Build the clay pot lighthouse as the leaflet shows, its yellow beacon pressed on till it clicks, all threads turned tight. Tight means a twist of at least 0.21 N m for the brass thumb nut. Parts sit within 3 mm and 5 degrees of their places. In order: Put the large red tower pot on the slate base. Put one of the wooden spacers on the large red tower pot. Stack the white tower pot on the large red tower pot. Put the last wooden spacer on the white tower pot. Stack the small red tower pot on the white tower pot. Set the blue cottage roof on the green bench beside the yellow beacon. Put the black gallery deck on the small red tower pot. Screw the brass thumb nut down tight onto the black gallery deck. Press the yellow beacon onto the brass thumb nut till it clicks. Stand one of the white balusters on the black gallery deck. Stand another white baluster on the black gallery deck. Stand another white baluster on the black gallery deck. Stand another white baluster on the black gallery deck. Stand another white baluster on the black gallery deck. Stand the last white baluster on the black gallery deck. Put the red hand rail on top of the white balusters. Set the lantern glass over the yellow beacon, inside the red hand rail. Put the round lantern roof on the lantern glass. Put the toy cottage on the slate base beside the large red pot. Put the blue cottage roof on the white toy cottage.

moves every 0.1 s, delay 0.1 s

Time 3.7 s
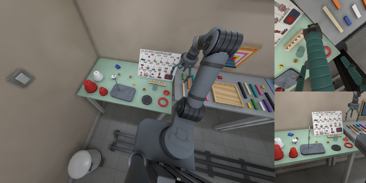C560 R594654378500600501597500478128e578552328

hold
B500503500
B500510500
B500520500
B500531500
B500540500
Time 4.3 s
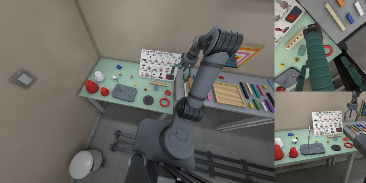C560 R594655378500600501597500477128e579553328

B500548500
B500554499
B499560499
B499564500
B500565500
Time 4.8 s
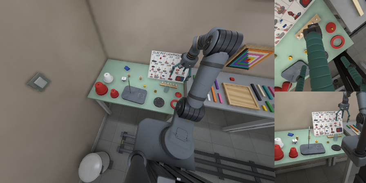C560 R594654378500600501597500478128e581552327

B500566499
B500565499
B500563500
B499559500
B499554500
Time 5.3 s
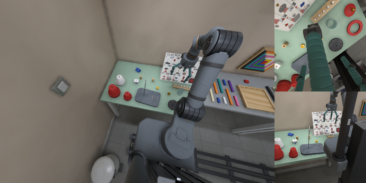C560 R594654377500600501597500478128e581552327

B500547500
B500538500
B500529499
B500520499
B500510500
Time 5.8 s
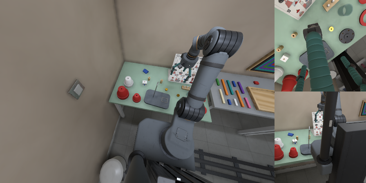C560 R594654377501600501597500478128e579552327

hold
hold
hold
hold
hold
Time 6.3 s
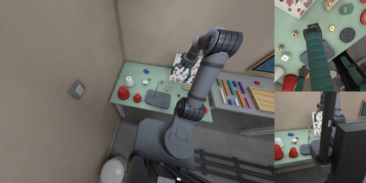C560 R594654378500600501597500477128e578552328

hold
hold
R492500496500500500490
R482501492500499500500
R467501487500497499500
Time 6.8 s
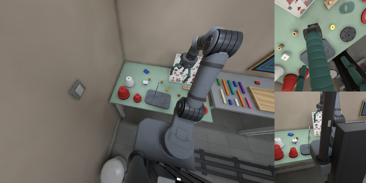C560 R591655376500600501597500478127e577552327

R456502484500494498500
R450504483499491498500
R449506483499489497500
R449508485499487497500
R449508486499487497500
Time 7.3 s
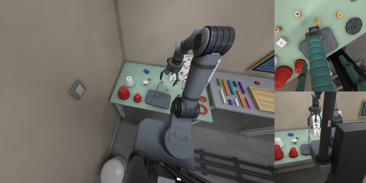C560 R566657368505600501600495493118e563547322

R448509488499487497500
R448509490500487497500
R448509491500487497500
R447508493500487497500
R447507495500487497500
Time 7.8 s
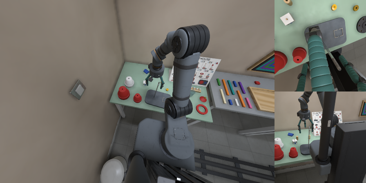C560 R537662363511599503598489518118e543546322

R447506497501486497500
R447506498501486497500
R446506499501487498500
R446507501501487498500
R446507502502487498500
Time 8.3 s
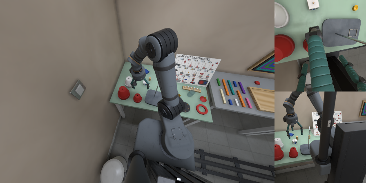C560 R507665362516598507589483542118e521550323

R446508503502487498500
R447509503502487498500
R447511504503486498500
R448513504503487498500
R451519504502490499500
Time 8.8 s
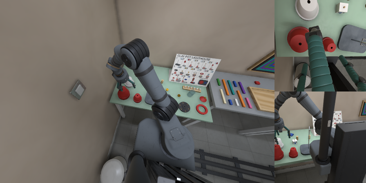C560 R477671364518597515575476562118e498559323

R458524504501493499500
R474523503501496500500
R488519502
R497510501
R500503501
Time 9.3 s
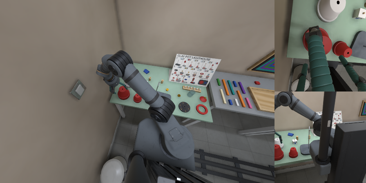C560 R462682365519597518568474569118e483572324

hold
hold
R499506496
R497513493
R497521494
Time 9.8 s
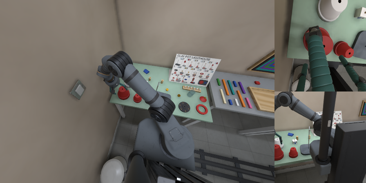C560 R461684364518597518568474568118e482572324

R498526496501500500484
R500522498
R500514499500500500460
R500506500500500501460
R500502500500500501460
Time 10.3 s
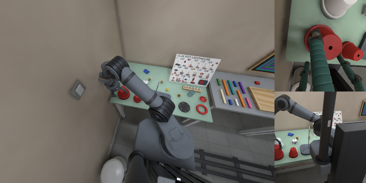C560 R460694363519596519568474568099e478579325

R500501501500500500460
R500501500500500500460
R500501500500500500460
R500500500
R500495500
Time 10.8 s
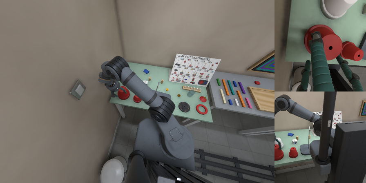C560 R460694363518596519568474568094e478579325

R501488500
R504475500500502500500
R509464500500504500500
R518457500500507500500
R528455499500511499500
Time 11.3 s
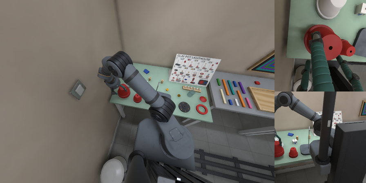C560 R463682363518597518571475565094e482572324

R534456499500514499500
R537459499500516499500
R538460500500516499500
R538460500500516499500
R538460500500516499500
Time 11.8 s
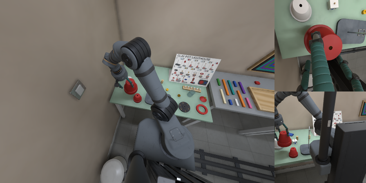C560 R482659362522597512586475544094e499556320

R537459500500516499500
R536458500500516499500
R535457500500516499500
R534457500500516499500
R534458500500515499500
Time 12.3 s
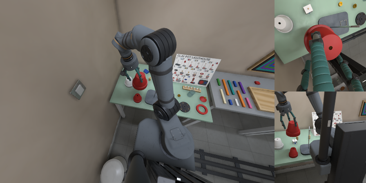C560 R502636362524597504596475516094e516546315

R537459500500516499500
R540463500500516499500
R545472499500515499500
R549483498500514498500
R547497497500511499500
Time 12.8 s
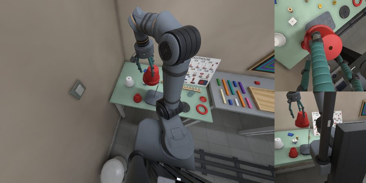C560 R524618361525597497596475488094e530542310

R540510498500507499500
R524521498
R509528499500501499500
R501535500
R500540500
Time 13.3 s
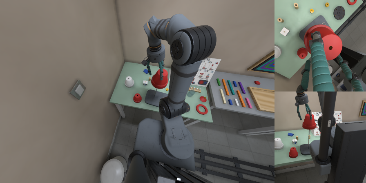C560 R539628360525597495594474479094e538541309

R500540499
R500536499
R499526499
R499515499
R500506500
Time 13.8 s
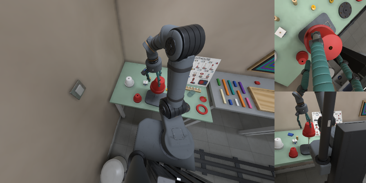C560 R539647359525597495594474479094e536543316

hold
hold
hold
hold
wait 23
R498502496
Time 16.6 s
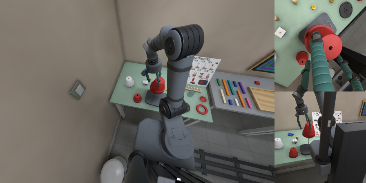C560 R539648359525597495594475479094e536544317

R496505492499500499500
R497506494
R499507498
R500506500
R500504500
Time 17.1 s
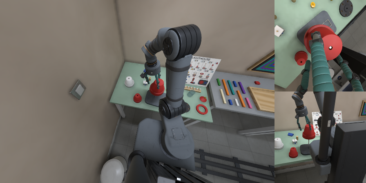C560 R538652357526596494594474480094e535544318

R500502500
hold
hold
hold
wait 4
R500507499
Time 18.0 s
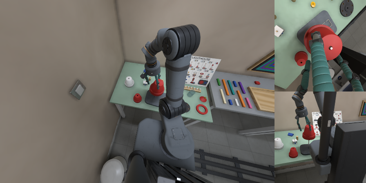C560 R538653358525597494594474479094e534545318

R500516499
R500526500
R499534500
R500537500
R500537500
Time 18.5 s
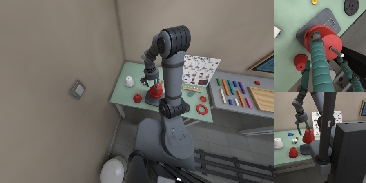C560 R538667357526596494594474479094e532549325

R500537499
R500535499
R500532499
R500527500
R500517500
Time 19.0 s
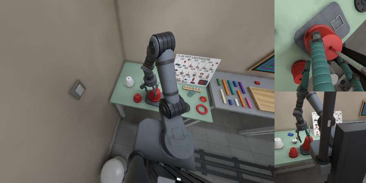C560 R538687357526596494594474479094e527560339

R500508500
hold
hold
hold
hold
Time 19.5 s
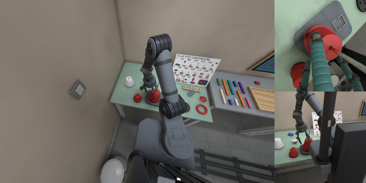C560 R538689358527596494594472479094e525563342

hold
R500504500
R500504500500500502514
hold
R501502500
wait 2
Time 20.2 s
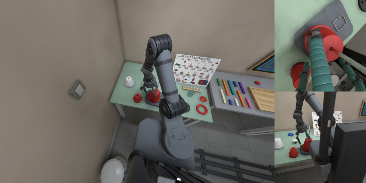C560 R538690357526596494594474480108e525564342

R498495500
R496488501
R495475501
R496464502500499500500
R507461505500496501500
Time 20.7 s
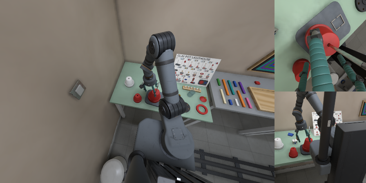C560 R536682358525597495594474480108e526559338

R522464510500492503460
R534476517500489504460
R538490525500487505460
R535502533500486505460
R530512537499486505460
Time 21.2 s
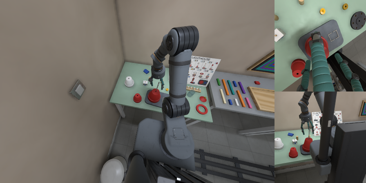C560 R551669367519598500598481498088e541550330

R526518539499487505464
R524520540500487505500
R522522540500486505500
R521523540500486505500
R519525539500486505500
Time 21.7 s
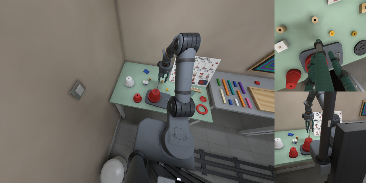C560 R565679388509600501597491524048e555562344

R518528538500486505500
R516531534500487505500
R515534529500489504500
R509530519500493502500
R504523510
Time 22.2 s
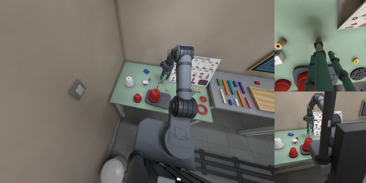C560 R574695406501600499589500546048e566586357

R500512504
R500504501
hold
hold
R499505498
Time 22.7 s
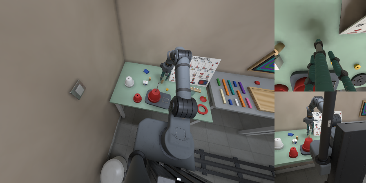C560 R575700408501600500589499547048e567593359

R498510496500500501500
R498516496
R499520497501500501484
R499516499
R500510500500500500460
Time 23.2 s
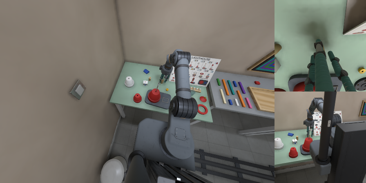C560 R574708406499600500588500547044e567596360

R500504501500500500460
R500502500
hold
R500499500
R500492499
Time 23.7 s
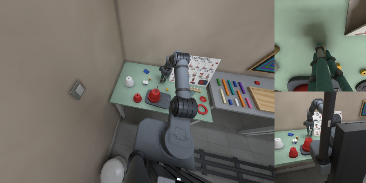C560 R574709406499600500588500547024e568599361

R499483499
R497469494
R494458488
R491454482
R488454477
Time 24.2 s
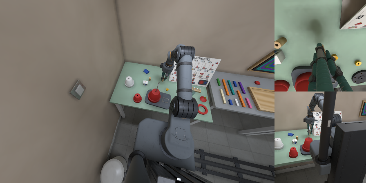C560 R572694403500600502588500547023e567586357

R486456474
R485457473
R485457472
R484457472
R484457473
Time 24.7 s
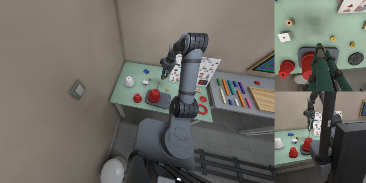C560 R565670389500600502589500547023e562562343

R485457474
R485456474
R485456474
R484458472
R482462469
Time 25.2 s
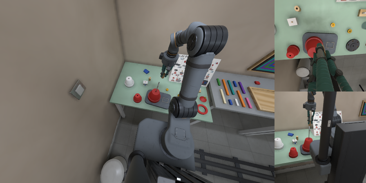C560 R556646374499600502589500547023e558546323

R479471465
R477482463
R481492471
R488499481
R494502491
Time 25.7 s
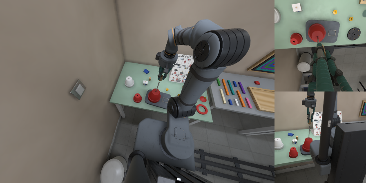C560 R546635358500600502589500547023e554540303

R498501497
hold
hold
R500504500500500499500
R500508500
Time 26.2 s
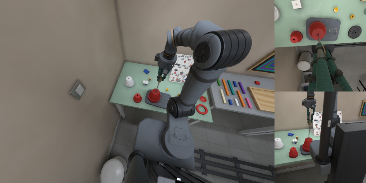C560 R545635356499600501588500547023e553539302

R500509500500500499500
R500507500
R500505500
R500504500
hold
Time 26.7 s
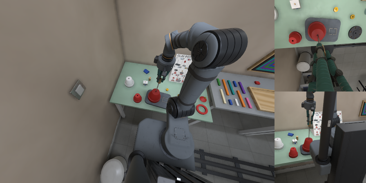C560 R545639356501600500588499547023e553540303

hold
hold
R500507500
R500516500
R500527500
R500534500
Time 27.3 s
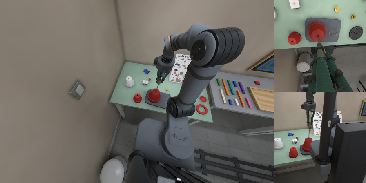C560 R545643356501600500588499547023e552540306

R500536499
R500536499
R500536500
R500536500
R500532500
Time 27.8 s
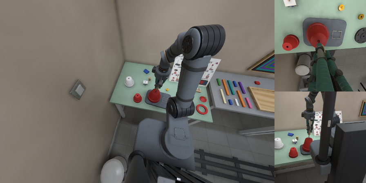C560 R545663356501600500588499547023e550544319

R500526500
R500517500
R500509500
hold
hold
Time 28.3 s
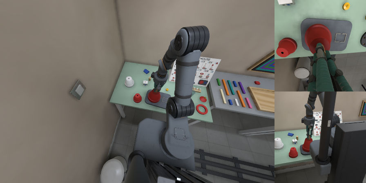C560 R545675356500600500589499546023e548549329

R500501500499500500513
hold
R500500500
R500497499
R500491500
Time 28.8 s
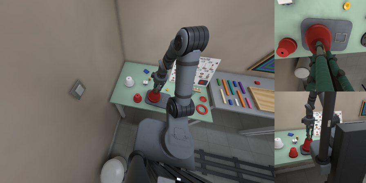C560 R545676356500600500589500546037e548550329

R500482500
R500467500
R500454500
R500449500
R500448501
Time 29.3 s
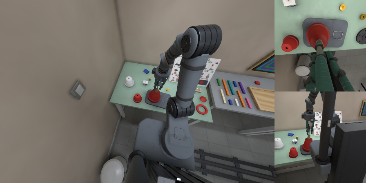C560 R545661356500600500589500546037e550544317

R497454503
R492463506
R479474516
R466485526500499499540
R459500531500500499540
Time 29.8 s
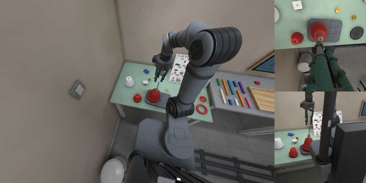C560 R540638360500600501589500546037e550540307

R458513532500500500540
R461523530500500500540
R463528529500500500540
R463530528501500501535
R463531528
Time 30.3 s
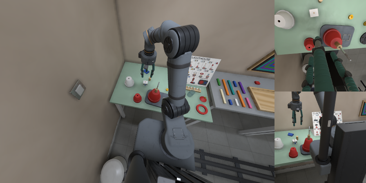C560 R519645376502600499588499547069e535548326

R463531528
R463531528
R463531528
R464531528
R464532528
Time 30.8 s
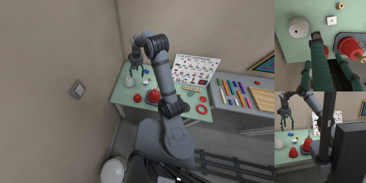C560 R500662391501600499588500547095e520565342

R466534526
R469538524
R474539520
R484533513
R493523507
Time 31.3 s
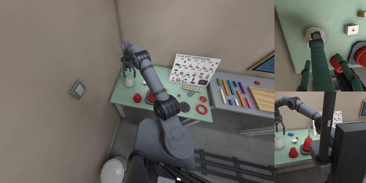C560 R483681404501600499588500547095e506593353

R498512504
hold
hold
hold
R499505497
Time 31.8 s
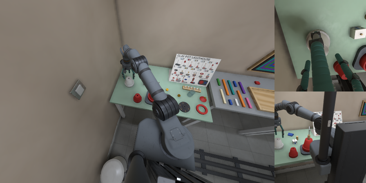C560 R481687406500600500588500547095e505600354

R497510494
R497515495
R498519496500500500483
R499516497
R499510500500500500460
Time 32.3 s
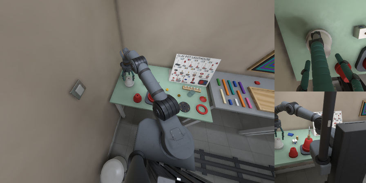C560 R480694404501600500588500547094e504601354

R500505500500500500460
R500502500500500500460
R499500500500500500460
R499500500500500500490
R500501500500500500490
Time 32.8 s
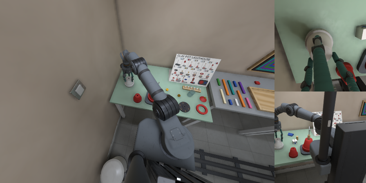C560 R480696403501600500588499547071e503603354

R500499500500500500490
R500492500
R501482499
R507468495
R514456491
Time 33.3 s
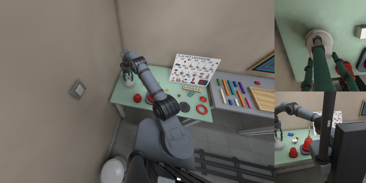C560 R480693403501600500588499547070e504600353

R521453486
R526456481
R529459479
R530460478499500500500
R531461477
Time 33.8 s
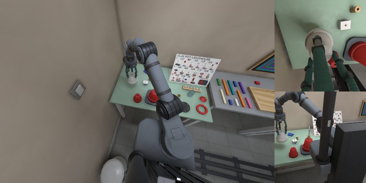C560 R491670395500600501588499547070e514572346

R531461478
R531460478
R531460478
R530461479
R530460479
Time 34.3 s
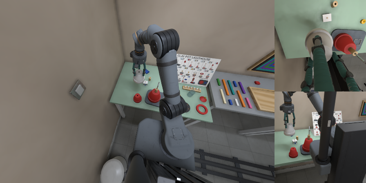C560 R508648383500600501588500547070e528553331

R530460479
R530460479
R531462478
R533464477
R537471475
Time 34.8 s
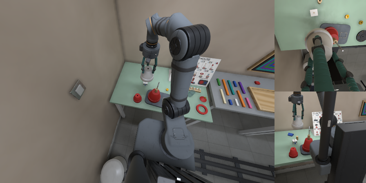C560 R524627371500600501588500547070e541543315

R539482473
R537499474
R531515478
R518527487
R506534495
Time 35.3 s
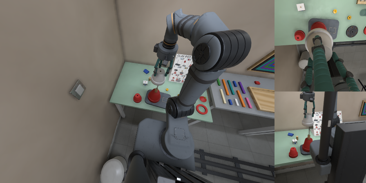C560 R543622357500600501588500547070e553539300

R500539499
R499540500
R500531500
R501520500
R501510499
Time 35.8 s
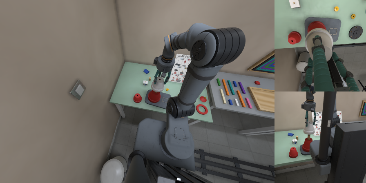C560 R545642356501600500588500547070e552540305

hold
hold
hold
R500504501
R500508502500500501500
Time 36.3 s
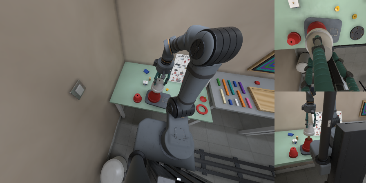C560 R545645356501600500588499547070e552540306

R500508501
R500506500
R500504499
R499503499
R500502500
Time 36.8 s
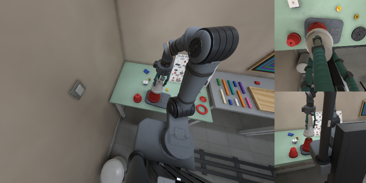C560 R545649356500600500588500547070e552541309

hold
hold
hold
R500505500
R500513500
R500523499
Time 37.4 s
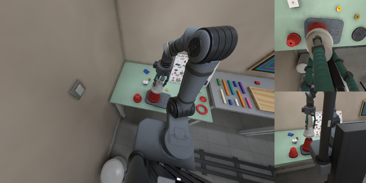C560 R545651356500600500588500547070e552541310

R500530499
R500533500
R500532500
R500527499
R500521499
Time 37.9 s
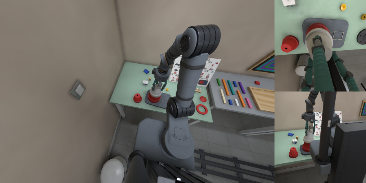C560 R545667356500600500588500547070e550546322

R500513500
R500506500
hold
R500503500
hold
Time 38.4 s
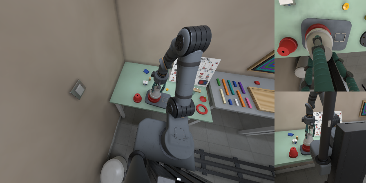C560 R545674357500600500588500547070e549549328

hold
R500503500500500500515
R500502500
hold
R500499500
R500491499
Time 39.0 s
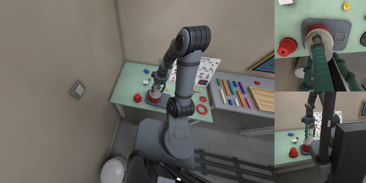C560 R545674356500600500589500547082e549549327

R500482500
R500468501
R500456500
R500451500
R500452500
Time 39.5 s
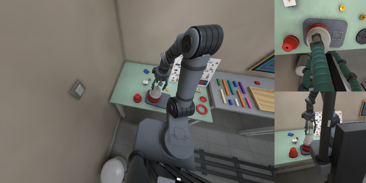C560 R545661356500600500588500547085e551543316

R500463501
R500475504
R502483515
R503488528500500500463
R500499539
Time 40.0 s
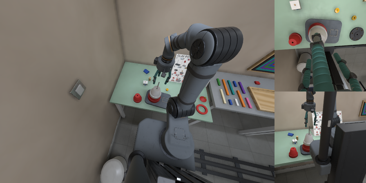C560 R545642359500600501588500547085e553541307

R496510546
R492520547
R491527545
R491532541501500500500
R491535539
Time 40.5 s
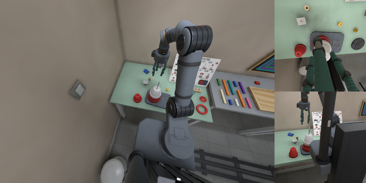C560 R544648382500600499588500547057e549550330

R493538537
R495539536
R496541534
R497542533
R498543531
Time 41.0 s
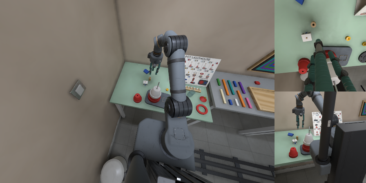C560 R541669402500600499588500547048e545570350

R499545529
R499546525
R499544520
R499535512
R499523506
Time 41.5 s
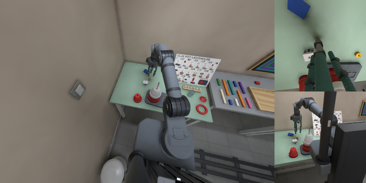C560 R540693416500600499589501547048e544598362

R499511503
hold
hold
hold
R499505497
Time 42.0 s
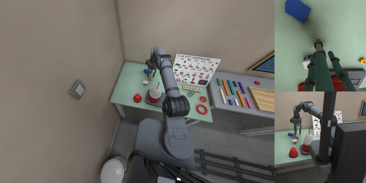C560 R540699418500600500588500547048e543604363

R497510495
R497516496
R498520497500500500484
R499518498
R500511499500500500460
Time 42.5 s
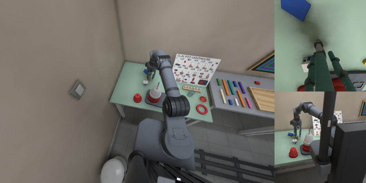C560 R539706416500600500588500547048e543606363

R500505500500500500460
R500501501500500500465
R500501500
R500499500
R500493499
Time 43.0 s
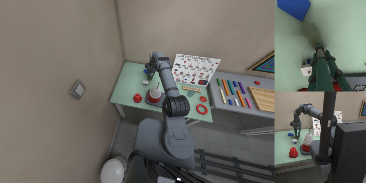C560 R539709416500600500588500547024e543609363

R500484499
R501470495500499500500
R501458489500498500500
R502454482500498500500
R503454477499498500500
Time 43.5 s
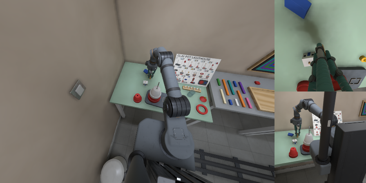C560 R539697414500600501588500548023e543595361

R503455474498497500500
R503456472498496500500
R503457472499496500500
R504457472499497500500
R503456472498497500500
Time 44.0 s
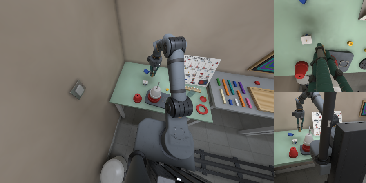C560 R541672400500600502585499553023e546568349

R503456473498497499500
R503457473499497499500
R503457472499497500500
R504457471498496500500
R504459469498496500500
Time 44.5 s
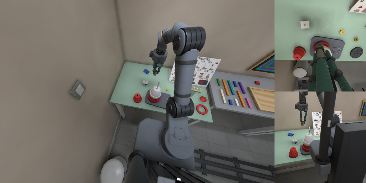C560 R542648385500600502582499558023e549550330

R503463466499497500500
R503468462499497500500
R505483458
R505498457498498500500
R503508470
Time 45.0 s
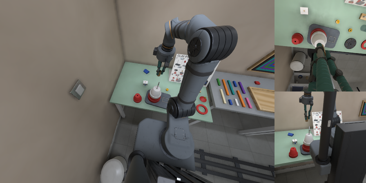C560 R544631365500600502578499563023e553541308

R502512484
R500509494
R500503499
hold
hold
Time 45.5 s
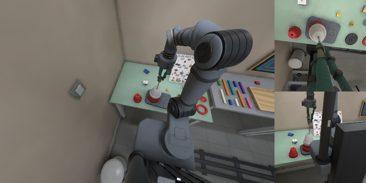C560 R545634356500600500577500564023e554539302

hold
R500505501
R500509500500500499500
R500509500
R500507500
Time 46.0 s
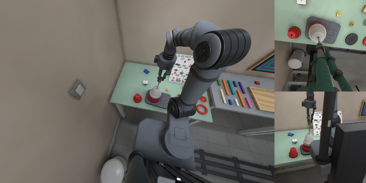C560 R545636356500600500577500563023e554540303

R501505500
R501504500
hold
hold
hold
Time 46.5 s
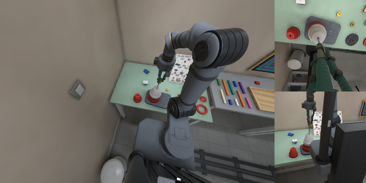C560 R545639356500600500577500563023e553540304

R500506501
R500513500
R500522500
R500529500
R500533500
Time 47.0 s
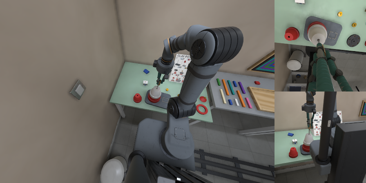C560 R545647356501600500577500563023e553540307

R500532500
R500526500
R500519500
R500512500
R500506500
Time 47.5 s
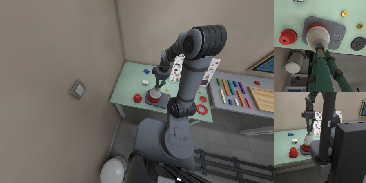C560 R545661356501600500577499563023e551544317

R500502500
hold
hold
R500501500500500500513
R500500500
hold
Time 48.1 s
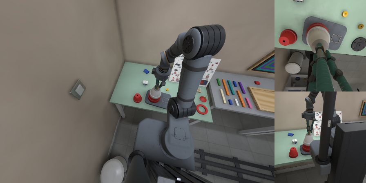C560 R545662356500600500577499563026e551544318

R500498500
R500492500
R500484500
R500470500
R500459500
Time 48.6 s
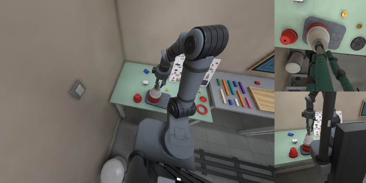C560 R545658356500600500577499563037e551543314

R497458500
R492464500
R476477500
R461490500499500500540
R455507500499500499540
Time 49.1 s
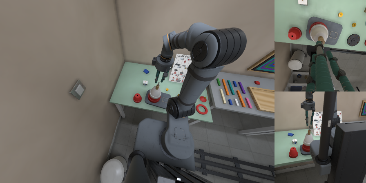C560 R540639356500600501577499563037e551540304

R456521500500500499540
R460529500500500500540
R466530500500500501533
R476524500
R485516500
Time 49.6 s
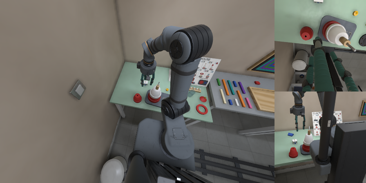C560 R518649356501600500577499563067e537542313

R494507500
R499502500
hold
hold
hold
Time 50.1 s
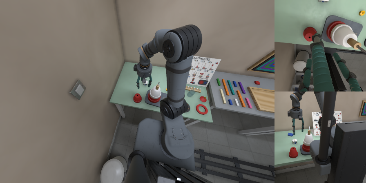C560 R513654356501600500577500563083e534544315

R500504500e499504499
R500512500e499512499
R500520500e499519500
R500525500e499522502
R500526500e499522503
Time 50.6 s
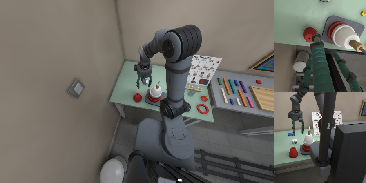C560 R514654357500600500577500563083e533544315

R500522500e500521501
R500519500e500520499
R500518500e500520499
R500515500e502519497
R500508500e502512497
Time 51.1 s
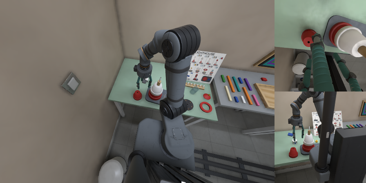C560 R514655356500600500577500563083e533544316

hold
hold
hold
hold
R496504500
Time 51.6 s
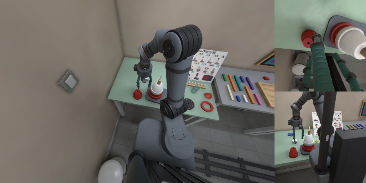C560 R514654356500600500577500563083e534544315

R492509500
R486517500
R481523500
R481528500
R484528500
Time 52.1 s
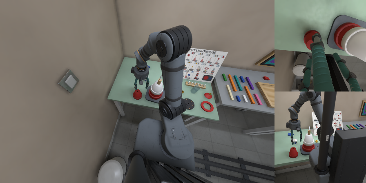C560 R508661357501600500577500563083e528546320

R491522500
R496514500
R499506499
hold
R500500500
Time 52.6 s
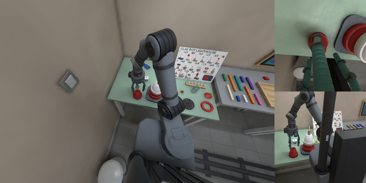C560 R503671356501600500577500563083e521551325

hold
hold
hold
R499504498
R498509496
R498516495500501501500
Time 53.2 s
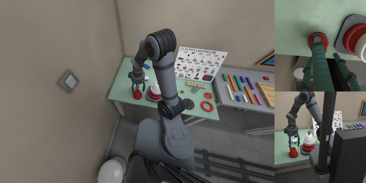C560 R503672356500600500577500563083e521551326

R498520495500501501483
R499516497
R499510499501499500460
R500505500501500500460
R500502500500500500460
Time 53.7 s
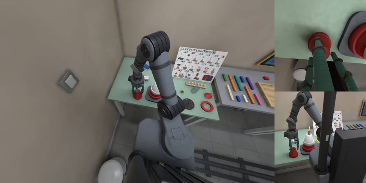C560 R502680354500600501578500563062e517555329

R500501501500500500460
R500501501500500500490
R500501501500500500490
R500500501500500500490
R500493501
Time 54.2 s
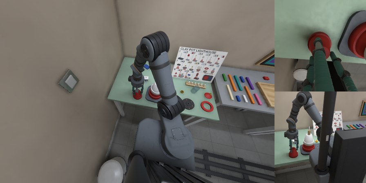C560 R502680354500600500578500563057e517555330

R501483501
R504468500
R507456500
R511451500
R515450501
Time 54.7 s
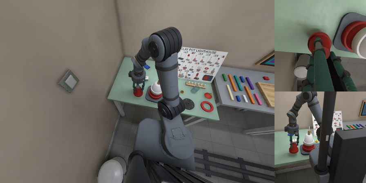C560 R504664355500600501578500563057e523548322

R516451501
R517451501
R517450502
R517451502
R518451501
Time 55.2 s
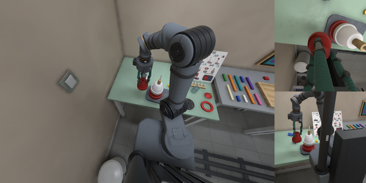C560 R513637355499600501578500563057e537541307

R518451501
R520452502
R522454502
R528457503
R534464503
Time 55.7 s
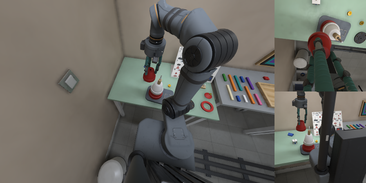C560 R525610355500600501578500563057e545539300

R542480503
R545496502
R533514502
R518528501500500500500
R506536500
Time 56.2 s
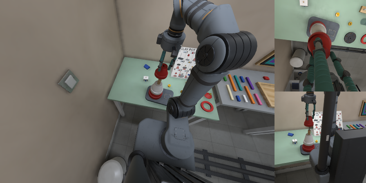C560 R544608356499600500578500563057e553539298

R501538500
R500531500
R499520499
R499509499
R500502500
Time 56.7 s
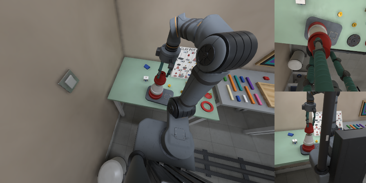C560 R545624356500600500578500563057e554539299

R500500500
hold
hold
R499504499
R499508499499499499500
R499508500
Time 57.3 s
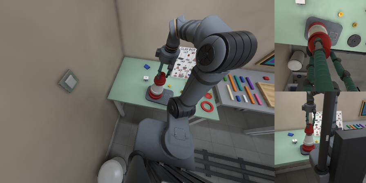C560 R545626356500600500578500563057e554539299

R500506500500500500500
R500505499
R501503500
R500502500
hold
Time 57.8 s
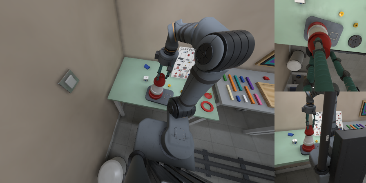C560 R545629356500600500577500563057e554539300

hold
hold
R500507500
R500515500
R500521500
R500523500
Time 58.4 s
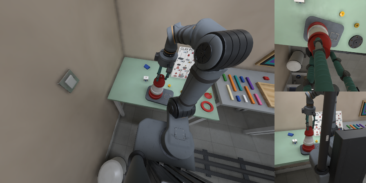C560 R545632356500600500577500563057e554539301

R500517499
R500508500
hold
R500502499
hold
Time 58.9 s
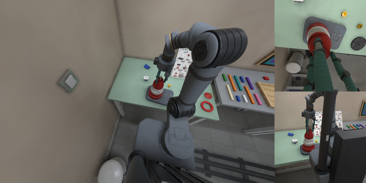C560 R545639356500600500577500563057e553540304

hold
R500502500500500500515
hold
hold
R500498499
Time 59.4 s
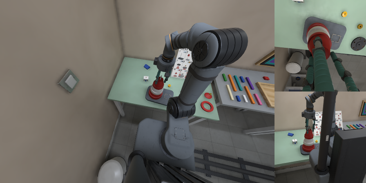C560 R545640356500600500577500563066e553540304

R500491499
R500482500
R500469501
R500459502499500500500
R499461508499501500500
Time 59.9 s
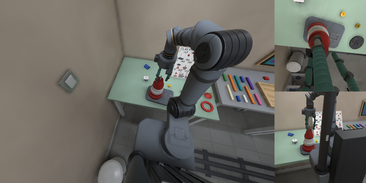C560 R545632356500600501577500563072e554539300

R498470517499503501500
R496482530497507503500
R494493541496512504503
R494504542496514506503
R494511536496515507500
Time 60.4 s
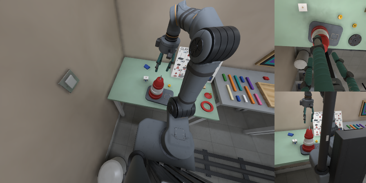C560 R543617368496600497584505555073e553542312

R495515532497516507500
R495518531498516507500
R495521530499516507500
R495523530499517508500
R496522529499517508500
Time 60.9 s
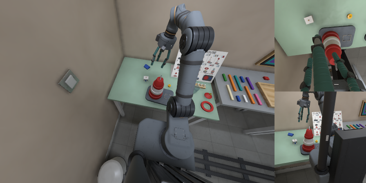C560 R541626386481598494594520528075e554551332

R496522529500516508500
R495523529500516508500
R496523529501516508500
R496523530501517508500
R496522531502517508500
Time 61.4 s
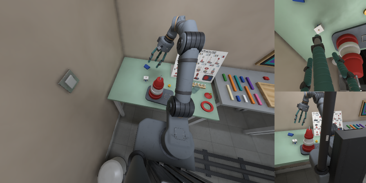C560 R538638401466594499594534498075e558562343

R495522531502516508500
R496521530503516507500
R496521530503517507500
R496522531503517507500
R496522532504517507500
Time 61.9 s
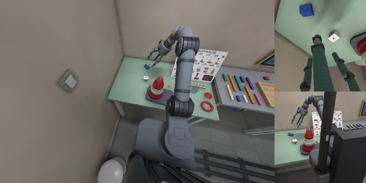C560 R536649418455588514584547472075e561571351

R497522532505517507500
R497522530505516507500
R496522530505516507500
R497524530506517506500
R498526529506517505500
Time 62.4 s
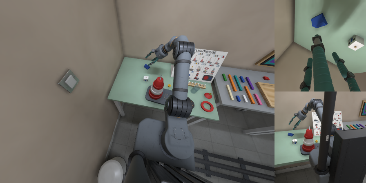C560 R534661434450580534565560454075e561579356

R498532527505515505500
R499537525504513504500
R500534517503508502500
R500523508502504500500
R501511502
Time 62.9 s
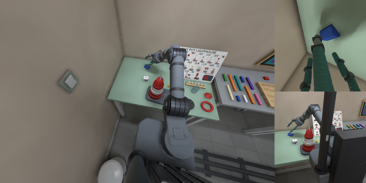C560 R533678447454573551548569445075e559592360

hold
hold
hold
R500507501500499500500
R501514501500498501500
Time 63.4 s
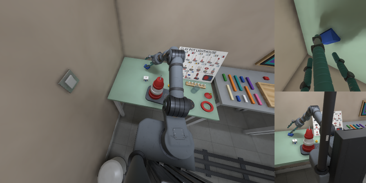C560 R533680448455572553547569445075e559594361

R501519501500498501500
R501520501
R500516500
R500510500
R500505500
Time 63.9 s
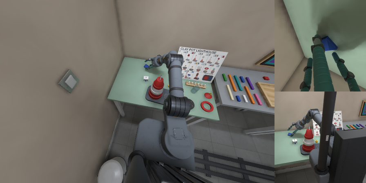C560 R533689448453572551548570446075e560603362

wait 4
R500501500
R500502500
hold
R500500500
hold
hold
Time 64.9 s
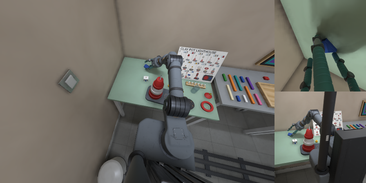C560 R533691448453572552548570447075e560604363

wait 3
R501501500
R501502500
hold
hold
R499502500500500500460
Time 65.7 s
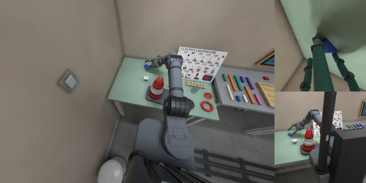C560 R533691448453572552548570447075e560604363

R499502500500500500460
R499502500500500500460
R498501500500500500460
R498501500499500500460
R499500500500500500460
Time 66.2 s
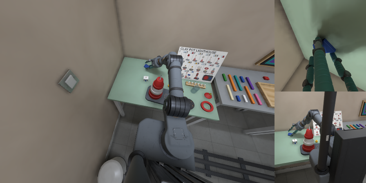C560 R533691448454572552548570447059e560604363

R500500500500500500460
R500500500500500500460
hold
hold
hold
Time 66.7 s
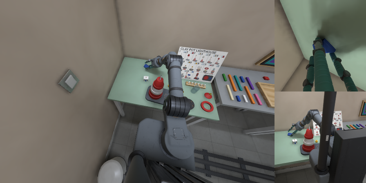C560 R533691448454572552548570447058e560604363

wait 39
R500499500
R500493500
R501486499
R504478496
R509473492
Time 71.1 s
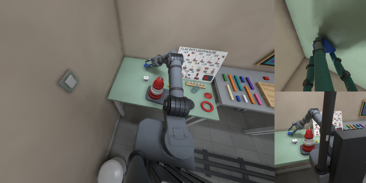C560 R533687448454572552548570447058e560601362

R521473483499498501500
R533476474
R540482469500497501500
R540488466
R541494466499497500500
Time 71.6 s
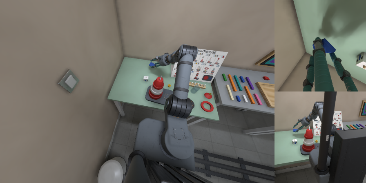C560 R548675436452571551549570448058e569585356

R542498466499496500500
R543501465499496500500
R544502465499497501500
R542501466499497501500
R543500467500497500500
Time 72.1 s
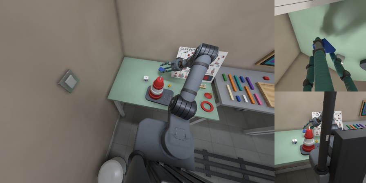C560 R571674417450572548552570451058e587578347

R543501467500497500500
R543503467499497501500
R543507468499497501500
R543512470500497500500
R540519473
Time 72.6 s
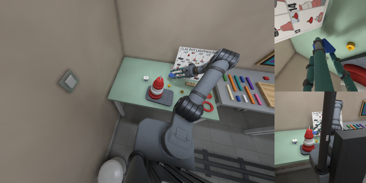C560 R595676398447572545554570453058e606578337

R534525477500498500500
R521524485
R510519494
R502510499
hold
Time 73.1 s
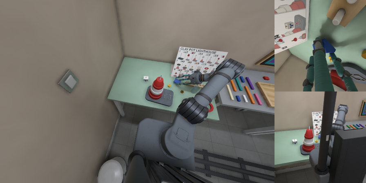C560 R608687389446571544555570455058e619589332

hold
R501500500
hold
R500500500
hold
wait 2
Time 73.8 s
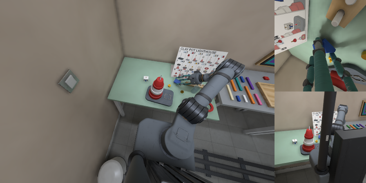C560 R608687389446572544556570455058e619589332

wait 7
R500501500
R500503499
R500505499
R500505500499500499500
R501505500
R500505499
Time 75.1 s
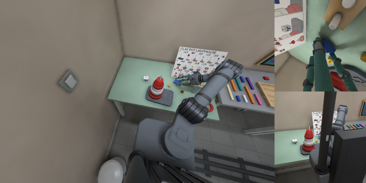C560 R608689389447572544556569454058e619590332

R500505499
R500504500
R500503500
R500502500
R500501500
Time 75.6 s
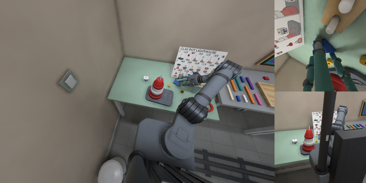C560 R608692389447573543556569454058e620592333

R500502500
R500503500
R500500500
hold
hold
hold
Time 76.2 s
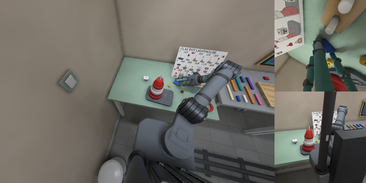C560 R608692389447572544556569454058e620592332

hold
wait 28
R500500500500500500510
R500500500500500500508
hold
hold
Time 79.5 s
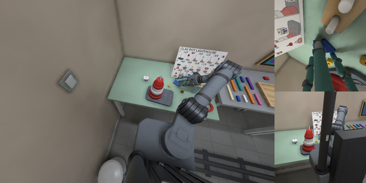C560 R608692389447572544556569454064e620592333

R501500500
R502494498
R505486496
R506483494
R506483491500500499500
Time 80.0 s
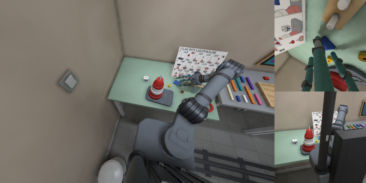C560 R609688388447573544556569454066e620590332

R507485480497496496500
R509485467494491493540
R508486456492486488540
R506488448490482483540
R505490445489480480540
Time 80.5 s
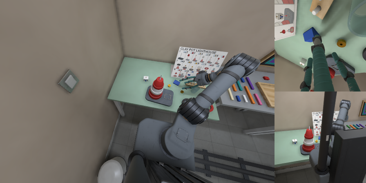C560 R613680371453583529572555458078e618576326

R505492445490479479540
R507498445492479479537
R509505445493480479500
R509513448495481479500
R508519454496483481500
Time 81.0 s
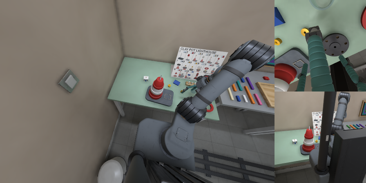C560 R617679341485599504598516484122e604558318

R505520470497488488500
R501519487499494495500
R500513496499498498500
hold
hold
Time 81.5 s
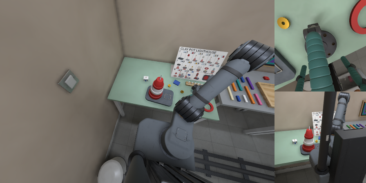C560 R618687330500600501600500499128e603558318

hold
R502505499
R503511499
R502517499
R501521499500500500487
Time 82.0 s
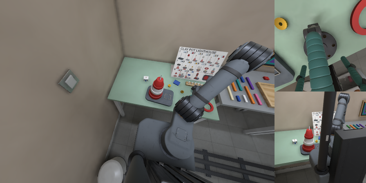C560 R619690330500600500600500499128e604559319

R501517500
R501510500500500500460
R500504500500500500460
R499502500500500500460
R500501500500500500490
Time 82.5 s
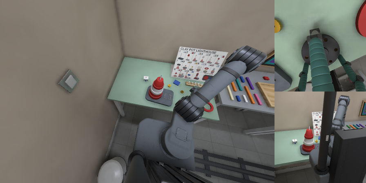C560 R619697330500600500600500499109e609566322

R500500500500500500490
R500494500500500500490
R499484500
R493471501
R486461503500499500500
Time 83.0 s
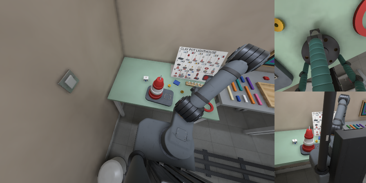C560 R619692330500600500600500498107e607563321

R478458505499497500500
R471459506499496500500
R467462507500496500500
R466464507500496501500
R466464508499496501500
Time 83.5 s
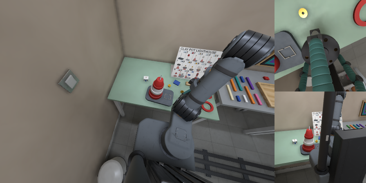C560 R605670333501600501600499504107e585546312

R466463509499496501500
R467462509499496501500
R469461509500496501500
R470460510500495500500
R470460510499495500500
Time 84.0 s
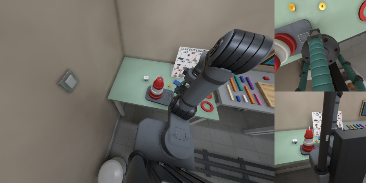C560 R587649338501600500599499512107e563539299

R470460511499496501500
R470461512500496501500
R469463513500496501500
R466466514500496501500
R462471517499496501500
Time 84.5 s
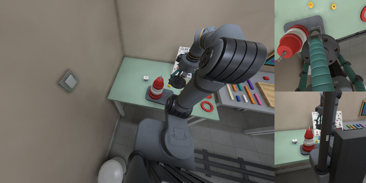C560 R570627344500600500598499520107e552539291

R459479519499496500500
R457491520500496500500
R458500518
R469504514
R481505509
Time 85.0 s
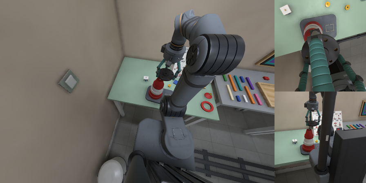C560 R549621354501600499597499526107e546539296

R492503504
R498501501
hold
hold
R500504500500499500500
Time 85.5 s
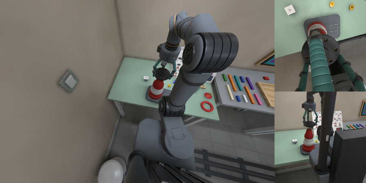C560 R545622356500600500597500526107e544539298

R500508500e496500501
R500508500
R500506500
R500505500
R500504500
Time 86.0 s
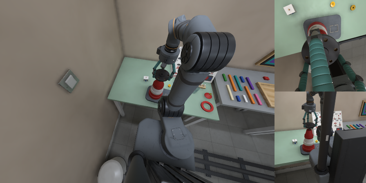C560 R545625356500600500596500527107e543539299

R500502500
hold
hold
R500506500
R500514500
R500519500
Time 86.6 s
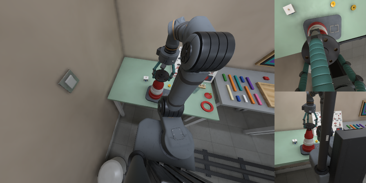C560 R545627356500600500596500527107e543539299

R500519500
R500514499
R500508499
R500503500
hold
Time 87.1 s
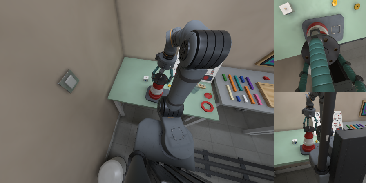C560 R545636356500600500596500527107e542539302

hold
R500500500500500500515
hold
hold
R500498500
R500492500
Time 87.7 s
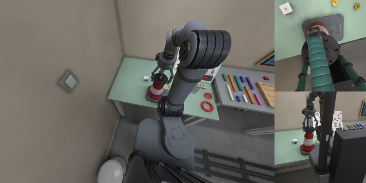C560 R545636356500600500596500527119e542539302

R501486500
R506486498
R514488496
R528490491
R541491486500500500460
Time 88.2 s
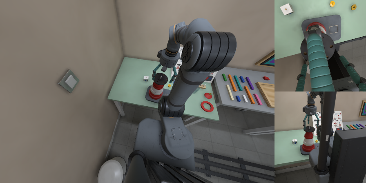C560 R548630355500600500596500527122e544539299

R548496483500500500460
R550504484500500500460
R549515488499500500460
R546524492499500500460
R542532498500500499460
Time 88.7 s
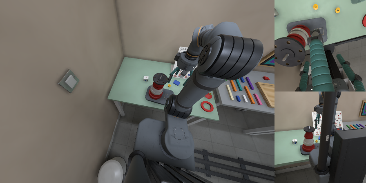C560 R573630347500600501596500527099e554539294

R537537505500499499460
R532540512
R529541517
R529541520
R529540521
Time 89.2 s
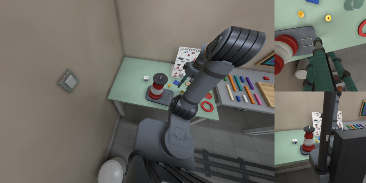C560 R593651350499600499596501528054e570542310

R530541521
R530541520
R526542517502499499500
R519542514
R511534509
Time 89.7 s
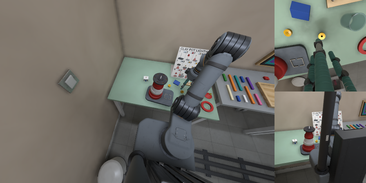C560 R610674359499600499596501528050e587556328

R504523505
R500511502
R499503501
R499500501500500500500
hold
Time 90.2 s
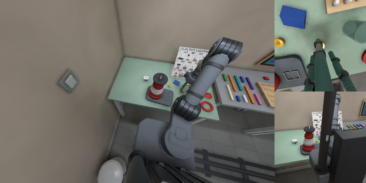C560 R613685362500600500596500529051e593563334

hold
R501505499
R501511499
R501518500
R501521500500500500485
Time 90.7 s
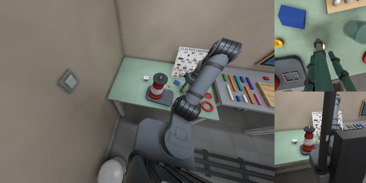C560 R613687362500600500596500529050e593565335

R501517500
R500510500501501500460
R500504500500501500460
R500502500500500500465
hold
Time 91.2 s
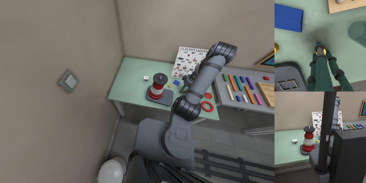C560 R613695362500600500596500528029e596570338

R500500500
R500493500
R499484500500499500500
R493470500500494500500
R486459500500489500500
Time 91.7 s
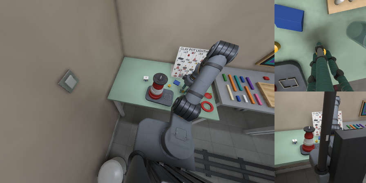C560 R613691362500600500596500529028e595568336

R479455500500482500500
R474456500499476500500
R471458500499473500500
R469459499499472501500
R468459499499472501500
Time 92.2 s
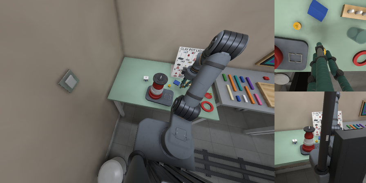C560 R602668362501600501579499561028e581552326

R468460498499472501500
R467460498499472501500
R468460498499472501500
R468460497500472501500e478490478
R467461496500472501500e480492479
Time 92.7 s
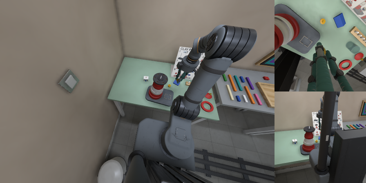C560 R584645361500600500537499593028e568543312

R466462496499473500500
R465462496499472500500
R463464495499472501500
R460469494499473501500
R457479494499478500500
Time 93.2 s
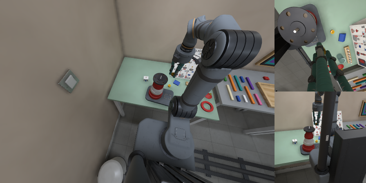C560 R565624359500600501485499599028e558539301

R456489493500483500500
R466498494500490500500
R479503496
R491504498
R497502500
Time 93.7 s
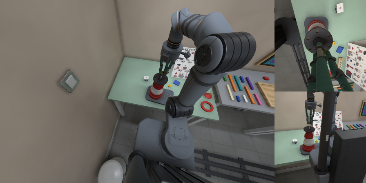C560 R546619356501600500460500592028e552539298

R500500500500499501500
R500499500
hold
R500501501
R500505501
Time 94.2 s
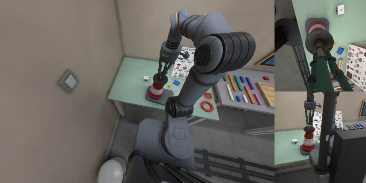C560 R545620356500600500459500591028e552539298

R500509500500501500500
R500508500
R500506500
R500505500
R500505500
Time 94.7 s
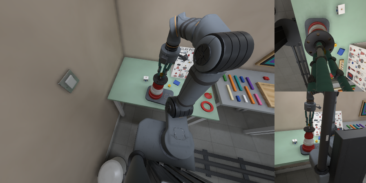C560 R545623356500600500460500592028e552539299

hold
hold
hold
R500506500
R500512500
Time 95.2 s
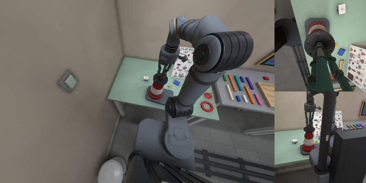C560 R545625356500600500460500592028e552539299

R500512500
R500508500500504500500
R500503500500523500500
R500501501500543499500
R500501501500552499500
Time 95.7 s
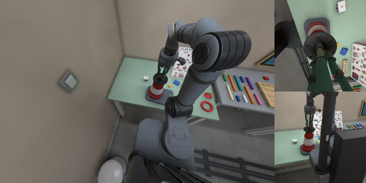C560 R545629356500600500474500597028e551539300

R500501501500554499500
R500501501500553499500
R500501501500554499500
R500501501500555499500e486500500
R500501501500554499500
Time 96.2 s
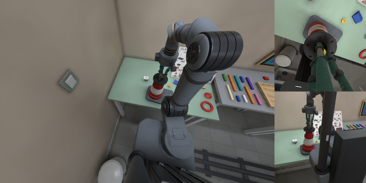C560 R545629356500600500568500574027e546539300

R500501501500554499500
R500501501500554499500
R500501501499554499500
R500501501499554500500
R500501501500554500500
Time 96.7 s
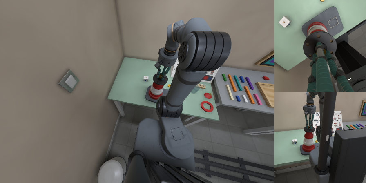C560 R545629356500600500598500480027e541539300

R499501501500554499500
R499501501500554499500
R499501501500554499500
R499501501500553499500
R499501501500554499500
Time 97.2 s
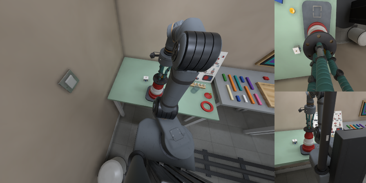C560 R545629356500600500533500406027e536539300

R499501501500554499500
R499501501499554499500
R499501501499554500500
R499501501500554499500
R499501501500553499500
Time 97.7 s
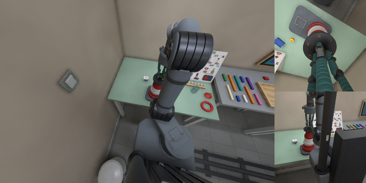C560 R545629356499600500437500423027e533540301

R499501501499550500500
R499501501499531500500
R499501501500511500500
hold
hold
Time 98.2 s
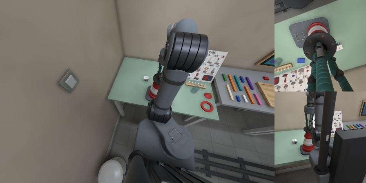C560 R545629356500600500402500481027e531540301

R500500501500500500500
hold
hold
hold
R500500500500500500500
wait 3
R500500500500496500510
R500501501500476500508
R499501501500456500500
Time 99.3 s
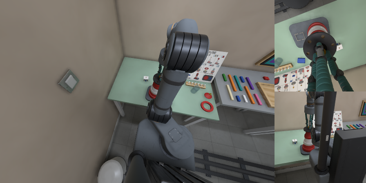C560 R545629356500600501402500479028e531540300

R500500500500448500500
R500500500500446500500
R500500500500446500500
R500500500500446501500
R501499500500446501500
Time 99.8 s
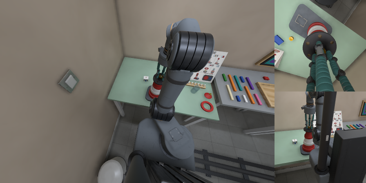C560 R545630356500600500460500408036e533540300

R501499500500446501500
R500500500500446501500
R500500500500446500500
R500500500500447500500
R500500500500447501500
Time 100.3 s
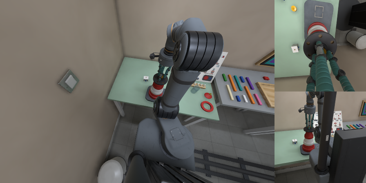C560 R545629356500600500559500419036e538539300

R500499500499446501500
R500499500500446501500
R500500500500447501500
R500500500500447500500
R500500500500446500500
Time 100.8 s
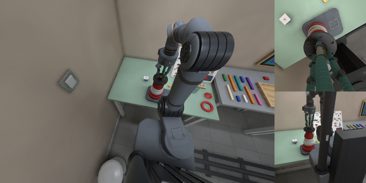C560 R545629356500600500600500508036e543539299

R500500500500446501500
R501499500499447501500
R501499500499447501500
R500500500500446501500
R500500500500446501500e506500499
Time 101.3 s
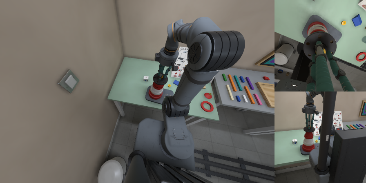C560 R545629356500600500544500590036e549539300

R500499500500446500500
R499499500500454500464
R500500500500492500500
R501501500500532500500
R500500500500550500500
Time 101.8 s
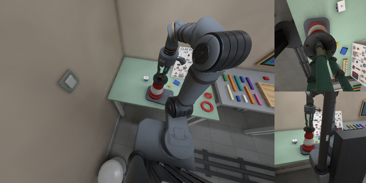C560 R545629356500600500473500596029e551539300

R500500501500554500500
R500500501500554499500
R500500501500553499500
R500500501500553499500
R500500501500553499500
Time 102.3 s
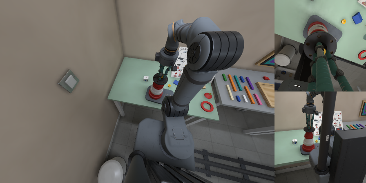C560 R545629356500600500565500576027e547539300

R500500501500553499500
R500500501500553499500
R500500501500553499500
R500500501500553499500
R500500501500553499500
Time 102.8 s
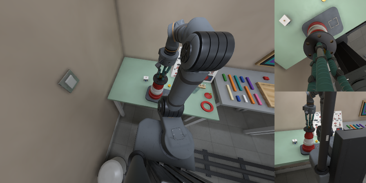C560 R545629356500600500599500484027e542539299

R500500501500554499500
R499500501499554499500
R499500501499553499500
R499500501500553499500
R499500501500553499500
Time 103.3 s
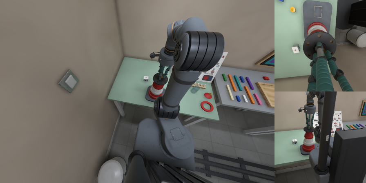C560 R545629356500600500538500407027e537539300

R499500501500553499500
R499500501500553499500
R499500501500553499500
R499500501500553499500
R499500501499553499500
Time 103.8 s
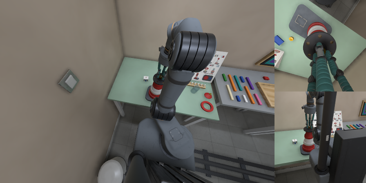C560 R545629356500600500441500419027e533540300

R499500501499554499500
R499500501500553499500
R499500501500549500500
R499500501500531500500
hold
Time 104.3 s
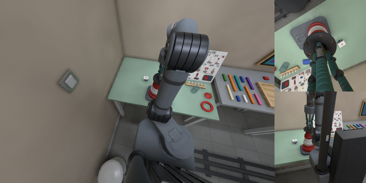C560 R545629356500600500400499505027e531540301

hold
hold
R499500501500477500510
R499500501500454500508
R499500501500446500500
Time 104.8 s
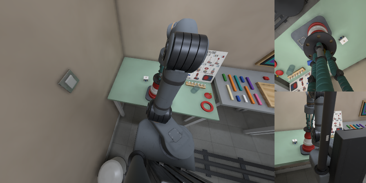C560 R545629356500600500400500502028e531540301

R500501500500446500500
R500500499500447501500
R500500500500447501500e503500500
R500500500500447501500
R500500500500447500500
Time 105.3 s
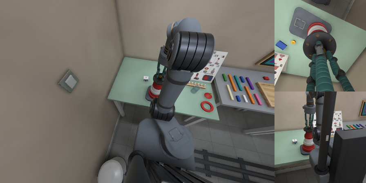C560 R545629356500600500446500416036e533540300

R500500500500447500500
R501500500500447501500
R500500500500447501500
R500500500500447501500
R500500500500448500500
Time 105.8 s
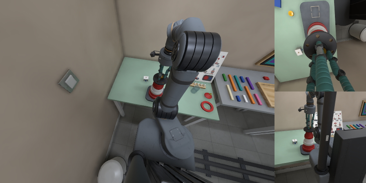C560 R545629356500600500544500410036e537539300

R500500500500447500500
R500500500500447501500
R501500500500447501500
R501500500500447501500
R500500500500447501500
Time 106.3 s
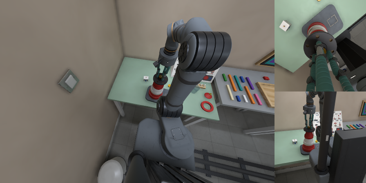C560 R545629356500600500599500489036e542539299

R499500500500447500500
R500500500500447500500
R500500499499447501500
R500500499499447501500
R500500500500447501500
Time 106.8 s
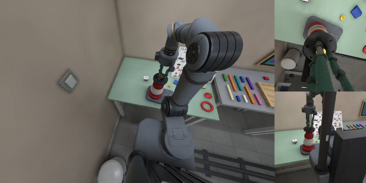C560 R545629356500600500561500579036e547539299

R500500501500447500500
R500500501500447500500
R500500500500454501464
R501500500500492501500e498499499
R501500500500533500500
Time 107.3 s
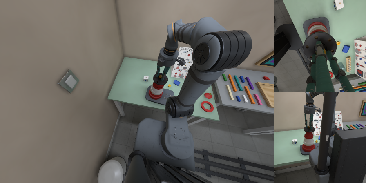C560 R545629356500600500469500595035e553539300

R499500500500551499500
R499500500500553499500
R500500501500554500500
R500500501500554500500
R500500501500553499500
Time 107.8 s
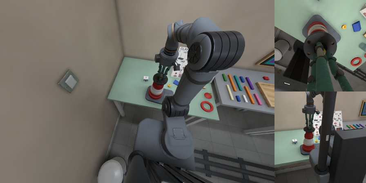C560 R545629356500600500550500586029e547539299

R500500501500553499500
R500500501500553499500
R500500501500553499500
R500500501500553499500
R500500501500553499500
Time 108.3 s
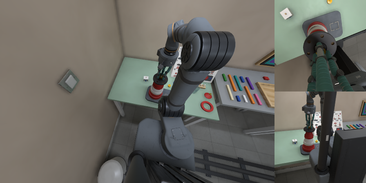C560 R545629356500600500600500503028e543539300

R500500501500554499500
R500500501500553499500
R500500501500553499500
R499500501500553499500
R499500501500553499500
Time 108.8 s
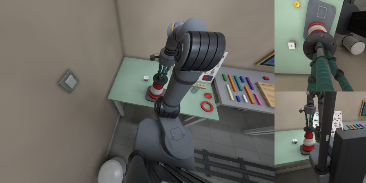C560 R545629356499600500554500416028e538539300

R499500501500553499500
R499500501499553499500
R499500501499553499500
R499500501500553499500
R499500501500553499500
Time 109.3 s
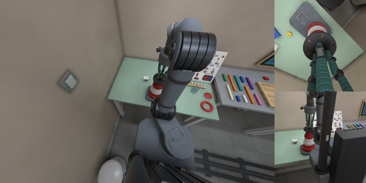C560 R545629356500600500457500410028e534540300

R499500501500553500500
R499500501500553500500
R499500501500553499500
R499500501500550499500
R499500501500531500500
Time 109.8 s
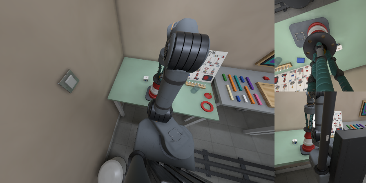C560 R545629356500600500401500489028e531540301

R499500501500510500500
hold
hold
R499500501500477500510
R499500501500454500508
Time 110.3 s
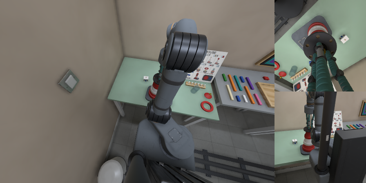C560 R545629356500600500401500517028e530540301

R499500500500446501500
R500500499500446501500
R500500500500447501500
R500500500500447500500
R500501500500447500500
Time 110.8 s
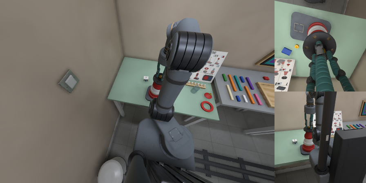C560 R545629356500600500430500429036e533540301

R501500500500447501500
R501500500500447501500e504500500
R500500500500447501500
R499500500500447501500
R500500500500447501500
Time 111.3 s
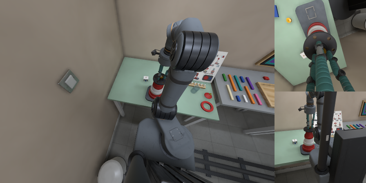C560 R545629356500600500523500403036e536539300

R501500500500446501500
R500500500500447500500
R500500500500447500500
R500500500500447501500
R500500500500447501500
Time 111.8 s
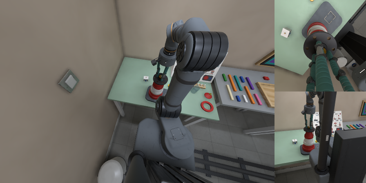C560 R545629356501600500595499469036e540539300

R500500500500447501500
R500500500500447501500
R500500500500447500500
R500500499500447500500
R500500499499446501500
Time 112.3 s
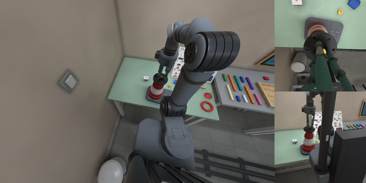C560 R545629356500600501577499564036e546539299

R500500500499447501500
R500500501500447501500
R500500500500447501500
R500500500500455500464
R500500500500492500500
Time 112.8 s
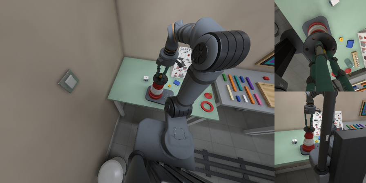C560 R545629356500600500485500599036e552539300

R500500500500532500500e491500499
R500500501500550500500
R500500501500554499500
R500500501500554499500
R500500501500554499500
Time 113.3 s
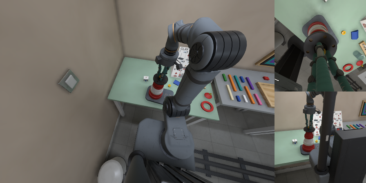C560 R545629356500600500531500595028e548539300

R500500501500553499500
R500500501500553499500
R500500501500553499500
R500500501500554499500
R500500501500553499500
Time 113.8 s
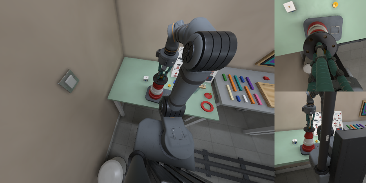C560 R545629356500600500597500523027e544539300

R500500501500553499500
R500500501500553499500
R499500501500553499500
R499500501499553499500
R499500501499553499500
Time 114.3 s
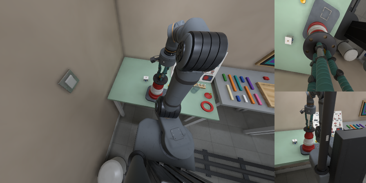C560 R545629356499600500571501429027e539539300

R499500501500553499500
R499500501500554499500
R499500501500553499500
R499500501500553499500
R499500501499553499500
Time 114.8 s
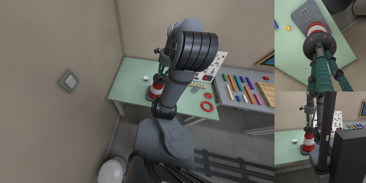C560 R545629356499600500477500403027e535540300

R499500501499553499500
R499500501499553499500
R499500501500553499500
R499500501499554499500
R499500501499550499500
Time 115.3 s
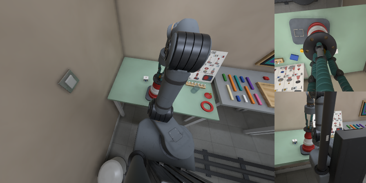C560 R545629356499600500405500469027e531540300

R499500501500530499500
R499500501500510500500
hold
hold
R499500501500477500510
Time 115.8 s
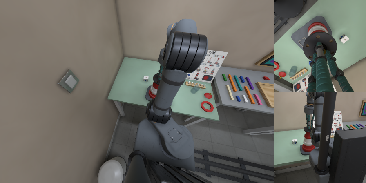C560 R545629356500600500401500517027e530540301

R499500501500454500508
R499500501500446500500
R499500501500445501500
R499500501500445501500
R500500501500446500500
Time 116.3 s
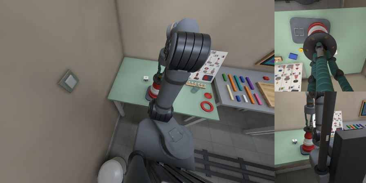C560 R545629356500600500416500446029e532540301

R500500500500446500500
R500500499500447501500e503499500
R500500500500447501500
R500500500500446501500
R501500500500447500500
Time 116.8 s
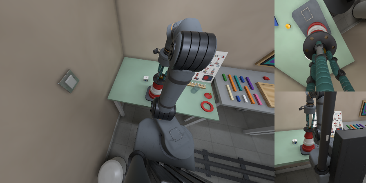C560 R545629356500600500503500400036e535540300

R501500500500447500500
R500500500500447501500
R500500499500447501500
R500500500500447501500
R500500500500447501500
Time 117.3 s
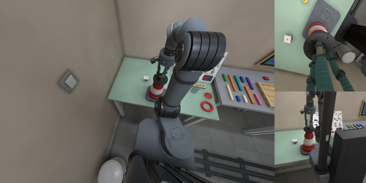C560 R545629356500600500587500450036e539539299

R500500500499447500500
R500500500500447500500
R500500500500447501500
R500500499500447501500
R500500500500447501500
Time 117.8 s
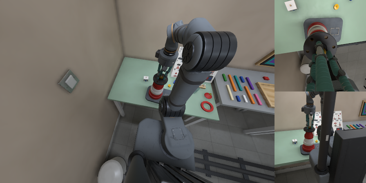C560 R545629356500600500588499548036e545539299

R500500500500447500500
R500500500500447500500
R500500500499447501500
R500500501499447501500
R500500500500455501464
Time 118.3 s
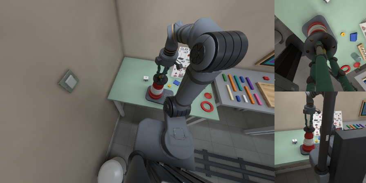C560 R545629356500600500505500600036e550539300

R500500500500492500500
R500500500500532500500e491500499
R500500500500550499500
R500500500500554499500
R500500501500554500500
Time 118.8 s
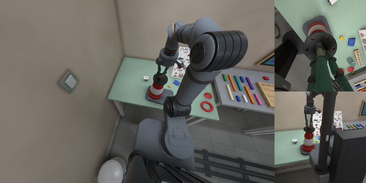C560 R545629356500600500511500599029e549539300

R500500501500553500500
R500500501500553499500
R500500501500553499500
R500500501500554499500
R500500501500554499500
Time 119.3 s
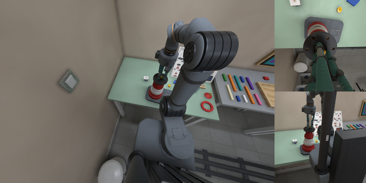C560 R545629356500600500591500542028e544539300

R500500501500553499500
R500500501500553499500
R500500501500553499500
R500500501500553499500
R500500501500553499500
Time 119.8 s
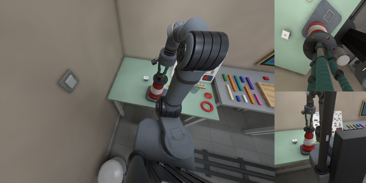C560 R545629356499600500583500445028e540539300

R500500501500553499500
R499500501500553499500
R499500501500553499500
R499500501499553499500
R499500501499553499500
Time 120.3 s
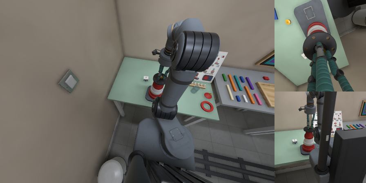C560 R545630356499600500497500400029e535539300

R499500501500553499500
R499500501500553499500
R499500501500553499500
R499500501500554499500
R499501501499554499500
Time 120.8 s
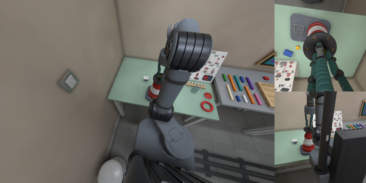C560 R545630356499600500413500450028e532540301

R499501501499549499500
R499500501500530500500
R499500501500510500500
hold
R499500501500500500500
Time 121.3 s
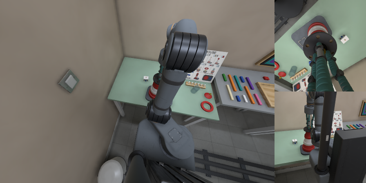C560 R545630356500600500401500516028e530541301

hold
R499500501500496500510
R499500501500477500507
R499500501500458500500
R500501500500450500500
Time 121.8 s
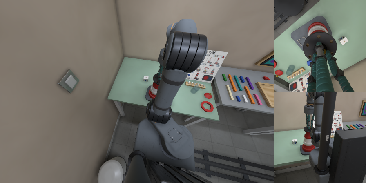C560 R545630356500600500400500502032e530540301

R500501499500449501500
R500500500500449501500
R500500500500449501500
R500500500500449500500
R500500500500449500500
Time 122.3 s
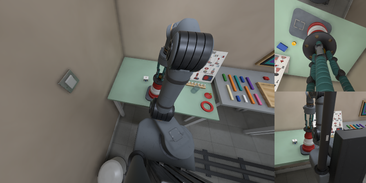C560 R545630356500600500441500419035e533540301

R500500500500449501500e503500500
R501500500500450501500
R500500500500449501500
R500500500500449501500
R500500500500449501500
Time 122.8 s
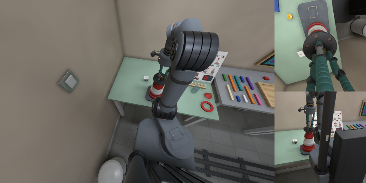C560 R545630356500600500534500406035e536539300

R500500500500449500500
R500500500500450500500
R500500500500450501500
R501500500500449501500
R501500500500449501500
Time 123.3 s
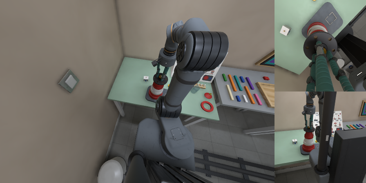C560 R545630356500600500597500475035e540539300

R500500500500449500500
R499500500500449500500
R500500500499449501500
R501500500499449501500
R500500500500449501500
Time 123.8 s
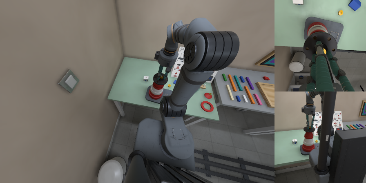C560 R545630356500600500574500567036e546539300

R499500499500449501500
R500500499500450500500
R501500500500457500464
R500500501500491500500
R499500500500528500500
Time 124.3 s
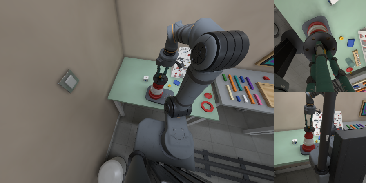C560 R545630356501600500491500600035e551539300

R499500500500545500500e489499499
R500500501500548500500
R500500501500548500500
R500500501500547499500
R500500501500548499500
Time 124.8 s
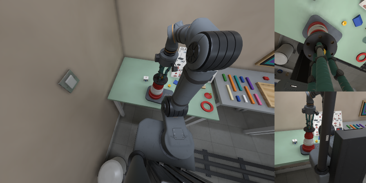C560 R545630356500600500560500580028e547539300

R500500501500548499500
R500500501500548499500
R500500501500546499500
R500500501500538499500
R500500501500530499500
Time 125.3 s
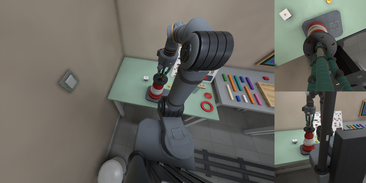C560 R545630356500600500600500502028e542539300

R500500501500526500500
R500500501500525500500
R500500501500525499500
R500500501500525499500
R500500501500525500500
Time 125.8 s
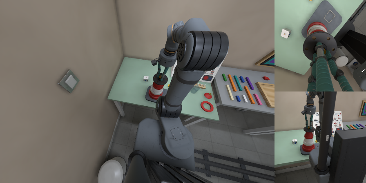C560 R545630356500600500588500453028e540539300

R500500501500525500500
R500500501500525499500
R499500501500526499500
R499500501500526499500
R500500501500525499500
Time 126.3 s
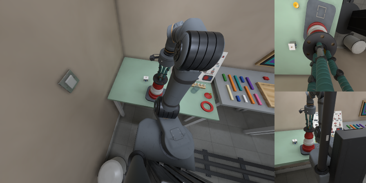C560 R545630356500600500556500417028e538539300

R500500501500525499500
R500500501500526499500
R500500501500526500500
R499500501500525500500
R499500501500519499500
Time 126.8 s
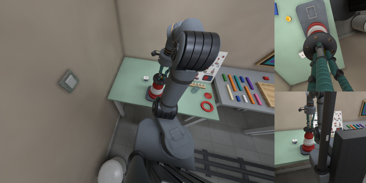C560 R545630356500600500513500401028e536539301

R499500501500512499500
R499500501500510500500
R499500501500510500500
R499500501500509500500
R499500501500509500500
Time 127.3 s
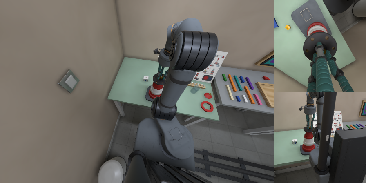C560 R545630356500600500488500401028e535540301

R499500501500510500500
R499500501500510500500
R499500501500509500500
R499500501500509500500
R499500501500510500500
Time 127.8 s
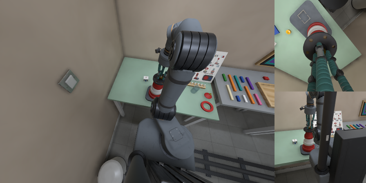C560 R545630356500600500473500404028e534540301

R499500501500510500500
R499500501500510500500
R499500501500510499500
R499500501500510499500
R499500501500509500500
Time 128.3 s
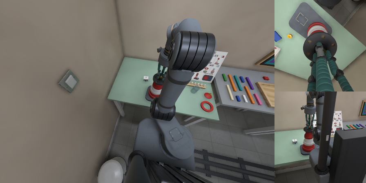C560 R545630356500600500458500409028e534540301

R499500501500509500500
R500500500500499500500
hold
hold
hold
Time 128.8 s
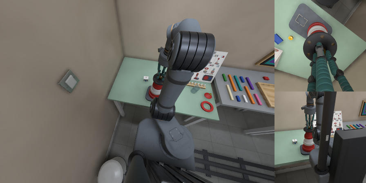C560 R545630356500600500453500411028e534540300

hold
R500500501500499500510
R500499501
R500499500
R500498499
R500492499
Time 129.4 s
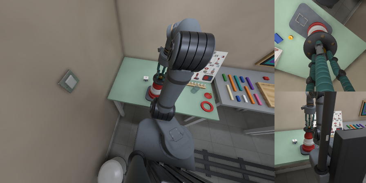C560 R545630356500600500454500411038e534540300

R500486501
R501484502
R503485505
R510487515500496500500
R519491525500490500510
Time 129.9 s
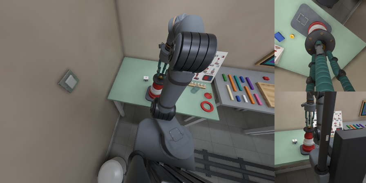C560 R546623357500600500454500411038e534539300

R528499528500480501500
R534506526500472501500
R535514520500468500500
R534521515501467500500
R531527512501467501500
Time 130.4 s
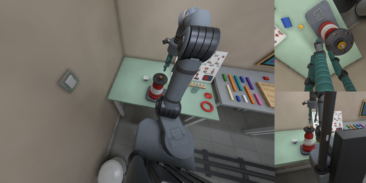C560 R561624370500600499494499400048e545543314

R529530509501467500500
R526534507501467500500
R521536507501468500500
R518538507501467500500
R515540507501467500500
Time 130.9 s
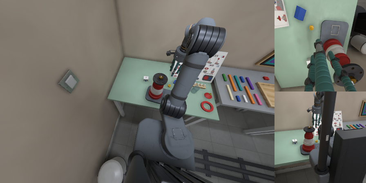C560 R576641375500600499554500416048e557547323

R513540507501468500500
R511540507501468500500
R508541507501467500500
R507542507501468500500
R505544506501471500500
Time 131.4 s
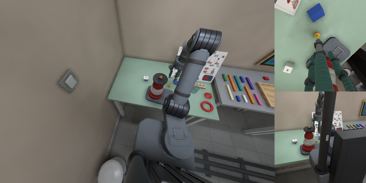C560 R583664379500600499593500464048e566555335

R504543505500477500500
R501533503500486500500
R501521501501494500500
R500509500
R500502500
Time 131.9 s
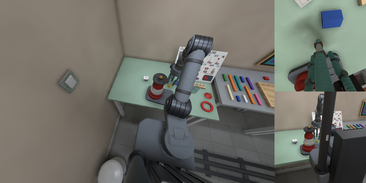C560 R585683381500600499600500499048e571566344

hold
hold
R500506499
R500512499
R500520499500501500500
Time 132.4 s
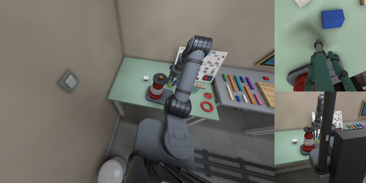C560 R585686381500600500600500499048e571567345

R500523500501501500487
R500519500
R500511500500500500460
R500505500500500500460
R500502500
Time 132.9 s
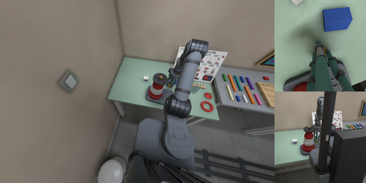C560 R585695380500600500600500498028e572573349

hold
R500500500
R500493500
R500483499
R499468495
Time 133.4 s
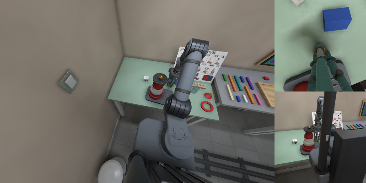C560 R585693380500600500600500498026e572572348

R499456491500499500500
R497451486
R495450483499498500500
R494450483
R492450485499498501500
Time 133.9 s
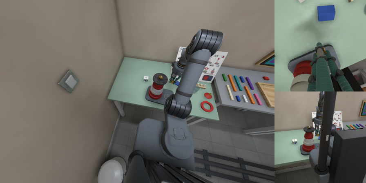C560 R583668374501600502600499501026e568556335

R489450487499498501500
R486451489498498500500
R483452490498498500500
R479452491499498500500
R474455490499498500500
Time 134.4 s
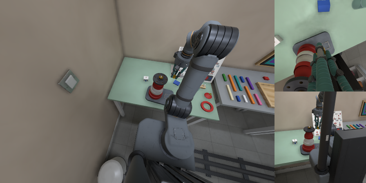C560 R576641367500600501600499504026e560544317

R470458488499498500500e480493478
R465462487499498501500e479494478
R461468486499498501500
R458478484
R458489484499499500500
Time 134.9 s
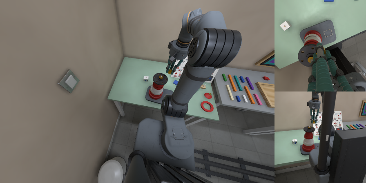C560 R558620361500600501600500507026e549540303

R467498488
R478504492
R490504496
hold
R500500500
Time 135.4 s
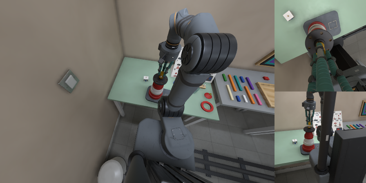C560 R545620356500600500600500508026e543539297

hold
R500501500
R501505500
R501510500500499500500
R501510500
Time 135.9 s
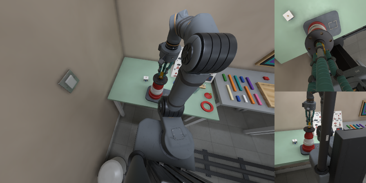C560 R545621356500600500600500508026e543539298

R500508500
R500506500
R500504500
R500502500
hold
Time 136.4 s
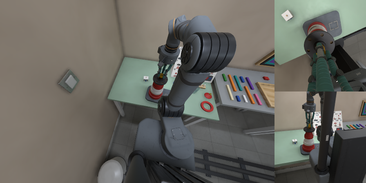C560 R545625356500600500600500509026e543539298

hold
R500503500
R500505500
R500505500
R500507500
R500509500
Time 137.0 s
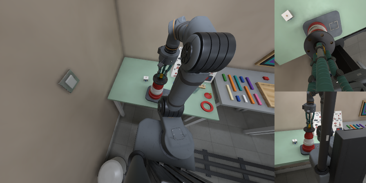C560 R545626356500600501600500509026e543539299

R500510501
R500512501
R500513501
R500514501
hold
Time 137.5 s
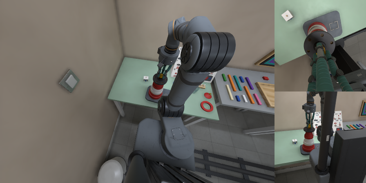C560 R545626357500600501600500509026e543539300

hold
R500510501
R500506501
R500503501
R500500500
R500499500
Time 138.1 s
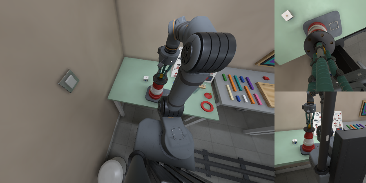C560 R545626356500600501600500509026e543539298

hold
hold
R500498501499500500512
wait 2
R500496501
R500489501
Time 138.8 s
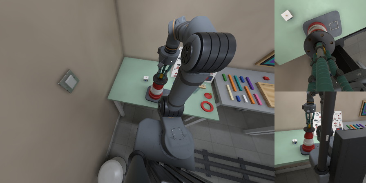C560 R545626356500600501600500509026e543539298

R501480501
R504473501
R510472503
R525478509
R540488515499500500486
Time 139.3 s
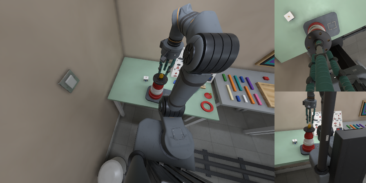C560 R547615357500600501600500509038e544539298

R547502517
R547514517
R544523516
R542529514
R540533514
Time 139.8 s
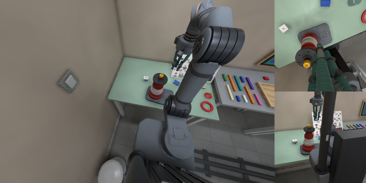C560 R571617365500600499600500509024e556541309

R539534514
R538534514
R538534514
R539533514
R540533514
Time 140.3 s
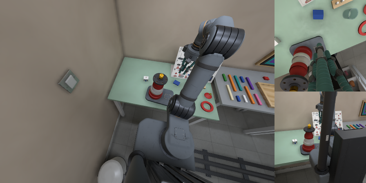C560 R592636372500600499600500509024e569547321

R540532514
R540532515
R540532515
R540533514
R539534514
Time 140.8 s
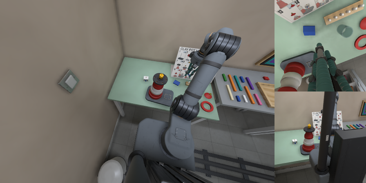C560 R614654379500600499600500509024e586559333

R536536514
R531539512
R525540510
R515532506502500499500
R506522503
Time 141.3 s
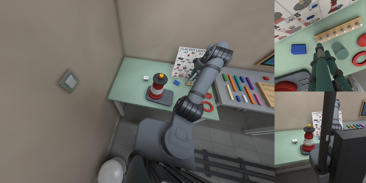C560 R632674385500600499600501509024e601579341

R501510501
hold
hold
R501505500
R502511500
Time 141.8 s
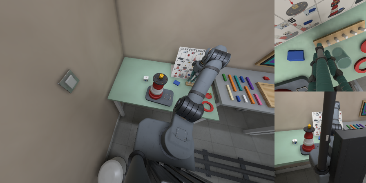C560 R634680386500600500600500509024e602582342

R502517500
R501519500500501501492
R501516500
R501510500500500500476
R500504500
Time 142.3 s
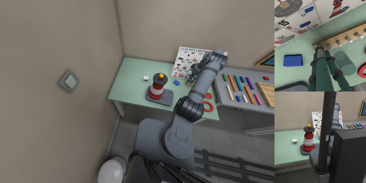C560 R635688386499600500600501508021e604588343

R499502500
hold
R500500500
R500493500
R500485499
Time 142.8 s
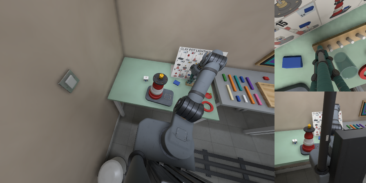C560 R635689386500600500600500508009e604589344

R496473497500499500500
R491464495
R482459492500497500500
R473460487499495500500
R467463483499494500500
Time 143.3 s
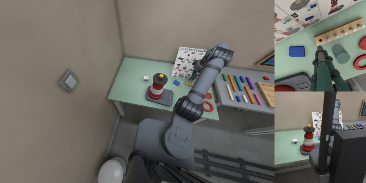C560 R631674384500600501599500511008e599575340

R463466481499493501500
R461468480499492501500
R461469480499492501500
R460470480498492501500
R461470481498493501500e467478478
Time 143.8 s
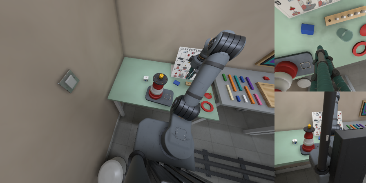C560 R611655374501600502597499524008e583554328

R461469482499492501500
R461468481499492500500
R461468481498492500500
R462468481498492501500
R462469480499492501500
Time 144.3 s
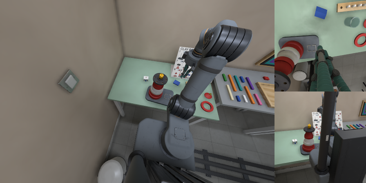C560 R590637364501600501593499538008e566543313

R462470479499493501500
R461470479499493501500
R461471479499492500500
R459473480498492500500
R457476482498492501500
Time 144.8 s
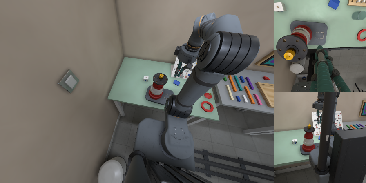C560 R568621353501600502586499551008e553539295

R453481487499492501500
R451490492499493500500
R454506499499495500500
R462519505499496501500
R478522505
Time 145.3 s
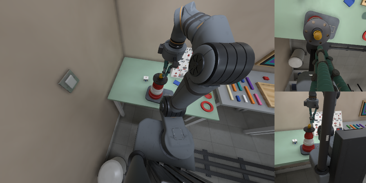C560 R543614347501600500579499562008e544539289

R491519502501499501500
R498510500
R500502500
hold
hold
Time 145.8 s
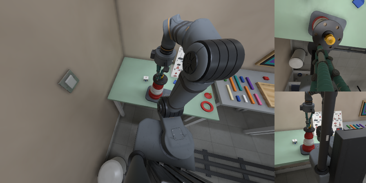C560 R537622349500600500577500563008e542539291

R500507500
R500513500
R500513501
R500510500
R500507500
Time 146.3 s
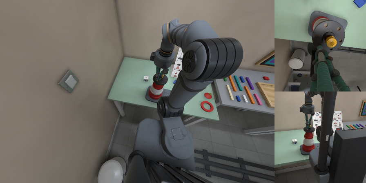C560 R537626349500600500577500563008e542539292

R500506500
R500506500
R500505500
R500503500
hold
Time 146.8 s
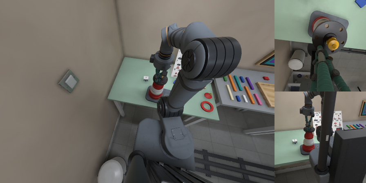C560 R537629349500600501577500563008e541539292

hold
R500502500499500500510
hold
hold
R500498500
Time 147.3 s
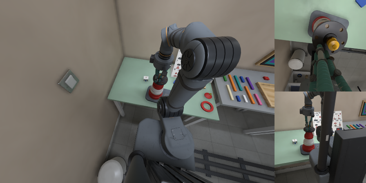C560 R537630349500600500577500563019e541539293

R500491500
R501483501
R506472503
R514466505500501500500
R528473511500503500500
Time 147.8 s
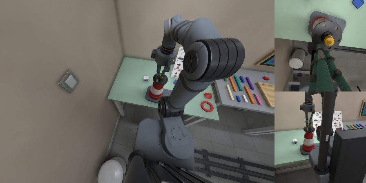C560 R539620350500600500577500563018e543539291

R541484516500505500506
R548497518499506500500
R549507518499507500500
R547516517500508500500
R545522516501508499500
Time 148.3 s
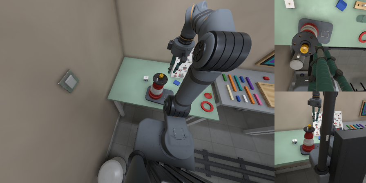C560 R562616358499600499584501555024e551539299

R544526514501508499500
R541529513501508500500
R541531513501508499500
R541531514501507499500
R541530514501508499500
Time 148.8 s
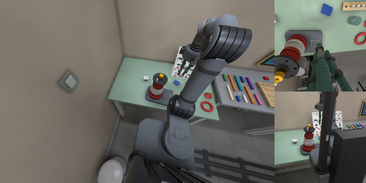C560 R585631365500600499591501542024e563542311

R542530514501508499500
R542529515501508500500
R543528515501508500500
R543527515501508499500
R542527516501508499500
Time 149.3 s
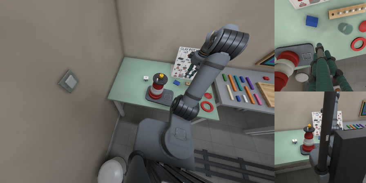C560 R609647372499600499596501527024e580551325

R542528516501507499500
R542529516501507499500
R541531515501508499500
R539533515501507499500
R534536514502505499500
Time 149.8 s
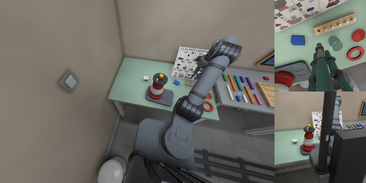C560 R632664380499600498599501513024e598568336

R527538511502504499500
R517531507
R507521504501501499500
R501510502
R500503502
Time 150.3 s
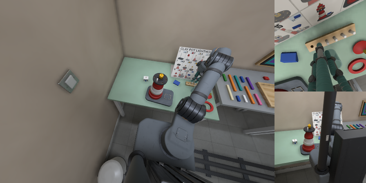C560 R642679383499600499600501508024e608586340

hold
hold
R500505500
R500511500
R500518500
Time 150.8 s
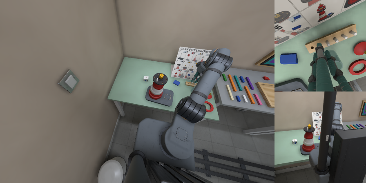C560 R642681384500600500600500508024e608587341

R500521500501500500492
R500516500
R500510500500500499476
hold
R499502501
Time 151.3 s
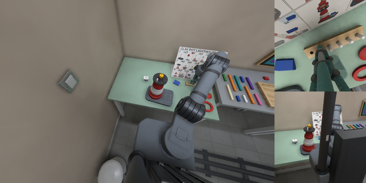C560 R642689384500600500600499508009e608591342

R500502500
R500500500
R500494500
R499485500
R495473499
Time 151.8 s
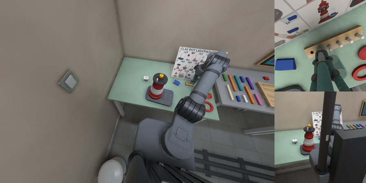C560 R642687384501600500600499508008e608590342

R488464499
R477461497
R468461495499501501500
R461464494499502501500
R458467494499503500500
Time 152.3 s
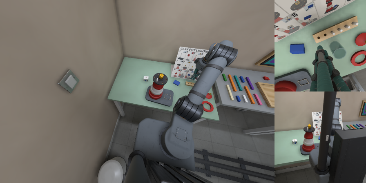C560 R631668383501600501600499507008e600574338

R456470493499503500500e464471491
R456471492499503501500e464474490
R455471492499503501500e466476488
R455471492
R455472492499502500500
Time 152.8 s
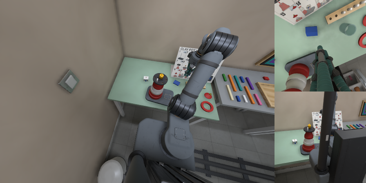C560 R607651379501600502600499502008e581557332

R455471493498503500500
R455471493498503501500
R456471494499503501500
R456471495500503501500
R455471496499503500500
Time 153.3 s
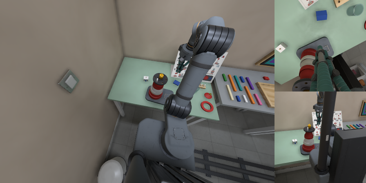C560 R582635376501600501600499497008e563547323

R455471496499502500500
R455471497499502500500
R454473494499503501500
R454476491499503501500
R455481486500502500500
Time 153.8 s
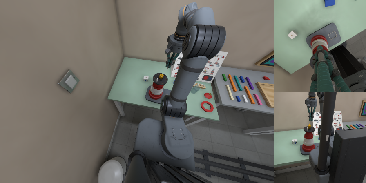C560 R557619373500600500600500492008e549543315

R455487479500502500500
R460500472
R468513470499501500500
R481518479
R492516490
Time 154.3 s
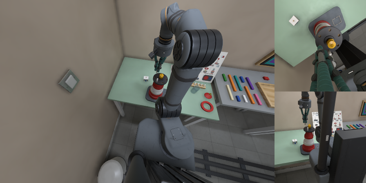C560 R536618361501600501599499489008e539540303

R498510497
hold
hold
hold
R501507501500501501500
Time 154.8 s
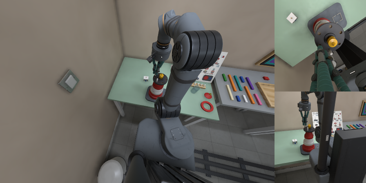C560 R535622359501600500599499489008e537539301

R501513501
R501512500
R500509500
R500507499
R500506500
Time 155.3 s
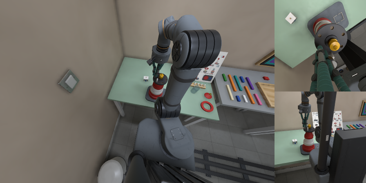C560 R535627359500600500599500488008e537540302

R500506500
R500505500
R500503500
hold
hold
R500503501500500500510
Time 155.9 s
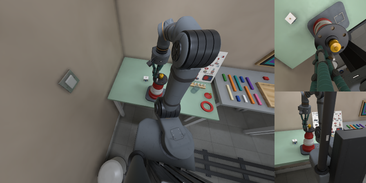C560 R535629359500600500599500488008e537540303

R500502501
hold
R500498499
R500493499
R501486501
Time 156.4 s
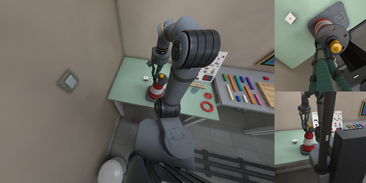C560 R535629359500600500599500488018e537540302

R503477504
R507471507
R517476517
R528487526499500500506
R534504528
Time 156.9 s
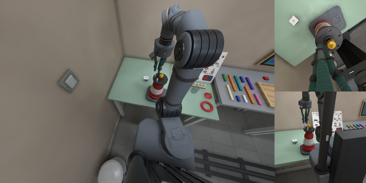C560 R539617363500600501599500488018e540540304

R535519525500500500500
R532529518
R529535513
R525540510
R522543507
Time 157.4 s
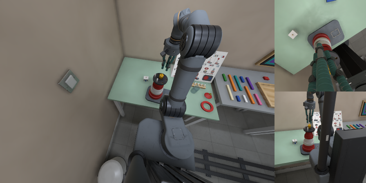C560 R556628375500600500599500489024e548544318

R519543503
R516540501
R511530500
R507519500
R503508500
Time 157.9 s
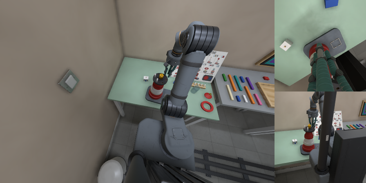C560 R566649376500600500599500488024e554548326

R501502499
hold
hold
B500499500
B500492500
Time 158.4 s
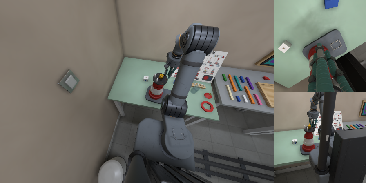C560 R567651376500600500599500488024e555548326

B500480500
R502500500 B500466500
B500454500
B501446500
B501441500
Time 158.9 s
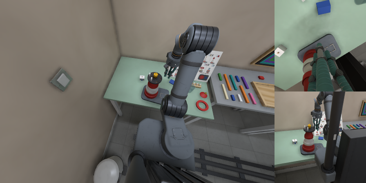C560 R567651376500600500599500488024e555548326

B500441500
B500444500
B500451500
B500461500
B501474500
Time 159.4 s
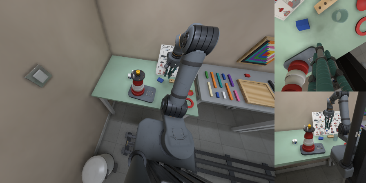C560 R567651376500600500599500488024e554548327

B501488500
hold
hold
hold
hold
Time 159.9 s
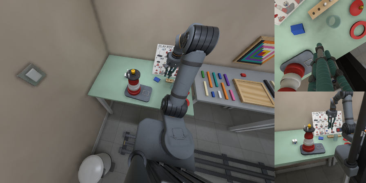C560 R567651376500600500599500488024e555548327

hold
hold
hold
R505503503
R512507507
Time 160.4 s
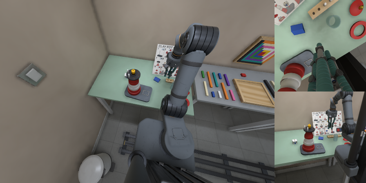C560 R567651376500600500599500488024e555548326

R522513512
R530519516
R535522518
R537523520
R536525520
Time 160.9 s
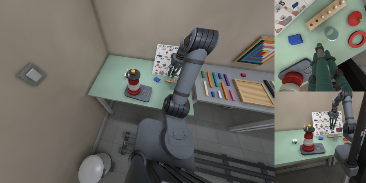C560 R580659383500600500599500488024e564555335

R533528519
R529531516
R524531513
R515525508
R506517504
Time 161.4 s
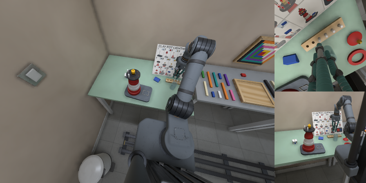C560 R597675392500600499599500488024e577571346

R501508501
hold
R500500500
hold
R500501501
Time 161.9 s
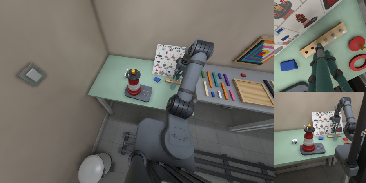C560 R599680393500600500599500488024e579574348

R500505501
R500511501
R500517501
R500521501500500500492
R500517501
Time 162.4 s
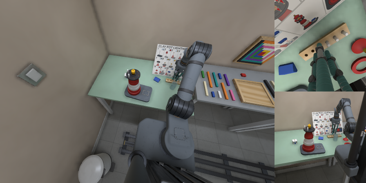C560 R599685393500600500599500488024e579576349

R500510501500499500476
R500504500
R500502500
hold
R500500500
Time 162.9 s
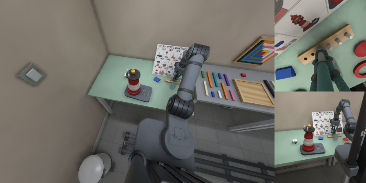C560 R599689394500600500599500489009e580580351

R500494500
R499485500
R496474498
R491466496
R481462492
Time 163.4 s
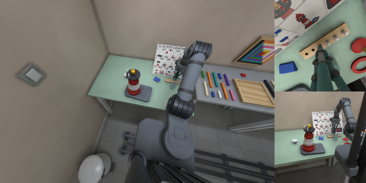C560 R598681393500600500599500489008e578576349

R471462489
R466465486
R463468485
R461471484
R460473484
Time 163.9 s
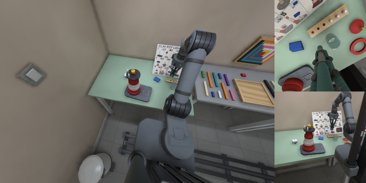C560 R581661387500600501599500489008e566559339

R458473484
R458472484
R459472484
R461473484
R460472485
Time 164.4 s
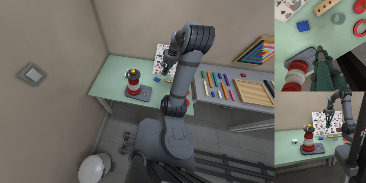C560 R558646378500600501599500489008e551548326

R460471485
R461470485
R461470485
R462470485
R461470485
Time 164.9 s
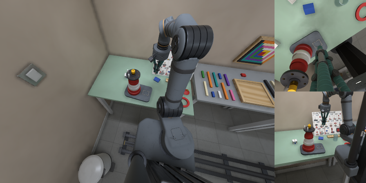C560 R536630370500600501599500489008e540542314

R460472485
R459475485
R456482485
R454490484
R454501485500500500500
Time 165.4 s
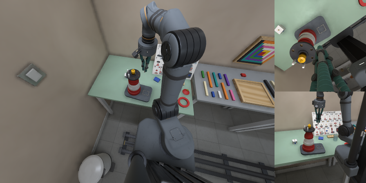C560 R513616362500600500599500489008e531541306

R458510486e476501494
R472514490500500500500
R486514495
R497509499
hold
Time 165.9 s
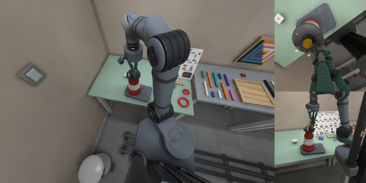C560 R497622356501600500599499489008e521541303

hold
hold
R499506501
R499512501500501500500
R499512501
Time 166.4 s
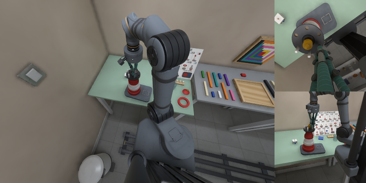C560 R497624357500600500599500489008e520541304

R500509500
R500507500
R500506500
R500506500
R500505500
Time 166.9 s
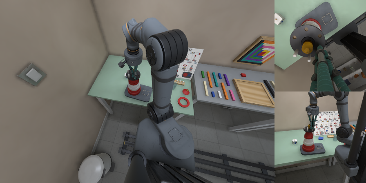C560 R497628357500600500599500488008e520541304

hold
R500502500
hold
hold
hold
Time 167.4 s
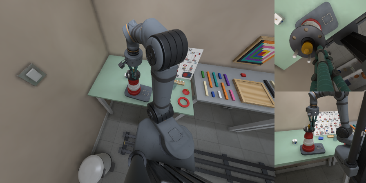C560 R497629357500600500599500488008e520541305

hold
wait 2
R500501500500500500510
hold
hold
R500498500
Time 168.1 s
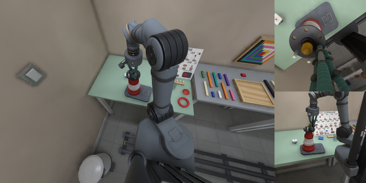C560 R497629357500600500599500488015e520541304

R500491500
R500485500
R503483501
R508485503
R521488507
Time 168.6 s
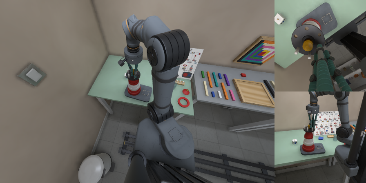C560 R497624357500600501599500488018e521541303

R535492512499499500506
R545499516499498500500
R548506517500498500500
R547514517500498500500
R546519517500497500500
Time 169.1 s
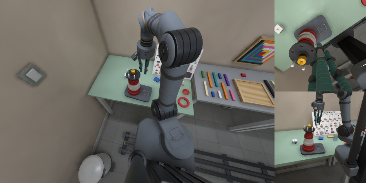C560 R516621363500600500600500490024e530541306

R546523517500497500500
R545525516500498499500
R544526515500498499500
R543526515501497500500
R544525516501497500500
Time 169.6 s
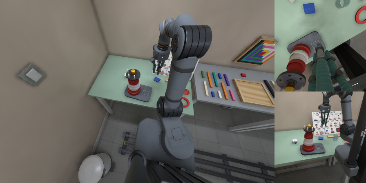C560 R542634372500600499600500495024e541543316

R545524516501497500500
R545524516501498500500
R545523515501498500500
R545523514501497500500
R546524515501497499500
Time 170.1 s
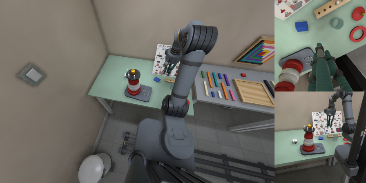C560 R567648380500600499600500501024e556549328

R545524515501497499500
R544525514
R543528514501498500500
R542530513501497500500
R537534512
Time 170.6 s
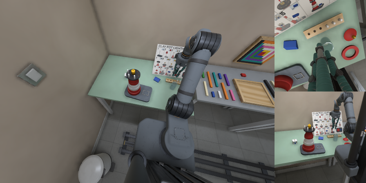C560 R592662388500600499600500506024e573561340

R530536510501499499500
R518530507501499499500
R507520503
R501510501
hold
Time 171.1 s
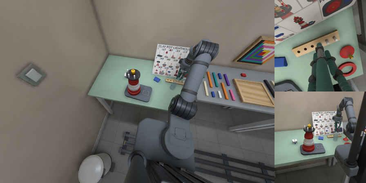C560 R606679391500600500600500508024e584574346

hold
hold
hold
R500505501
R500511501
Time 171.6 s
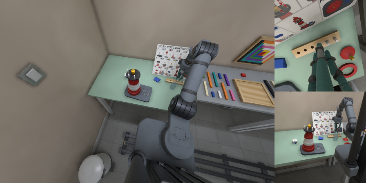C560 R606680392500600500600500508024e584574347

R500518500
R500520500500499500492
R500517500
R500510501500500500476
R500505500
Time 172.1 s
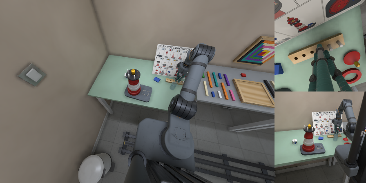C560 R606689392500600500600500509015e585580349

hold
hold
R500500500
R500494500
R499485500
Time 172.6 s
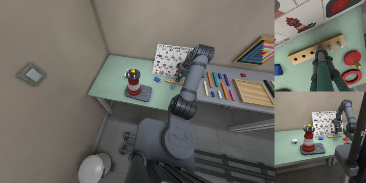C560 R606689392500600500600500509008e585580349

R495473499
R489464498500499500500
R477461497500497500500
R467462495499496500500
R460465494499495500500
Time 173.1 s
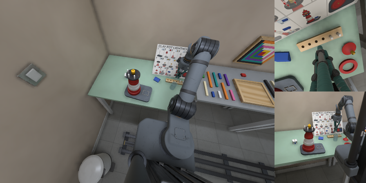C560 R598672391500600501599499511008e580569345

R458469494499494501500
R456472494499494501500
R455473494499494500500
R454473494499493500500
R454474494499493500500
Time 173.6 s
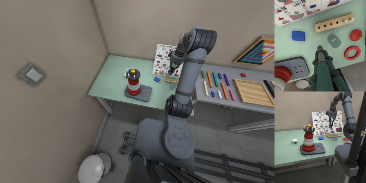C560 R574655388501600501597499523008e564556337

R455473494499494501500
R456473494500494501500
R456472494500494500500
R456472494499494500500
R456470495499493500500
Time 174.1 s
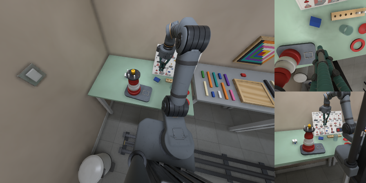C560 R549639385500600501594499534008e549549329

R458470495499494500500
R457470494500494501500
R456470494500493501500
R456472494500493500500
R454476494499494500500
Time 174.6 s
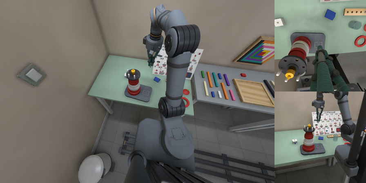C560 R525622382500600501589500546008e537547324

R451483494499494500500
R450490494500494500500
R450500494500496500500
R454509494500497500500
R469515496
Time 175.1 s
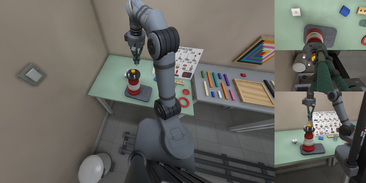C560 R498617379501600500584500554008e523549325

R485515498
R496509500
hold
hold
R501507500
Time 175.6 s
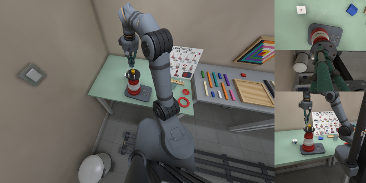C560 R492622378500600500583500555008e518551325

R501513500e498499498
R500512500e498499498
R500509500e499499499
R500507500
R501506500
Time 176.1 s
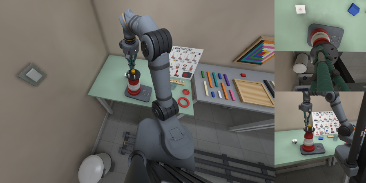C560 R492627378500600500583500555008e517550325

R501506500
R501505500
R500504500500500500500
hold
hold
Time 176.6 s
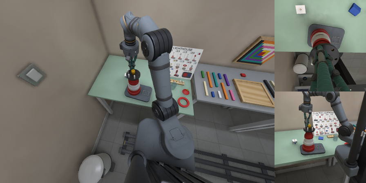C560 R492629378499600501583500555008e517550325

R500503500499500500510
hold
R500502501
R500498500
R500491500
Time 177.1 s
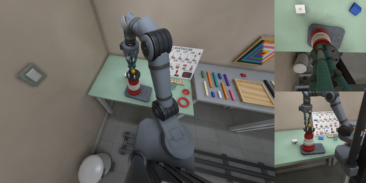C560 R492630378499600500583501555018e517551325

R501484500
R506476501
R513472502
R528478503500501499500
R543487505500503499506
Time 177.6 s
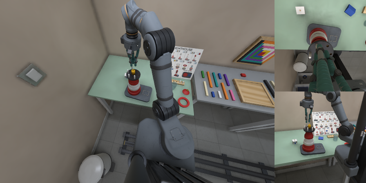C560 R496618378499600500583500555018e519550325

R550497506500505500500
R551505506500505500500
R548513505499505500500
R547519505499506500500
R546523505500506500500
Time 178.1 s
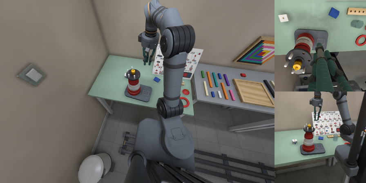C560 R523620381500600500588500547024e534547323

R545525505500506500500
R543526504500506500500
R543527505501506499500
R543526505501506499500
R543525505500506500500
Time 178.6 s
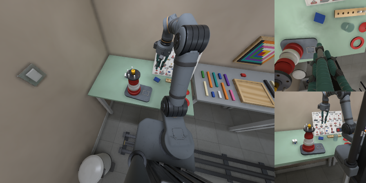C560 R548635383500600500593500537024e546547325

R545524505500506500500
R545523505500506500500
R545523505501506500500
R545523505501506500500
R546523505500506499500
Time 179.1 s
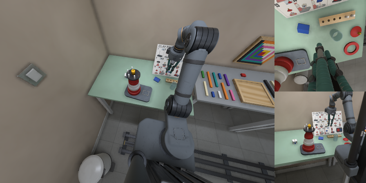C560 R573648386499600500597501526024e560552332

R545523505500506499500
R545523505501506500500
R545524505501506500500
R544526505501506499500
R541529505501505499500
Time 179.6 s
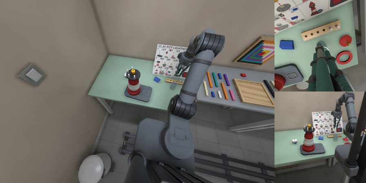C560 R598662388499600500599501515024e576561339

R535533505501504500500
R528535504501503500500
R517528503
R506519501
R500509501
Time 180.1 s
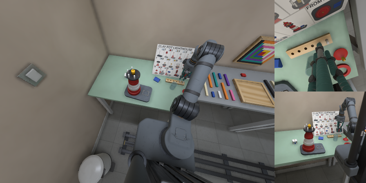C560 R613678389499600500600501509024e589574344

R500503500500500499500
R500500500
hold
hold
hold
R500505500
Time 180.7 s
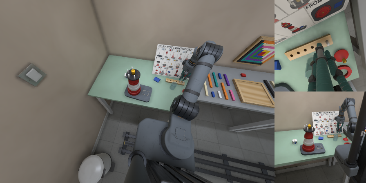C560 R613680389500600500600500509024e589575345

R500511500
R500517501
R500521500500500500492
R500517500
R500510500500501500476
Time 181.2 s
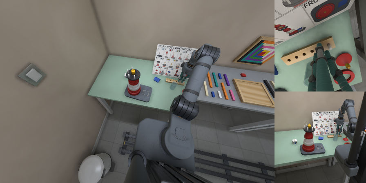C560 R613688389500600500600500509021e590579347

R500504500
R500502500
hold
R500500500
R500494500
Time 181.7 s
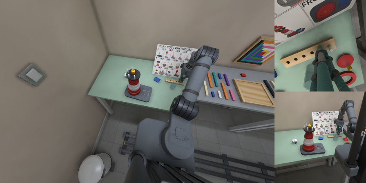C560 R613689390500600500600500508009e590581348

R499485500
R494473498500499500500
R487464497500498500500
R474462494500497500500
R464464491499496500500
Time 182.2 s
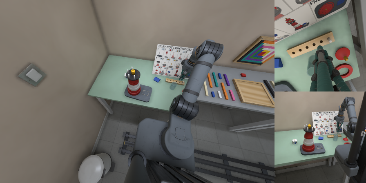C560 R609676389500600501599500510008e587573345

R458467489499494500500
R456471489499493501500
R454473488499493501500e466478485
R453474488499493500500
R453474489499493500500
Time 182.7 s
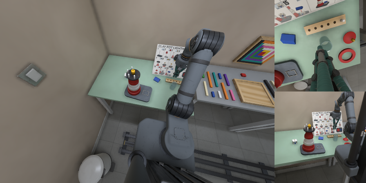C560 R585659383500600501598500522008e570556336

R454474488498493500500
R454475488499493501500
R453474489499493501500
R454473489499493500500
R455473488499493500500
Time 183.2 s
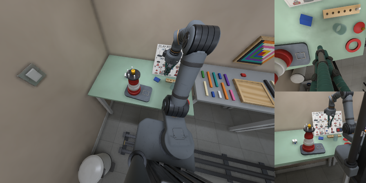C560 R560644377500600501594500534008e554547325

R456473488499493500500
R456472489499493501500
R455472489499493501500
R454474489500493500500
R453477488500494500500
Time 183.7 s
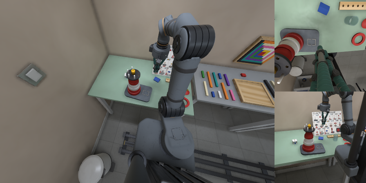C560 R535629371500600501588500547008e541542314

R452481488499494500500
R451488488499495500500
R453494489500496500500
R464498492
R477501495500499501500
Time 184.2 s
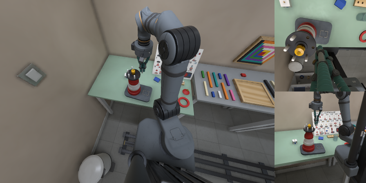C560 R509621365501600500584499555008e530542310

R489502498
hold
hold
hold
R501506500
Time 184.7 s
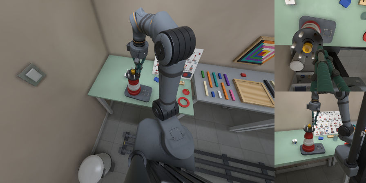C560 R504622364500600500583500555008e527542310

R502513500
R501513501
R500509500
R500507500
R501507500
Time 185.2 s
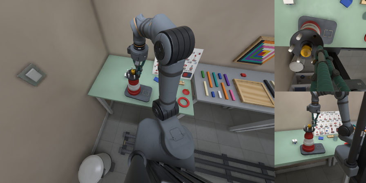C560 R505627364500600500583500555008e526542310

R500506500
R500505500
hold
hold
R500503501499500500510
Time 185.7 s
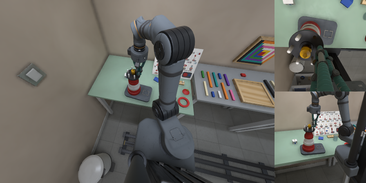C560 R505629364500600501583500555008e526542311

hold
hold
R500498499
R500490499
R500484500
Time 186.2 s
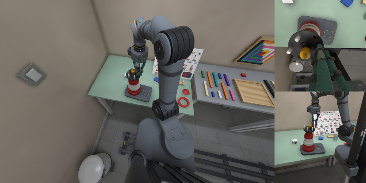C560 R505629364500600500583500555018e526542311

R503484500
R509486500
R524489501
R539494502500501500506
R549501505500503500500
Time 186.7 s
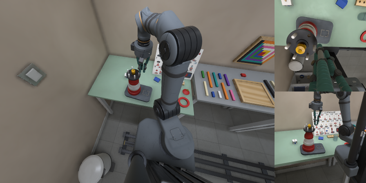C560 R512621364500600500583500555019e530541309

R552508508500503500500
R550516510499503499500
R547522512499504499500
R546525513500505500500
R546526513501504500500
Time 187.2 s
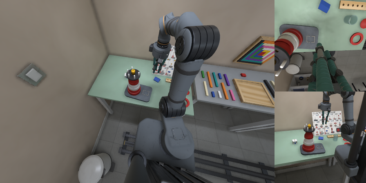C560 R540629369500600500587500549024e542541311

R546525513501504500500
R546526513500504500500
R546525513500504499500
R547524513501504499500
R547523511501504500500
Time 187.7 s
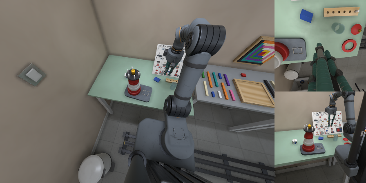C560 R565643376500600499591501542024e555546322

R548523511501504500500
R548522511501504499500
R548522511501504499500
R548522511501504500500
R548523511501504500500
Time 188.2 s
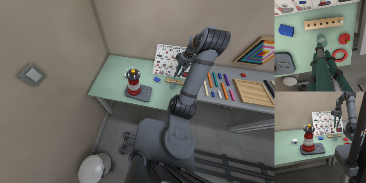C560 R592656381500600499594501535024e572554332

R547525511501504499500
R545527511501504499500
R540531510501503499500
R533534509501502499500
R520530506
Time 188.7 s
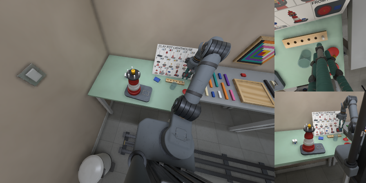C560 R617672386500600499596501529024e590569341

R508522504
R501510502
R499502501
hold
hold
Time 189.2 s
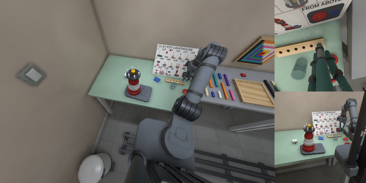C560 R621679388500600500596500528024e594577344

hold
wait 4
R499506501
R499512501
R500518501500501501500
R500520501500501501492
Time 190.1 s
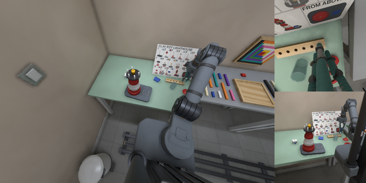C560 R620682388500600500596500529024e594578344

R501517500500500500500
R500510500500500500476
R499505500
R500502500
hold
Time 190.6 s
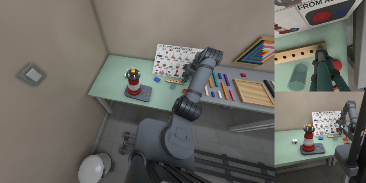C560 R620689388499600500596501528009e596583346

R500500500
R500494500
R499485500
R495472499
R487462498
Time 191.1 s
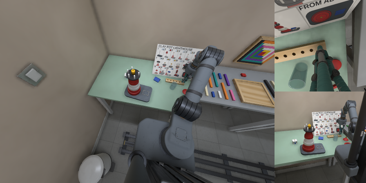C560 R620686388499600500596501528008e595581345

R475460497499502500500
R465463495499503500500
R459466494499504500500
R455469494499505500500
R454472494499505500500e464478490
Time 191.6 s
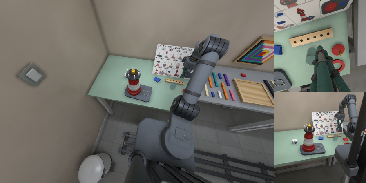C560 R606666386500600501597500524008e583564339

R453473494499505500500
R452473494499505500500
R453473494499505501500
R454474494499506501500
R454474494499505500500
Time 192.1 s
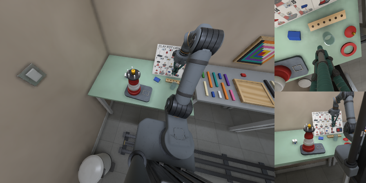C560 R580650384500600501599500514008e564552332

R453472494499505500500
R453471494499505501500
R456470494499505500500
R456470495500505500500
R455470495500505500500
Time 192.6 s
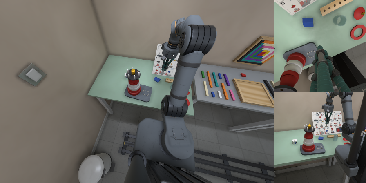C560 R554634380500600500600500504008e549546324

R455470494499505500500
R454472495499505501500
R453477495500505501500
R451483494500504500500
R449489493499504500500
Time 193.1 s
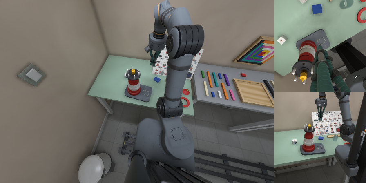C560 R528619378500600500600500494008e536545319

R449500494499504500500
R453510495
R468515496501501500500
R484514498
R495508499
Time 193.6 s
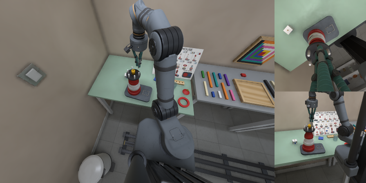C560 R504620375501600500599499488008e523546320

R500503500500500501500
hold
hold
R500506500
R501512500
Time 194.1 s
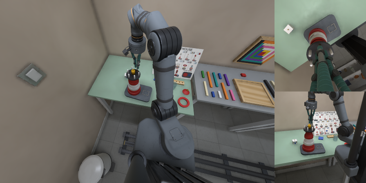C560 R502622375500600500599500488008e522546319

R501513500
R500509500
R500507500
R500506500
R500506500
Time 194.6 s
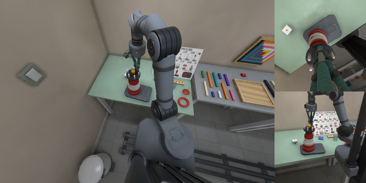C560 R502627375500600500599500488008e522547320

R500505500
R500503500
hold
hold
R500502500499500500510
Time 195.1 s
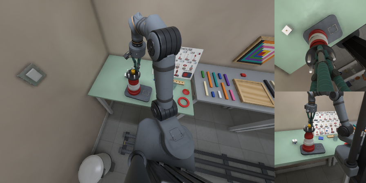C560 R502629375500600500599500488008e522547320

hold
hold
R500498500
R500491500
R501483500
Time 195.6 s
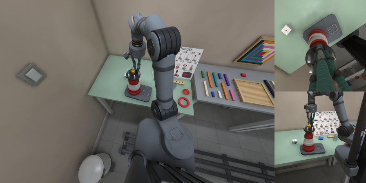C560 R502629375500600500599500488018e522547320

R507475498
R516472494500499500500
R532479489500497500500
R544490484500496500540
R550503482500494500540e524490477
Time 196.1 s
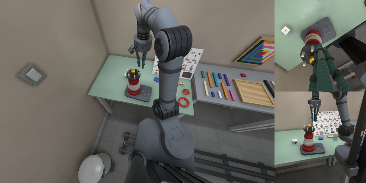C560 R512617371500600500600500491018e528544316

R549513482499493500540
R545521483499493499540
R544526484499492499540
R543530485499492500540
R542531485500493500540
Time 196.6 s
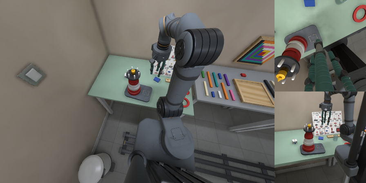C560 R538627361500600500600500505052e540540304

R541531485500493500540
R541530485500492499540
R542530485500492499540
R542529485500493500540
R542528484500493500533
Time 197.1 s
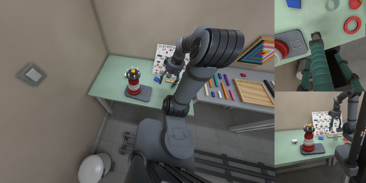C560 R561644353500600500598500520097e551539303

R543528484500492500500
R543527484500492500500
R544527484500493499500
R543527484500493499500
R542528485500492500500
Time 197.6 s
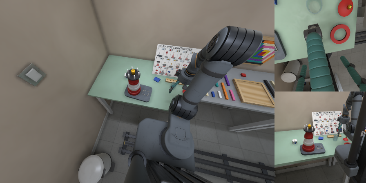C560 R585660343500600500594500534126e566541308

R542530486500493500500
R540532486500494499500
R534536488501495499500
R527538490501496499500
R517531494
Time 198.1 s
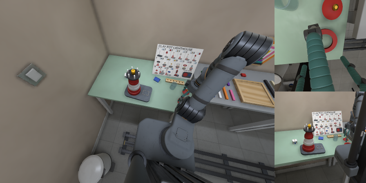C560 R606679336499600500589501546126e589549317

R507521498500499499500
R501510500
hold
R500500500
hold
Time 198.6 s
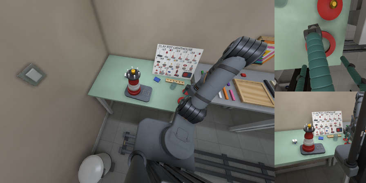C560 R609687334500600500588500547126e598556322

R500501500
R501505501
R502511501
R502517501
R501521501501500500485
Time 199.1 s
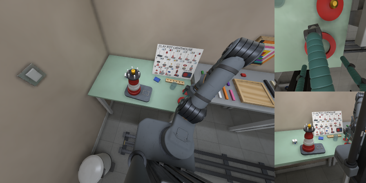C560 R610690335500600500588500547126e600558324

R500517500
R500510500500500500460
R500504500500501500460
R500502500500500500460
R500501500500500500460
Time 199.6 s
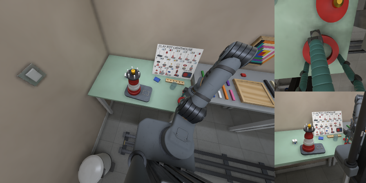C560 R610697335500600500589500546103e604565328

R500499500500500500490
R500493500500500500490
R498484500500500500490
R491471502
R483461504
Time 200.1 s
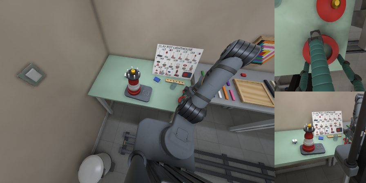C560 R609692335500600500589500546102e602562326

R474460507
R466463509
R462466510
R460469510
R458471511
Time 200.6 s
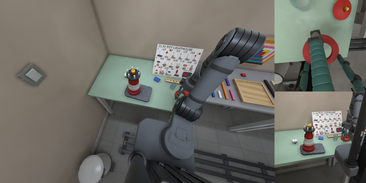C560 R593671339500600500589499546102e580546316

R458472511e459489484
R458471512e461491483
R458471512500500500500e467493483
R458472511
R458471511
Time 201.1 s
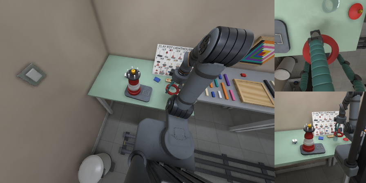C560 R570655346501600501589499546102e559540306

R458470512
R459470512
R460469511
R460468511
R461468511
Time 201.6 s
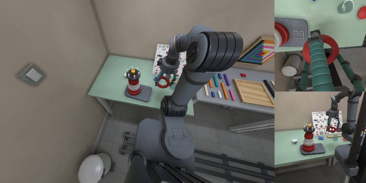C560 R548638352500600501589499546102e547539299

R461468511
R460468511
R459468511
R458471512
R456474513500500500500
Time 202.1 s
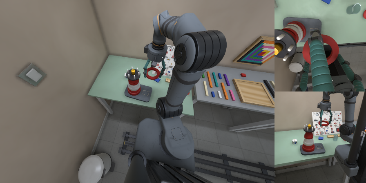C560 R526620358500600501589500546102e539539300

R453481513
R451489513
R452500514
R457509512
R470513508
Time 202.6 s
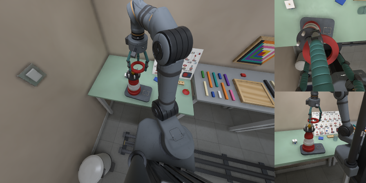C560 R501614365501600500589499546102e525542311

R485514505
R495509502
hold
hold
hold
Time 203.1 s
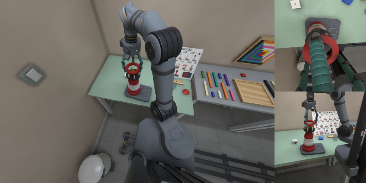C560 R494619367500600501589500546102e520544314

R501506500
R501512500
R500514500
R500512500
R500509500500499500500
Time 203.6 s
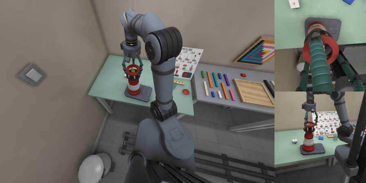C560 R495623367500600500589500546102e520544314

R500506500
R500505500
R500504500
R500503500
hold
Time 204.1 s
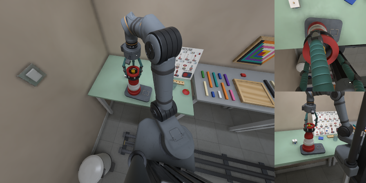C560 R494626367500600500588500547102e520545314

hold
R500502500500500499514
R500501500
hold
R500498500
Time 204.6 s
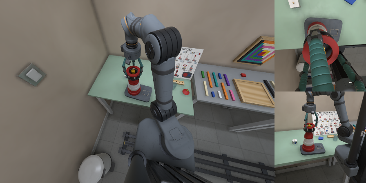C560 R494626367500600500588500547110e520545314

R500491500
R502483500
R512477501
R525475502
R539482504
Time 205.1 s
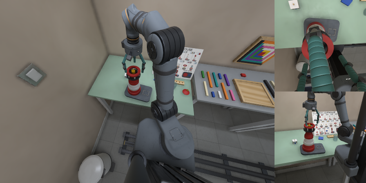C560 R498618367500600501588500547116e522544314

R549493505499500500460
R552506504499500500460
R551516504499500500460
R548523504500500499464
R546528504
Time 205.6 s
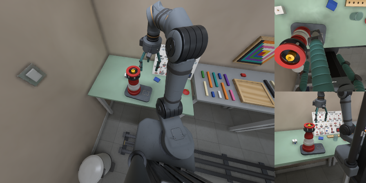C560 R525620369500600500588500547099e535542312

R544530504
R544530504500501500500e516502508
R545530504
R544530504
R545529505
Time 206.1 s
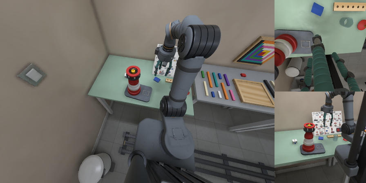C560 R550637371500600500588500547075e546543315

R545529505
R544529504
R544529504
R544531504
R542533504
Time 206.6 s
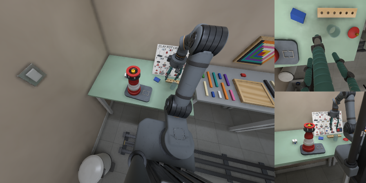C560 R575653373500600499588500547075e560547325

R537536504
R529537503
R518531502
R507522502
R502510501
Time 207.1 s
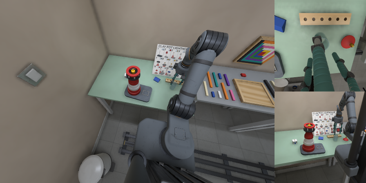C560 R590672374500600499588500547075e573557335

hold
hold
hold
R501505501
R503511502
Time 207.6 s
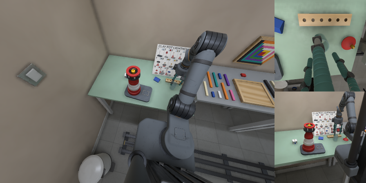C560 R591674375501600500588499547075e574558336

R504518503500500501500
R503522502500500501484
R501517501
R500510500501500500473
R499505499
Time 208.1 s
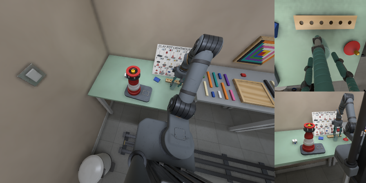C560 R592683375500600500588500547067e577563341

R500502500
hold
hold
R499496500
R497490500
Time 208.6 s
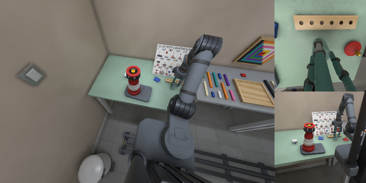C560 R592683375500600500588500547051e577564341

R489483499
R479478497
R471471495
R466466495
R464464494
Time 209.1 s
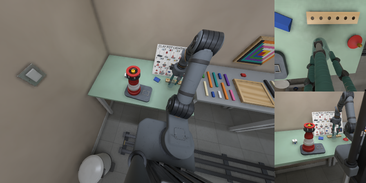C560 R582671374500600501589499546051e570556336

R465464494
R467463495
R468461495
R469460496
R470459496499500500500
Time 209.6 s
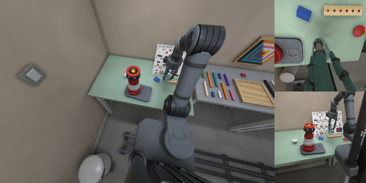C560 R563650371500600501588500547051e556546323

R471459497
R470458497
R470459497
R470460498
R468461498
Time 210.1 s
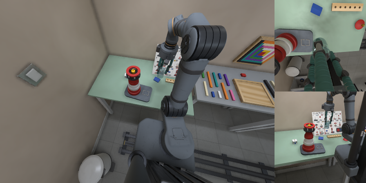C560 R547627370500600501588500547051e547542312

R466462498
R463465498
R461468498
R457472498
R455476498
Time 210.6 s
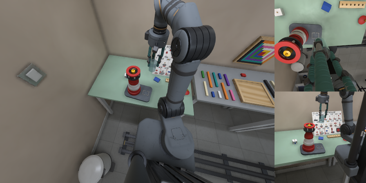C560 R526607368500600501588500547051e539541310

R452482498
R451488498
R451496498
R455504499
R470510499
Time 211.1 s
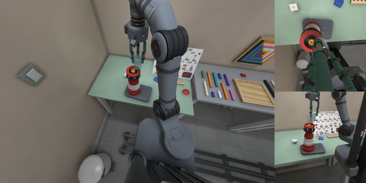C560 R500601367500600500589500547051e525544316

R486512500
R496508500
hold
hold
hold
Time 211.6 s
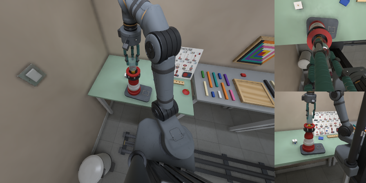C560 R494605367499600500588500547051e520545316

hold
hold
R501500500
R501500500
R501500500
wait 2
R500508500500500499500
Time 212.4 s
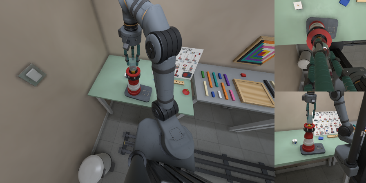C560 R494605367499600500588500547051e521545316

R500517500
R499525500e497498494
R499528500
R500522499
R501514500
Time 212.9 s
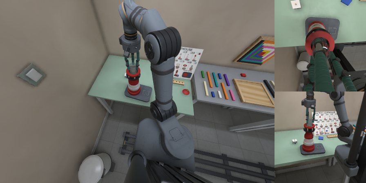C560 R494616367501600500588500547051e520545315

R501508500
R500505500
hold
R500501500
hold
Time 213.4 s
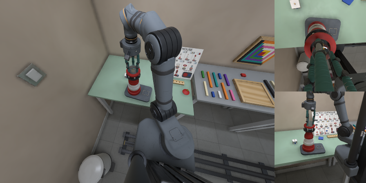C560 R494620367500600500588500547051e520544314

hold
R500500500500500499512
R500499500
hold
R500498500
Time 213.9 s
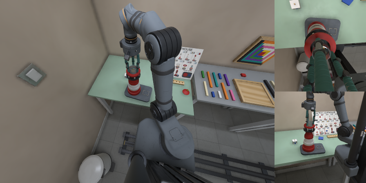C560 R494619367501600500588499547059e520545314

R500492500
R501483500
R507475500
R516472499
R533479499
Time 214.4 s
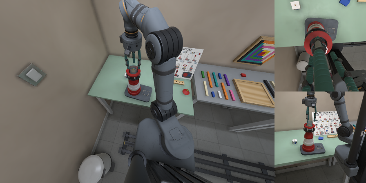C560 R497611367501600501588499547063e521544314

R547489499499500500473
R554500498
R553510498
R550518498500500500500
R548523498
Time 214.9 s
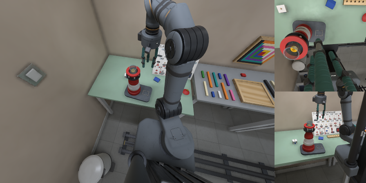C560 R522610366500600500588500547048e534541309

R547526498
R545528498
R545529498
R545530498
R545529498
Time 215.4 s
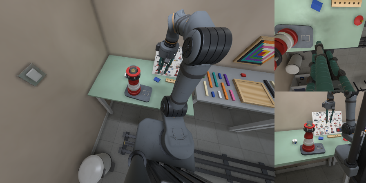C560 R548625364500600500588500547036e546540306

R545528498
R546527499
R547527499
R547526498
R547525498
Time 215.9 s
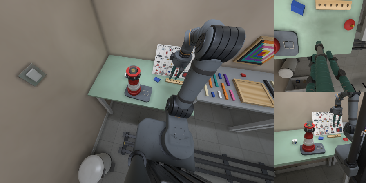C560 R574641363500600500588500547036e558542311

R547525498
R548525498
R548526499501500500500
R546526499
R545528498
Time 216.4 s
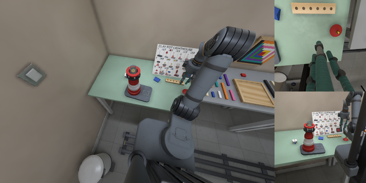C560 R600655362500600500588500547036e575547319

R543531498
R538535499
R530537500
R518531500
R508522500
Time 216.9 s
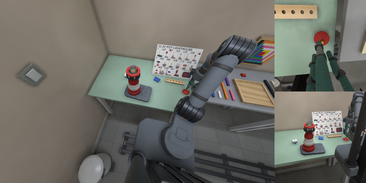C560 R621674360500600500588500547036e594558327

R501510500
R499503500
hold
hold
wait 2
R501504502
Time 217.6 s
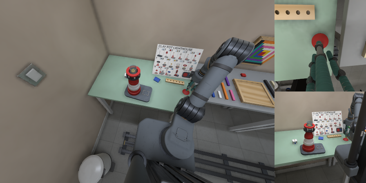C560 R622678360501600500588499547036e597561329

R503510503
R503517503
R503521502500500501486
R501517501
R500510501500500500465
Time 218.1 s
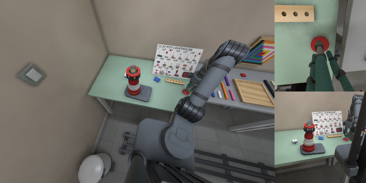C560 R623685361500600500588500547035e600566332

R499505500
R500502500
hold
R500500500
R500493500
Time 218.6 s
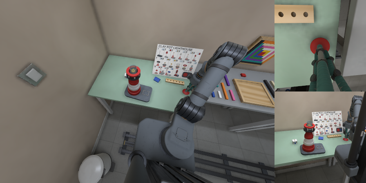C560 R623688362500600500588500547015e601568333

R499483500
R492470500
R483461500
R473459501
R466462501
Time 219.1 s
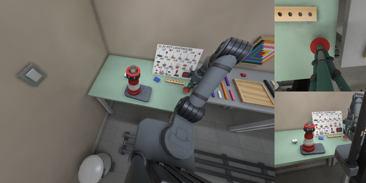C560 R619676362500600501588500547014e595559329

R461466501
R459469501
R457470501
R457471501
R457472501e466489488
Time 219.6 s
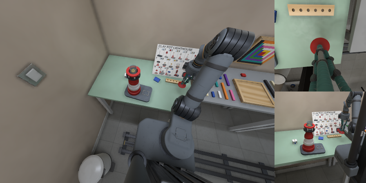C560 R598657363500600501588499547014e576547320

R457472501e468491488
R457472502
R457471502
R458471501
R458471502
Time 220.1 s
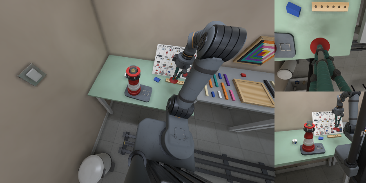C560 R574640364500600501588500547014e559542312

R458470502
R459469502
R460468501
R461467501499500500500
R461467502
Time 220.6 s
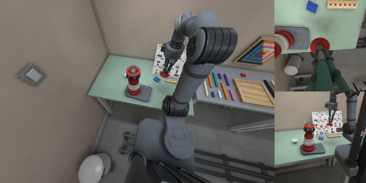C560 R551623365500600500588500547014e549540306

R460468502
R460468502
R460469502
R457472502
R455476502
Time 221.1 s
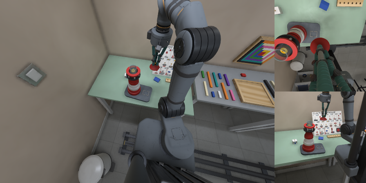C560 R529605365500600500589500546014e539541309

R452482502
R450489503
R451500503
R455509502
R470514501501499500500
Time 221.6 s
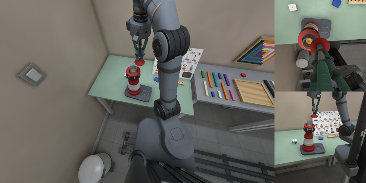C560 R503597367500600499589500546014e525545317

R485514501
R496508501
hold
hold
hold
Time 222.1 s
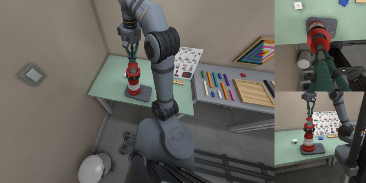C560 R494602367500600500588500547014e520546317

R500505501
R500510501500501500500
R500510500
R500508500
R500506500
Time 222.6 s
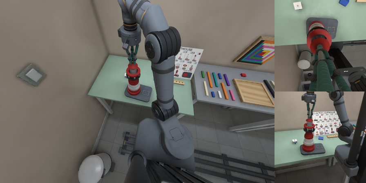C560 R494605367500600500589500546014e520545316

R500505500
R500505499
R500504500
R500503500
hold
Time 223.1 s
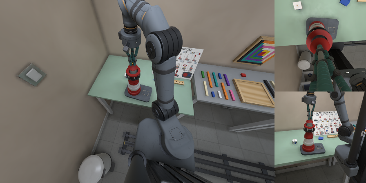C560 R494608367500600501589500546014e521545316

R500503500499500499500
hold
hold
R500502500500500500514
hold
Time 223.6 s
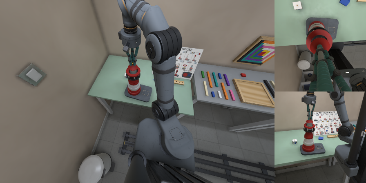C560 R494608367500600500589500546014e520545316

R500501500
R500498500
R500491500
R501484501
R505477505499500500500
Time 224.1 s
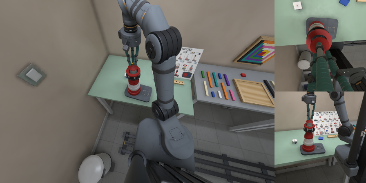C560 R494605367500600500589500546028e521545316

R512476510498501501500
R521489521497504505500
R527506532496507508540
R521523536495509511500
R508535535495510513500
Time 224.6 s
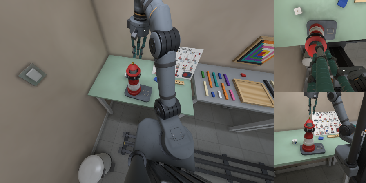C560 R504601378491600496591510540032e524551328

R494540531495511514500
R486542528496511514500
R482542526497511514500
R479542525498511514500e501513513
R478543524499512514500e499514512
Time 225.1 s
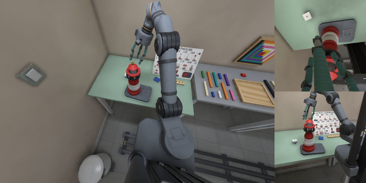C560 R499623393465593491591536520068e532560341

R476543523499512515500
R476542523500512515500
R476542523500511515500
R474542521501511514500
R474543520501511514500
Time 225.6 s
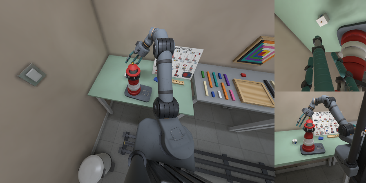C560 R487647406440580498580560501068e533571350

R478544517501510512500
R484543514502508509500
R489534508502506505500
R495523503501503502500
R499511500
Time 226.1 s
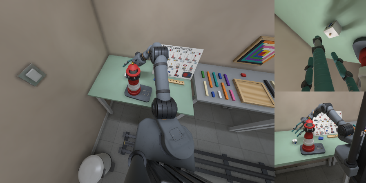C560 R478668413427568508568573492068e532586356

hold
R499500500
hold
R499501500
R499507500
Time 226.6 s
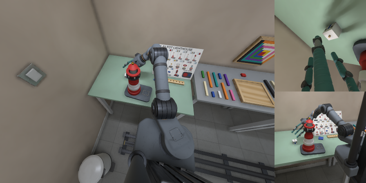C560 R478669413427568508568573492068e532588357

R499514499
R499522499
R499528500
R500530500
R501528500501501500485
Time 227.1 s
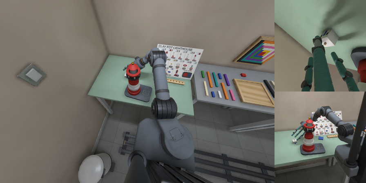C560 R477680413427568508568573492068e531594359

R501520500
R500512500500500500460
R500506500500500499460
R500503500500500499460
R500501500500500500460
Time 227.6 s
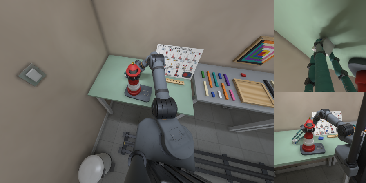C560 R477688413428568509568573492047e531601360

R500499500500500500460
R501492500500500500460
R504482499
R516472494499501500500
R528467488499502499500
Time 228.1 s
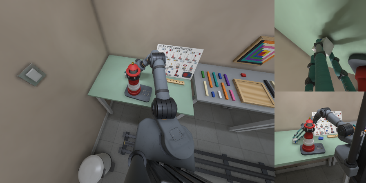C560 R479683412428568509568573492046e532598360

R538470483498503499500
R543476478497503499500e523467484
R544482473497503500500e524472482
R543486469497503499500
R542487467497504499500
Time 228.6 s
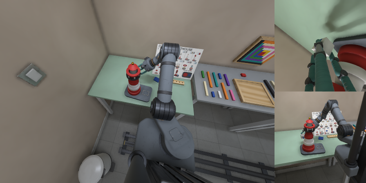C560 R500670400430570513568571485046e542578351

R541489465497503499500
R539491462497503499500
R535493459497503499500
R527497454497503499500
R519504450497503499500
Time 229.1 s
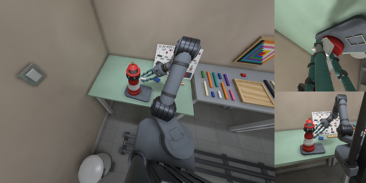C560 R521665379432572516568569477046e555564339

R510514452497503499500
R503522457497502500500
R499523471497501500500
R499520486
R500512495
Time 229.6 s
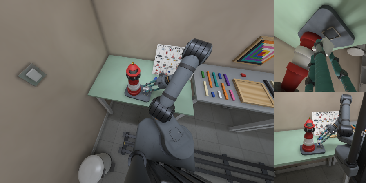C560 R524674358433573516567568471046e562563332

R500503500500500499500
R500500500
hold
hold
hold
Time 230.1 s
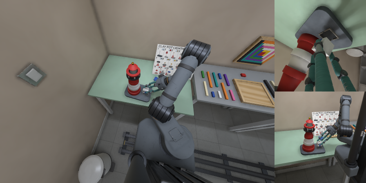C560 R524676358434573516568567471046e563565333

hold
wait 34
R502506500
R504511499500500501500
R503512499
R501510500
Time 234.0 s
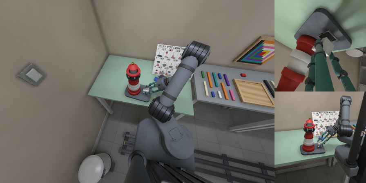C560 R525678358433573516567568471046e565567334

R500507500
R500505500
hold
R500501501
R499500502
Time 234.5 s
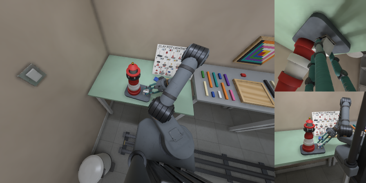C560 R525682358433573516567568471046e566571335

R498500503
R499500502503500501500
R500501499506500502500
R501502499508501503500
R501502499507500502500
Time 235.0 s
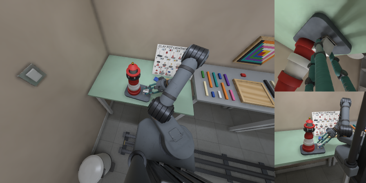C560 R525682358432571519566570474046e567572335

R501502500504500501500
R501503500
R501503500
R501502499
hold
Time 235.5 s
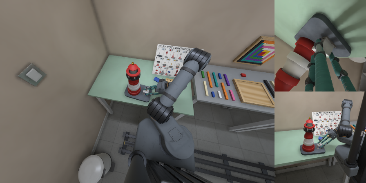C560 R525684357431568523565573479046e570575333

R500501500500500500500
R500501500
hold
hold
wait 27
R500500500500500500510
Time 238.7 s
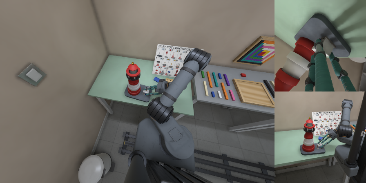C560 R525684357431568523565573478046e570575333

R500500500500500500509
hold
R500498500
R500492500
R500484500
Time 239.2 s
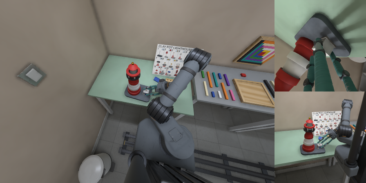C560 R525683357431568523565573478055e570575333

R500473500
R499465500
R501471501
R505483504500499500500
R515493513499495496500
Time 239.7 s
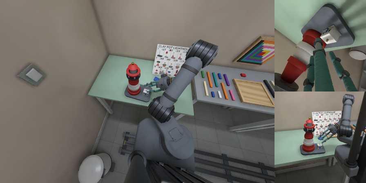C560 R526669358431569523565573478055e565562328

R525499522497491491526
R530502530496485484500
R532505535497481479500
R532509538499479476500
R531514539500479475500
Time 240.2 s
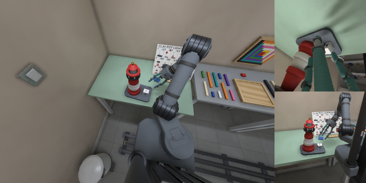C560 R541669372449586503586551494074e561560334

R531520538503479475500
R530524537505479475500
R527526536507481478500
R522526534507483481500
R514521525505489487500
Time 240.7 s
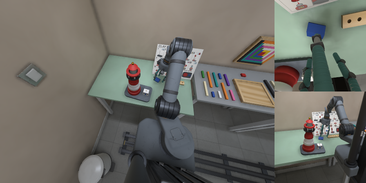C560 R557680392491600497595509531081e552570348

R507515516503495494500
R503508507
hold
hold
hold
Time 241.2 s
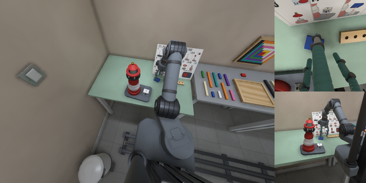C560 R560685398500600500593500538081e550577352

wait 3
R499501499
hold
R500500500
hold
hold
R500505501
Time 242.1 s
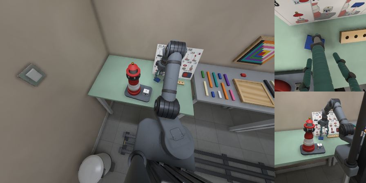C560 R560686398500600500593500538081e550576352

R500512502
R500518502
R500521502501500500485
R500516501
R499510500500500500460
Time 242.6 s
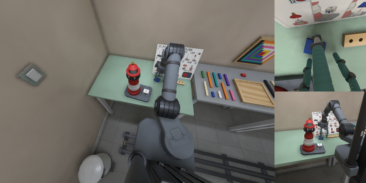C560 R560693399500600500593500538079e550581354

R500505501500500500460
R500502501500500500460
R500501500500500500490
R500500500500500499490
R500494499500500499490
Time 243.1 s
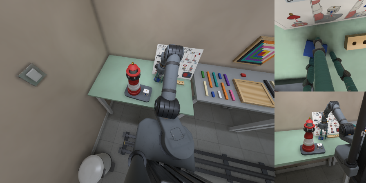C560 R560695399500600500593500538059e550583355

R499486498
R494475491500498500500
R489467484500496501500
R484466476500494500500e484468476
R480469470499492500500
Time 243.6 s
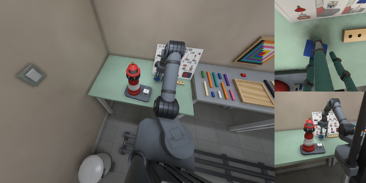C560 R557685395500600501591499541058e548574350

R476473466499492500500
R476476465498492500500
R476478464498492500500
R474481463499492500500
R472486462499492500500
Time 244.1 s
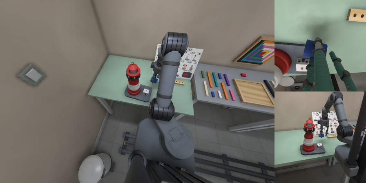C560 R545671377500600501584499554058e537557334

R471492462498492500500
R472503465498493500500
R475513471499494500500
R484517481
R493514491
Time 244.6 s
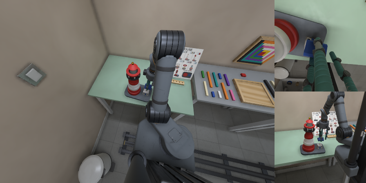C560 R529669359500600501576499565058e527549322

R498508498500499501500
hold
R500500500500500500500
hold
hold
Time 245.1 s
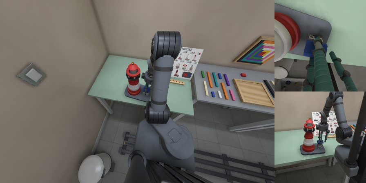C560 R527673356500600500575500566058e525551323

hold
hold
R498505500
R498511501
R498511501
R499508501
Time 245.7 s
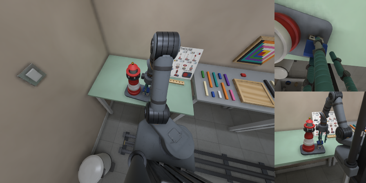C560 R527676356500600500575500566058e525552325

R500506500
R501505500
R501508500
R501509500
R501508500
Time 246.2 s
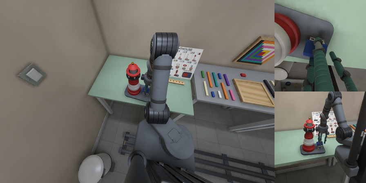C560 R526678357499600501575500566058e525554328

hold
hold
R501501500
R501496500
R501491499
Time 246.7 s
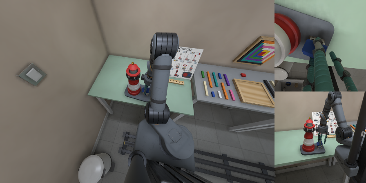C560 R526679357499600501575500566058e525554327

R500488499
hold
R500498501
hold
hold
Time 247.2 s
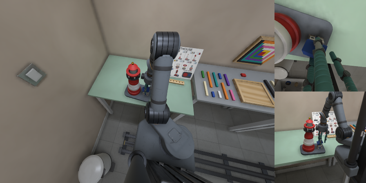C560 R527675357500600500575500566058e525552325

R501502499498500499500
R501504500496500497500
R501506500494500496500
R501507499494500496500
R501507500
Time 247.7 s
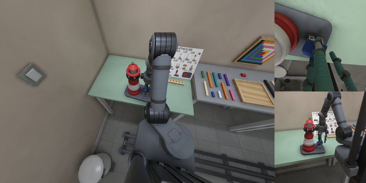C560 R527677357504600495575501566058e524554328

R502507499
R501509499
R501511499
R500512499
R500512500
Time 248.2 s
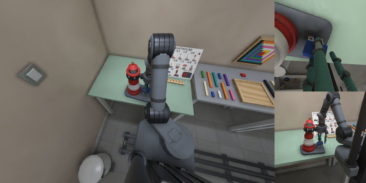C560 R527679357504600493575502566058e524556331

hold
hold
R499507500
hold
R499506500
R499502500
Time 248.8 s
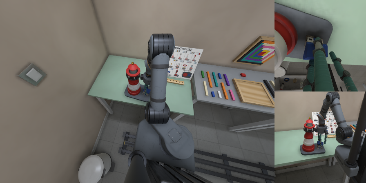C560 R527680357505600493575501566058e523557332

R499497500
R499492500
R500488500
R499492500
hold
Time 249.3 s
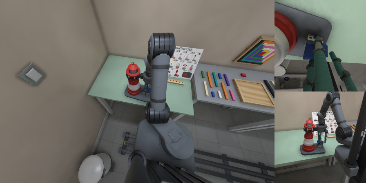C560 R527676357505600492575501566058e523555329

R500500500
hold
R500500500
R501497502
R502494507
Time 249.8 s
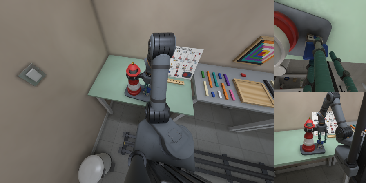C560 R527676357505600492575501566058e523554329

R507493520
R513495533501500501500
R516502543502500502500
R517510547503500502500
R517518547504500502500
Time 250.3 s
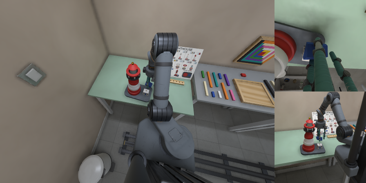C560 R533675372504600493575502566058e528557335

R516525545504500502500
R514531537504500502500
R510534527504500502500
R505529515
R501520505
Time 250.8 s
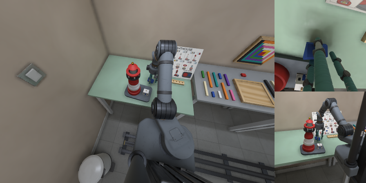C560 R541690392501600498575501566058e537574350

R500511501
R500506499501500500500
R500504500e498503499
R500503500e497505499
R499502500
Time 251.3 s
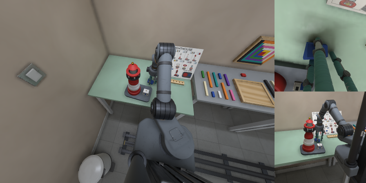C560 R541695392500600499575500566058e537578352

R499502499500500500518
hold
R500501500
hold
hold
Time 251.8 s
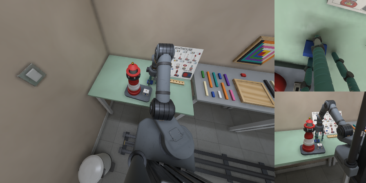C560 R541695392501600500575500566076e536579352

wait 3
R500500500500500500460
R500500500500500500460
R500500500500500500460
R500500500500500500460
R500500499500500500460
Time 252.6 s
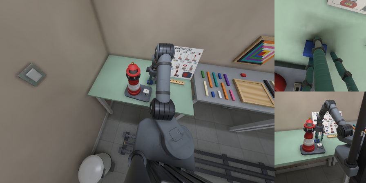C560 R541695392501600500575500566060e536579352

R500500499500500500490
R500500500500500500490
R500501500500500500490
R500497500
R500491500
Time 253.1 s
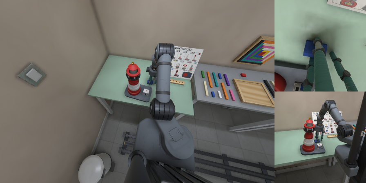C560 R541695392500600500575500566058e536579352

R498482496
R495473488
R492470478
R488472469
R485478464
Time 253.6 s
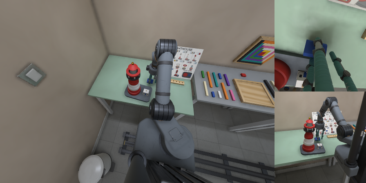C560 R539685387500600500575499566058e534569345

R484483462499500500500
R487488467
R491492477
R495496488
R498499496
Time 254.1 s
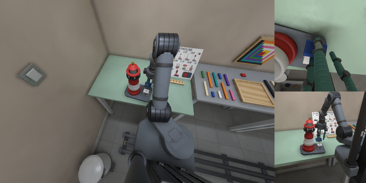C560 R532676370500600501575499566058e529556332

hold
hold
R498500492
R495500484
R493500477501501500500
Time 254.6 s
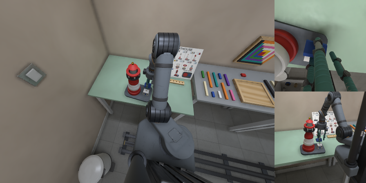C560 R531676367500600500575500566058e528556331

R492501474
R494503480
R496504489
R499503495
hold
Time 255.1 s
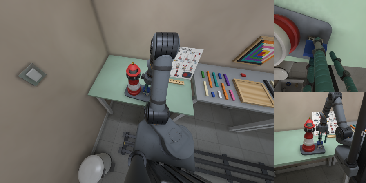C560 R527677357500600501576499566058e525553326

hold
hold
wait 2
R499500500
hold
R499501501
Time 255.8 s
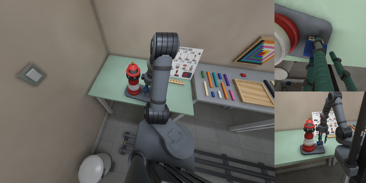C560 R527677356500600500576500566058e525553326

hold
R500501500
R500501500
R500502500
R500502500
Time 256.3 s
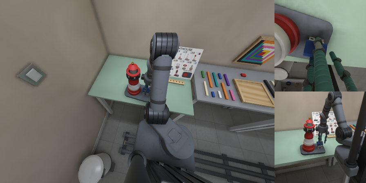C560 R527678357500600500576500566058e525553326

hold
R500501500
R500502500
hold
R500502500
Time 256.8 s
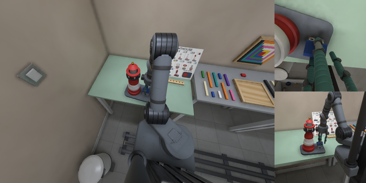C560 R527679357500600500576500566058e525554327

R500502500
R500503500
R500503500
R500502500
R500502500
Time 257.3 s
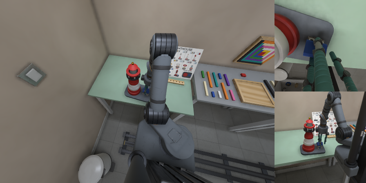C560 R527680357500600500576500566058e525554328

hold
R500500500
hold
hold
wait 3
R500499500500500501510
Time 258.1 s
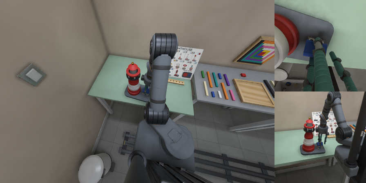C560 R527680357500600500576500566058e525555328

R500499500500500501508
hold
R500499500
R500492500
R500484500
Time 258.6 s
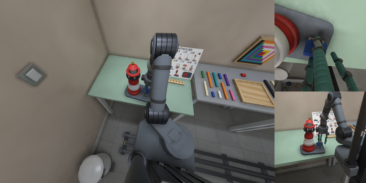C560 R527680357499600500576500566066e525554328

R503475499
R509470498
R522476496
R534487494499500500540
R531496494499500500540
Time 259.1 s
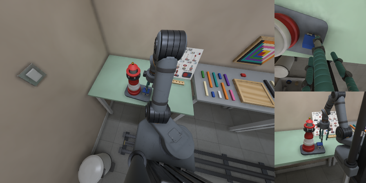C560 R532667356500600501576500566066e529547319

R521501495500500500540
R510502497500500499540
R502501499500501499540
R499500500500500500538
R500500500500500500500
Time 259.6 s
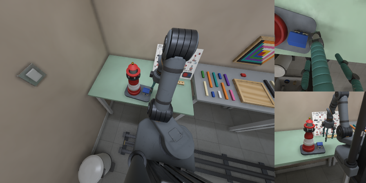C560 R541666353500600501576500565099e534546318

hold
hold
hold
hold
hold
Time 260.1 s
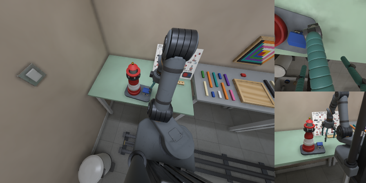C560 R542666353500600501576500565128e534546317

hold
hold
hold
hold
hold
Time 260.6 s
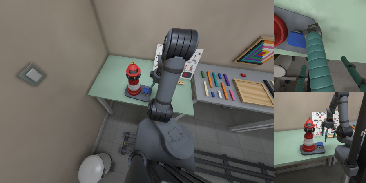C560 R541666353500600501576500565128e534546317

hold
hold
hold
hold
hold
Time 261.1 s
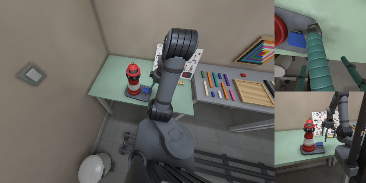C560 R541666353500600501576500565128e534546317

done
